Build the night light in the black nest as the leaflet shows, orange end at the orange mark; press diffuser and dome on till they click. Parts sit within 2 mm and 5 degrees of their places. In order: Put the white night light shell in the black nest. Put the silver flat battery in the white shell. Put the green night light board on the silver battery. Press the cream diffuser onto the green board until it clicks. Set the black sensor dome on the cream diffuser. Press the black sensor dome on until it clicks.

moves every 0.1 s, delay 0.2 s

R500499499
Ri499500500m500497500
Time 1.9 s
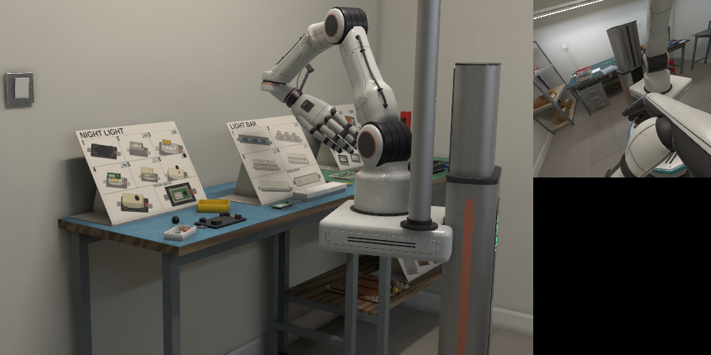C510 R564566818570566529531509405136t521485675i530648677m506649678r482650673l460647646e553482750

Ri497500500m500473498r500485502l500497502
R501500499i494500500m501437479r501441491l502469509
Ri493500499m502423446r502416458l509424494
Rm503444439r503428424l511413455
Rm502476456r501466433l506444432
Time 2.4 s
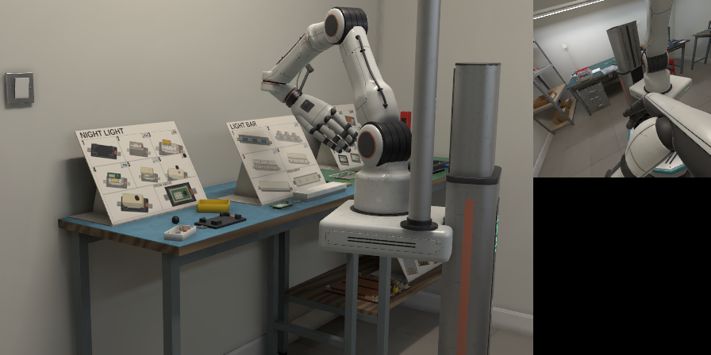C510 R564566818570566529531509405111t521484675i524647677m507586655r483590662l464610655e553482750

Rm501495483r501494464l502484451
Rm500498491l501501481
Ri499501500m500500493r501501497l501501494
R499500498500498501500t500506501i499497500l501501495
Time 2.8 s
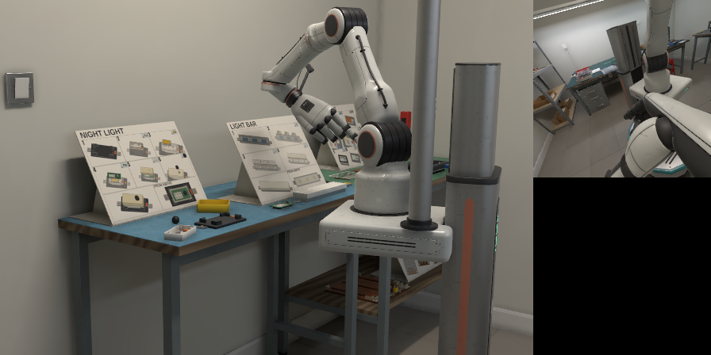C510 R564566818570566529530509405097t521484675i522643678m509562611r485557595l469554590e553482750

R495500496499495503500t500511501
R492500494497492505500t500508501i500495500
R489501493497489506500t500506500i500495500l500500499
R487502492496487507500i500498500
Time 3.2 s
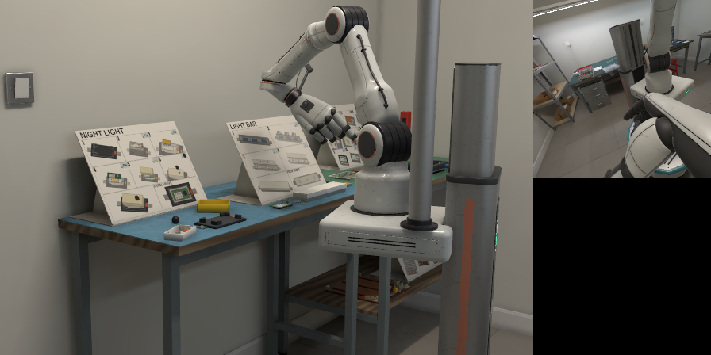C510 R561567817565569532536508407086t522494676i521639678m509562606r486557593l470555585e554480747

R484502490496485508500t500509501i500493501m500500498r500500498l500500497
R482503489495484508500t500503500i500497500m500499500r500499500l501500500
R480504488495483508500t500509501i500491501m500500497r500500498l501501498
R479505488495483507500t500497499i500503499m500500501r500500502l501500501
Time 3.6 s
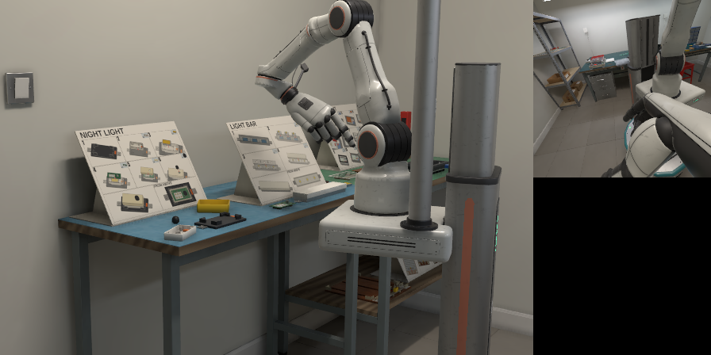C510 R554568814550577540555508417075t522500677i521632679m509562604r486557592l469555584e556476738

R479505486496483507500t500497500l500500501
R478506485496483507500
R477506482496482507500
R476507480495482506500
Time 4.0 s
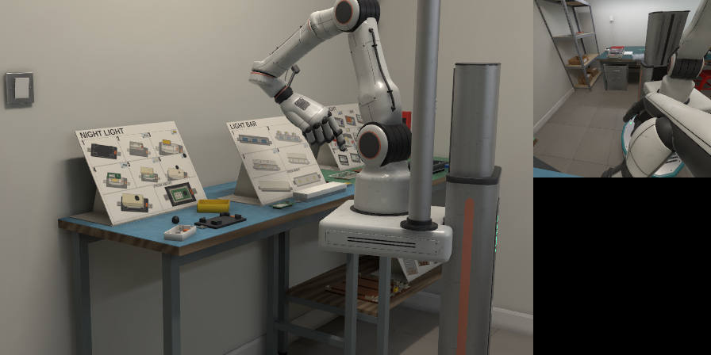C510 R543572809530584545574509433079t521498677i521635678m509562605r486557594l470555585e559473730

R475507478495482506500
R474508476496482506500
R472509473497482506500
R471509472497482504500
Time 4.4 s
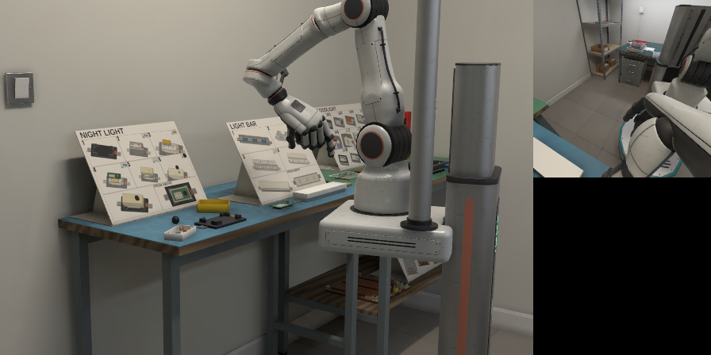C510 R531576799511588546588513455079t522498677i521635678m509562605r486557594l470555585e564471722

R470509473497481503500
R468510474498481502500
R468509475498481501500
R467508477499481501500
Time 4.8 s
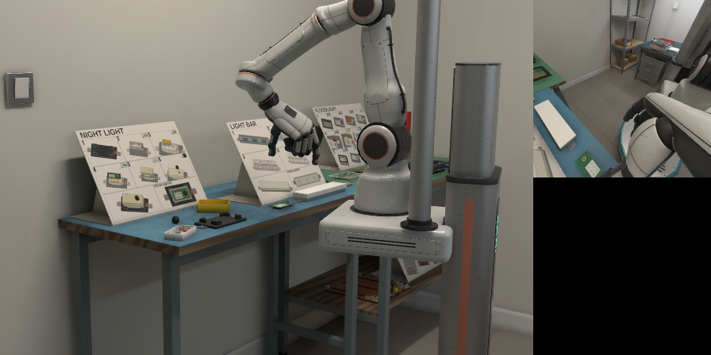C510 R517580788495590544597515480079t522498677i521635678m509562605r486557594l470555585e566470717

R467507478500481501500
R467507478500481500500
R466506478500481499500
R466506477500480499500
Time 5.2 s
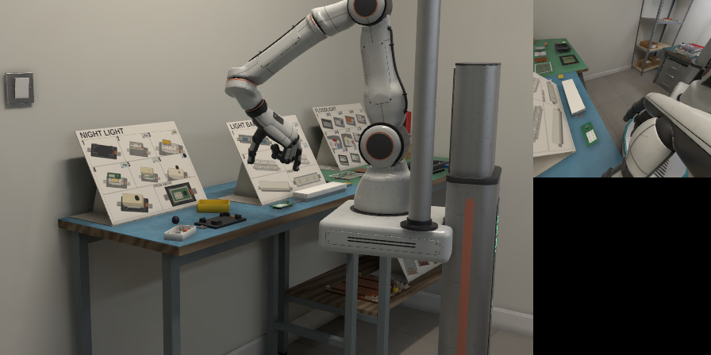C510 R502584778483590541599514508079t522498677i521635678m509562605r486557594l470555585e564471715

R467507476501481500500
R467507475501481500500
R467506474501481499500
R468507472501481499500
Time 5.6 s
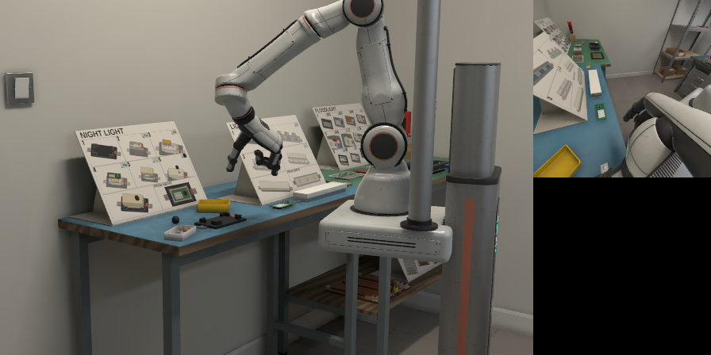C510 R487587767474589537593512536079t522498677i521635678m509562605r486557594l470555585e559471714

R468507471501481499500
R469508469501480499500
R470508467502480499500
R471509465502481499500
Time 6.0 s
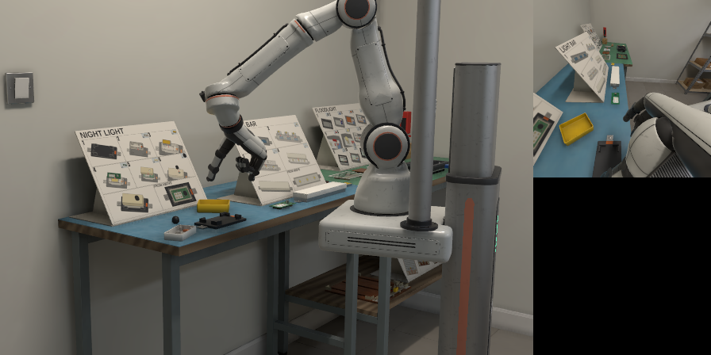C510 R472590754467590530579508561079t522498677i521635678m509562605r486557594l470555585e554473711

R472510463502481499500
R475512462501481500500
R478512463501482500500
R481512465501484499500
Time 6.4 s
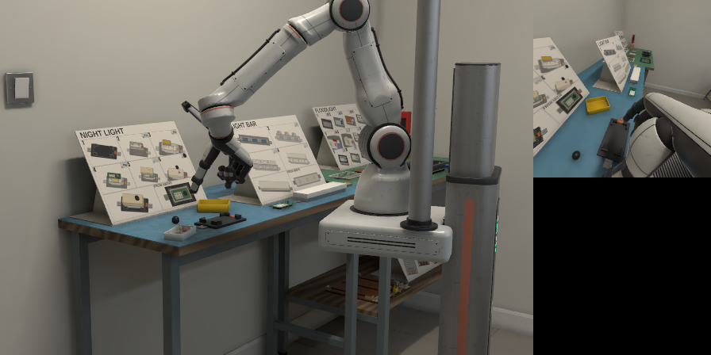C510 R461594740463589525562504579079t522498677i521635678m509562605r486557594l470555585e549474707

R483513467501485499500
R486513471501487500500
R490513475500489500500
R492513481500491500500
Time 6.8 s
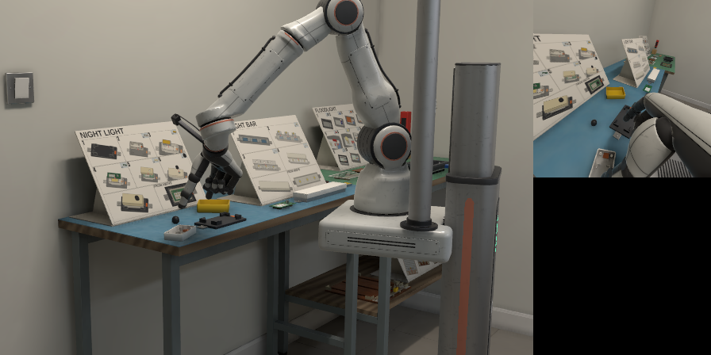C510 R452601723459590518540500592079t522498677i521635678m509562605r486557594l470555585e543477701

R495513485500493500500
R497512490500495500500
R500510495
R501507499499499500500
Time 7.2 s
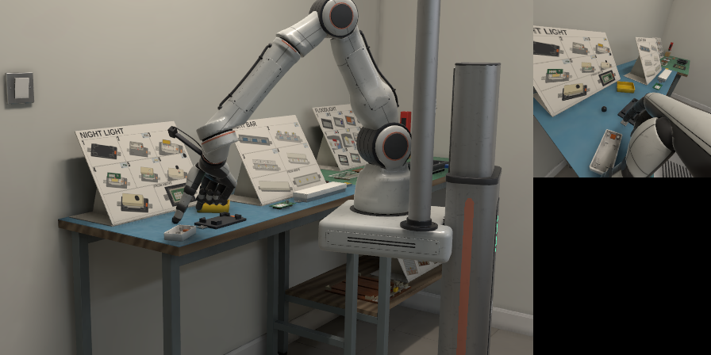C510 R449607715458590514530499595079t522498677i521635678m509562605r486557594l470555585e539479698

hold
hold
hold
hold
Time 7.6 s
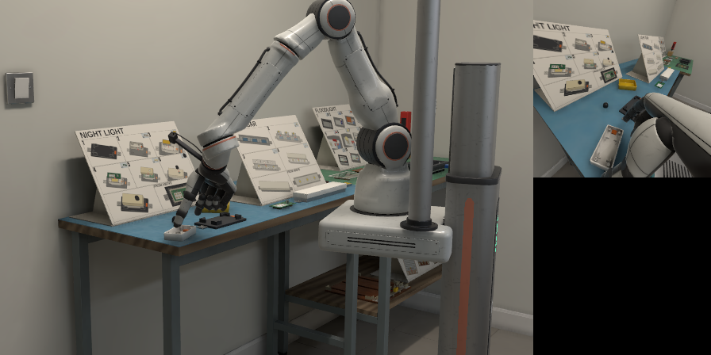C510 R449609715458590513529500596079t522498677i521635678m509562605r486557594l470555585e538479697

hold
hold
R501498501
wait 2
R500500501
R497504503
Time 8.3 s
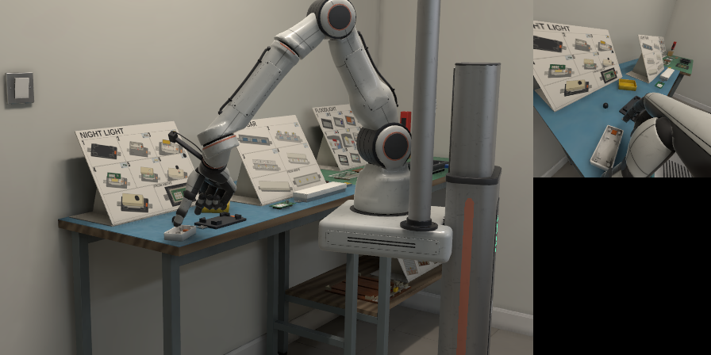C510 R449609715458590513529500596079t522498677i521635678m509562605r486557594l470555585e539479698

R493508506
R491513507
R491515506
R494516504
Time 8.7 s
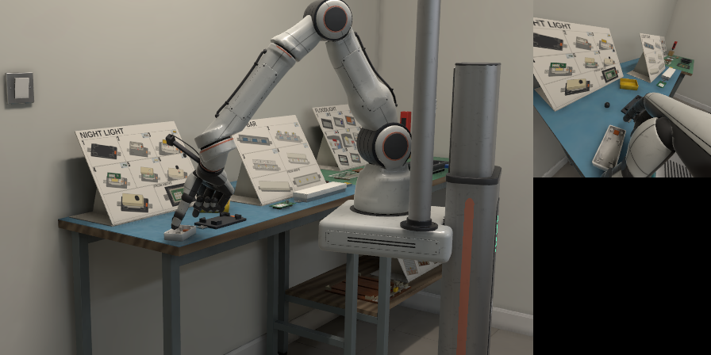C510 R446612717458590513529500596079t522498677i521635678m509562605r486557594l470555585e535481697

R496513502
R498509501
R499506501
R500503501
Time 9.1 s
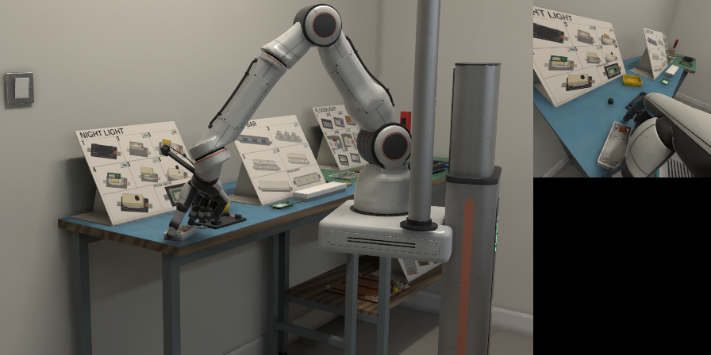C510 R443618718458590513530500596079t522498677i521635678m509562605r486557594l470555585e529484696

hold
hold
hold
Rt500504500i500493501
Rt500510500i500487501
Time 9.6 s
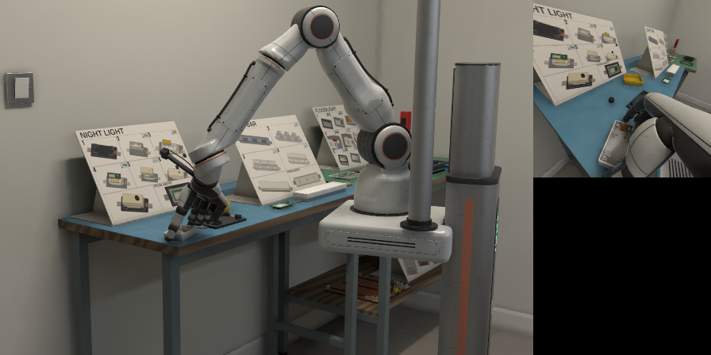C510 R443619718458590513529500596079t522498677i521635678m509562605r486557594l470555585e529485696

Rt500511500i500487500
Rt500510500i500491500
Rt500501500i500501500r500500499
Rt500507501i501494501m500500497r500500497l501501497
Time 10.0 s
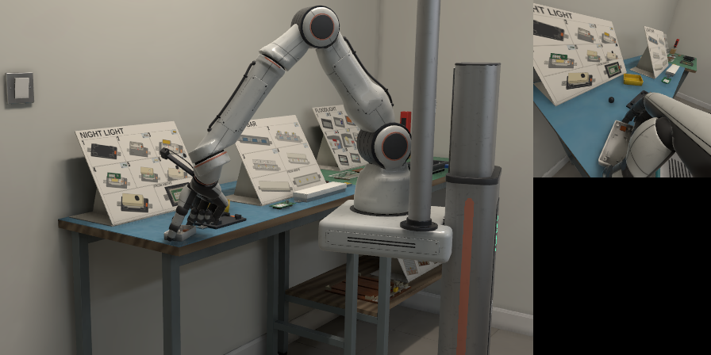C510 R443619718458590513529500596065t522506677i521624678m509562605r486557594l470555585e529485696

Rt500513500i501486500m500500495r500500496l501501496
Rt500515500i501484500r500500496
Rt501516500i501483500m500500495r500500496l501501496
Rt501518499i501483499m501500496r500500496
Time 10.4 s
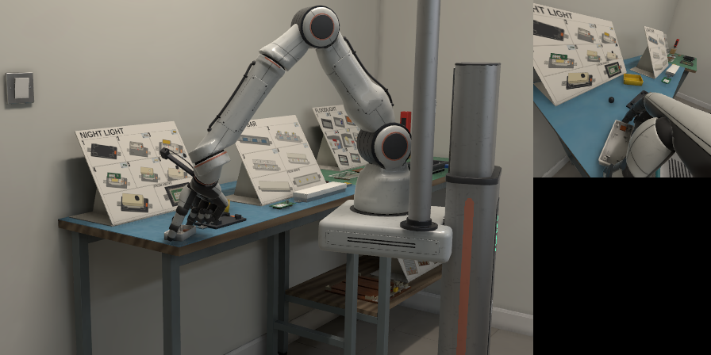C510 R443619718458590513529500596064t521507677i521623678m509562601r486557590l470556581e529485696

Rm501500496r500501496l501501497
Rm500500496r500501496l500501497
Rm500500496r500501496l500501497
R501495501m500500496r500501496l500501497
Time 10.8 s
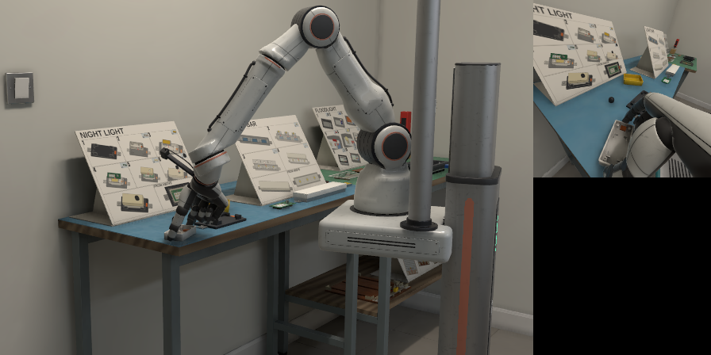C510 R443619718458590513529500596064t522508677i521623678m509562596r486558586l470558577e529485696

R501488501m500500496r499501496l500501497
R503480503
R507474507500502500500m500501497r499502498l500501498
R513470514500504500500
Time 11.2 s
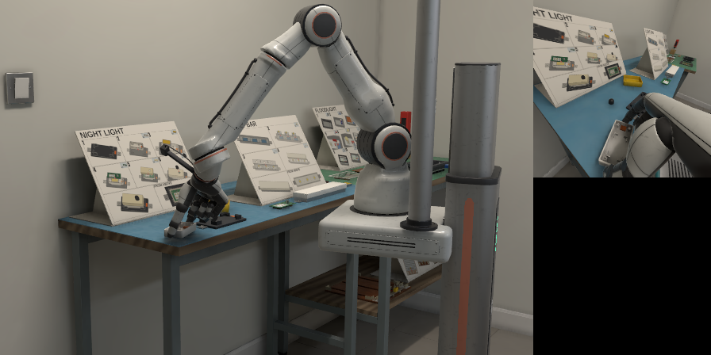C510 R443615718458590513529500596064t522508677i521623678m509562591r486559581l469559574e532483697

R519468522500507501500
R526471529501509501500
R531477533501510500500
R534485535501511500500
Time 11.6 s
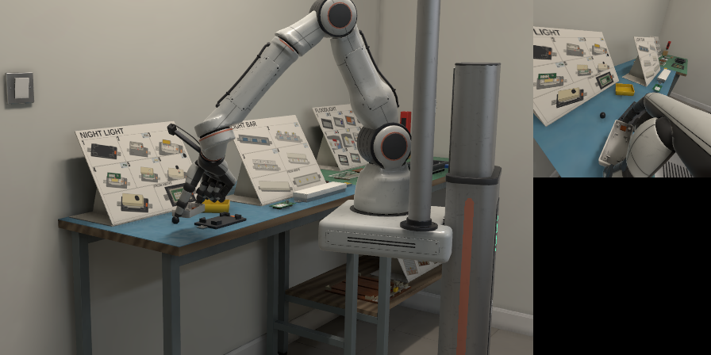C510 R451602727459589517538500593064t522508677i521623678m509563589r485560580l469560573e543477702

R535493535501511500500
R532501531501510500500
R529508528500509500500
R524513524500508499500
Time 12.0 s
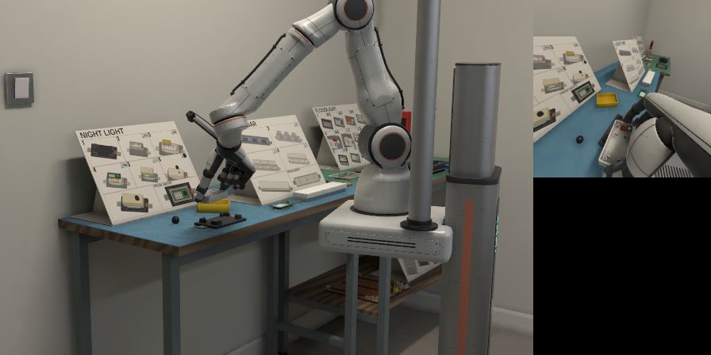C510 R466598741461589523551500586064t522508677i521623678m509563589r485560580l469560573e553473707

R520515519500507499500
R515516514501505499500
R511516510501503499500
R507514505500502500500
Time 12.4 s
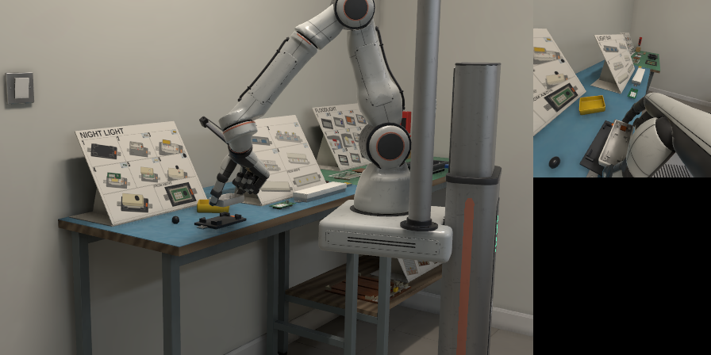C510 R474605750464590526559500581064t522508677i521623678m509563589r485560580l469560573e551473709

R504511502
R502507501
hold
R501500501
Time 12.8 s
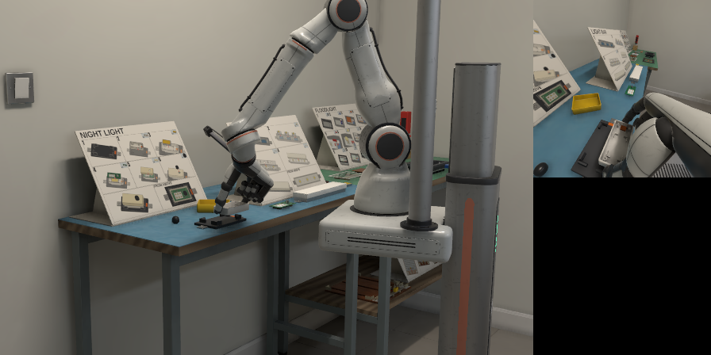C510 R476610751464590527560500580064t522508677i521623678m509563589r485560580l469560573e548474709

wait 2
R496500504
R491502508
R487504510
R485504511
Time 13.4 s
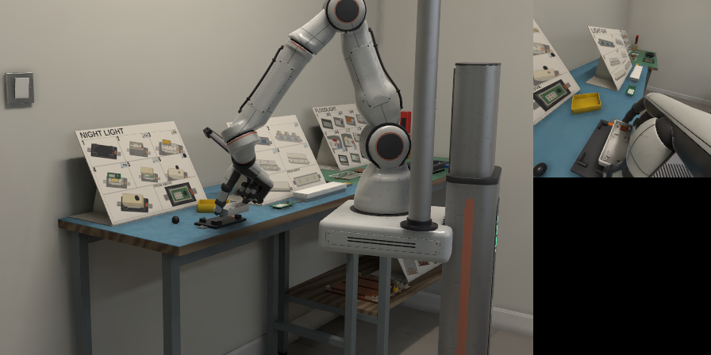C510 R475610752464590527560500580064t522508677i521623678m509563589r485560580l469560573e546475710

R487505511
R490507509500500500500
R495509504
R499510501
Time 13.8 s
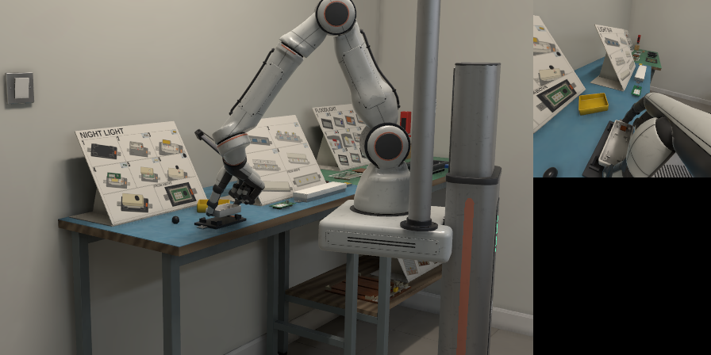C510 R469613757465590526560500580064t522508677i521623678m509563589r485560580l469560573e540478711

R501508500
R501505500
R501502500
hold
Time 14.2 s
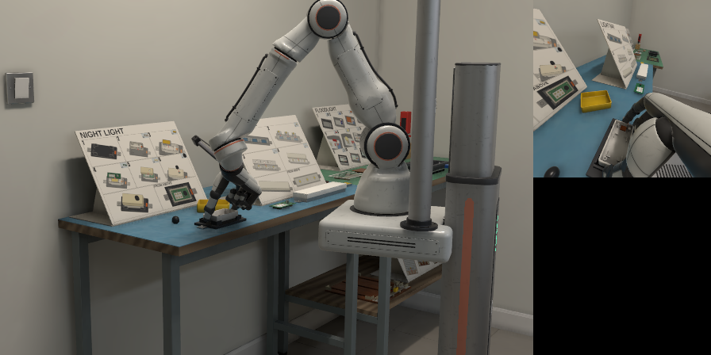C510 R468617757465590527560500580064t522508677i521623678m509563589r485560580l469560573e536479711

hold
Rt501513500i500487500m500501500r500501499
Rt500504500i500496500m500501500
R501500501t500499500i500501500m500499500r500499500
Rt500499500i500501500m500499500r500499500
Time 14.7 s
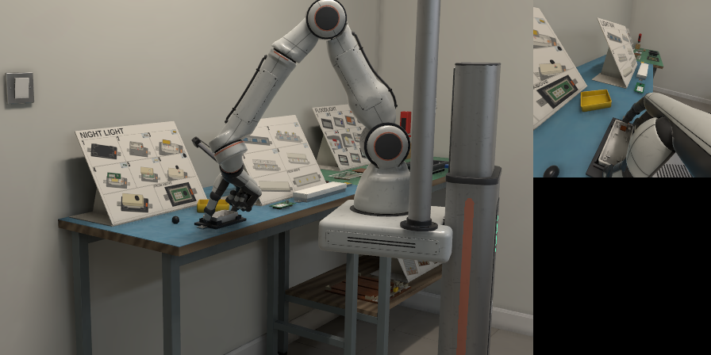C510 R468617757465590527560500580065t522507677i521623678m509564589r486560580l469560573e536479711

Rt500498500i500502500
Rt500498500i500502500
Rt500495500i500506500m500500503r500500502l500499502
Rt500493500i500508500m500499508r500499505
R501499500t500495500m500500510l501497507
Rt500498500m500500509r500498509l501498504
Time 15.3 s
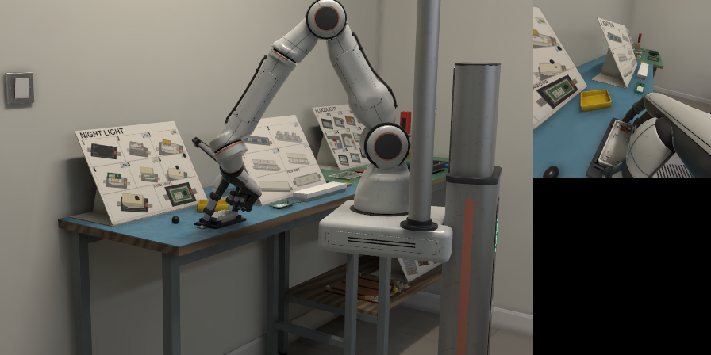C510 R468618758465590527560500580074t522501676i521631678m509562592r486559582l468559574e536479711

Rm500500508l501498507
Rr500499506l501499506
Rm500500504r500500503
Rr500500503
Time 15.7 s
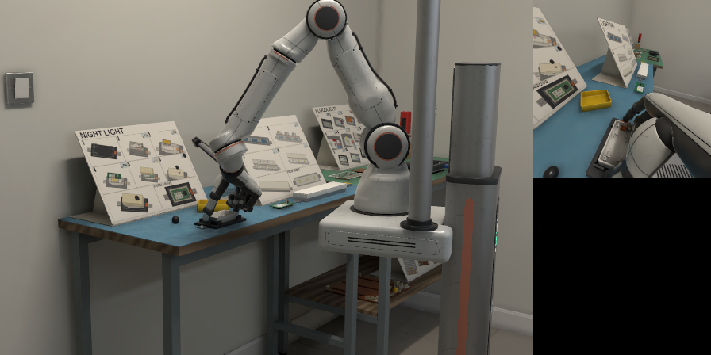C510 R468617757465590527560500580078t522499676i521634678m509562603r486557590l469556580e536479711

hold
R501498500t500504500i500497500l500500501
R501489501t500509500i500491500
R501479502t499513500i500488500
R502471507t499513500i500488500
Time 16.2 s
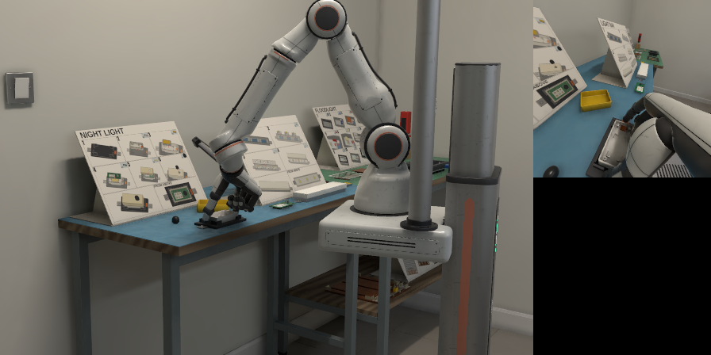C510 R468617757465590527560500580075t522501676i521632678m509562605r486557594l470556584e538479711

R504468514500500499500t500512500i500488500
R509467525500501499500t500510498i500488493
R512467533501502498500t500509493i500488487
R516470538501502498500t501510486i501492487
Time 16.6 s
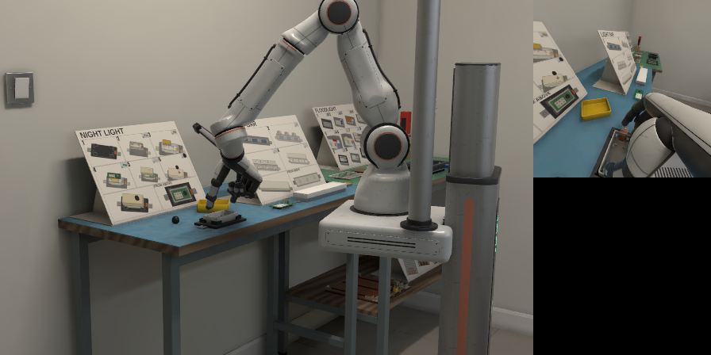C510 R469606760465590526560500580054t521515677i521618678m509562605r486557594l469556585e545475712

R518472540501502498500t501508486i501496491
R521475541502503498500t500503491i501497493
R522476541502503498500t501509492i502491493
R524478541502502498500t501503495i501497495
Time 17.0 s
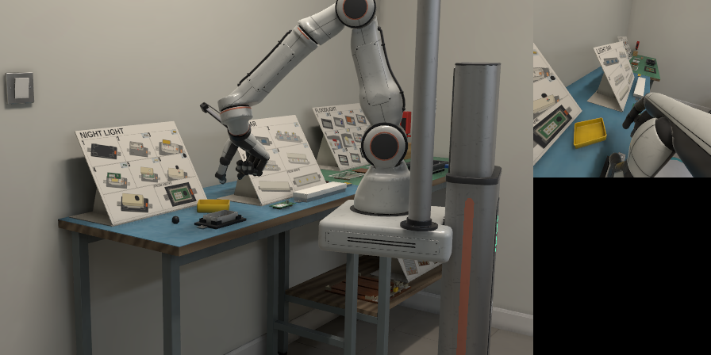C510 R476592778469591527562499578033t522529662i522604663m509562605r486557594l469556585e560471715

R525478540502502497500t501500498i500501500
R526478540502503497500t501496500
R526478539t500498501
R526479539501502498500
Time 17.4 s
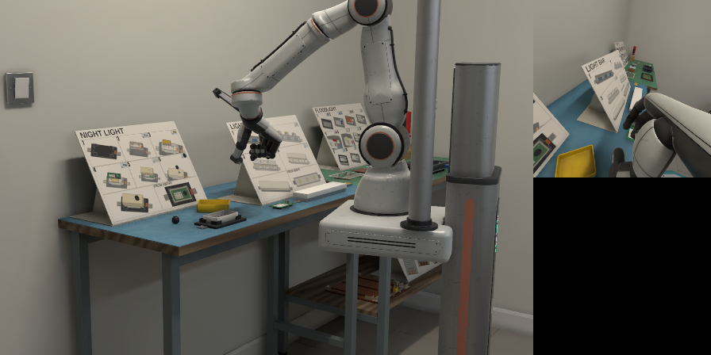C510 R487582795472592528564496577029t523531657i523601658m509562605r486557594l469556585e567470715

R526478539501502498500t499500500
R525479539502502498500
R525480537
R522483535
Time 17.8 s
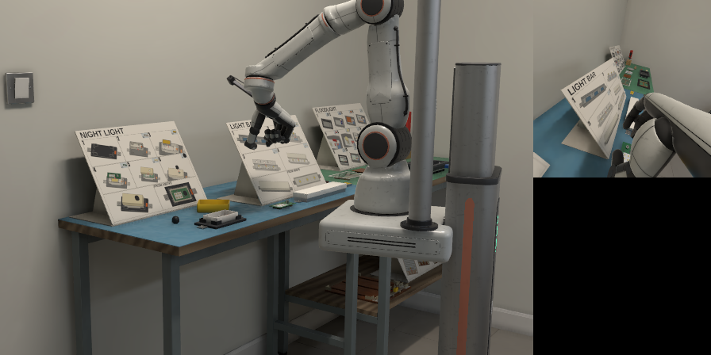C510 R496575810475593528565495576030t523530658i523602659m509562605r486557594l469556585e571470714

R520485531502501499500
R518486528
R516488525
R514490522
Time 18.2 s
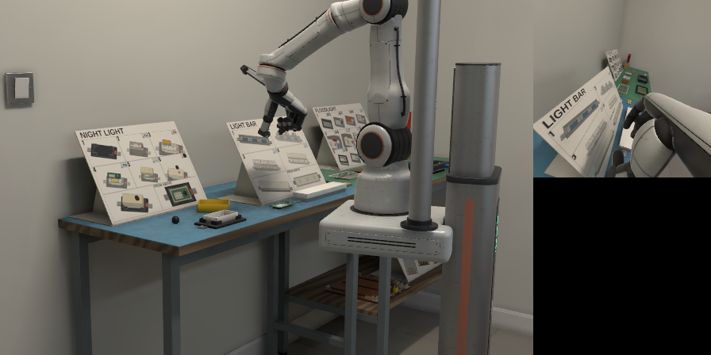C510 R506567825476593529565494575031t523530657i523602659m509562605r486557594l469556585e573470714

R512492518501500499500
R510494514
R508495511
R505497506
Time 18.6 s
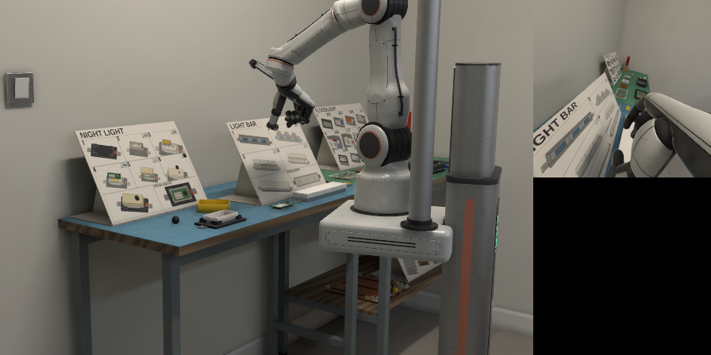C510 R513562836476593529565493575031t523530657i523602659m509562605r486557594l469556585e573470715

hold
hold
R500500499501500500500
hold
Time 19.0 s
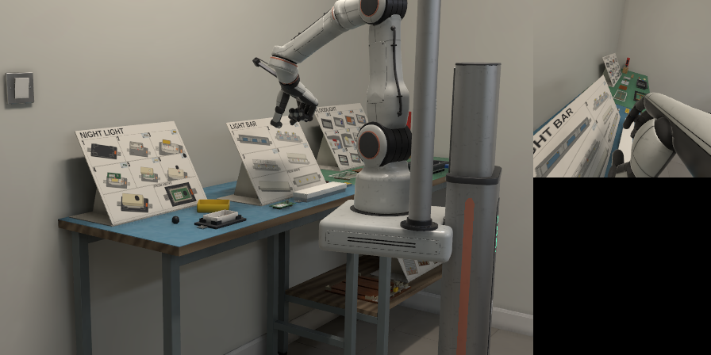C510 R515561838477593530565492575031t523530657i523602659m509562605r486557594l469556585e573470716

hold
R500499500
hold
R500501499
R500505499e500505500
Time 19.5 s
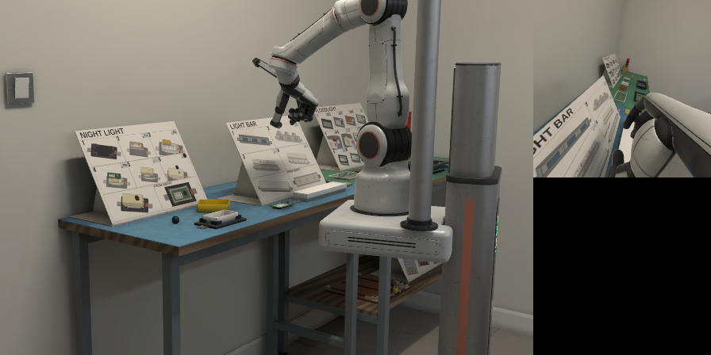C510 R515561838477592530565492575031t523530657i523602659m509562605r486557594l469556585e573470716

R500510500e500511500
R501515500e500517500
R501520500e500520500
R501525499e499521501
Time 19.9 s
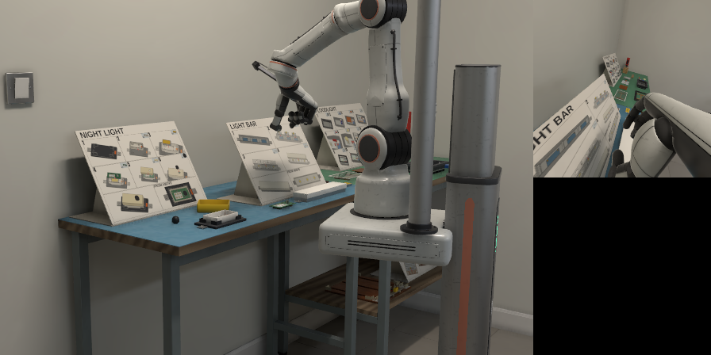C510 R515566838477592530565492575031t523530657i523602659m509562605r486557594l469556585e573474716

R500524499e499521501
R500522500e499521501
R500521500e500521500
R500521499e500521500
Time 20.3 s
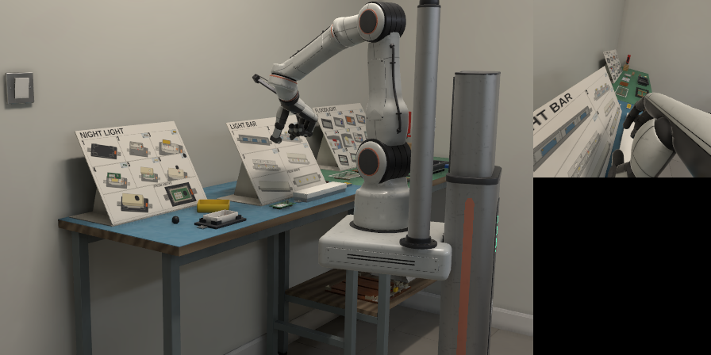C510 R515576838477592530565492575031t523530657i523602659m509562605r486557594l469556585e572483716

R500519499e500521499
R500519500e500521500
R501520500e500521500
R501521499e500521500
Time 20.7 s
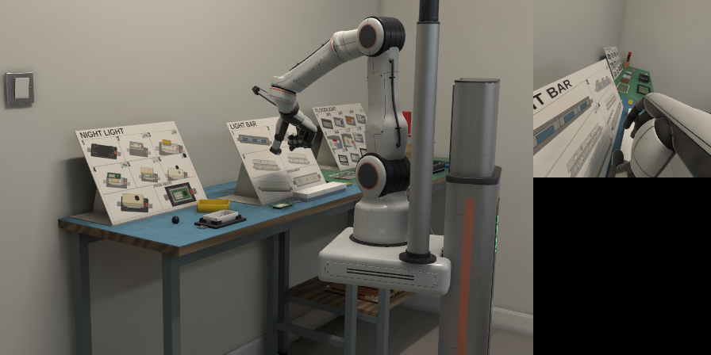C510 R515584838477592530565492575031t523530657i523602659m509562605r486557594l469556585e572490716

R500519499e500521499
R500520500e500521500
R500521500e500521500
R501521500e500521500
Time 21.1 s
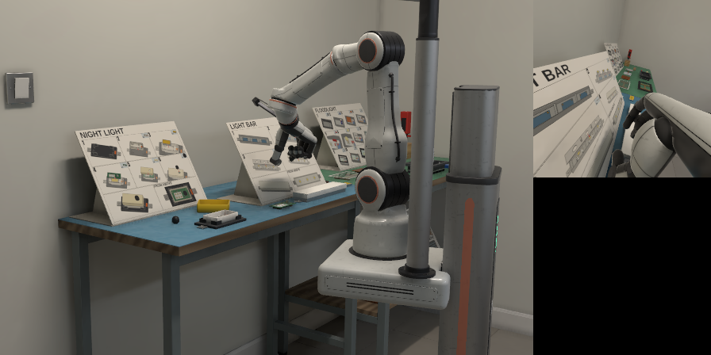C510 R515595838477592530565492575031t523530657i523602659m509562605r486557594l469556585e572501716

R500520499e500521500
R500519499e500521500
R500519500e500521500
R501518500e501521499
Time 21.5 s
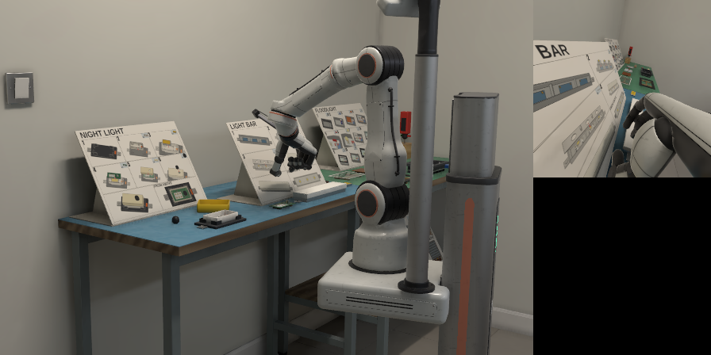C510 R515604838477592530565492575031t523530657i523602659m509562605r486557594l469556585e572510716

R501514500e501521498
R500509499e501515499
hold
R500500500
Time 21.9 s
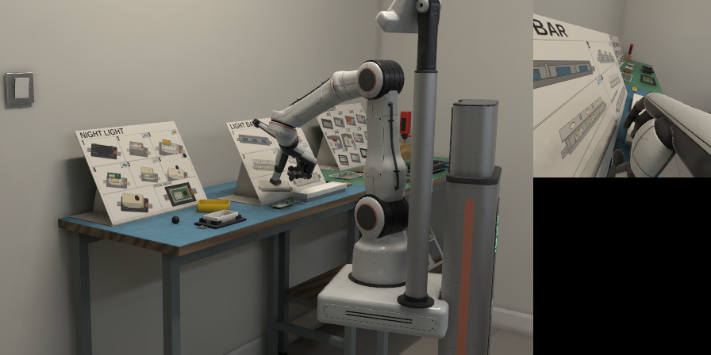C510 R515610838477592530565492575031t523530657i523602659m509562605r486557594l469556585e573519715

hold
hold
hold
R506498507
R513496516
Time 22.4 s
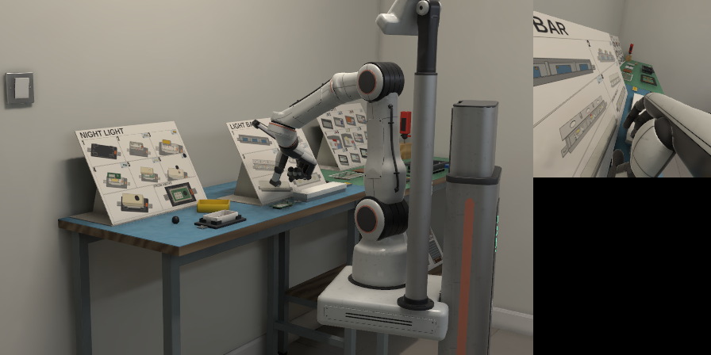C510 R515610838477592530565492575031t523530657i523602659m509562605r486557594l469556585e573519715

R518494523
R522493528500499501500
R528491533
R533490536
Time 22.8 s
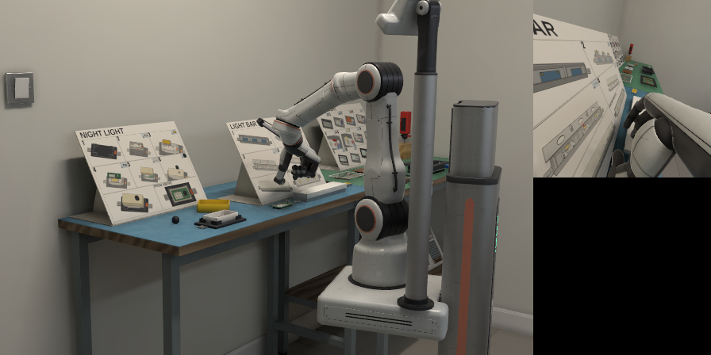C510 R519609844477593530565492575031t523530657i523602659m509562605r486557594l469556585e572519717

R536490539501500500500
R537490540501499501500
R537491539501499501500
R538492539501499501500
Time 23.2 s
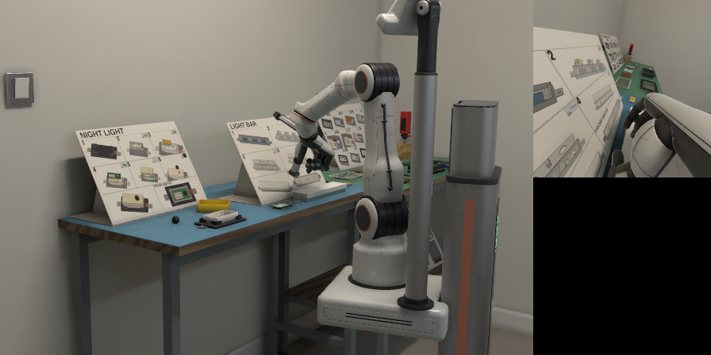C510 R534605862475592528564494577031t523530657i523602659m509562605r486557594l469556585e571520724

R539493538502499501500
R540494537502499502500
R540498537502500502500
R540501537501500502500
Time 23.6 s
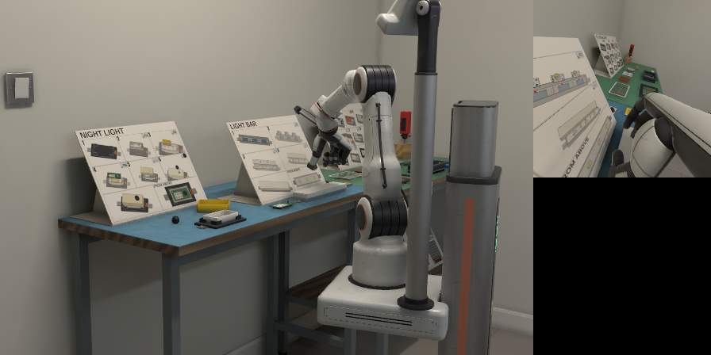C510 R551602878471592528562496579031t523530657i523602659m509562605r486557594l469556585e572522735

R538504535501500502500
R537506532501501503500
R533510528501501503500
R529512524501500502500
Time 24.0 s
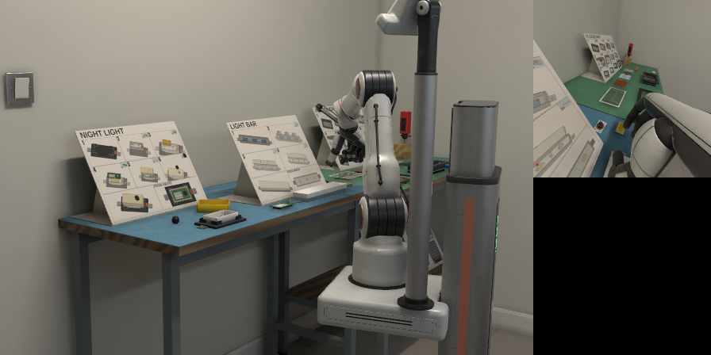C510 R567603894467591527561498579031t523530657i523602659m509562605r486557594l469556585e576526748

R523515519
R519517514
R513517509501501501500
R508517505
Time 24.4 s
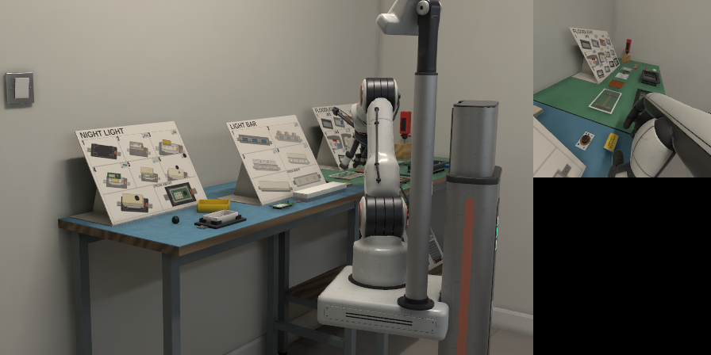C510 R578609904465590527561500580031t523530657i523602659m509562605r486557594l469556585e579531757

R504514503
R501511500501500500500
R500504499
hold
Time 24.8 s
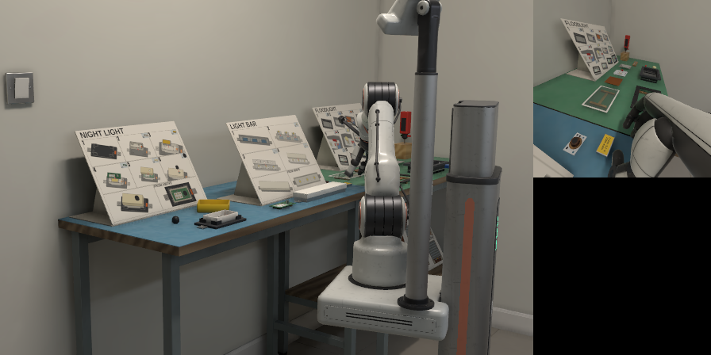C510 R582616906464589527561501579031t523530657i523602659m509562605r486557594l469556585e581533760

hold
hold
hold
hold
R499499499
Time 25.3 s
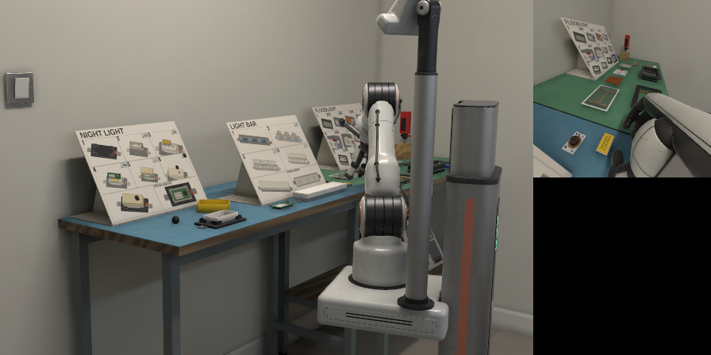C510 R582617906464589528561500579031t523530657i523602659m509562605r486557594l469556585e581533760

R498499498
hold
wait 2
R495501502
R489503504500501500500
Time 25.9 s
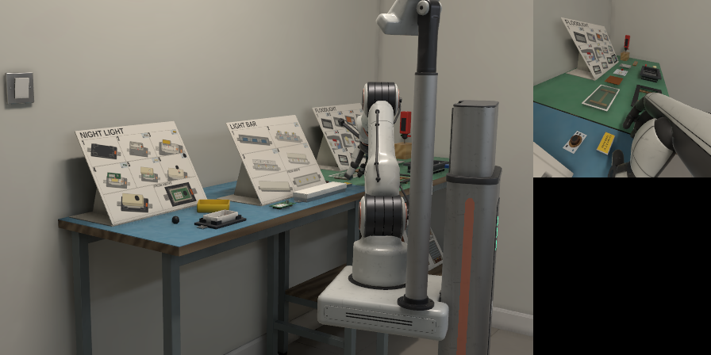C510 R581617906464589528561500579031t523530657i523602659m509562605r486557594l469556585e580533760

R485506506500502500500
R485508507
R487510507500501500500
R491509505
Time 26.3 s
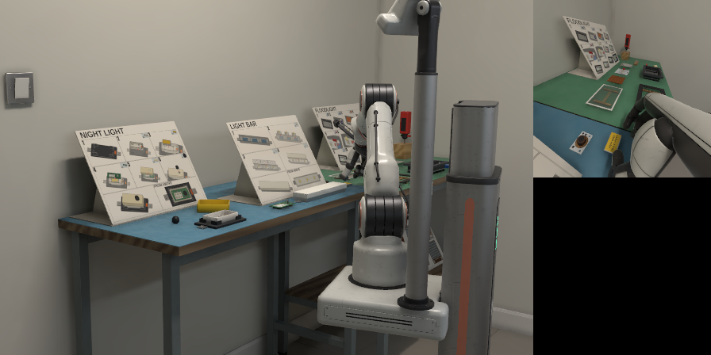C510 R577619908464589528562500578031t523530657i523602659m509562605r486557594l469556585e579534762

R495508503
R497505502
R498502500
hold
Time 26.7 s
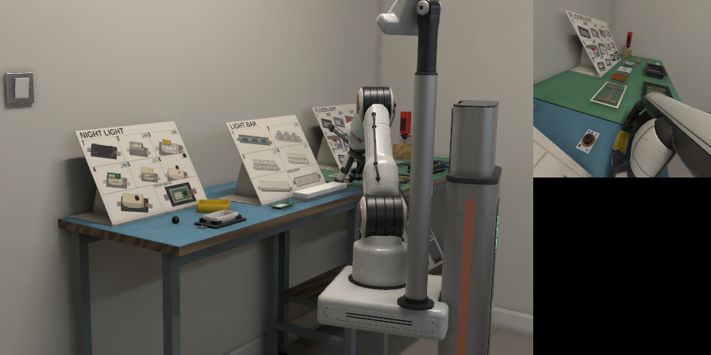C510 R573623911465589528563500578031t523530657i523602659m509562605r486557594l469556585e577537765

hold
hold
Rt501506497i501495497
Rt502512497i502490497
Ri502489498
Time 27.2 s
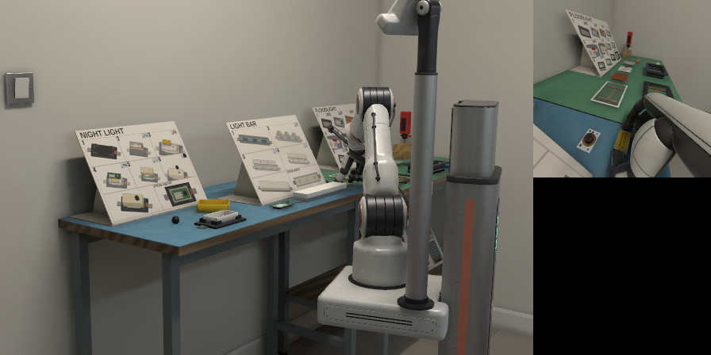C510 R573624911465589528563500578029t523531657i523601658m509562605r486557594l469556585e577537765

Rt500504500i500499500
Rt499499500i500496498m500500499r500500499l501500499
Rt499502499i501493496m500499495r500500496l501500496
Rt500505498i502490496
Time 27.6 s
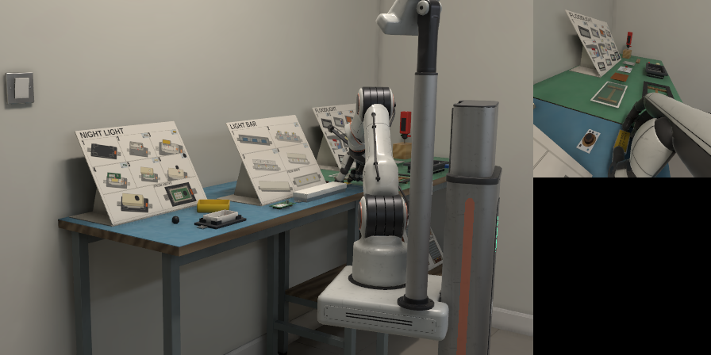C510 R573623911465589528563500578023t523536656i524598657m509562605r486557594l470556585e577537765

Rt500507498i501492497m500500495r500500496l501501496
Rt501511495i501490497m500500495r500500496l501501496
Rr500500496
Rm500500496r500501496l500501497
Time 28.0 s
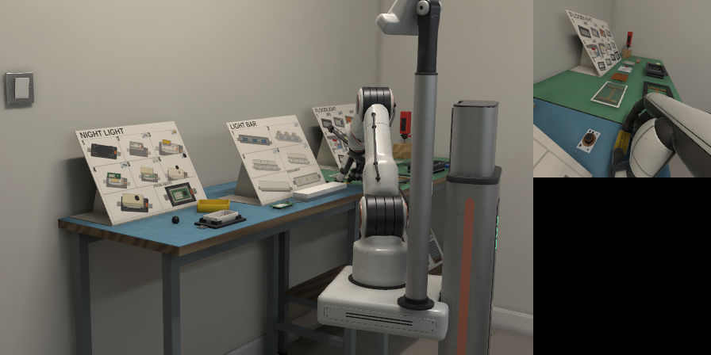C510 R573623911465589528563500578024t523534656i524596656m509562599r486557588l470557580e577537765

Rm500500496r500501496l500501497
hold
R500495500i502489496m500500496r499501496l500501497
R500488499
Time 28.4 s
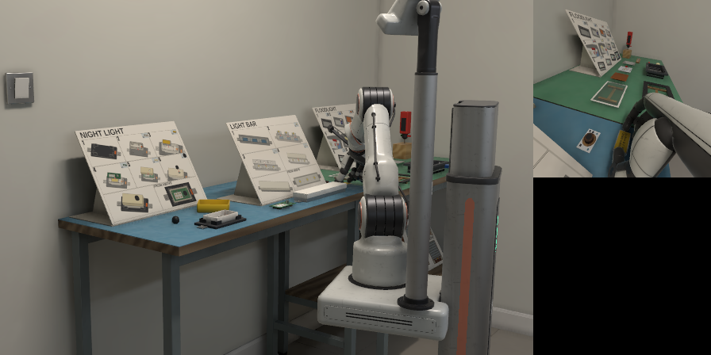C510 R573624911465589528563500578023t523534655i524596657m509562593r486557584l470558576e577537765

R497480497m500501497r499501497l500501497
R492474493m500502498r500502498l500501498
R484471486
R477471478
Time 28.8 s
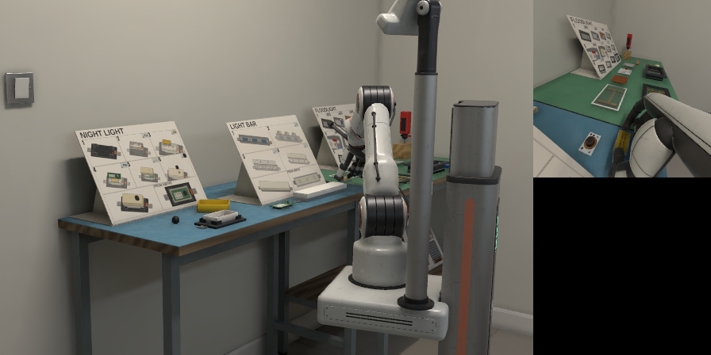C510 R572616910464589529563500578024t523534655i524596657m509563590r486559580l469559573e577535762

R471474471t501510497r499502499
R466478466
R464482463
R464486462499500501500
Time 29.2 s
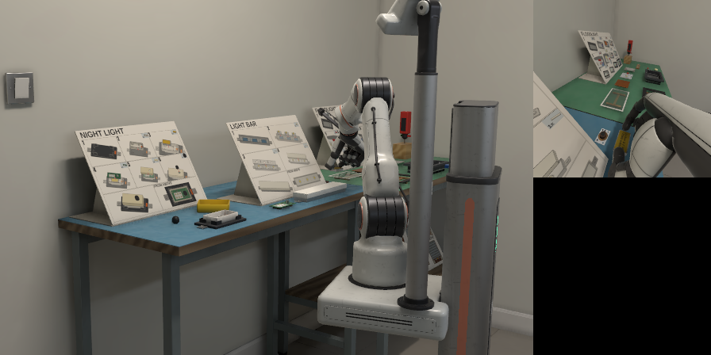C510 R560605898465589529563500578024t523534655i524596657m509564589r485561579l469560572e573528750

R464489459
R464492458
R464494458
R465496457
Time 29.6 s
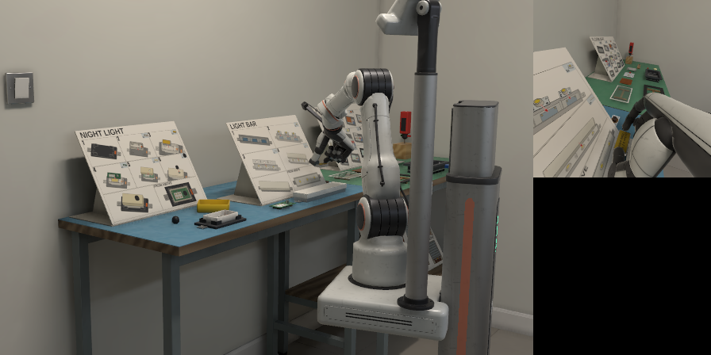C510 R544600882464589530564500577024t524534655i524596657m509564589r485561579l469560572e571522736

R465497457
R465498457499499501500
R464499457
R465500456
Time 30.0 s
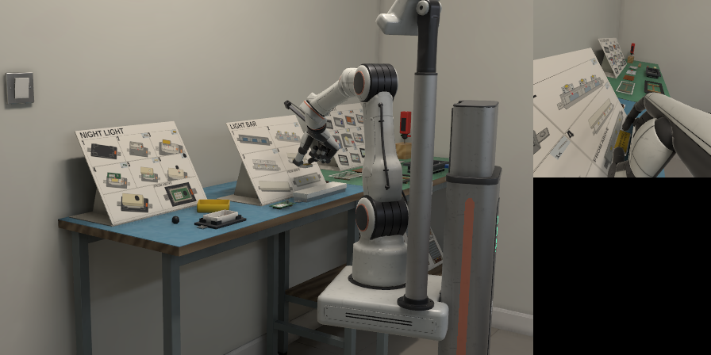C510 R529599864464588530564499577024t524534655i524596657m509564589r485561579l469560572e572519723

R466501456499499500500
R467501455499500500500
R468500454499500500500
R469500454499500499500
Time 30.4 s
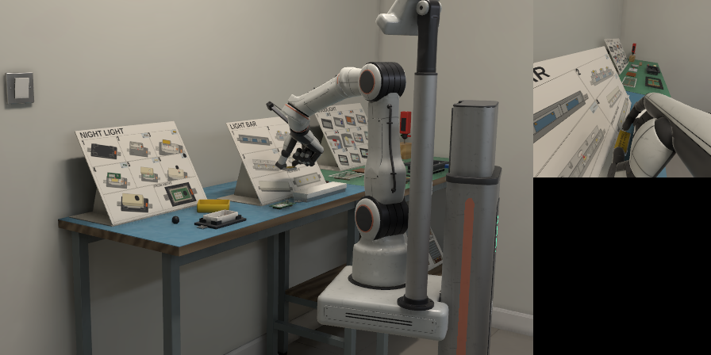C510 R515599845465588531564499577024t524534655i524596657m509564589r485561579l469560572e575518713

R470500453
R470500453498500500500
R471501454498500500500
R470502454
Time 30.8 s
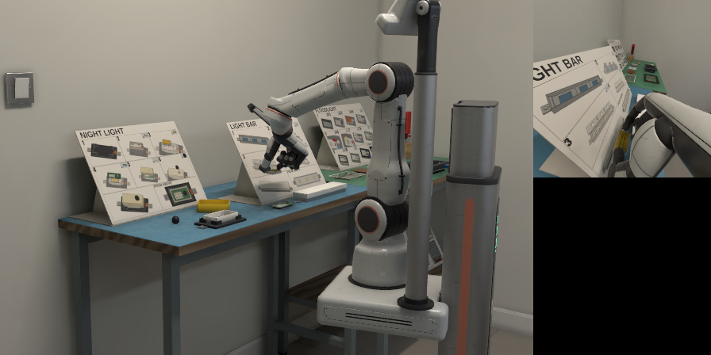C510 R502598825466589532565497576024t524534655i524596657m509564589r485561579l469560572e579518709

R470502454
R470503453
R470505453497499500500
R471506454497498500500
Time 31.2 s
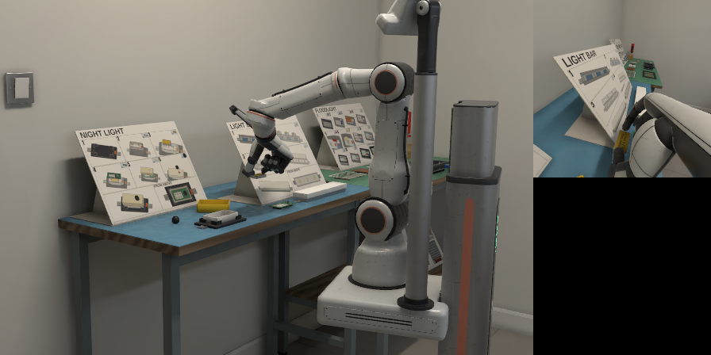C510 R491598808467589532565497576024t524534655i524596657m509564589r485561579l469560572e580518709

R472506453
R473507453498498501500
R474508454498497501500
R478510456
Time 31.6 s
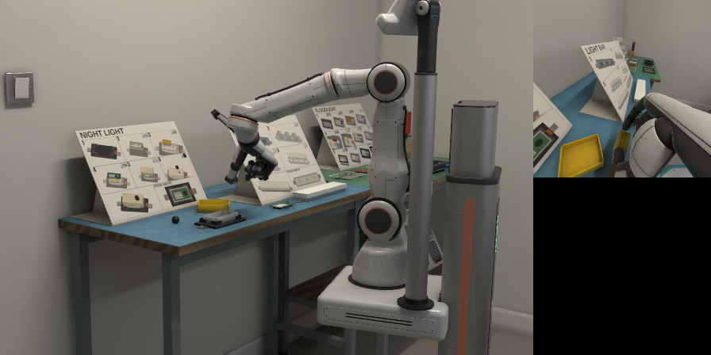C510 R477601785466589531565498576024t524534655i524596657m509564589r485561579l469560572e577518711

R482511460498497500500
R485513464
R488514469
R490515473498498501500
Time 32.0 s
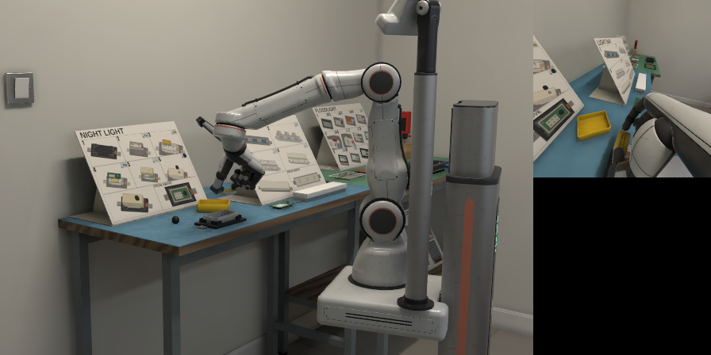C510 R469606768466589530562498578024t524534655i524596657m509564589r485561579l469560572e571519711

R493515480
R496515485
R498514491499499500500
R499512495
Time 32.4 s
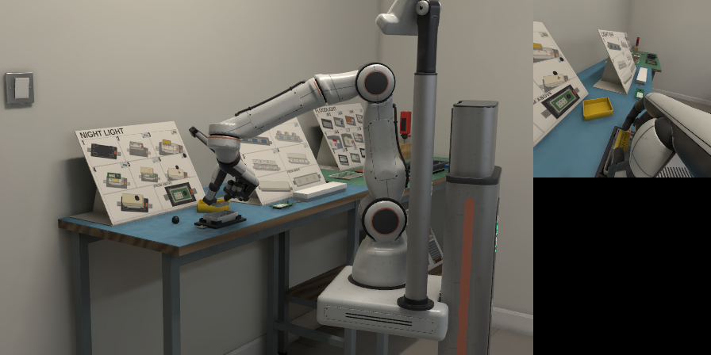C510 R465612758465589528561499579024t524534655i524596657m509564589r485561579l469560572e567519711

R500507498
R501503500
hold
hold
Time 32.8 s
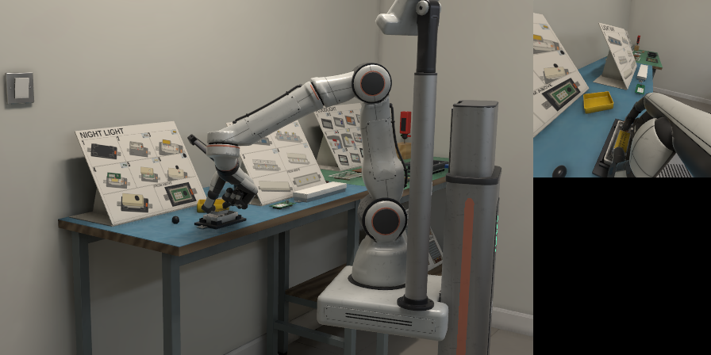C510 R465616757465589528561499579024t524534655i524596657m509564589r485561579l469560572e566519711

hold
hold
hold
R501499501
hold
R501500501
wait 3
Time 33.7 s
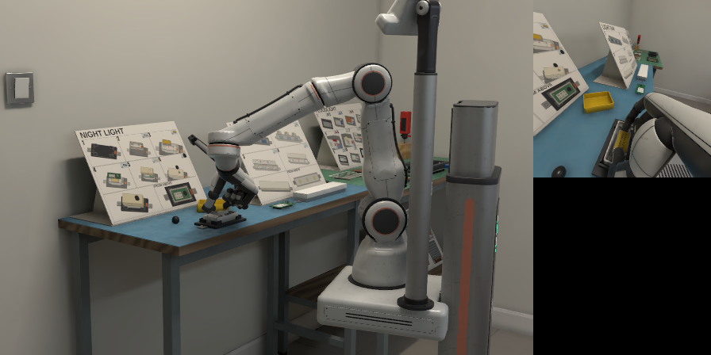C510 R465616757465589528561500579024t524534655i524596657m509564589r485561579l469560572e566519711

R501499501499500501500
R501500501498499501500
R501500501497499502500
R501500501497500502500
R501501501
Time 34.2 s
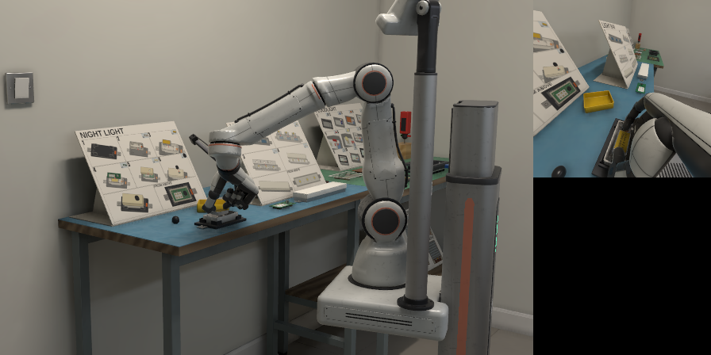C510 R465616757463589526560502580024t524534655i524596657m509564589r485561579l469560572e567519711

R501504500
R501506500
R501505500
R500504500
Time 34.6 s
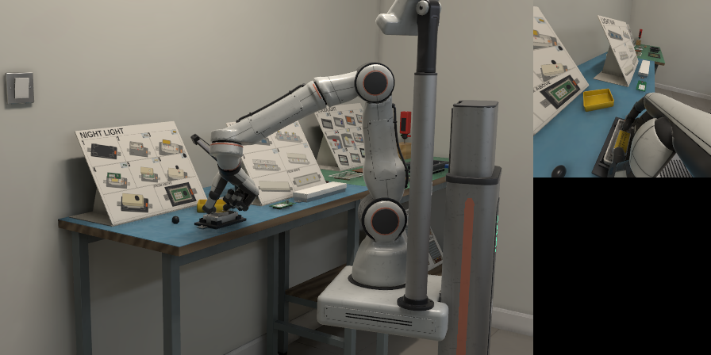C510 R465618757462589524561504579024t524534655i524596657m509564589r485561579l469560572e567519711

R501499500
hold
hold
hold
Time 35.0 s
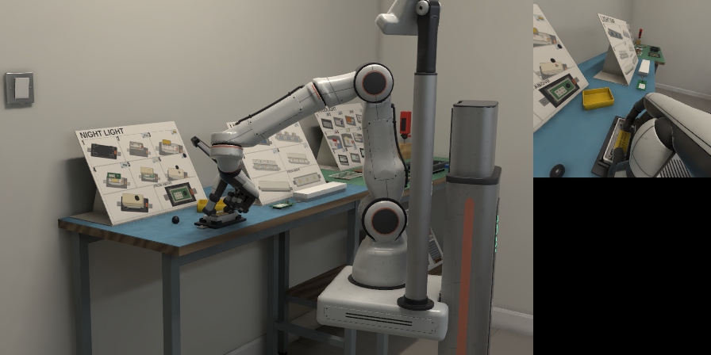C510 R465618757462589524561504579024t524534655i524596657m509564589r485561579l469560572e567519711

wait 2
Rt501510497
R500500500t501505499i501495499
Rt500499500i500501500
hold
Rt499498500i499502500
Rt499497500i499504500m500500501r500500501l500500501
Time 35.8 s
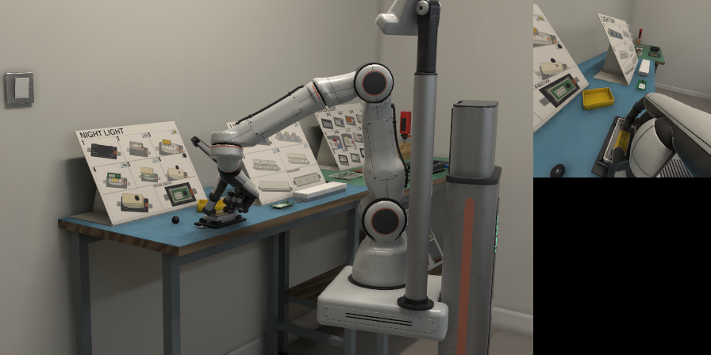C510 R465619757462589524561504579025t524534655i524596657m509564589r485561579l469560572e567519711

Ri499505500m500499507r500499502l500499502
Rm500499508r500497509l501497507
Rm500500508r500498506l502495507
Rm500500508r501496507l501498507
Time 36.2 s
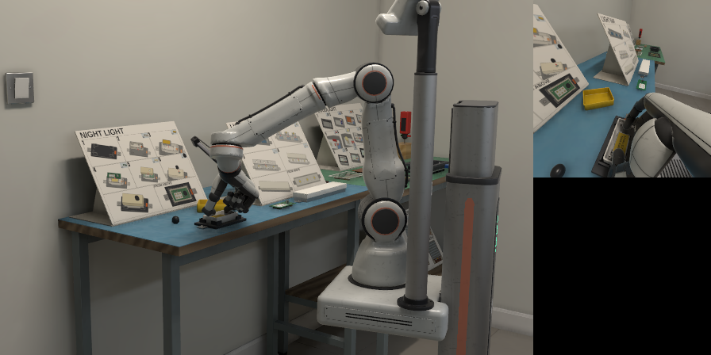C510 R465619757462589524561504579029t523531655i523601657m509563593r485560581l468559573e567519711

Rm500499507r501498505l500500504
Rt500501500m500499506l500501504
Rr500500503
Rr499501502l501500502
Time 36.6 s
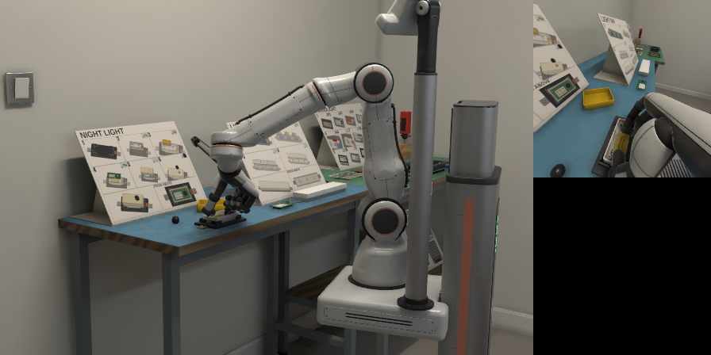C510 R465619757462589524561504579030t523531655i523602657m509562603r486556590l469556582e567519711

Rr499501502l501499501
Rr500501502
R501493501
R501484501
R499476497500500498500
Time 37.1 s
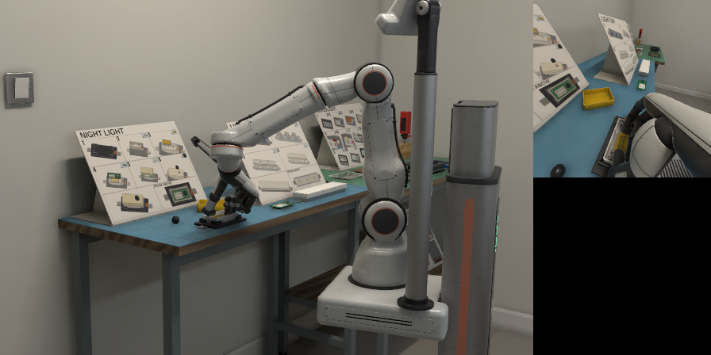C510 R465618757462589524560504580029t523532655i523602657m509562605r486557594l470555584e568519711

R496473492499500495500
R490478484499501491500
R485489476498501487500
R482498471498501484500
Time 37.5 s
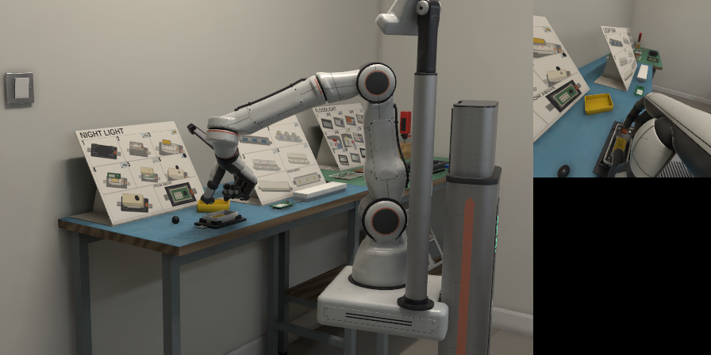C510 R464608755466591523561502579029t523532655i523602657m509562605r486557594l470555584e569519711

R482500471498501484500
R484501473498501485500
R486501477497501487500
R488501479498501489500
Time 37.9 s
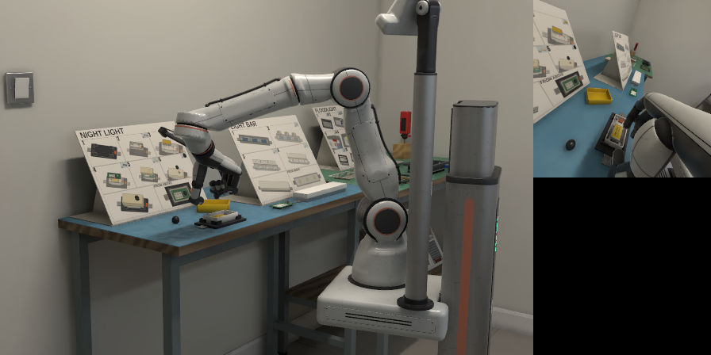C510 R457606741491597521561489578029t523532655i523602657m509562605r486557594l470555584e547523708

R489500482498501490500
R491500485498500492500
R493501488498500493500
R496501491499500495500
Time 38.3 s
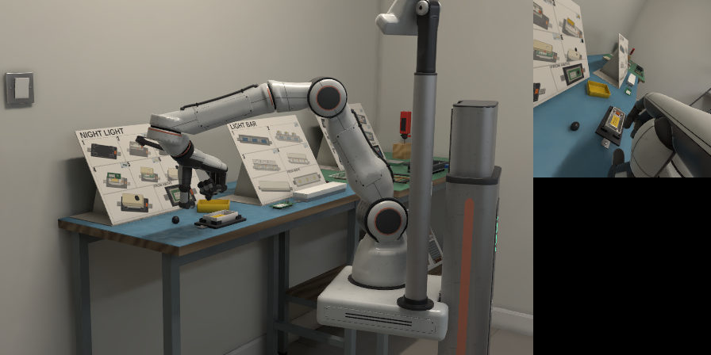C510 R453606734505598518560483578029t523532655i523602657m509562605r486557594l470555584e536528706

R497500493499500497500
R499500496499500498500
hold
hold
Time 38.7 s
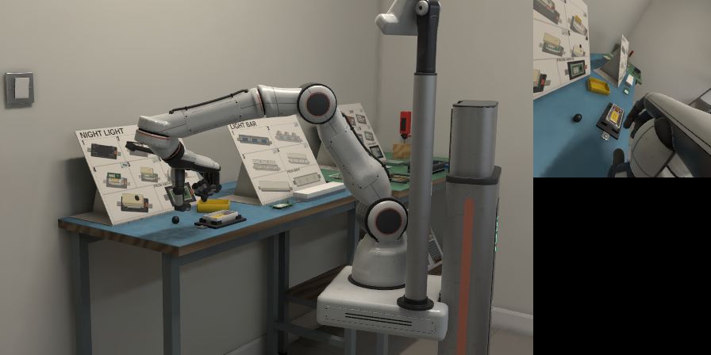C510 R452607729512598516559479578029t523532655i523602657m509562605r486557594l470555584e529532704

R501499500
hold
Rt508503502i499506503m499500502
R501499501t540524503i500528511m498502525r499499511l500500503
Rt565552491i504563505m496547567r497517554l499501524
Rt563576470i507581487m497623558r490580575l488536559
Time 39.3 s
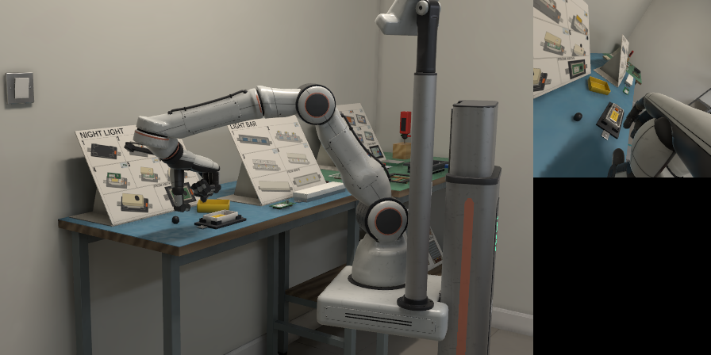C510 R451607729512598516559479578029t528533657i522605659m509562607r486557594l470555584e529532704

Rt528585452i514569472m499648511r490642535l472597548
Rt494569454i512538476m501609472r492628491l471614509
Rt484538474i508511490m501532482r499558479l484571487
Rt491512492i503498502m500501499r500512491l499520489
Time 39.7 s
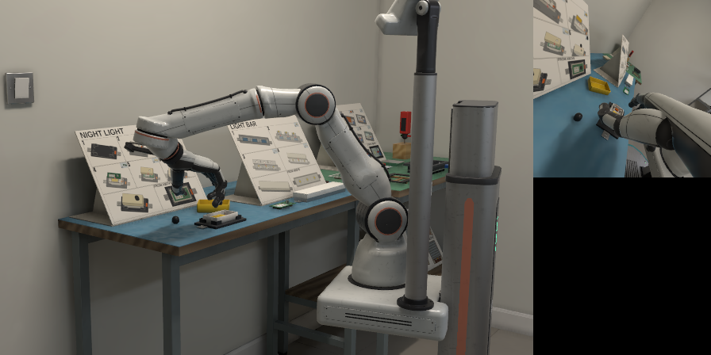C510 R451607730512598517559479578053t600621623i533695646m505695664r476665667l451619649e529532704

Rt492495510i502487512m500462523r501483512l502500501
Rt488483521i503475521m501387515r505420522l505469516
Rt475474524i503468523m501354460r509365482l518409503
Rt467474517i502468519m501391421r509381426l524393459
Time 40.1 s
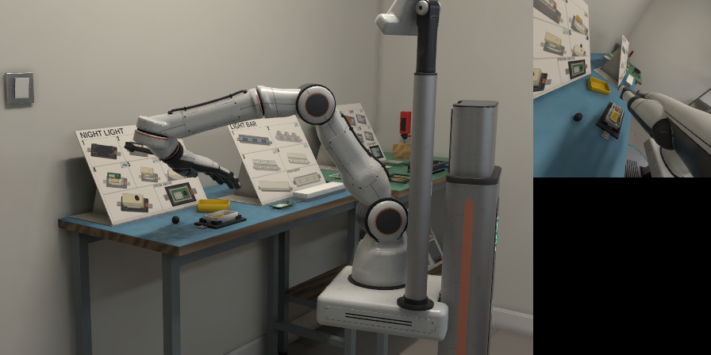C510 R451607729512598516559480578028t582642612i539693649m506689667r476687655l444663632e529532704

Rt474486508r505441416l517426434
Rt487495502l509480444
Rt498496500m500500490l504500482
Rt501496501m500501493r500501496l501501493
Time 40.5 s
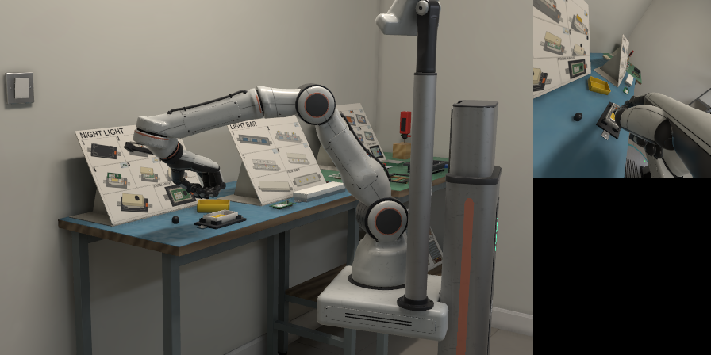C510 R451607729513598516559480578000t547615634i541657672m507556599r486552590l467551591e529533704

R501503500t500496500l501501497
R501510501t500498500l500501497
R501515501t499499500l500501499
R502518501
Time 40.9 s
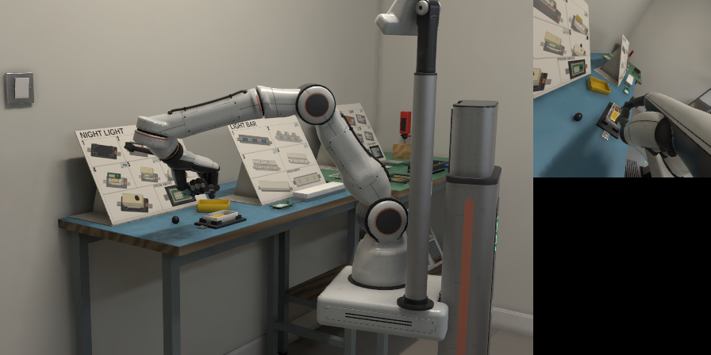C510 R451608729512598516559480578000t547611634i541656672m507557591r486554583l469553578e529533704

R501517500
R501514500
R501511500
R501508501
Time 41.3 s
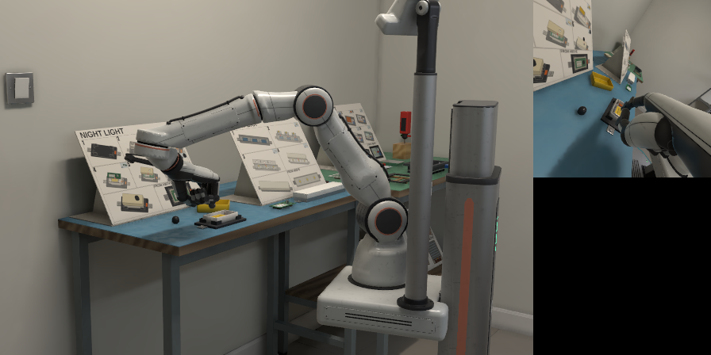C510 R451616729513598517559479578000t546611634i541656672m507557591r486554583l469554578e527534704

R501504501
R502501501
hold
hold
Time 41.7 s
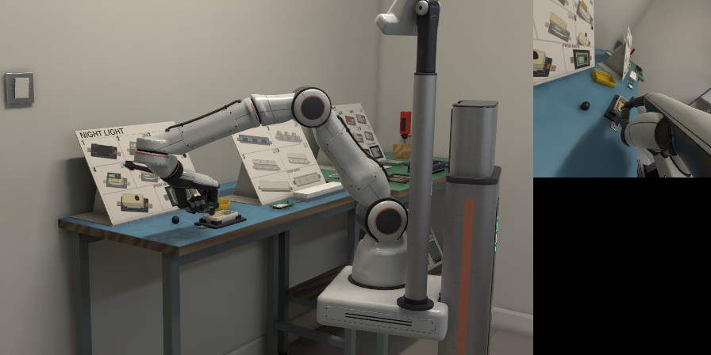C510 R451619730513598516559479578000t546611634i541656672m507557591r486554583l469554578e527534704

hold
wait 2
R501500500500501500500
R501502500
R500503501
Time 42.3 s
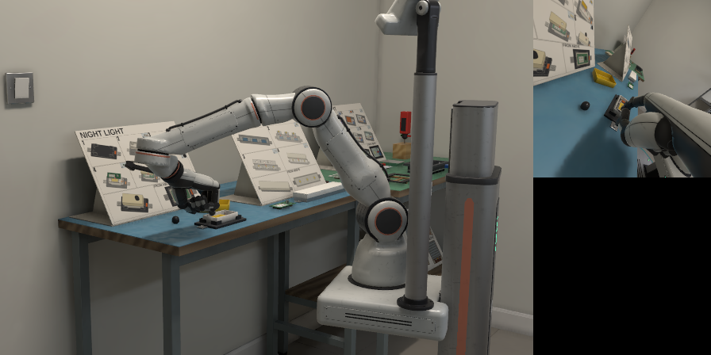C510 R452619729513598516559479578000t546611634i541656672m507557591r486554583l469554578e526534704

R501503501
R501502500
R501502500
hold
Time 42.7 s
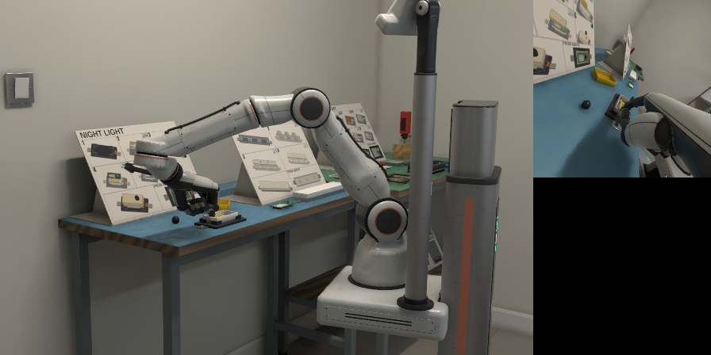C510 R451621730513598516560479578000t546611634i541656672m507557591r486554583l469554578e526535704

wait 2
R502499501
R503499502
R503499503i499499501
R502498503
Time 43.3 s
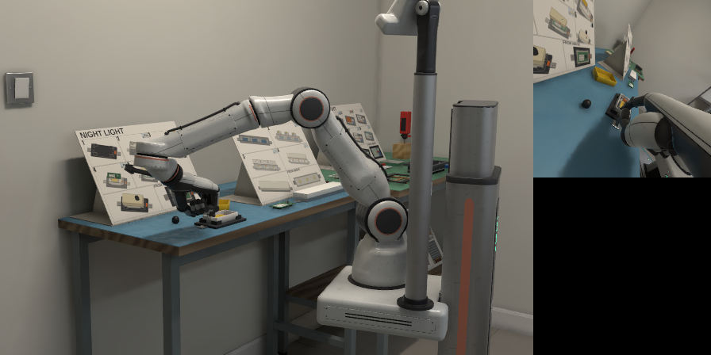C510 R452621730513598517559479578000t546611634i541656672m507557591r486554583l469554578e526535704

R502493501
R501487500i500501500
R501480500
R501476500i500501499
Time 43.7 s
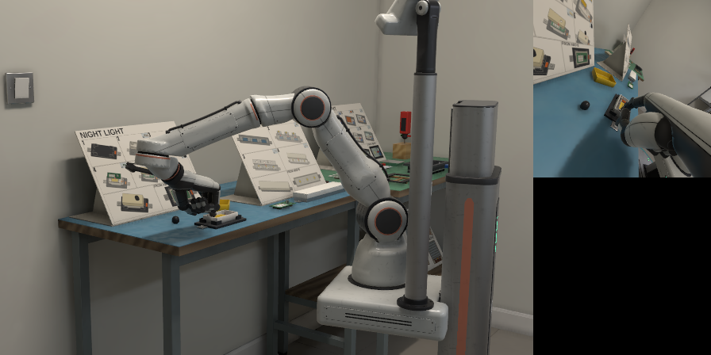C510 R452620730513598516559479578000t546611634i540655673m507557591r486554583l469554578e526534704

R500477499
R500480499
R501485500
R501489500
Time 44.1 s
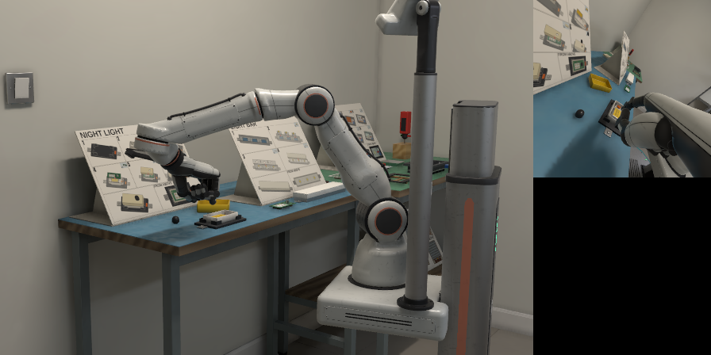C510 R452609730512598516560480578000t546611634i540656672m507557591r486554583l469554578e529533704

hold
hold
hold
R501499501t500498504i499499501
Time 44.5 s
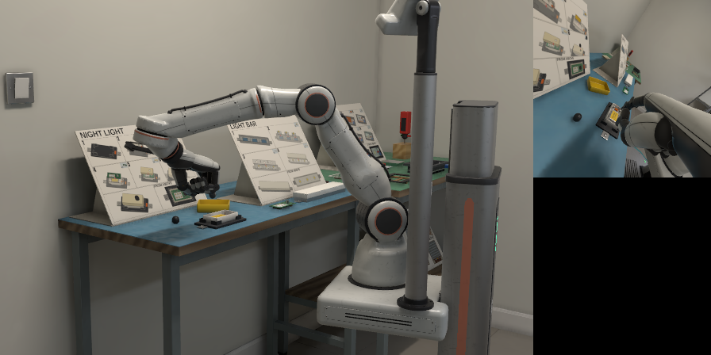C510 R452607729513598516559479578000t546611634i540656672m507557591r486554583l469554578e529533704

Rt498479522i494498502m501501502r500500501
Rt491438542i488495503m501502507r500500503l501500501
Rt483401540i486493503m501503510r500500505l501500502
Rt482406522i489494503m501501509r500503508l502500502
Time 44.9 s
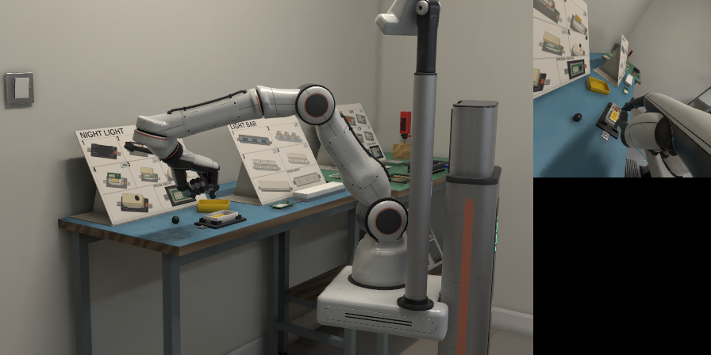C510 R452607730513598516559479578000t546600647i537655673m508558592r486554584l469554578e529533704

Rt483431500i493496501m500502507l501501505
Rt490465494m500502505r500502504
Rr500501502
Rr500501502
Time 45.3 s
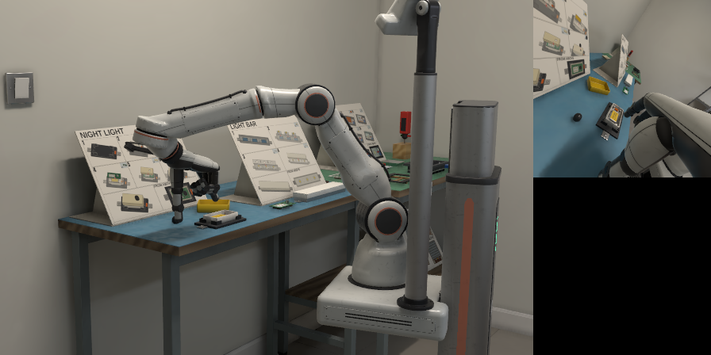C510 R452607730513598516559479578093t523490677i522648676m509560604r486557592l470554583e529533704

Rl500501501
Rr500500501
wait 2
R504499506501500503500t500503501i499490502
R507499511501499506500t500508501i499484502
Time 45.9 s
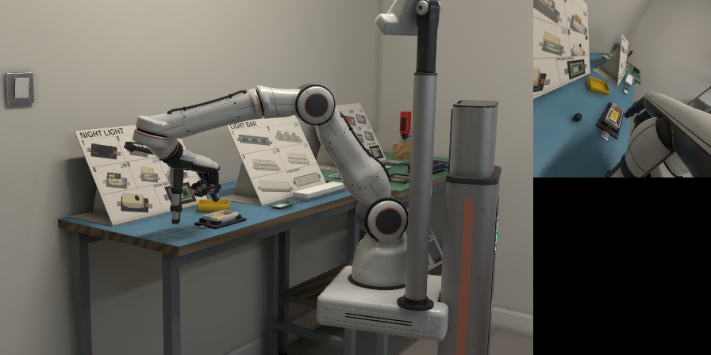C510 R452607730513598516560479578099t522484675i522648676m509561605r486557594l469555584e529533704

R511498516501499508500t500511501i500482501
R513498519502499510500t500511500i500486500
R516499524502499513500t500512500i500488500
R517499526502499515500t500513500i500486500
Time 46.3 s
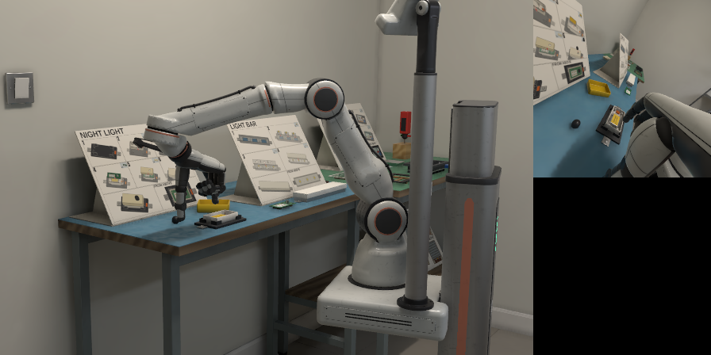C510 R455607736501598519561484578078t522495676i522628678m509561605r486557594l469555584e538527707

R518499527502499515500t500514500i500486497
R517499526502499514500t500513500i500487490
R515499524502499513500t499512500i501488481
R514499522502499511500t500510497i500496491
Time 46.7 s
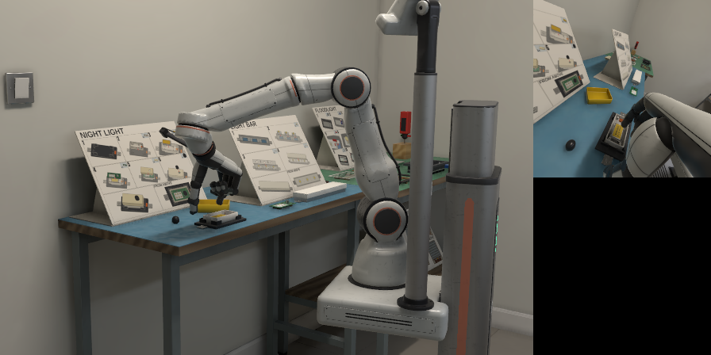C510 R460607747480596521561496579053t522512676i521610674m509561605r486557594l469555584e556521710

R513500518502500510500t500510491i501497491
R511503515502500508500t501511483i501498496
R507508511502500506500t501509486i500499499
R504512508501500503500t500506500i501496497m500500499r500500498l501500499
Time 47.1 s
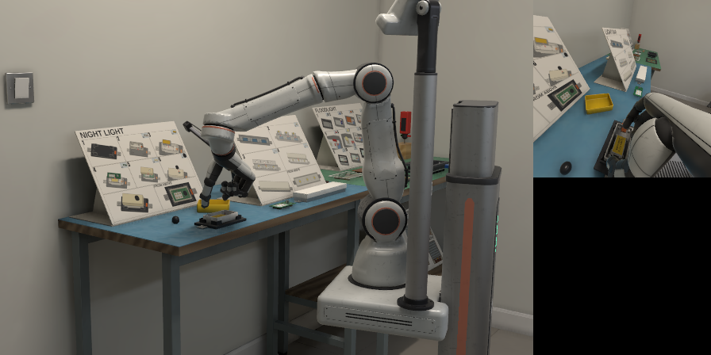C510 R465608755465591523561503579034t522526668i523602659m509561605r486557594l469555584e569519711

R503511504t499497504i500500498m500501500r499500500l501500500
R502508501500500500500t500501494
R501504500t500501495i500500501r500501500
Rt501502492i500501500r501500500
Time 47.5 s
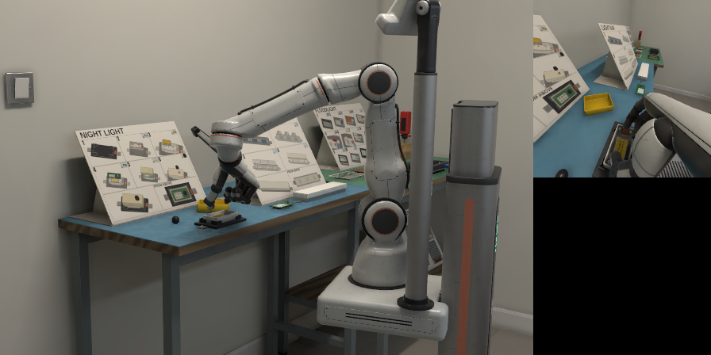C510 R466613757462589524561504580031t522529664i523601657m509562605r485557594l470555584e570519711

hold
hold
R500489500t501503498i501495500r499500500
R501478502t501509499i501489500
R506471508t501511499i501489500
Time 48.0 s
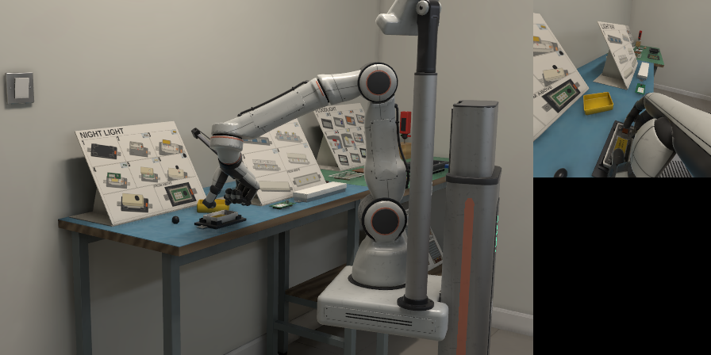C510 R466613757462589524561504579029t523532656i523602657m509562605r486557594l470555584e570519711

R511470516i501494499
R519473527501500499500t501507499i501494499
R526479535t500497499i501497499
R532485538501500498500t500496500i500498500
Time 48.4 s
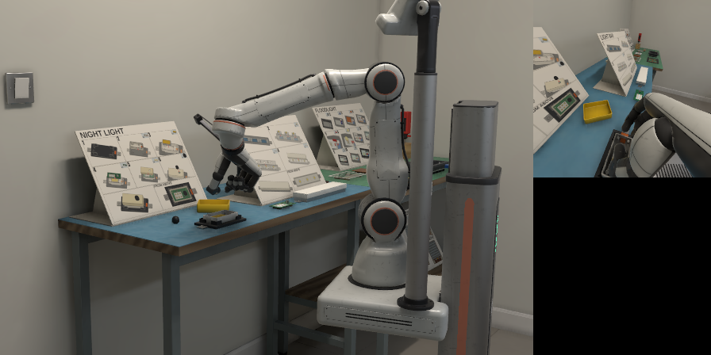C510 R469600762462590524560505580013t524542655i525592657m509562605r486557594l470555584e578518711

R535489539502500498500t500501500i500498500
R537494539502501498500
R537498538502501498500t500502500i500499500
R537502538502501498500t500503499i500496499m500500498r500500498l500500499
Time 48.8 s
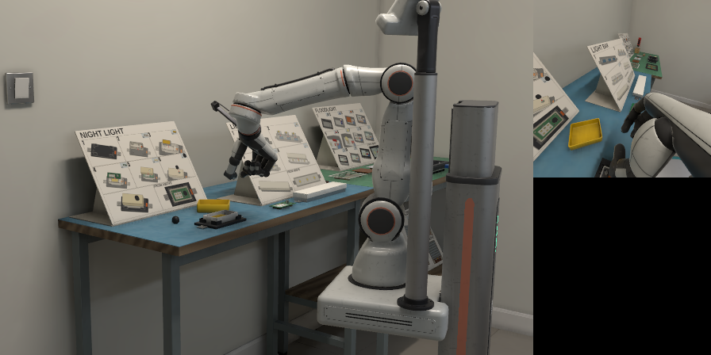C510 R482594778464590524559503580012t524542655i525588657m509562605r486557594l470555584e589519707

R536506538501501498500t500502500i500499500m500499500r501500500l500500501
R536511538501501498500i500498499l501500500
R535515536501501498500t500504499i500496499m500500498r500501497l501501498
R534518532t500501500i500501500m500501501r499500500l501500500
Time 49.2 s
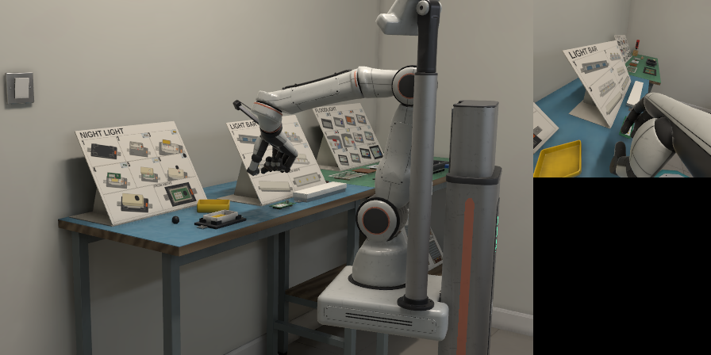C510 R498596795466591524559501580007t525545654i525586656m509561604r486557593l470555584e594521701

R532518528l500500501
R529518524502502499500
R526519520m500500501r500500501
R522520516
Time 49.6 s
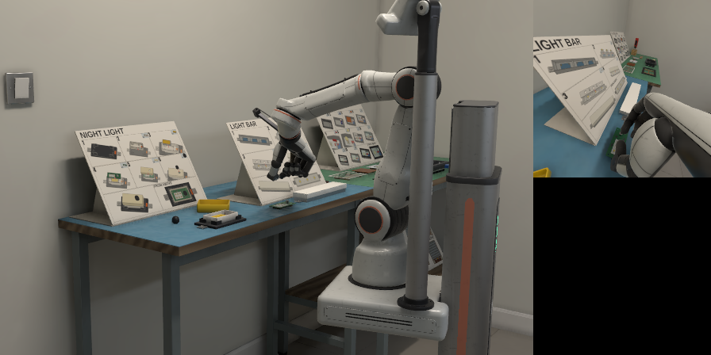C510 R512603808467591523560501580006t525547654i525587656m509562605r486557593l470555584e592521697

R518520512
R512519507
R508518504
R504515502500501500500
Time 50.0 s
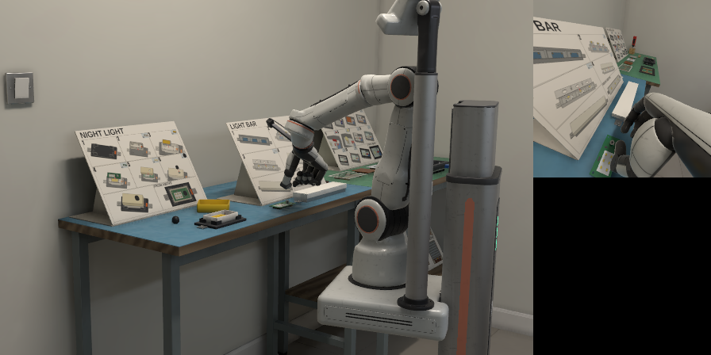C510 R521612815467591525560500580007t524547654i525588656m509562606r486557594l470555585e589521696

R502511500
R500506499
hold
R500500500
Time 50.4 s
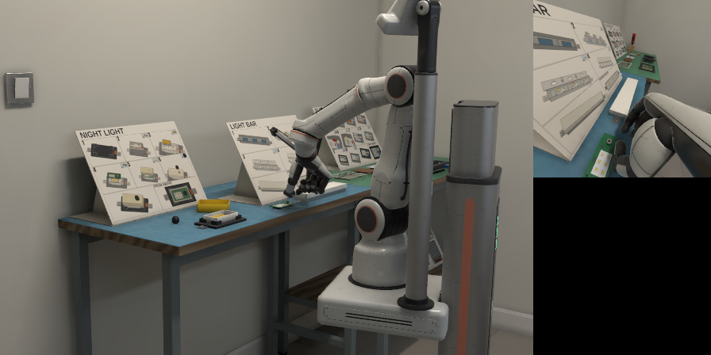C510 R523617815467591525561500579007t524547654i525588656m509562606r486557594l470555585e588520697

hold
R500500501
R495502503
R490505506
R488508507500499500500
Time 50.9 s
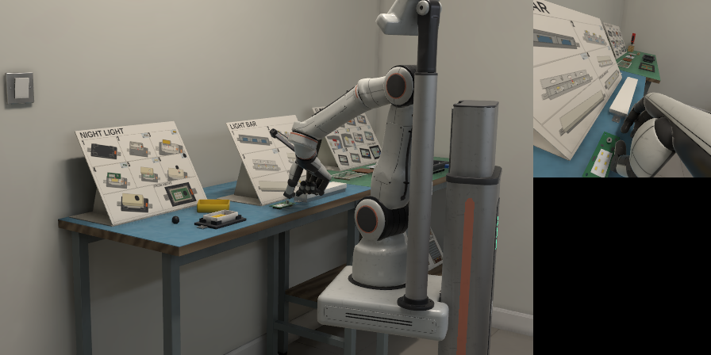C510 R523618816467591525561500579007t524547654i525588656m509562606r486557594l470555585e587520698

R490508506
R493507504
R496505502
R498503501
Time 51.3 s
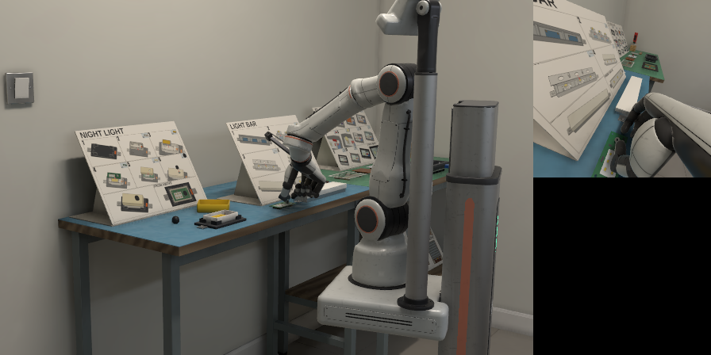C510 R518621818467591524560500580007t524547654i525588656m509562606r486557594l470555585e583519703

hold
hold
hold
Rt500505500i500495500
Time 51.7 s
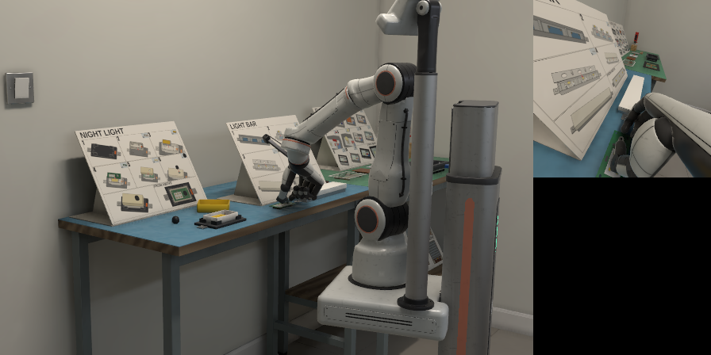C510 R517622819467591525560500580007t524547654i525588656m509562606r486557594l470555585e582519704

hold
hold
Rt500502500i501495500
Rt500502500i501495500
Ri501495500
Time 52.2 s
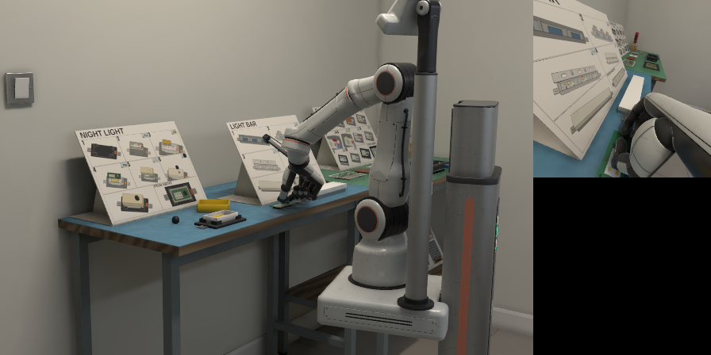C510 R517622819467591525560500580000t525552654i526583657m509562605r486557594l470555585e583519704

Rt500503500i500495500
Rt500500499i500499499
Rt500503498i500496497m500500497r500501497l500500498
Rt501506497i501494496m500499495r500500496l501500496
Rt501507497r500500496l501501496
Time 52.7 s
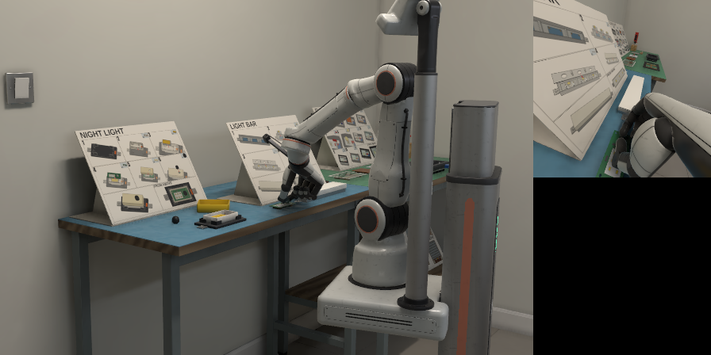C510 R517622819467591525560500580000t524552655i526579657m509562605r486557594l470555585e583519704

Rt501508497i501493497m500500495r500500496l501501496
Rt501505498i501495498m500500495r500500496l501501496
Rt501503499i501497499r500501496
Rm500500496r500501496l500501497
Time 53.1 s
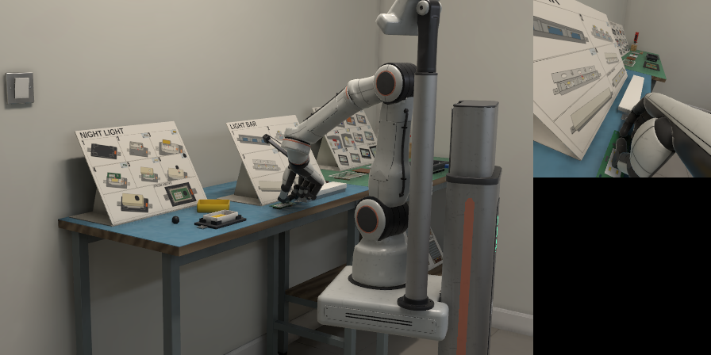C510 R517622819467591525560500580000t524552654i526579657m509561599r486557588l470556580e583519704

Rm500501496r500501496l500501497
Rr500501497
hold
Rm500501499r499502499
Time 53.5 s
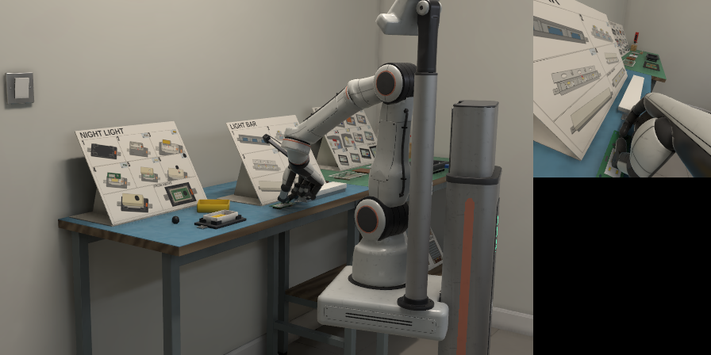C510 R517622819467591525560500580000t525552655i527579657m509562594r486558583l470558576e583519704

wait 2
R500494500
R499486499
R496478497t500504498
R492475493
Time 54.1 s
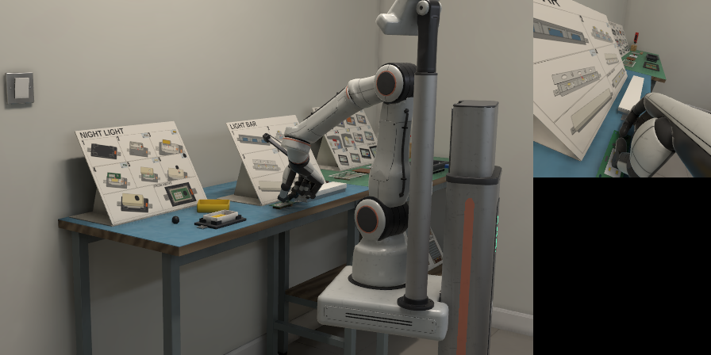C510 R517620819467591525560500580000t525552655i527579657m509563592r486560582l469558575e583519703

R485475486500499499500
R478475479t500505498i500496498m500500499r500501499l500501499
R472477472m500501498r500501498l500501498
R469480467t501506497i501494497
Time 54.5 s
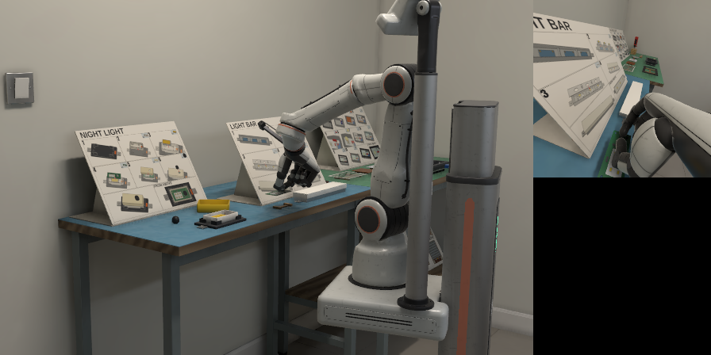C510 R511609813468591525560499580000t524552655i526579657m509563592r486560582l469558575e587520701

R468483464500499501500t501507497m500501498r500501498
R468486462499499501500t501508496i501493496l500501499
R469491461
R469496460498499501500i501492496
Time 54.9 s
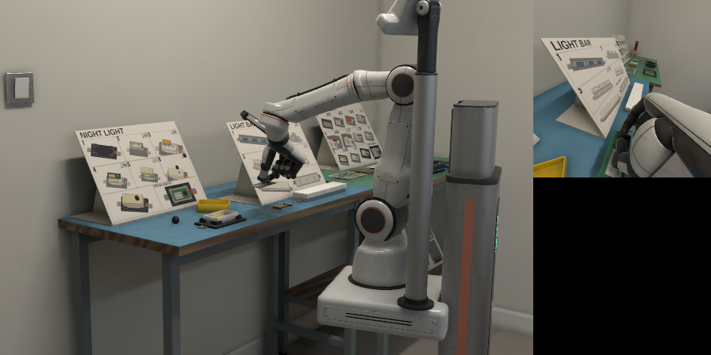C510 R498601798468591526560498580000t524552655i526579657m509564590r486561580l469559573e590520704

R468500461
R469504463498500501500
R471508465
R474511468
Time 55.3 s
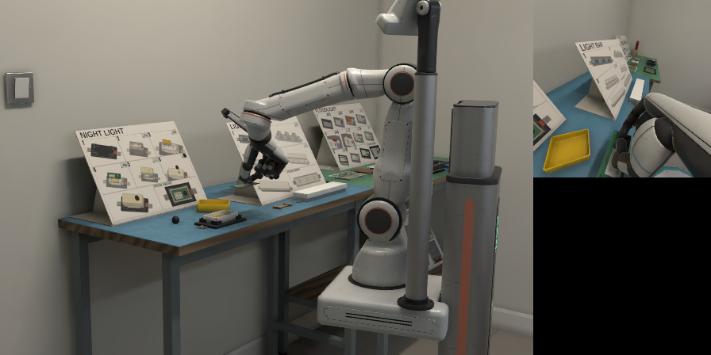C510 R484600781467591526561499579000t524552655i526579657m509564589r486561580l468560573e585519709

R478514471499500500500
R482515475
R486516479
R489517483
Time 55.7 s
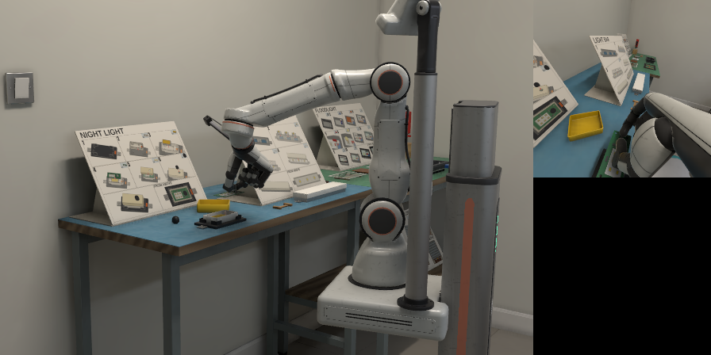C510 R475605769468591527561499579000t524552655i526579657m509564589r486561580l468560573e576518711

R493516489
R496515493
R499512496
R500509499t501506497i501495497m500500499
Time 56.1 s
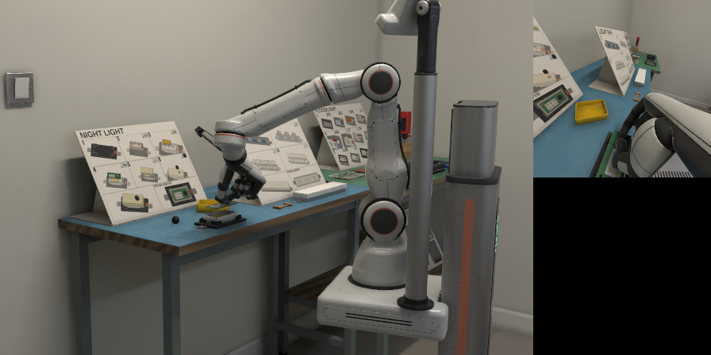C510 R471612763468591526561499579000t524552655i526579657m509564589r486561580l468560573e571519711

R501504500t501504498i501497498m500499500
Rm500499501r500500501l501499501
Rm500499503
Rr500499502l501499502
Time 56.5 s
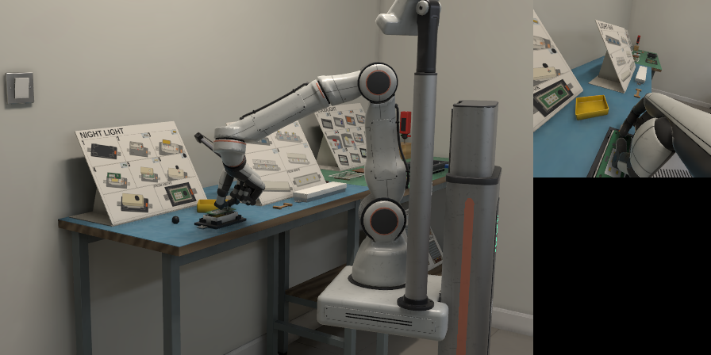C510 R471615763468591526561499579000t524552655i526579657m509563589r486561580l468560573e570519711

hold
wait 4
R501500501
R500501501
R500502501
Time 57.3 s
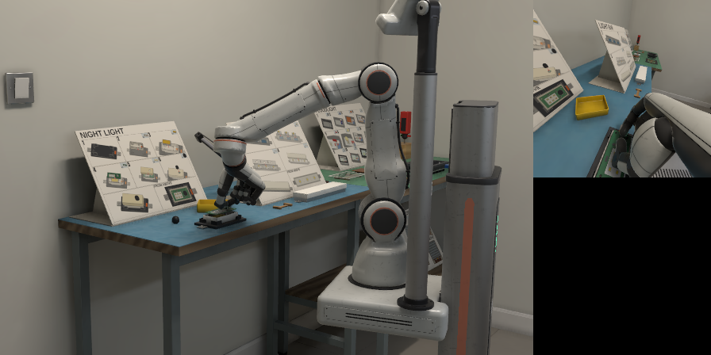C510 R471615763468591526561499579000t524552655i526579657m509563592r486560582l469559574e570519711

R501503501
R501503500
R501503500
R501503500
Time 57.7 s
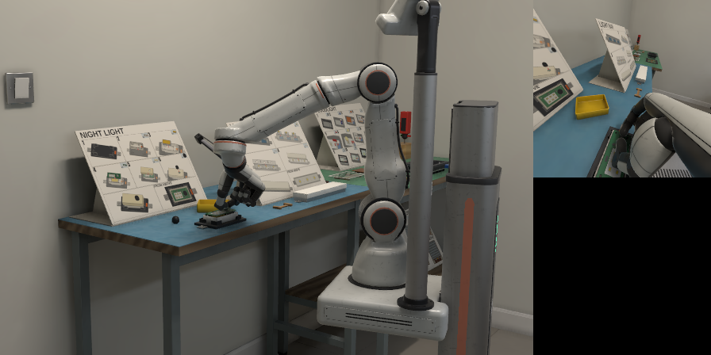C510 R471616763468591526561499579000t524552655i526579657m509563592r486560582l469559574e570519711

R501503500
R500503500
R500502501
R501502501
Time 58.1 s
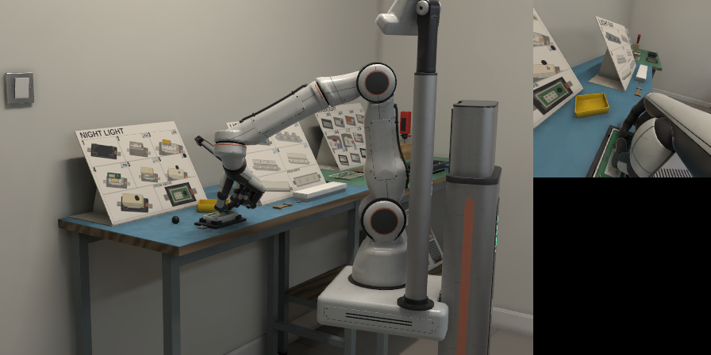C510 R471618763468591526561499579000t524552655i526579657m509563592r486560582l469559574e569519711

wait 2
Ri500497499m500500501
hold
Rt500502499i500498499
Rt501500500i501500500m500500499
Rt500499500i500501500
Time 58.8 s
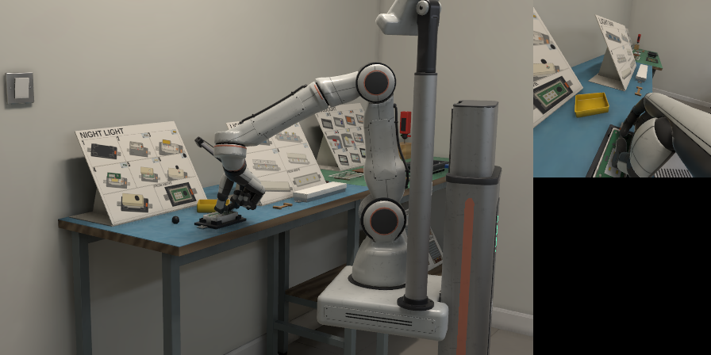C510 R471618763468591526561499579000t525552655i527579657m509563592r486560582l469559574e569519711

Rt500498500i500502500
Rt500497500i500503500
R500499500t500496500i500505500m500500502r500499502l500499502
Ri499505500m500499508r500500504
Ri499503500m500499510r500500505l501497505
Rm499500509r500500505l501498505
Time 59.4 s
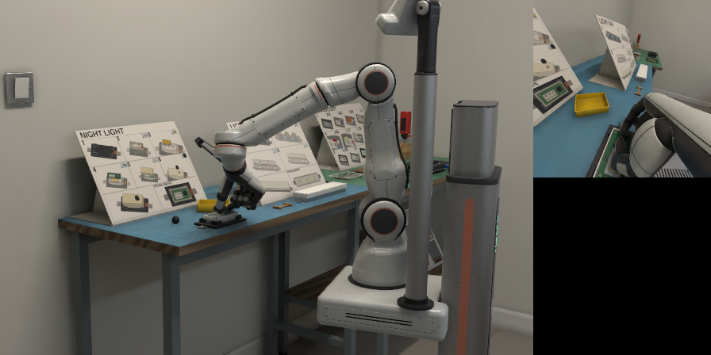C510 R471618763468591526561499579004t525548655i526584657m509563594r486559584l469558576e569519711

Rm500500503r499500505l501499503
Rm500500503l501500502
Rm500500503r500500503l501500502
Rr500499502l500500502
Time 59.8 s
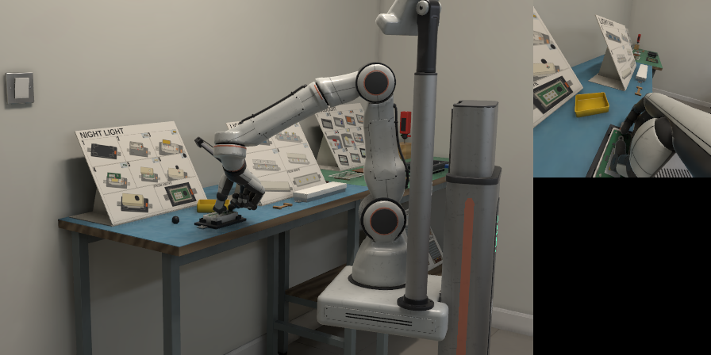C510 R471618763468591526561499579005t525547655i526585657m509562602r486559589l469556580e569519711

Rr500499502l500500503
hold
R501494500t500495500i499506500r500499501
R501484500t499489501i498511500r500499501
R499475503500499499500t498484502i497516501
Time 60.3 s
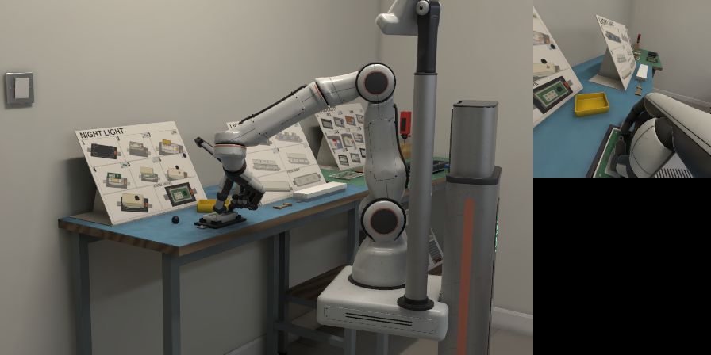C510 R471618763468591526561499579006t525546655i525587657m509562605r486558593l469556584e569519711

R497469508500495498500t495483511i496517512r500499501
R495467514500491497500t497485517i498517521
R494467519501487497500t502483518i499515517
R494472522502484496500t503484511i501510507
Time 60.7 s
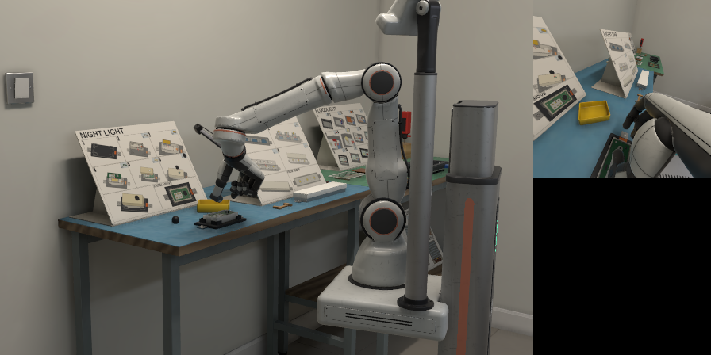C510 R469605766468592523555498584038t521526665i521609670m509562605r486557594l469556584e574518711

R495475523503483496500t500484505i500516502
R497479523504483496500t500482501i500519501
R498481522505483496500t500485500i500516501
R498483521505484495500t499490500
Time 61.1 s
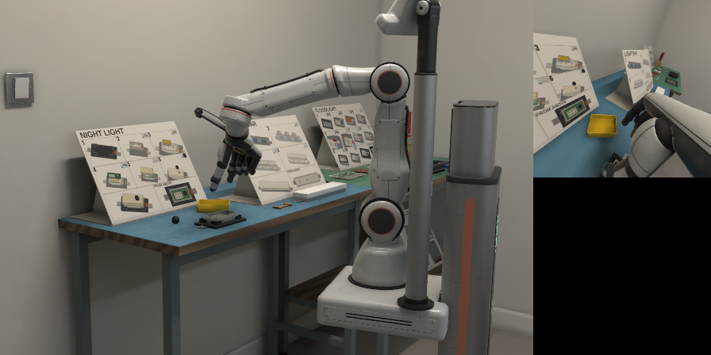C510 R467594775470594517532493595069t522506677i521629678m509562605r486557594l469556584e580518710

R499484521505484495500t498496500
R500486521505484496500
R500488521505484496500
R500490520505484496500
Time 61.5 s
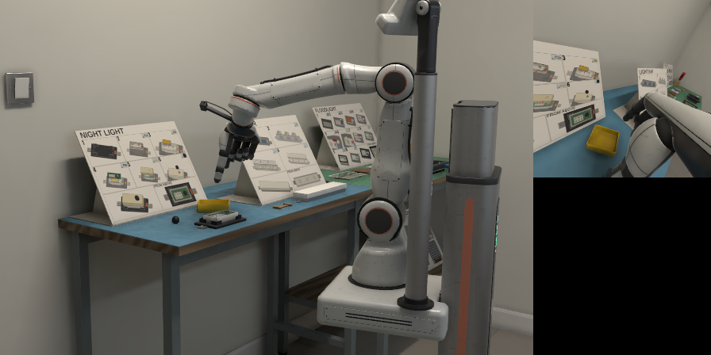C510 R466588785473595516506486599083t521495677i522637678m509562605r486557594l469556584e584519709

R500491520505483496500
R501493520505483496500
R501494521505483497500
R501496520505484498500
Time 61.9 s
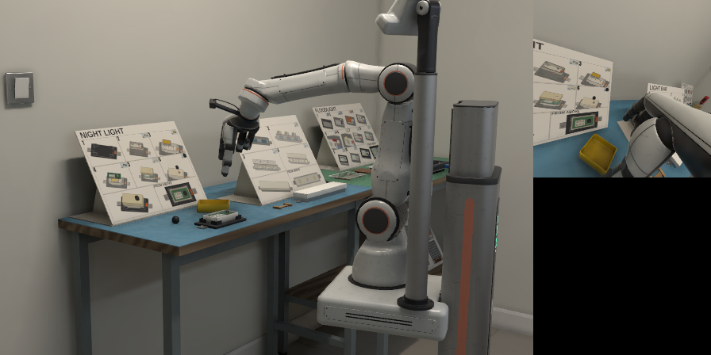C510 R466584793476596515480480596083t521495677i522637678m509562605r486557594l469556584e585519707

R500497519505484498500
R500498518505485498500
R500499517506487499500
R500500516506489500500
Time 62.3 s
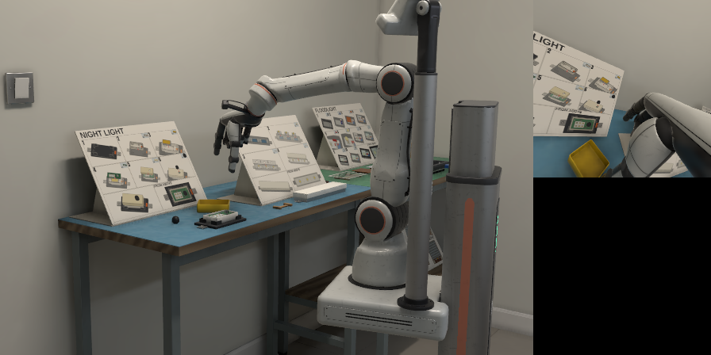C510 R466583802477596515456476587083t521495677i522637678m509562605r486557594l469556584e584519706

R500501514505490500500
R500501512504491499500
R501501510504493499500
R501501508504494499500
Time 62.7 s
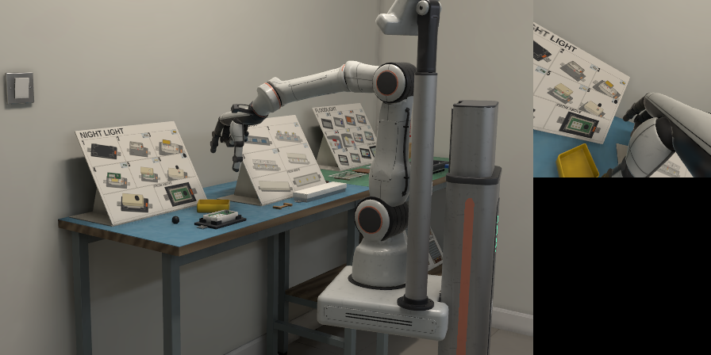C510 R466583808476595518443471577083t521495677i522637678m509562605r486557594l469556584e582519706

R500501506503495500500
R500501505502497500500
hold
hold
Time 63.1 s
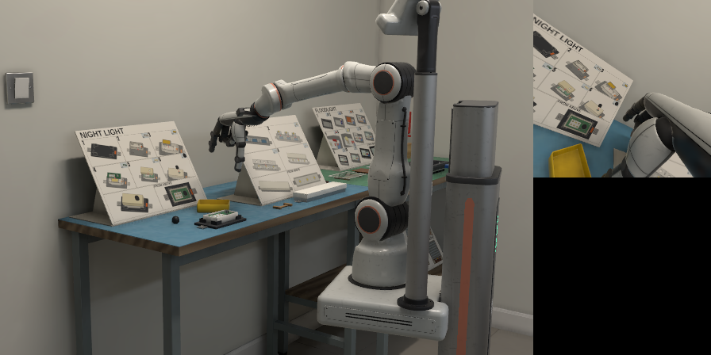C510 R466583811476595521437468571083t521495677i522637678m509562605r486557594l469556584e580519707

hold
hold
hold
R500500498
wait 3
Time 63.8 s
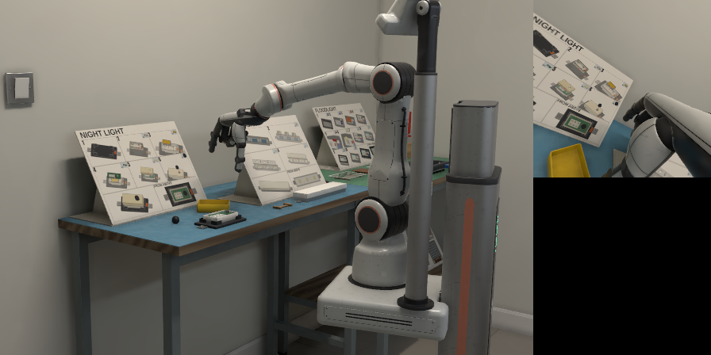C510 R466584811476595521437468571083t521495677i522637678m509562605r486557594l469556584e581519707

R501499500
R500495500e500496500
R500490500e500490500
R500485500e500485500
R501482500e500482500
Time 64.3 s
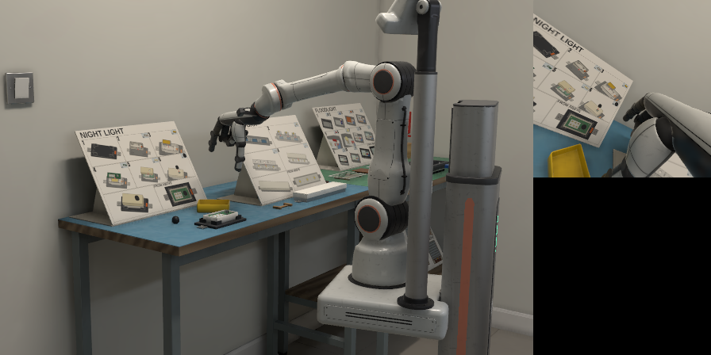C510 R466581811476595521437468571083t521495677i522637678m509562605r486557594l469556584e581517707

R501478500e500480500
R501474500e501479499
R500474500e501479499
R500477500e500479500
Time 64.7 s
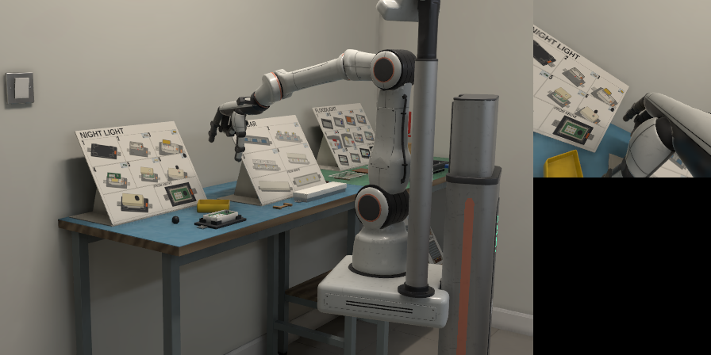C510 R466572811476595521437468571083t521495677i522637678m509562605r486557594l469556584e581508707

R500479499e500479500
R501479499e500479500
R501478500e500479500
R501478500e500479500
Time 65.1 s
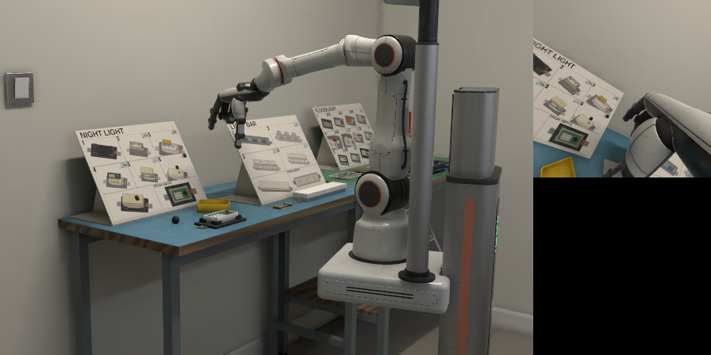C510 R466563811476595521437468571083t521495677i522637678m509562605r486557594l469556584e581499707

R500480500e500479500
R500479500e500479500
R500479500e500479500
R501478500e500479500
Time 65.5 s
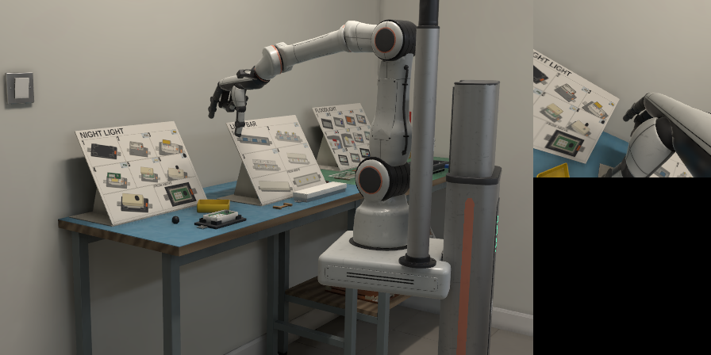C510 R466553811476595521437468571083t521495677i522637678m509562605r486557594l469556584e581490707

R501479500e500479500
R501479500e500480500
R500481499e500480500
R500480499e500480500
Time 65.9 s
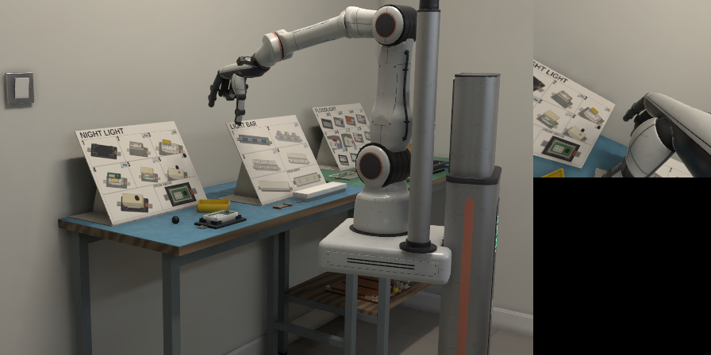C510 R466544811476595521437468571083t521495677i522637678m509562605r486557594l469556584e581481707

R501479500e500480500
R501479500e500480500
R501479500e500480500
R500480500e500480500
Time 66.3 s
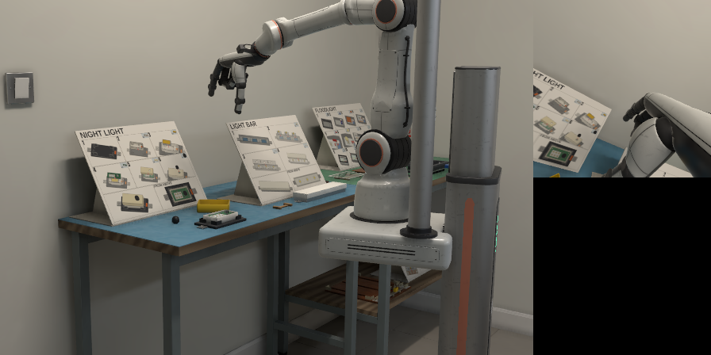C510 R466536811476595521437468571083t521495677i522637678m509562605r486557594l469556584e581472707

R500479500e500480500
R500481500e500480500
R501480500e500480500
R501482500e500480500
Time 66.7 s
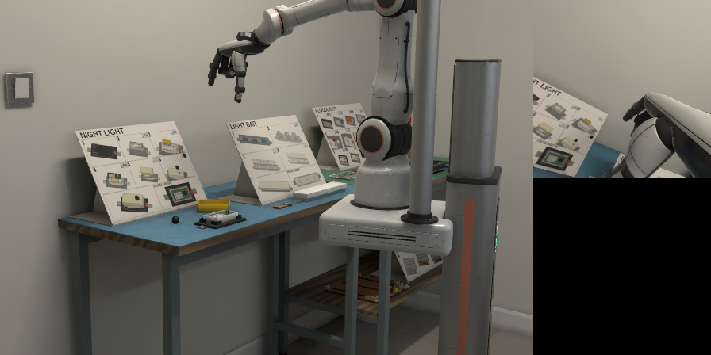C510 R466527811476595521437468571083t521495677i522637678m509562605r486557594l469556584e581464707

R501485499e500480500
R500490499e500485500
R500495500e500493500
hold
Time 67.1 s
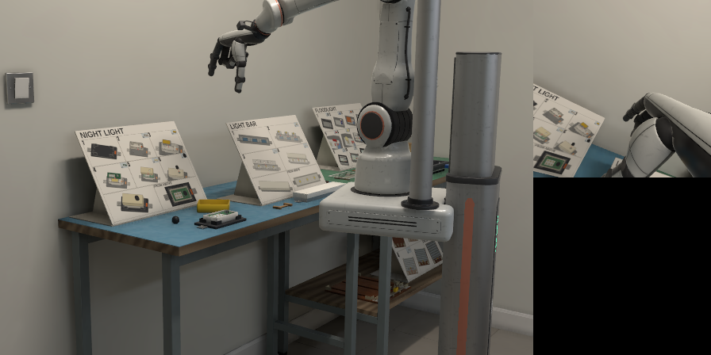C510 R466521811476595521437468571083t521495677i522637678m509562605r486557594l469556584e581456707

hold
hold
B500497500
B500489500
B500478500
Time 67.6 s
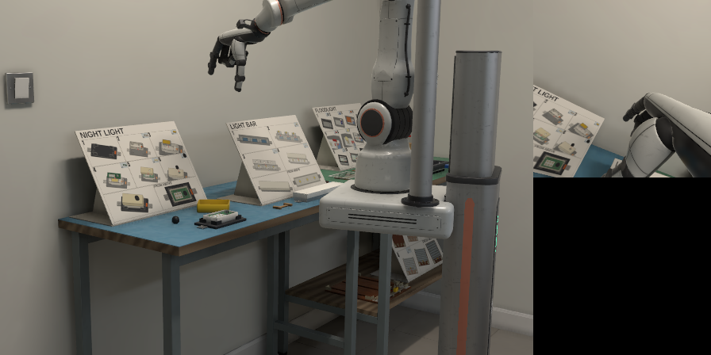C510 R466520811476595521437468571083t521495677i522637678m509562605r486557594l469556584e581455708

B500467500
B500458500
B500450500
B500443500
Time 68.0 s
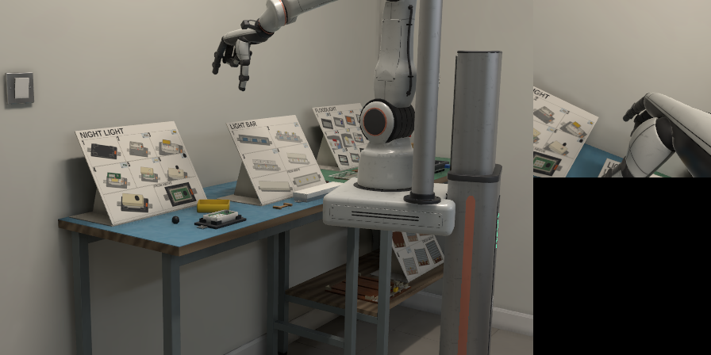C510 R469520821476595521437468571083t521495677i522637678m509562605r486557594l469556584e584455715

B500438500
B500435500
B500433500
B499432500
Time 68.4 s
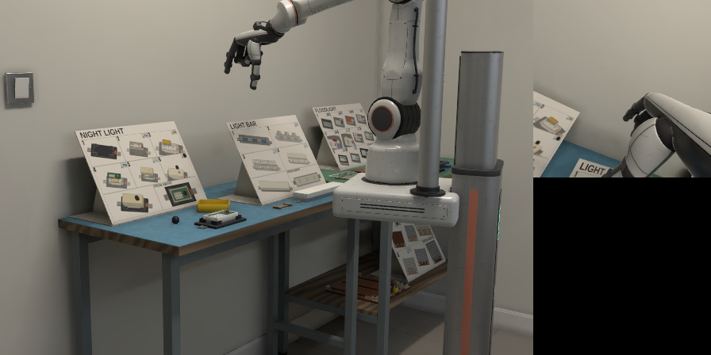C510 R480520848476595521437468571083t521495677i522637678m509562605r486557594l469556584e594455744

B499434499
B500436499
B500442500
B500447500
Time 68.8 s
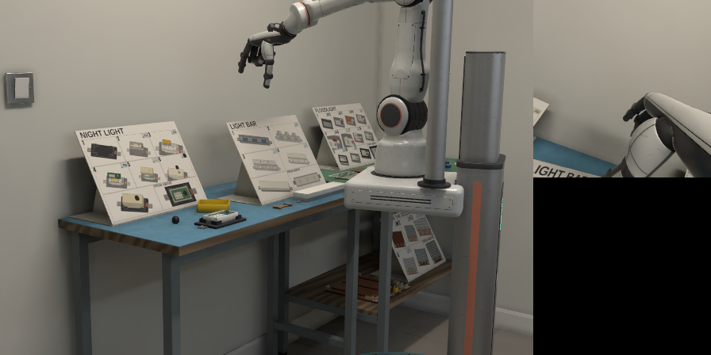C510 R490520875476595521437468571083t521495677i522637678m509562605r486557594l469556584e604455771

B500455500
B500464500
B500473500
B500484500
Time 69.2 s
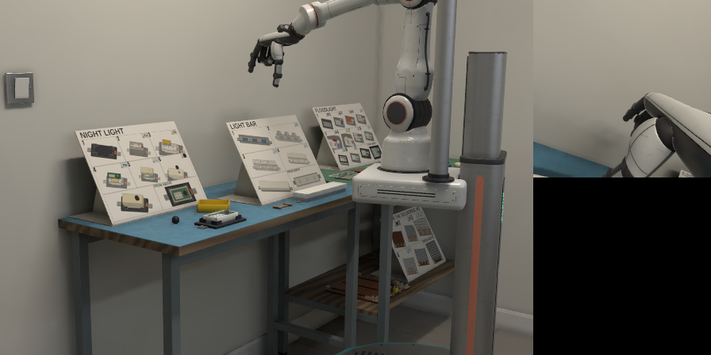C510 R497521894476595521437468571083t521495677i522637678m509562605r486557594l469556584e611455790

hold
hold
hold
hold
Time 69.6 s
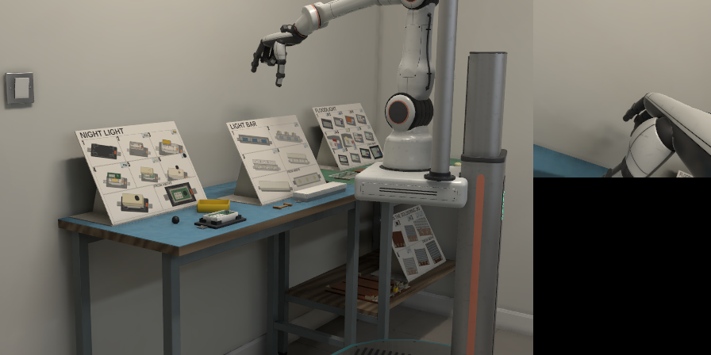C510 R498520898476595521437468571083t521495677i522637678m509562605r486557594l469556584e613455794

hold
R499502503501497498500
R498505506502494497500
R497508510502492496500
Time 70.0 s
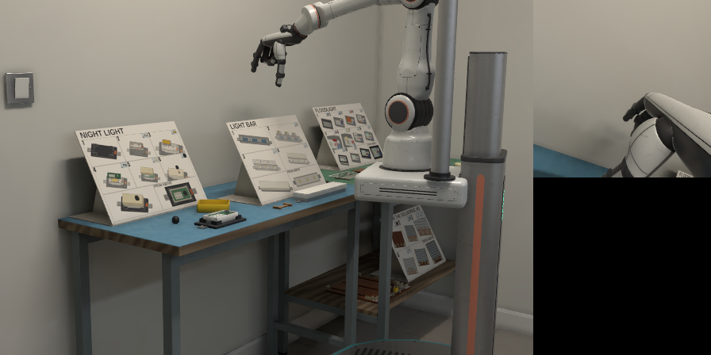C510 R498521898477595521435468569083t521495677i522637678m509562605r486557594l469556584e612455794

R497509513502491494500
R497512517503488493500
R497514520503486493500
R497515522503485493500
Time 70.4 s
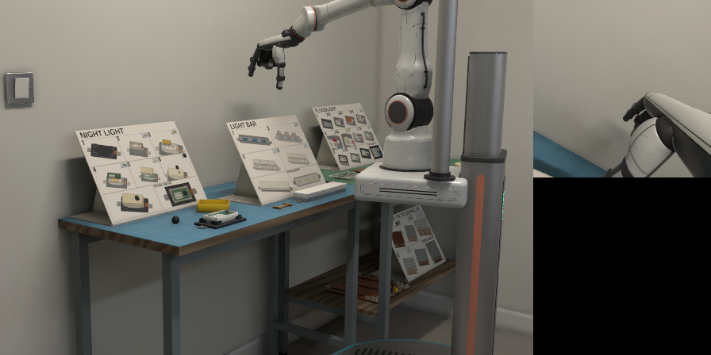C510 R497525903482596521423473558083t521495677i522637678m509562605r486557594l469556584e607455800

R497515522503484493500
R498516520503484493500
R499517519503484494500
R500519519503483496500
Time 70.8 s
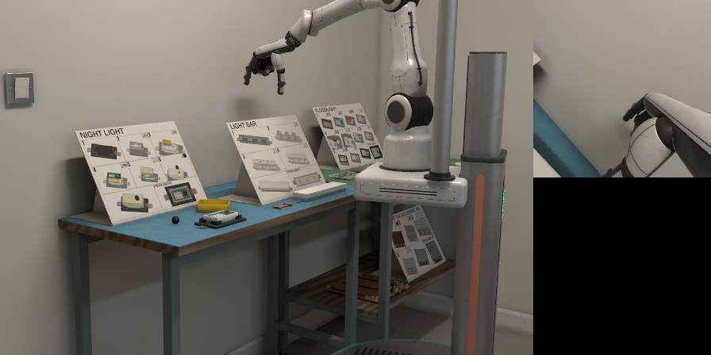C510 R496532913488597522409480537083t521495677i522637678m509562605r486557594l469556584e598457811

R502521519503483496500
R504523518503483496500
R505525517503483497500
R507527517503483497500
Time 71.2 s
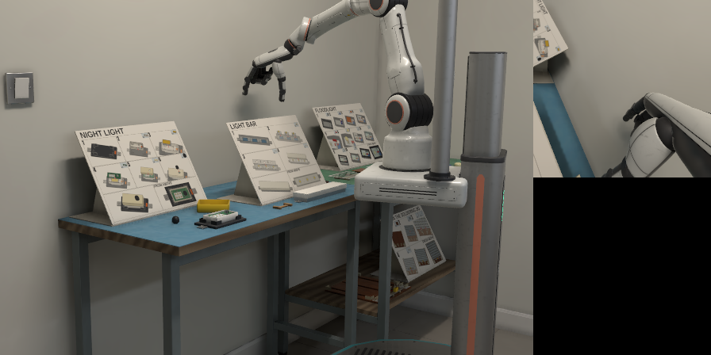C510 R496540920489597523402485514083t521495677i522637678m509562605r486557594l469556584e593459820

R509529517503483497500
R510531517503482497500
R511533516503482498500
R512535516502483498500
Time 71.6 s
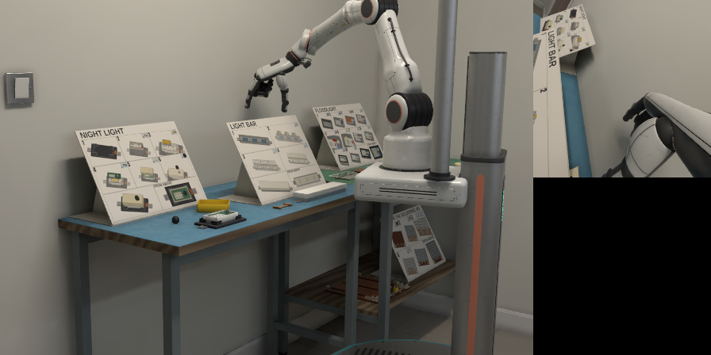C510 R499554929487596524402491484083t521495677i522637678m509562605r486557594l469556584e588467836

R512535515502483498500
R512536515502482498500
R511536514502482498500
R510537515501483498500
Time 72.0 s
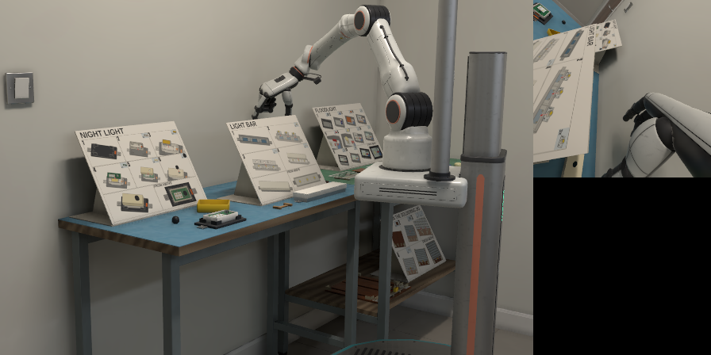C510 R503569935483596524410494458083t521495677i522637678m509562605r486557594l469556584e584476850

R509537515501483498500
R509538514501484498500
R508538512500486498500
R506536510500488497500
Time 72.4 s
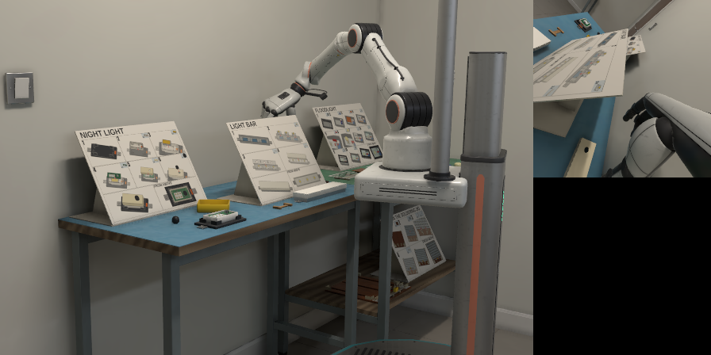C510 R507586942479596520424497435083t521495677i522637678m509562605r486557594l469556584e581492864

R505534508500490497500
R504530505501493498500
R504527502501495499500
R502521501500497499500
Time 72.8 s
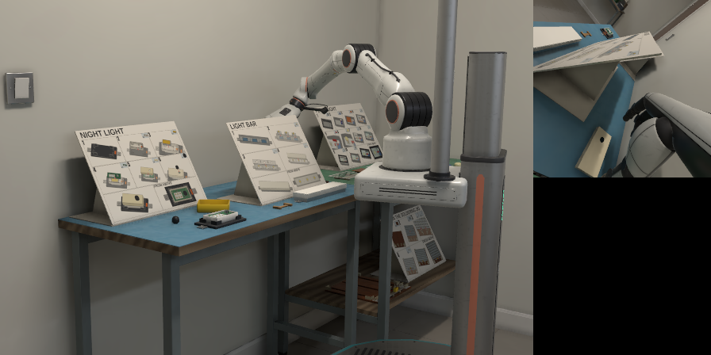C510 R509602946479596516435499424083t521495677i522637678m509562605r486557594l469556584e578507872

R502517501
R501513500
R501509499501500500500
R500504498
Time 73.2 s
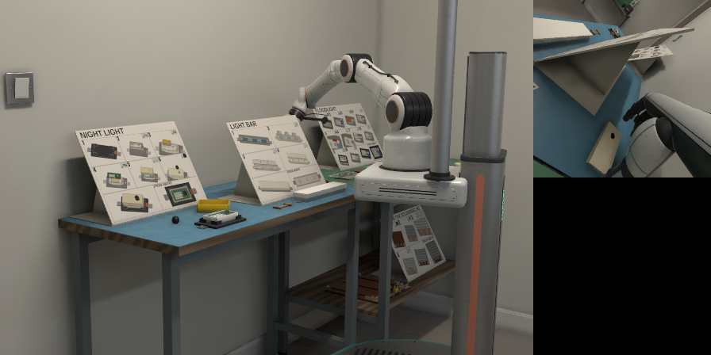C510 R510610946480597515437499422083t521495677i522637678m509562605r486557594l469556584e577513875

hold
hold
R501498499
hold
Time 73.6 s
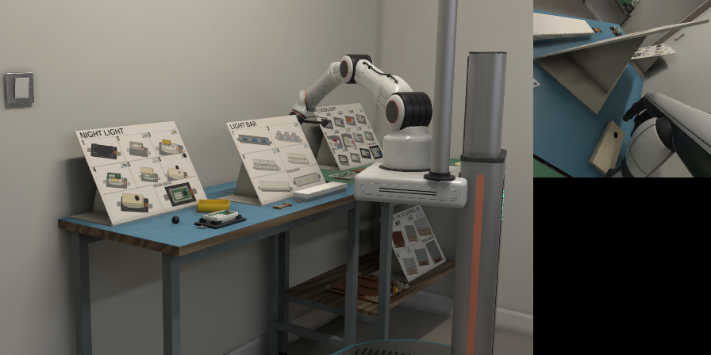C510 R510611946480597516437500422083t521495677i522637678m509562605r486557594l469556584e577513875

hold
hold
R501498499
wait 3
R499505500
R498511501
R498515501
R499513501
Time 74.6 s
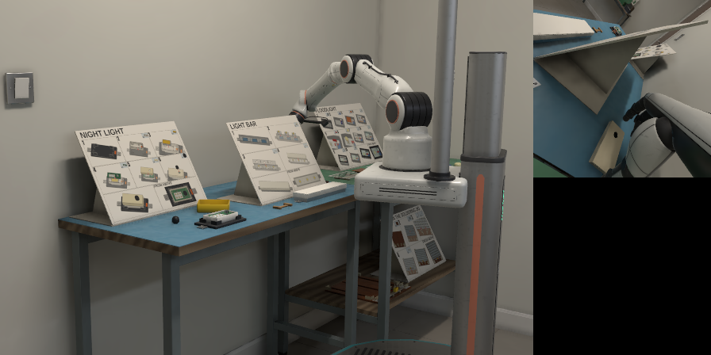C510 R510613947480597516437500422083t521495677i522637678m509562605r486557594l469556584e577516875

R500510500
R500506500
R500503499
hold
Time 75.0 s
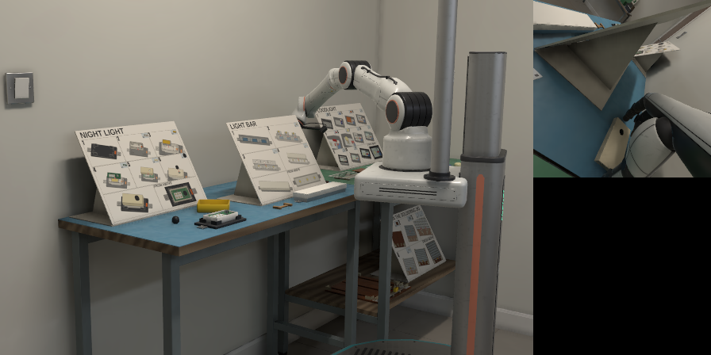C510 R509619947480597516437500422083t521495677i522637678m509562605r486557594l469556584e576519877

hold
hold
Rt500502500i500499500
Rt500508500i500493500
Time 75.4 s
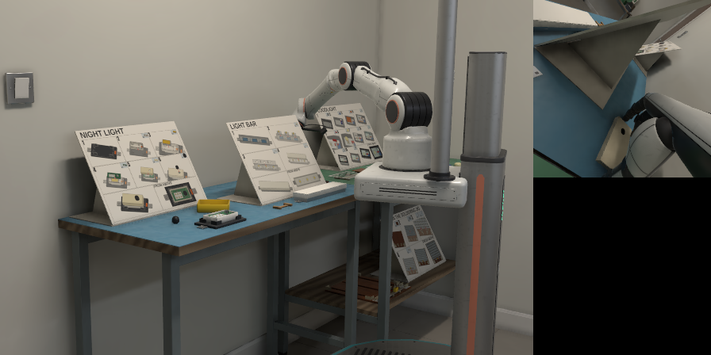C510 R509619947480597516437500422082t521496677i522636678m509562605r486557594l469556584e576519877

Rt500511500i500490500
Rt500511500i500490500
Rt500510500i500490500
Rt500506500i500495500r500500499
Rt501522500i501478500m500500496r500501496l501500497
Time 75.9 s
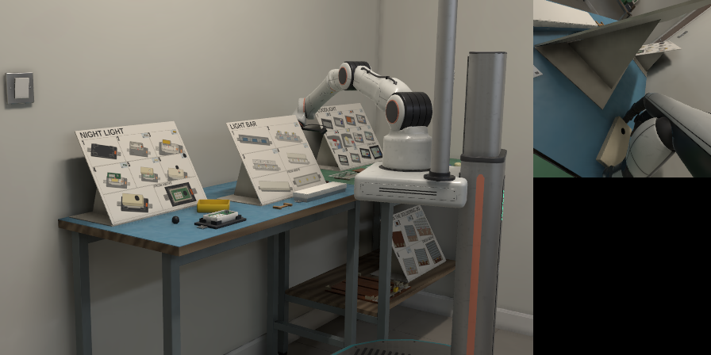C510 R509619947480597516437500422068t521505677i522628678m509562605r486557594l469556584e576519876

Rt502538497i503462497r500500496l501501496
Rt502543496i503457496m500500495r500500496
Rt502546494i503455494m500500495r500500496l501501496
Rr500500496
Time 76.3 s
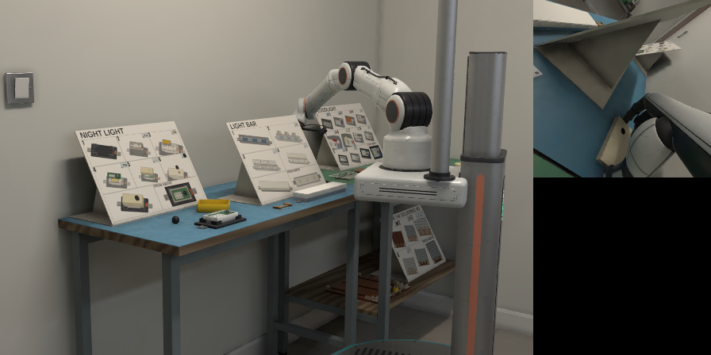C510 R509619947480597516437500422066t521507677i522626678m509562601r486557590l470556581e576519876

Rm500500496r500501496l501501497
Rm500500496r500501496l500501497
R500497499
R500491499m500500496r500501496l500501497
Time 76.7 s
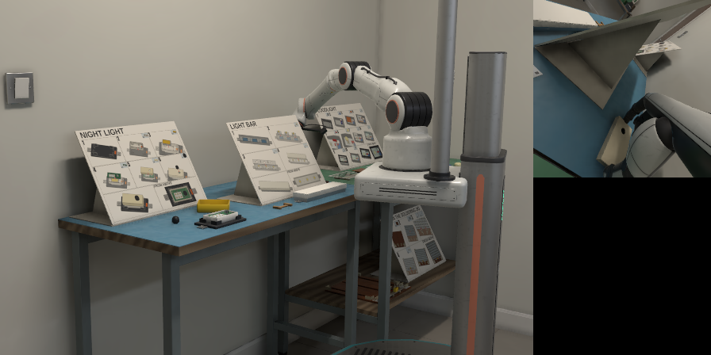C510 R509619947480597516437500422065t521508677i521626678m509562596r486558586l470557577e576519876

R500483499500501500500m500500496r500501496l500501497
R500475498
R498468497500502501500m500501497r499502498l500501498
R496460493501504501500
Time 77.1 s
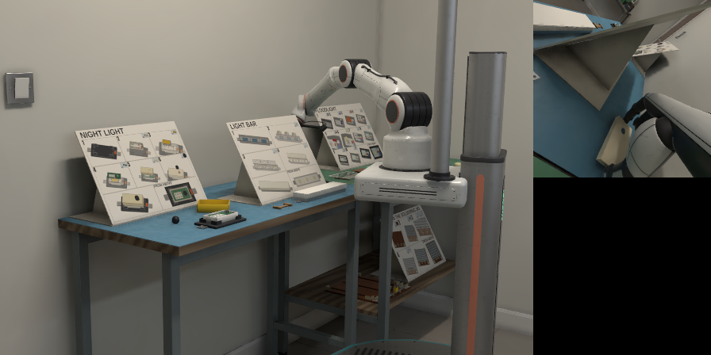C510 R509615947480597516436500423065t521508677i521626678m509562591r486559581l469559574e577517876

R494454489501507501500
R492450484501509501500
R491450479500511500500
R490452474500513499500
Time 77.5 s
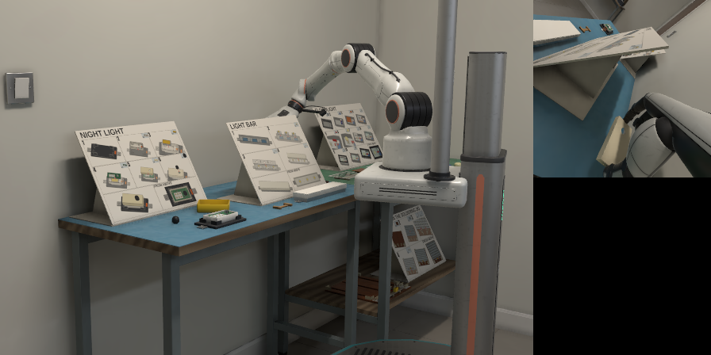C510 R506595944480596520429500430066t521508677i521626678m509563589r485560580l469560572e578499868

R488453470500514498500
R486456467499515496500
R484458466499516495500
R482460465500517494500
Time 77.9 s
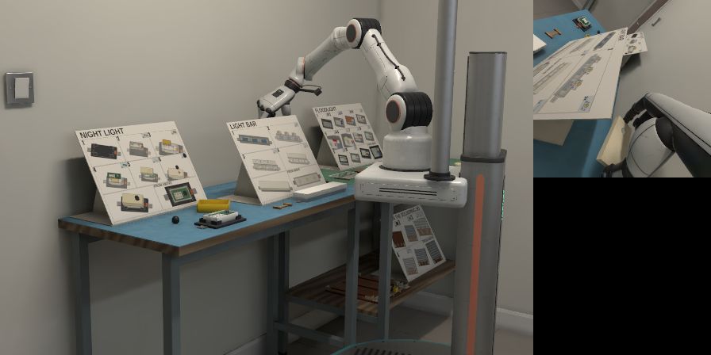C510 R501575932488597523416503446066t521508677i521626678m509563589r485560580l469560572e580480852

R481461465500517495500
R478462464500518496500
R476463464501518497500
R474465464501517499500
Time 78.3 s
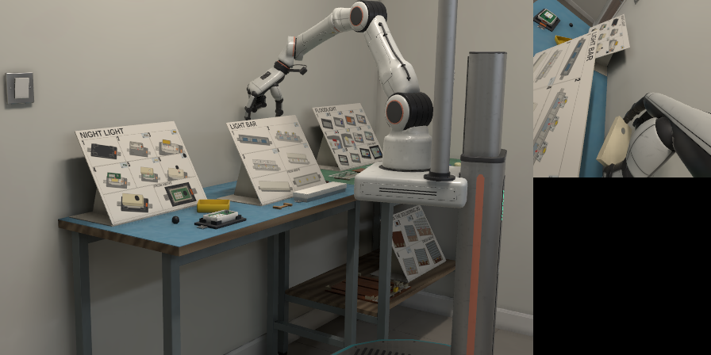C510 R493559917503597524405510471066t521508677i521626678m509563589r485560580l469560572e581468835

R474467464501517500500
R473468464501516502500
R472469463501515503500
R472472462501515503500
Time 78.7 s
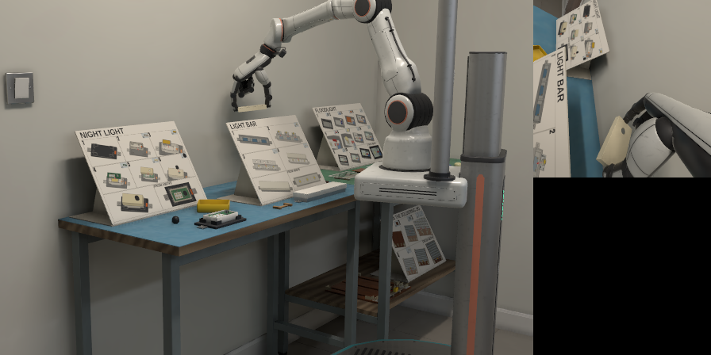C510 R482545902510597524401512496066t521508677i521626678m509563589r485560580l469560572e582463823

R472474460500515504500
R473478458500514505500
R473481456500513505500
R474486454499513503500
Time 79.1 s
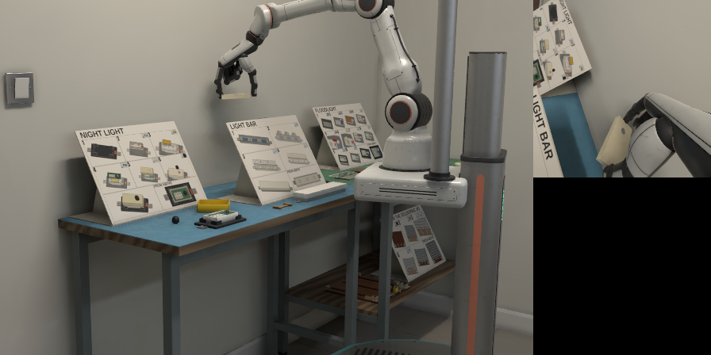C510 R469534885511597522402507519066t521508677i521626678m509563589r485560580l469560572e583461814

R476492453499513502500
R478500451500514501500
R481506451500516500500
R484512452501517499500
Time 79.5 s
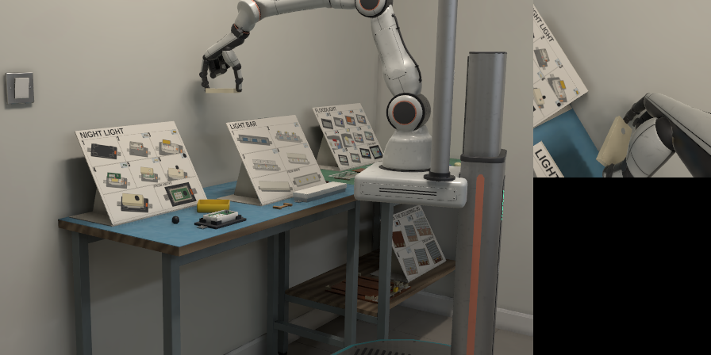C510 R458531865513597519408504539066t521508677i521626678m509563589r485560580l469560572e580461808

R486517454502517498500
R489521457502518498500
R492522460502518499500t501544494m500501500r500501499
R494523463503518499500
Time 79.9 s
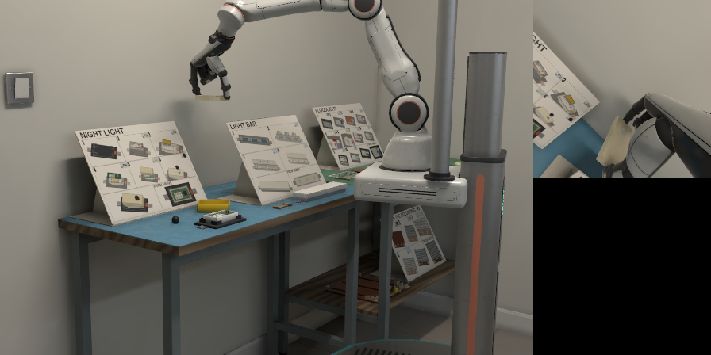C510 R452538845519597518422504562066t521508677i521626678m509563589r485560580l469560572e571464803

R495523464503518499500
R497524465502519500500
R499525466502519501500
R500525466501518501500
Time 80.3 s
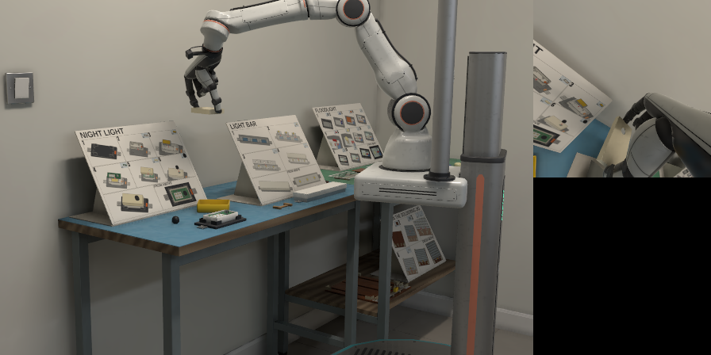C510 R450548829524596516442501581066t520507677i521626678m509564589r486561579l469560572e561469797

R501525467501518501500
R503525467500518502500
R504527466499518502500
R505526466499518501500
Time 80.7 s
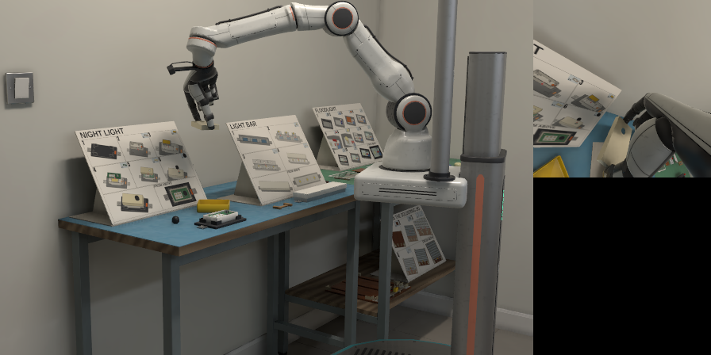C510 R449559814524596511467497594066t520507677i521626678m509564589r486561579l469560572e551477790

R506527466498518501500
R508527465498519501500
R509527465498519501500
R510528464497518501500
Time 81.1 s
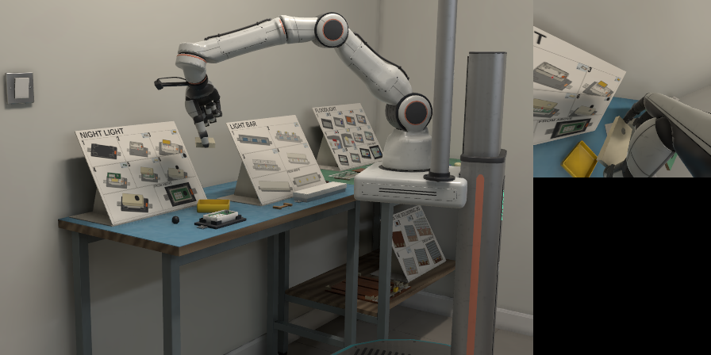C510 R451571798523597504495497600066t520507677i521626678m509564589r486561579l469560572e543486784

R512529464497518500500
R513529463497518500500
R514530463497518499500
R514529464497518499500
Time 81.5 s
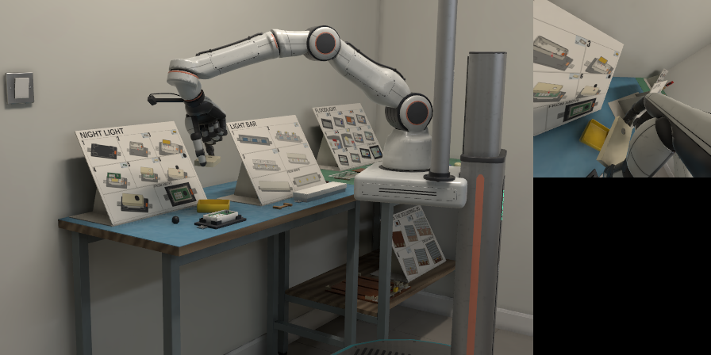C510 R455582783521598497519499598066t520507677i521626678m509564589r486561579l469560572e538493779

R514528466497517498500
R513525470497514498500
R513524473497512498500
R511522479498510498500
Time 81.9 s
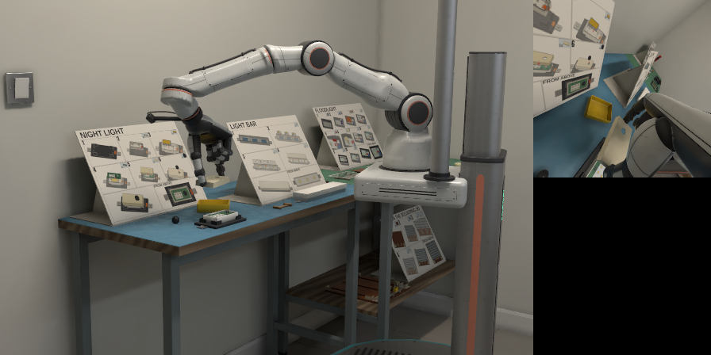C510 R461595766521597490546500589066t520507677i521626678m509564589r486561579l469560572e532506772

R509520483498509498500
R508518487497507498500
R506515491498504499500t503545494
R504511495499502500500
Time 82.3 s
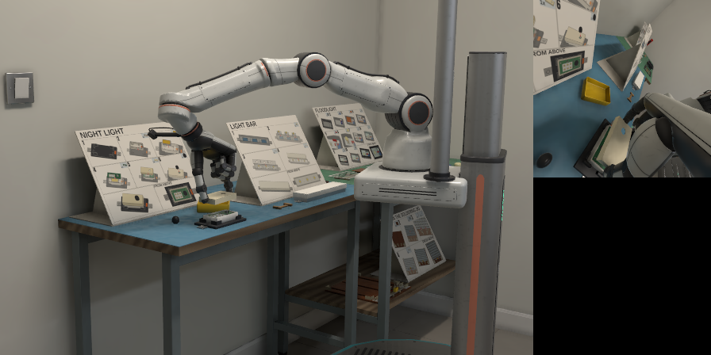C510 R465605757522597485557499582066t520507677i521626678m509564589r486561579l469560572e530514770

R503509497499502500500
hold
R501500501
hold
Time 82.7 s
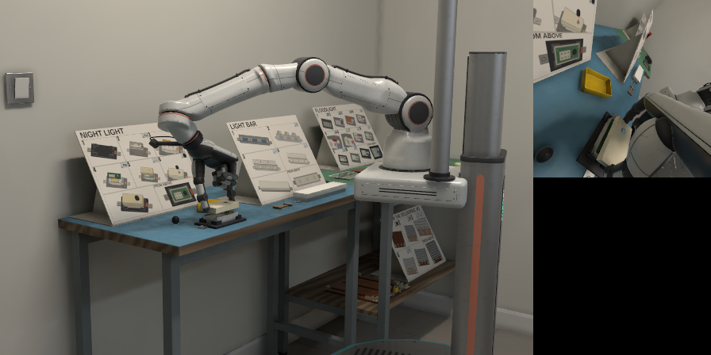C510 R466609755522596484560500580066t520508677i521626678m509564589r486561579l469560572e529516769

R501499501
hold
hold
R501499501
R502499502
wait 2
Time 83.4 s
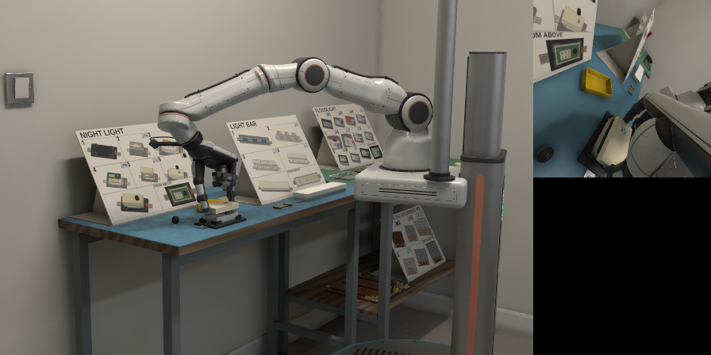C510 R465609756522596484560500580066t520508677i521626678m509564589r486561579l469560572e529516769

hold
R501500501
R502501503
R502502504
R502502504
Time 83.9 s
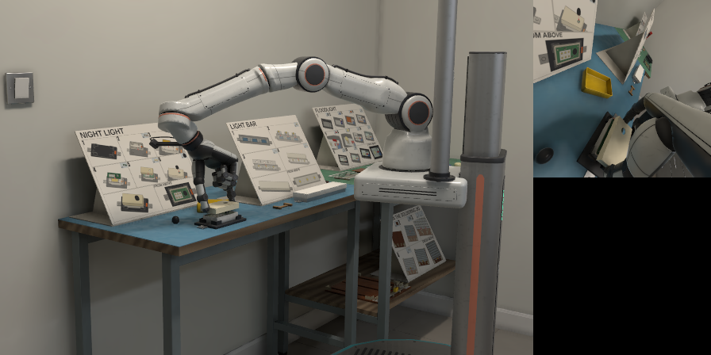C510 R465609756522596484560500580066t520508677i521626678m509564589r486561579l469560572e529515770

R502502503
R502501503
R502502503
R502503502
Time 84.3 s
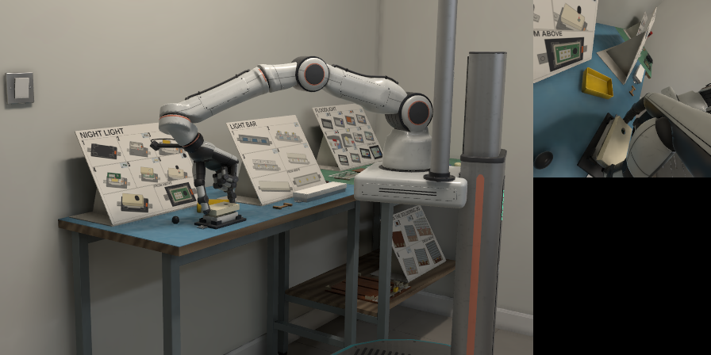C510 R466611757522596484560500580066t520508677i521626678m509564589r486561579l469560572e529515770

R502503501
R501503501
R501503500
R501502500t504545494
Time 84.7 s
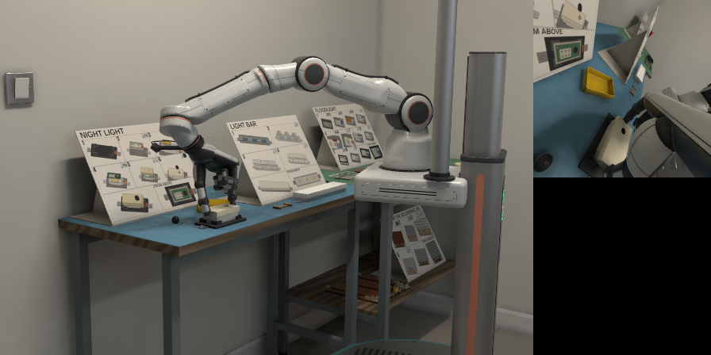C510 R466612758522596484560500580066t520508677i521626678m509564589r486561579l469560572e529515770

R502503500
R502504501
R502506500
R502508500
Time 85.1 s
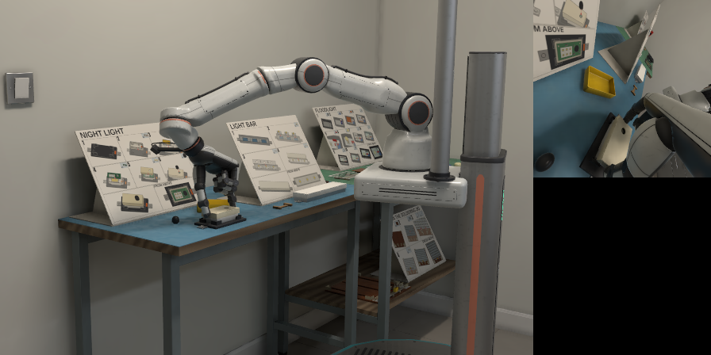C510 R466613758521596484560500580066t520508677i521626678m509564589r486561579l469560572e529516770

R503510500
R503512500
R504514500
R504515499
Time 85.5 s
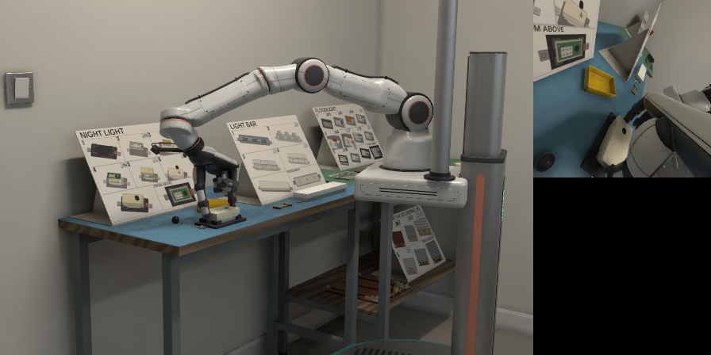C510 R466614758521596484560500580066t520508676i520627678m509564589r486561579l469560572e529516770

R504515499
R501499501500500500500
hold
hold
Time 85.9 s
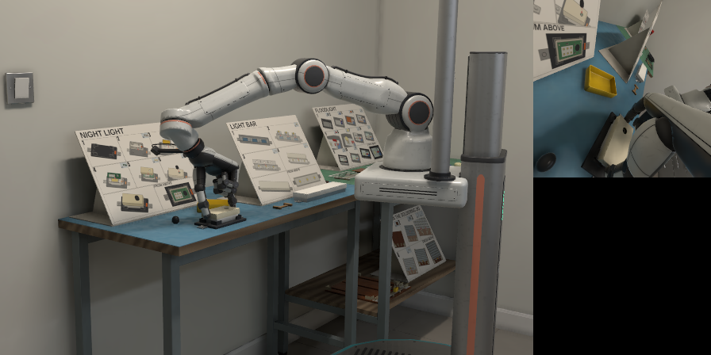C510 R466614758521596484560500580066t519508676i520627678m509564589r486561579l469560572e529516770

hold
hold
hold
R501499501
hold
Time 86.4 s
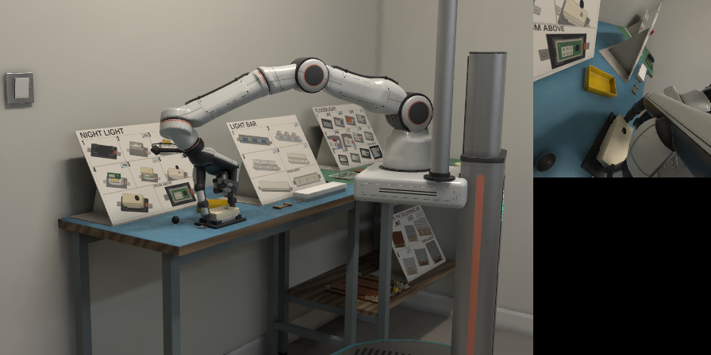C510 R466614758521596484560501580066t520508676i521627678m509564589r486561579l469560572e529516770

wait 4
Rt503545494i504455495
hold
Rt502534497i503466498
Rt501511500i501488500
Rt500499500i500501500
Rt500499500i500501500r501500500l499500500
Rt500499500i500502500
Rt500499500i500502500
Rt501494500i500505500m500499503r499499502l501500502
Rt502489500i501509500m500499508r499496504l501499504
Rt502492500i501506500m500499508r499497509l502497507
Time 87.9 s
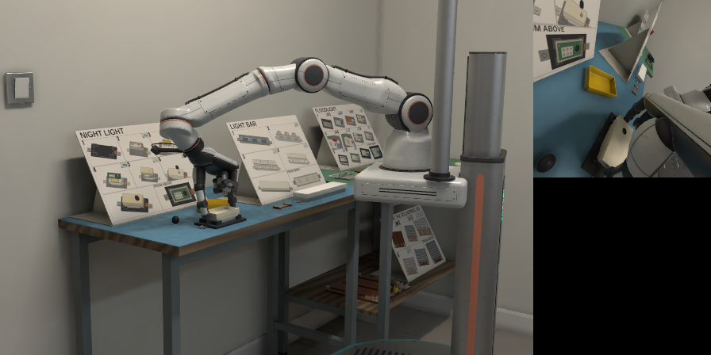C510 R466614758521596484560501580073t520503676i520631678m509564589r487560580l468560572e529516770

Rt501497500i501502500m500500509r500499506l502495506
Rm500500508r500500504l501498506
Rm500499507r500500503l501499505
Rt500501500l500501504
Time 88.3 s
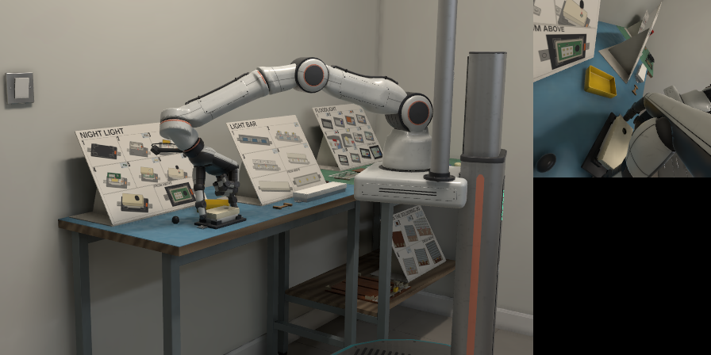C510 R466614758521596484560501580083t521495676i522636678m509563601r486558588l470555580e529516770

Rm500499502r500500503l501500503
Rm500500501r500500503
R502497500t500504500i500496500r500500504
R502489500t500510500i500490500
R502479500t500513500i500487500
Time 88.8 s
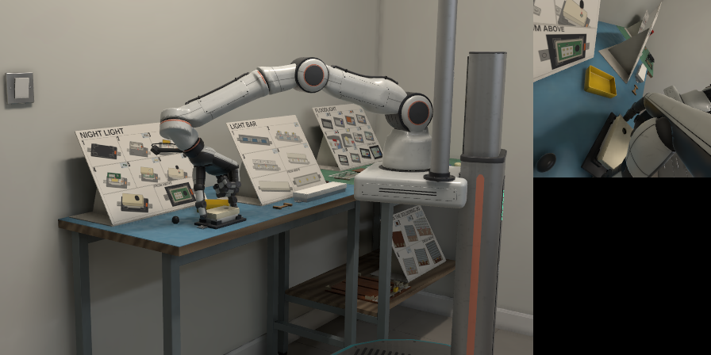C510 R466614758521596484560501580081t522497676i522636678m509562605r486557592l470556584e529516770

R498470499501497504500t500513500i500487500
R495468498502493507500t500512500i500487500
R493470497503490510500t500511499i500487494
R491475498503488512500t500510495i500488488
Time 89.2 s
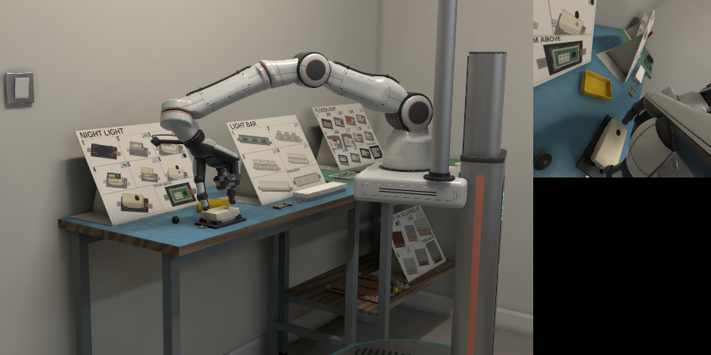C510 R465605758517597485557502582059t522511676i522621678m509562605r486557594l470556585e533507770

R489481497503487513500t500510489i502488480
R489487496503487514500t500509485i502489485
R489494496503487513500t500504490i502489491
R489498497503487513500t501505490i500497498
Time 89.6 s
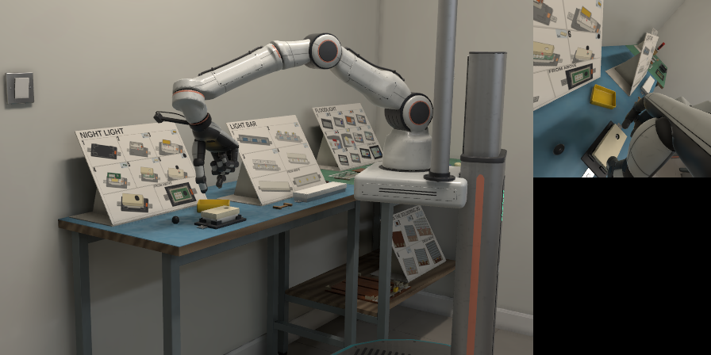C510 R460596757504599490543507590039t522524671i522605665m509562605r486557594l470556585e539498769

R488503499503486512500t502509493i500496500
R489505499503486512500t500503499i500499500
R489506500503486512500t500501503i501496499m500500498r500500498l500500499
R490505500503485511500t500500498i500498499m500500501r500500499l500499500
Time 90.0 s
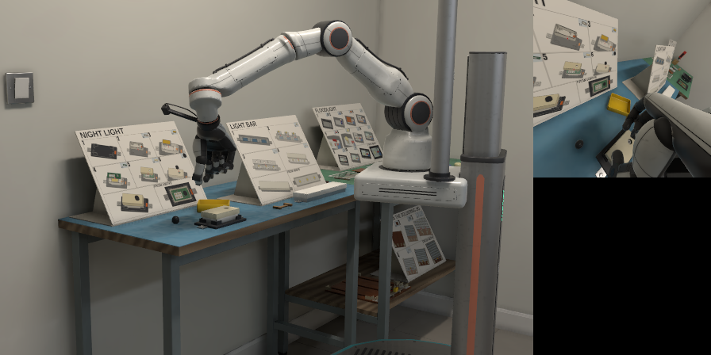C510 R453596756488599494522509597026t523532657i524597657m509562605r486557594l470556585e546489767

R491506500502484510500t501503496m500500501r500499500l500500501
R492506501502485510500r500500501l500500501
R493508502502486510500t501503499
R493510502501486510500t500502499i500499500l500500499
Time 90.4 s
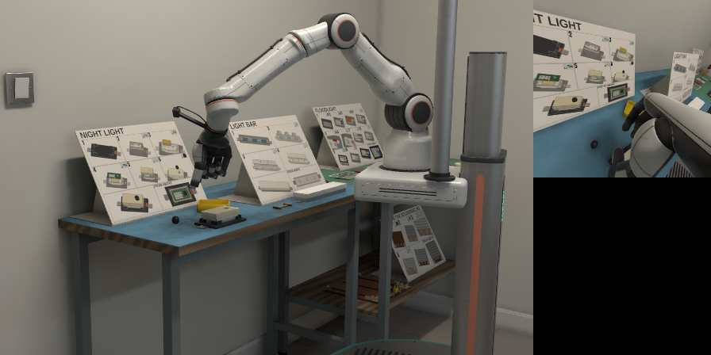C510 R447599756472596492495507600021t523535655i524594656m509562605r486557594l470555585e551483768

R493514503501487508500t500505499i500496499m500500497r500501497l501501497
R494517504501489507500t500501500i500500501m499500500r499500500l501500500
R496520504501490506500t500503499i500498499m500500499r500500499l501500499
R497522504501491505500t501500501i500502501m500500502r500500502l500500501
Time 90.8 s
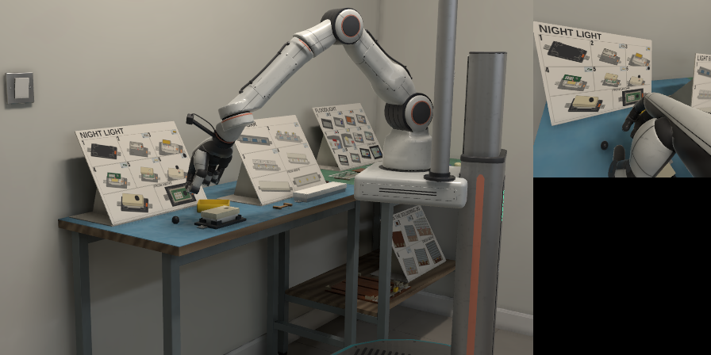C510 R443604756463592488474503597016t524539654i524592656m509562604r486557592l470556583e552482769

R499521503500493504500
R500519502500496502500t500500501r500500501l500500501
R501515502500498501500
R501510501
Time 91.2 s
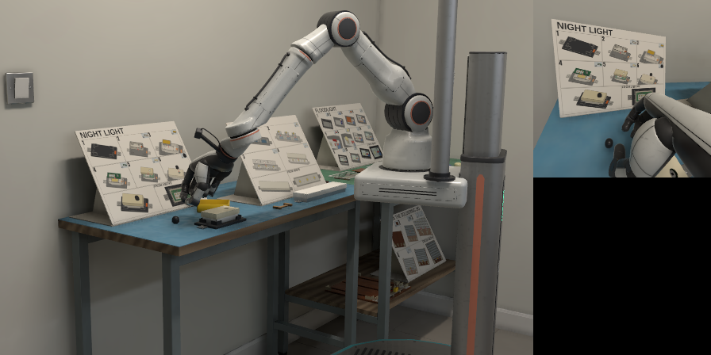C510 R441613757459590483463500593016t525540655i525594657m509562605r486557594l470556584e549484769

R501505501
R501501501
hold
hold
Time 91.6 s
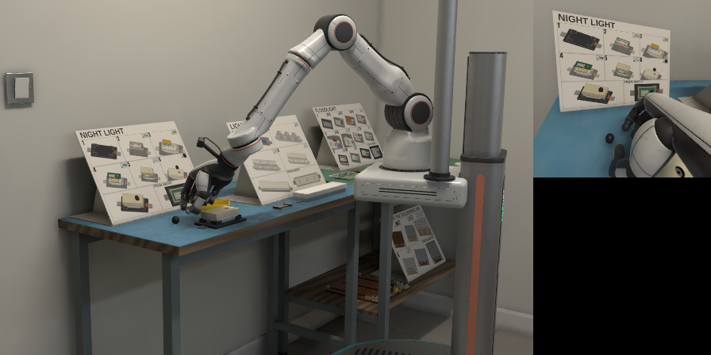C510 R441618757459590483462500592016t524540655i525594657m509562605r486557594l470556585e548486769

R496499500
R490500499500499501500
R488503498
R489507498
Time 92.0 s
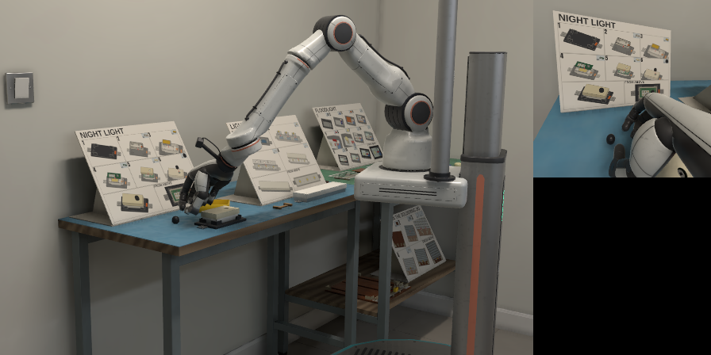C510 R439618757459589483461500592016t524540655i525594657m509562605r486557594l470556585e547487769

R493509498
R496509499
R499507499
R499504500
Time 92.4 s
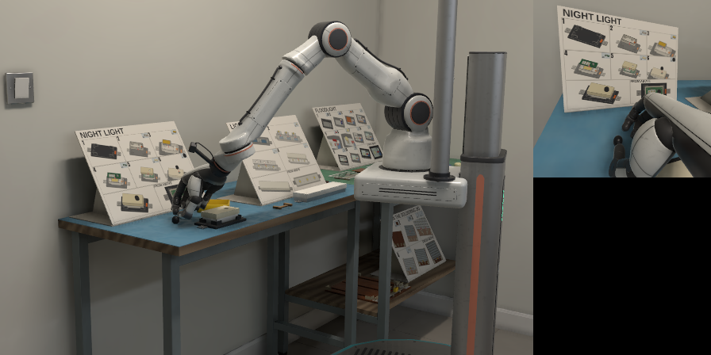C510 R435622756459589483461500592016t524540655i525594657m509562605r486557594l470556585e544491768

R500502500
hold
hold
hold
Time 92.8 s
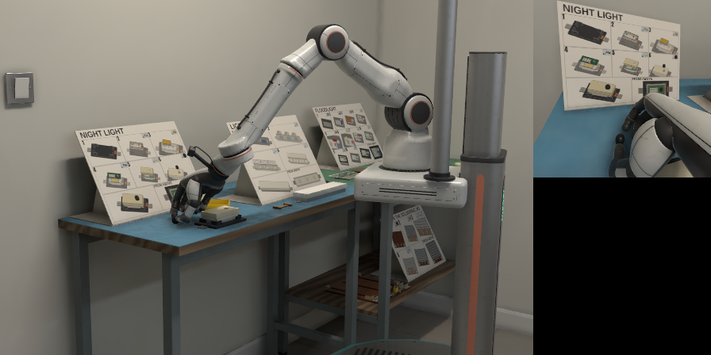C510 R434623755458589483461500592016t524540655i525594657m509562605r486557594l470556585e543493767

hold
Rt500503500i500497500
Rt500505500i500495500
Ri500495500
Rt500503500i500494500
Ri501494500
Rt500502500i501494500
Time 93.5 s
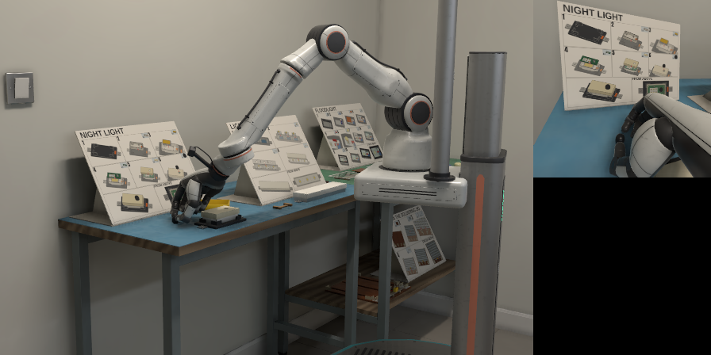C510 R434623755458589483461500592010t524544655i525589657m509562605r486557594l470556585e543493767

Rt500503500i501494500
Rt500503500i500494500
Rt500499499i500499499
Rt500502498i500497497m500500499r500500499l501500499
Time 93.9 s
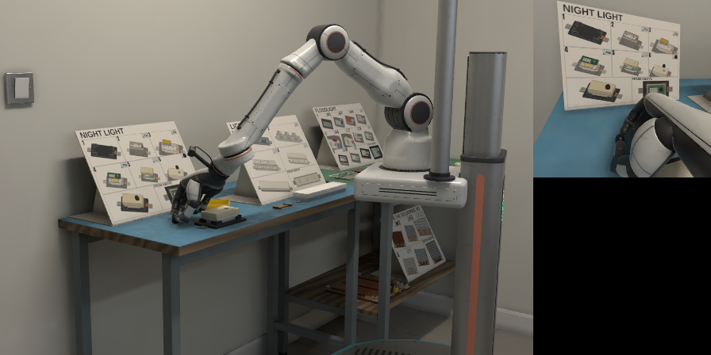C510 R434623755458589483461500592004t524546655i526583658m509561605r486557594l470556585e543493767

Rt501505497i501495496m500500496r500500496l501500496
Rt501508497i501493497m500499495
Rm500500495r500500496l501501496
Ri501493497m500500495r500500496l501501496
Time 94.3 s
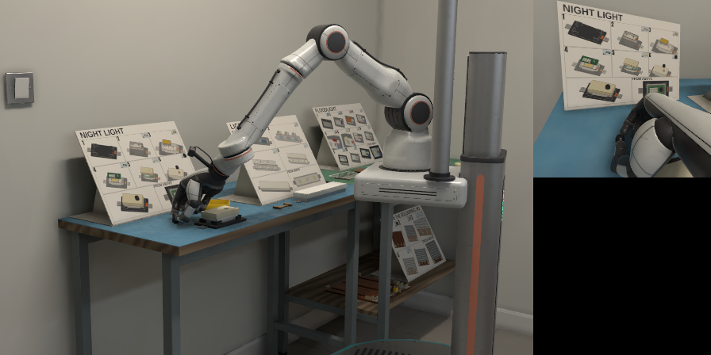C510 R434623755458589483461500592004t524547654i526582656m509562603r486557592l470556582e543493767

Rt501508498i501492497m500500495r500500496
Rm500500496r500501496l500501497
Rt501508497m500500496r500501496l500501497
R501497500m500500496r500501496l500501497
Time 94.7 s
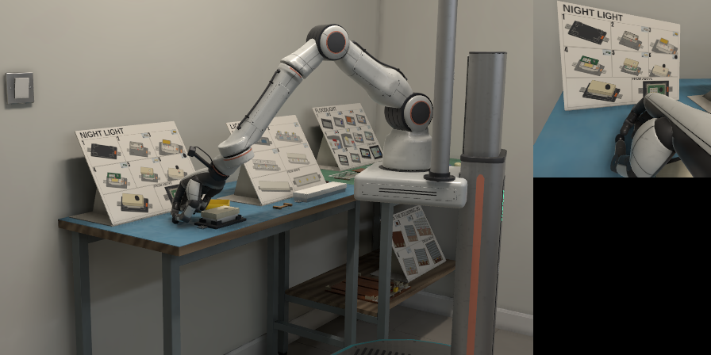C510 R434623755458589483461500592003t524547654i526582657m509561597r486557587l470557578e543493767

R501492500m500500496r499501496l500501497
R502485501
R506478502500502500500m500502498r499502498l500501498
R510472502500504500500
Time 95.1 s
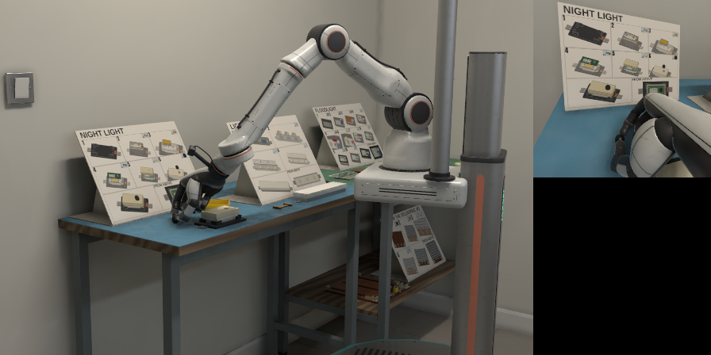C510 R434621755458589483461500592003t524547655i526581657m509561592r486558582l470558574e544491768

R518468502500507501500
R526467504500510501500m500501499r500502498
R535471506500514500500
R541476507500516499500
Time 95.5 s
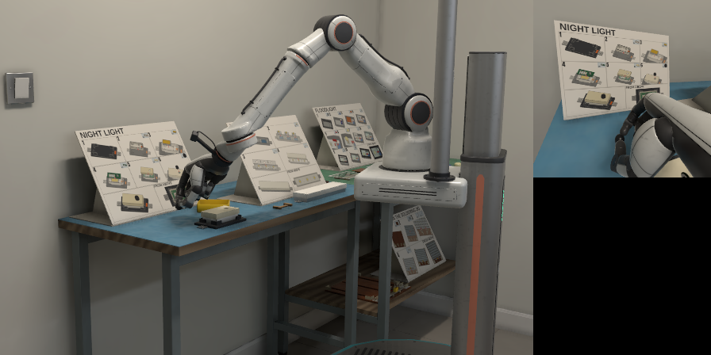C510 R440609756456589486468499595004t524547655i526581657m509563590r486560581l469559573e552482769

R542485508500516499500
R538493508500515499500
R535501507500514499500
R531508507500513499500
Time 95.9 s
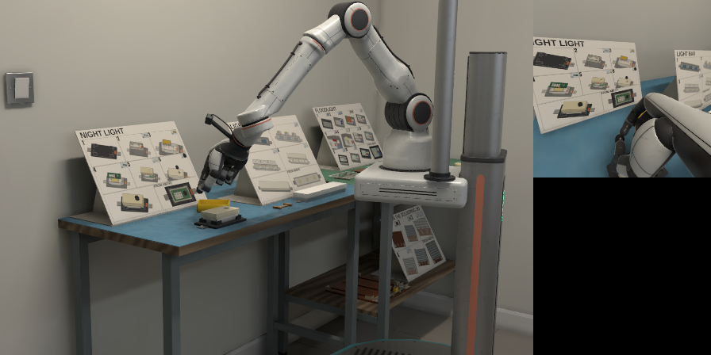C510 R457601760454589496490500599004t524547655i526581657m509564589r486561579l469559572e560476768

R526514506500511498500
R520517505500508498500
R513517504500505499500
R509516503500503499500
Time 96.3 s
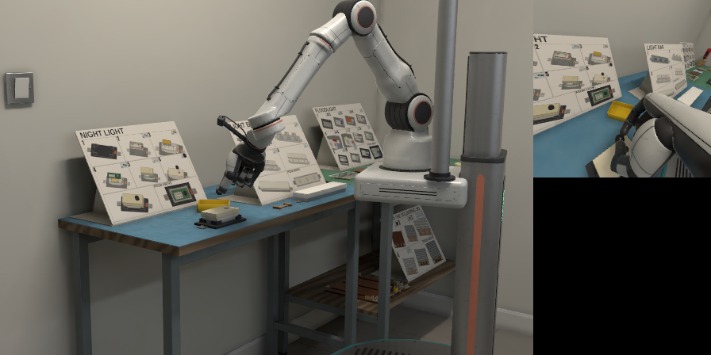C510 R468603762454589503506500600004t524547655i526581657m509564589r486561579l469559572e561476767

R505512502500502499500
R503508501
R501504500
R501501501
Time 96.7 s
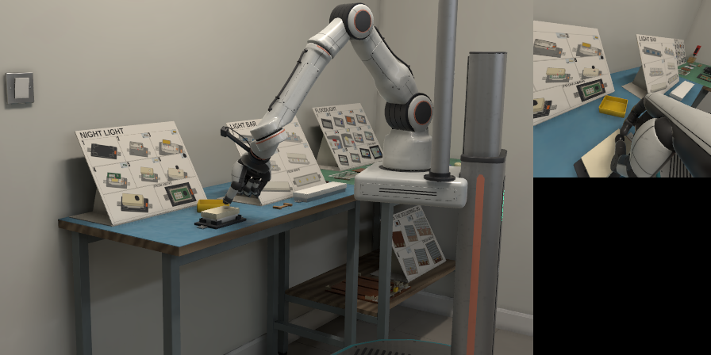C510 R472611763455589506512499599004t524547655i526581657m509564589r486561579l469559572e558479764

R501499501
hold
hold
R500500502
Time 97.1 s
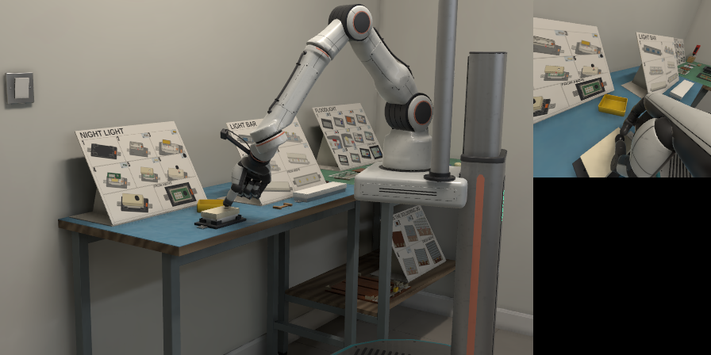C510 R472612763456589506512499599004t524547655i526581657m509564589r486561579l469559572e558479764

R500501504
R500502503
R501503501
R501503500
R501503501
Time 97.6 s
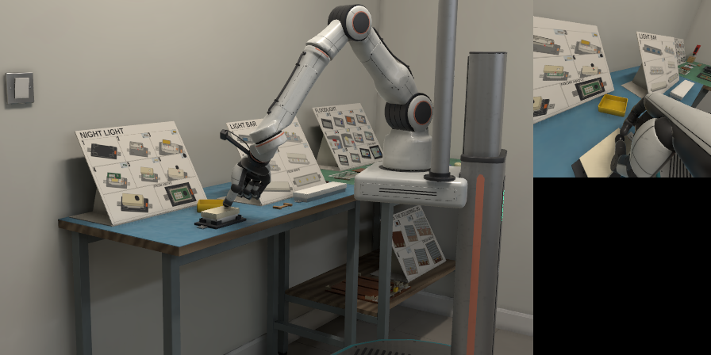C510 R471613764456589506512499599004t524547655i526581657m509564589r486561579l469559572e558480764

R501502501
R501501501
hold
hold
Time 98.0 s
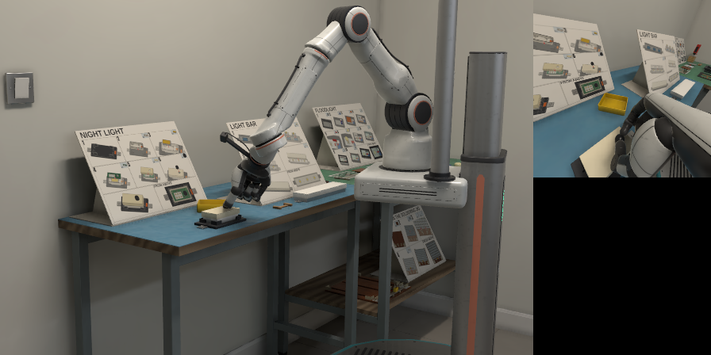C510 R472614764456589506512499599004t524547655i526581657m509564589r486561579l469559572e557480764

R500496500499500496500t500504498i501496498
R499493500499500491500t499500500i500499500
R498491501499500488500t500499500i500501500
R498491502498500487500t501498500i500502500
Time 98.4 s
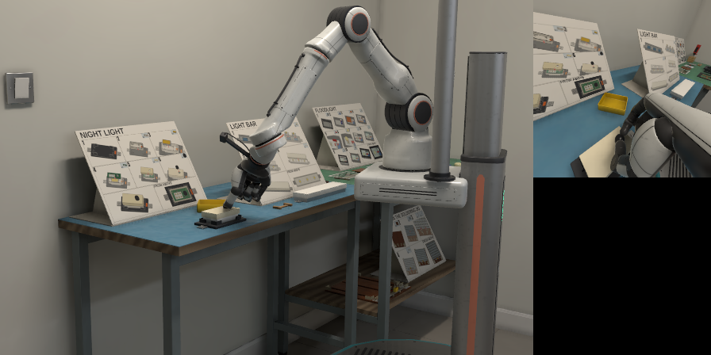C510 R472613764459591505512500599005t524547655i526581657m509564589r486561579l469559572e557480765

R498492501498500487500t500496500i499507500m500499503r500499502l500499502
R498494501498500487500t500496500i499508500m500499508r500498506l500498505
R498496500498500488500t500499500m500499508r500498505l500498504
R499497501499500490500m500500509r500498509l501498507
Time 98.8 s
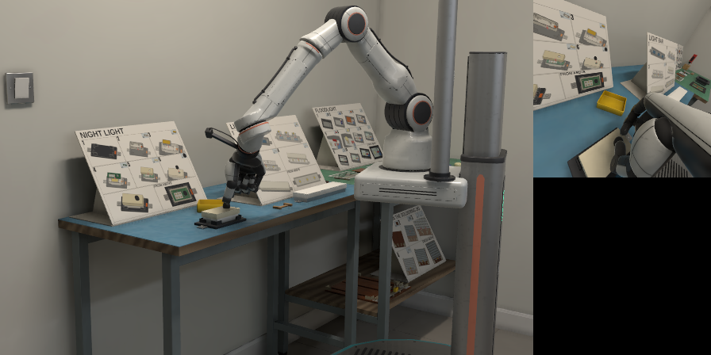C510 R472610764478598503512500599009t524544655i525586657m509563591r486560581l469558573e554481767

R499497502499500491500i500500499m500499508l501500505
R499497501499500492500m500500503r500499507l501500504
R500497501499500493500m499500503r500500503l501500502
R500498500499500495500m499500503r500500503l500500502
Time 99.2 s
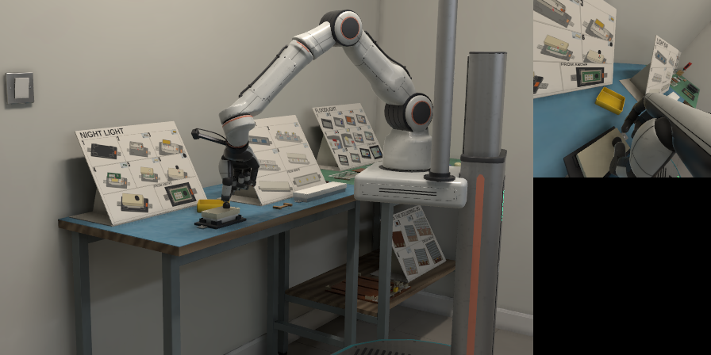C510 R471609764493600501512500599011t524544655i525590657m509562602r486558590l469556581e550484768

R500498500m500500503l500500502
R501499501500500499500m500500502l500499502
hold
Rl501499501
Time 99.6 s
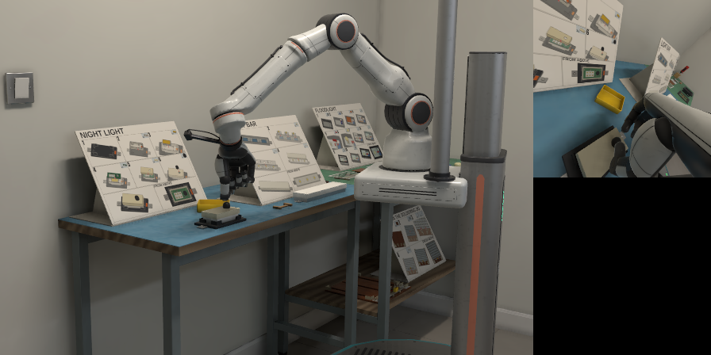C510 R472609764500600500512500599011t524544655i525590656m509562605r486557594l469556583e549485768

Rt500503500i500497500
R501500500t500505500i501495500
hold
R501500500t500503500i501495500
R501501500t500502500i500495500
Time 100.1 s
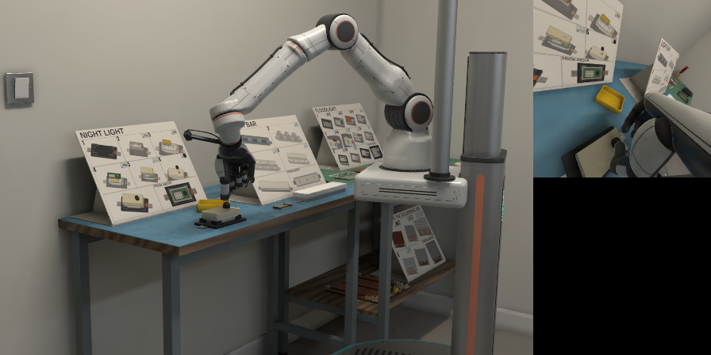C510 R472609764500600500512500599007t525546655i525588657m509562605r486557594l470555585e549485768

R502503501t500502500i500495500
R502503501t500503500i500495500
R501503501t500504500i501495500
R501504500t500504500i501495500
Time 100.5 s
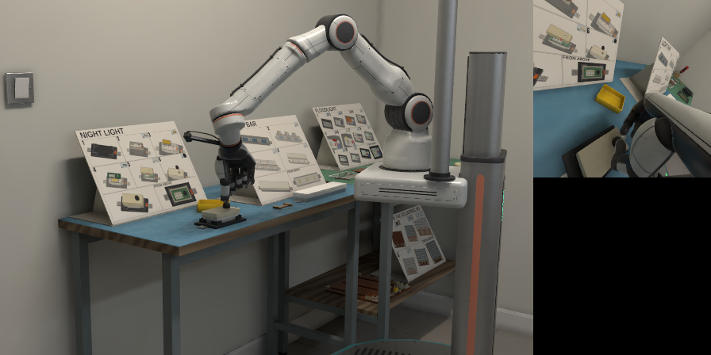C510 R472610764500600500512500599001t525550655i526582657m509562605r486557594l470555585e549486768

R501505500t500504500i501495500
R501506501t500504500i500499500
R501508501
R501509501
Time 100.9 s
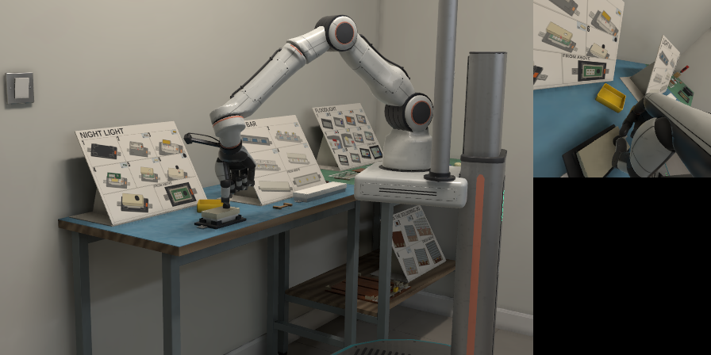C510 R472611764500600500512500599000t524552655i527578658m509562605r486557594l470555585e548486767

R501499501500500500500t500504500
Ri499499500
Rt500504500
Rt501500500i500498499
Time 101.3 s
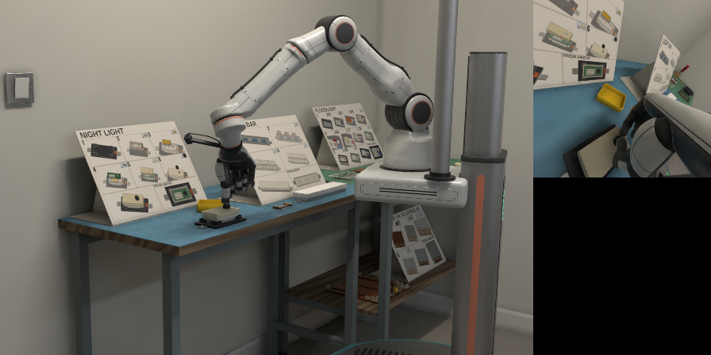C510 R472611763499600500512500599000t524555655i526579657m509562606r486557594l470555585e548486767

Rt501501499i501497498m500500497r500500497l500501498
Rm500499495r500500496l501500496
R501498502t500500501i500499501m500500497r500500497l501500497
R501490502t500485515i497515515l501500499
R501480501t497455524i494549524m500500503r500500502l500500502
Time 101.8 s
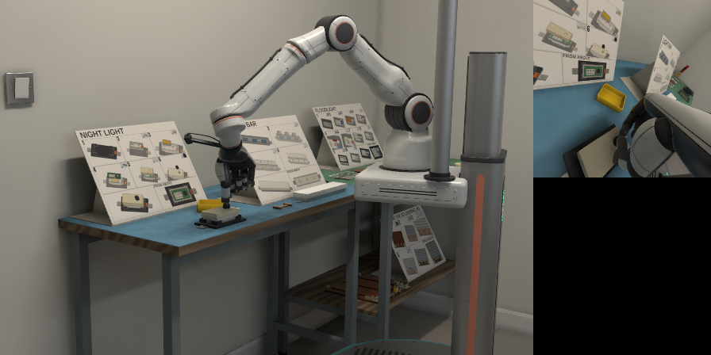C510 R472611763500600500512500599000t524556654i527576656m509561602r486557591l470556582e548486768

R503472500500499501500t498437519i495562517m500500503r500500503
R506468500501499502500t498445506i498553503m500500503l500500503
R511465501501500505500i501526497
R517464501501500509500t499488497i501510498
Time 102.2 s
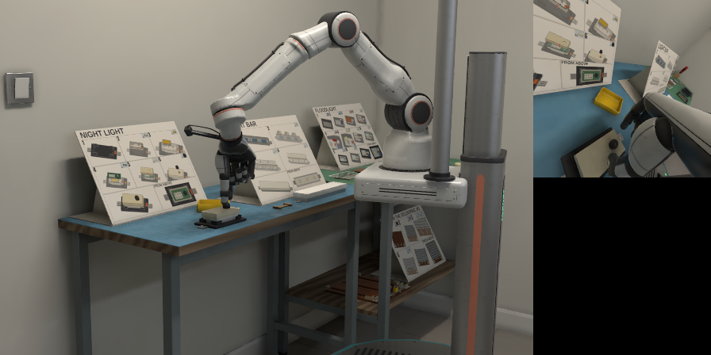C510 R472603764499600500511500599070t522505678i521631679m509561604r486557593l470556583e553481769

R522467502501500511500
R525471503502500512500
R526477504502501512500t500499500
R526482504502501512500
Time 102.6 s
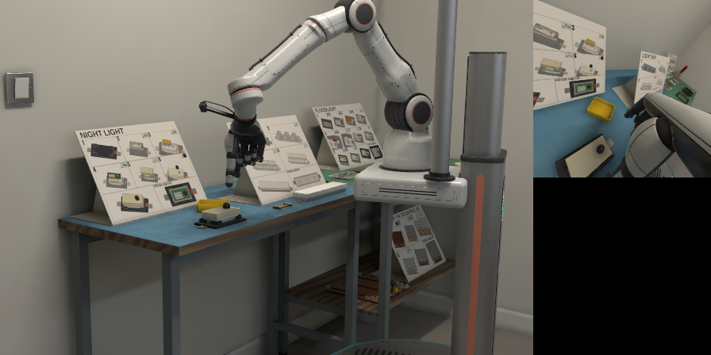C510 R478588764484599501511501599098t521485675i522647677m509562605r486557593l470556585e568468774

R523486504502500511500
R521489505501500509500
R519491505501501508500
R517492504501501507500
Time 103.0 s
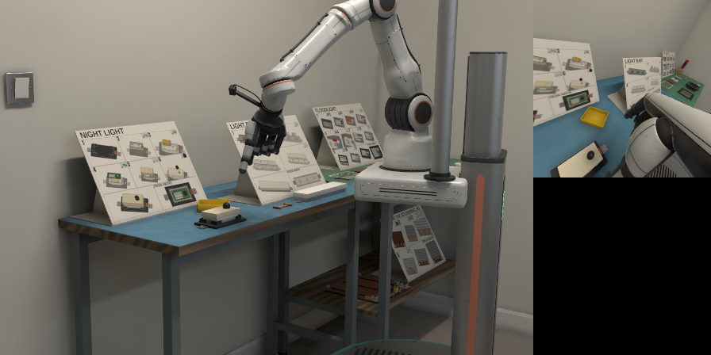C510 R488581766467594503511500599099t521484675i522646677m509562605r486557593l470556585e582461779

R515494503501500506500
R513496504501500505500
R510497504500501504500
R508497503500501502500
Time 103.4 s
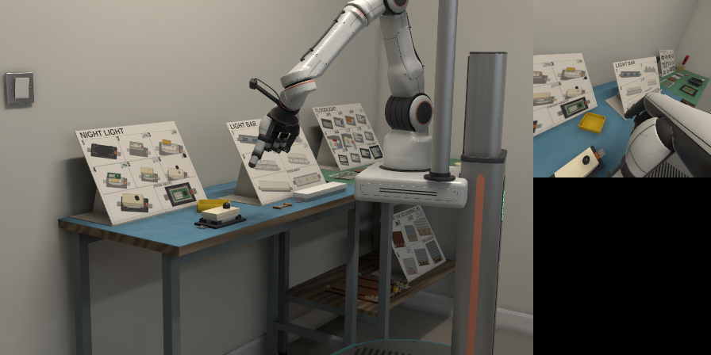C510 R494577768457590505511500599099t521484675i522646677m509562605r486557593l470556585e589459782

hold
hold
R500500501500500500500
hold
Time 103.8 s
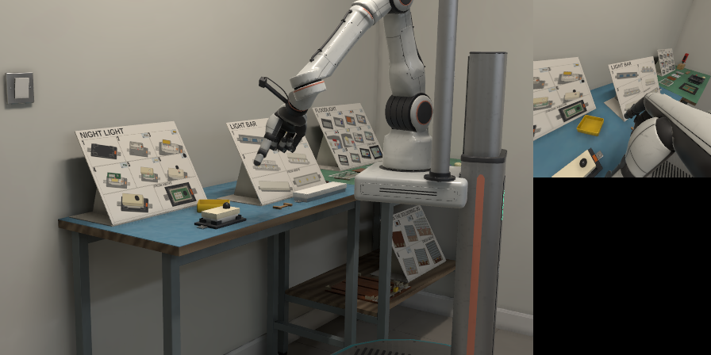C510 R497577768454589505512500599099t521484675i522646677m509562605r486557593l470556585e590458783

R501499501
hold
hold
hold
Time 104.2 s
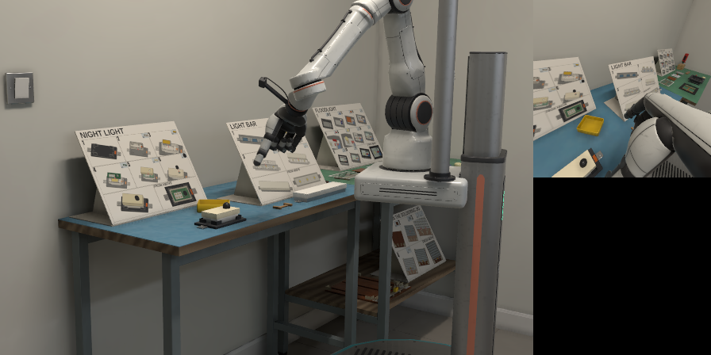C510 R497577768454589505512500599099t521484675i522646677m509562605r486557593l470556585e590458783

hold
hold
hold
hold
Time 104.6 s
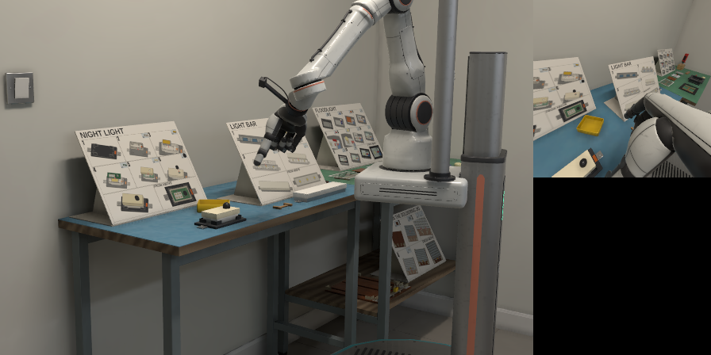C510 R497577768454589505512500599099t521484675i522646677m509562605r486557593l470556585e590458783

hold
hold
hold
hold
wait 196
done
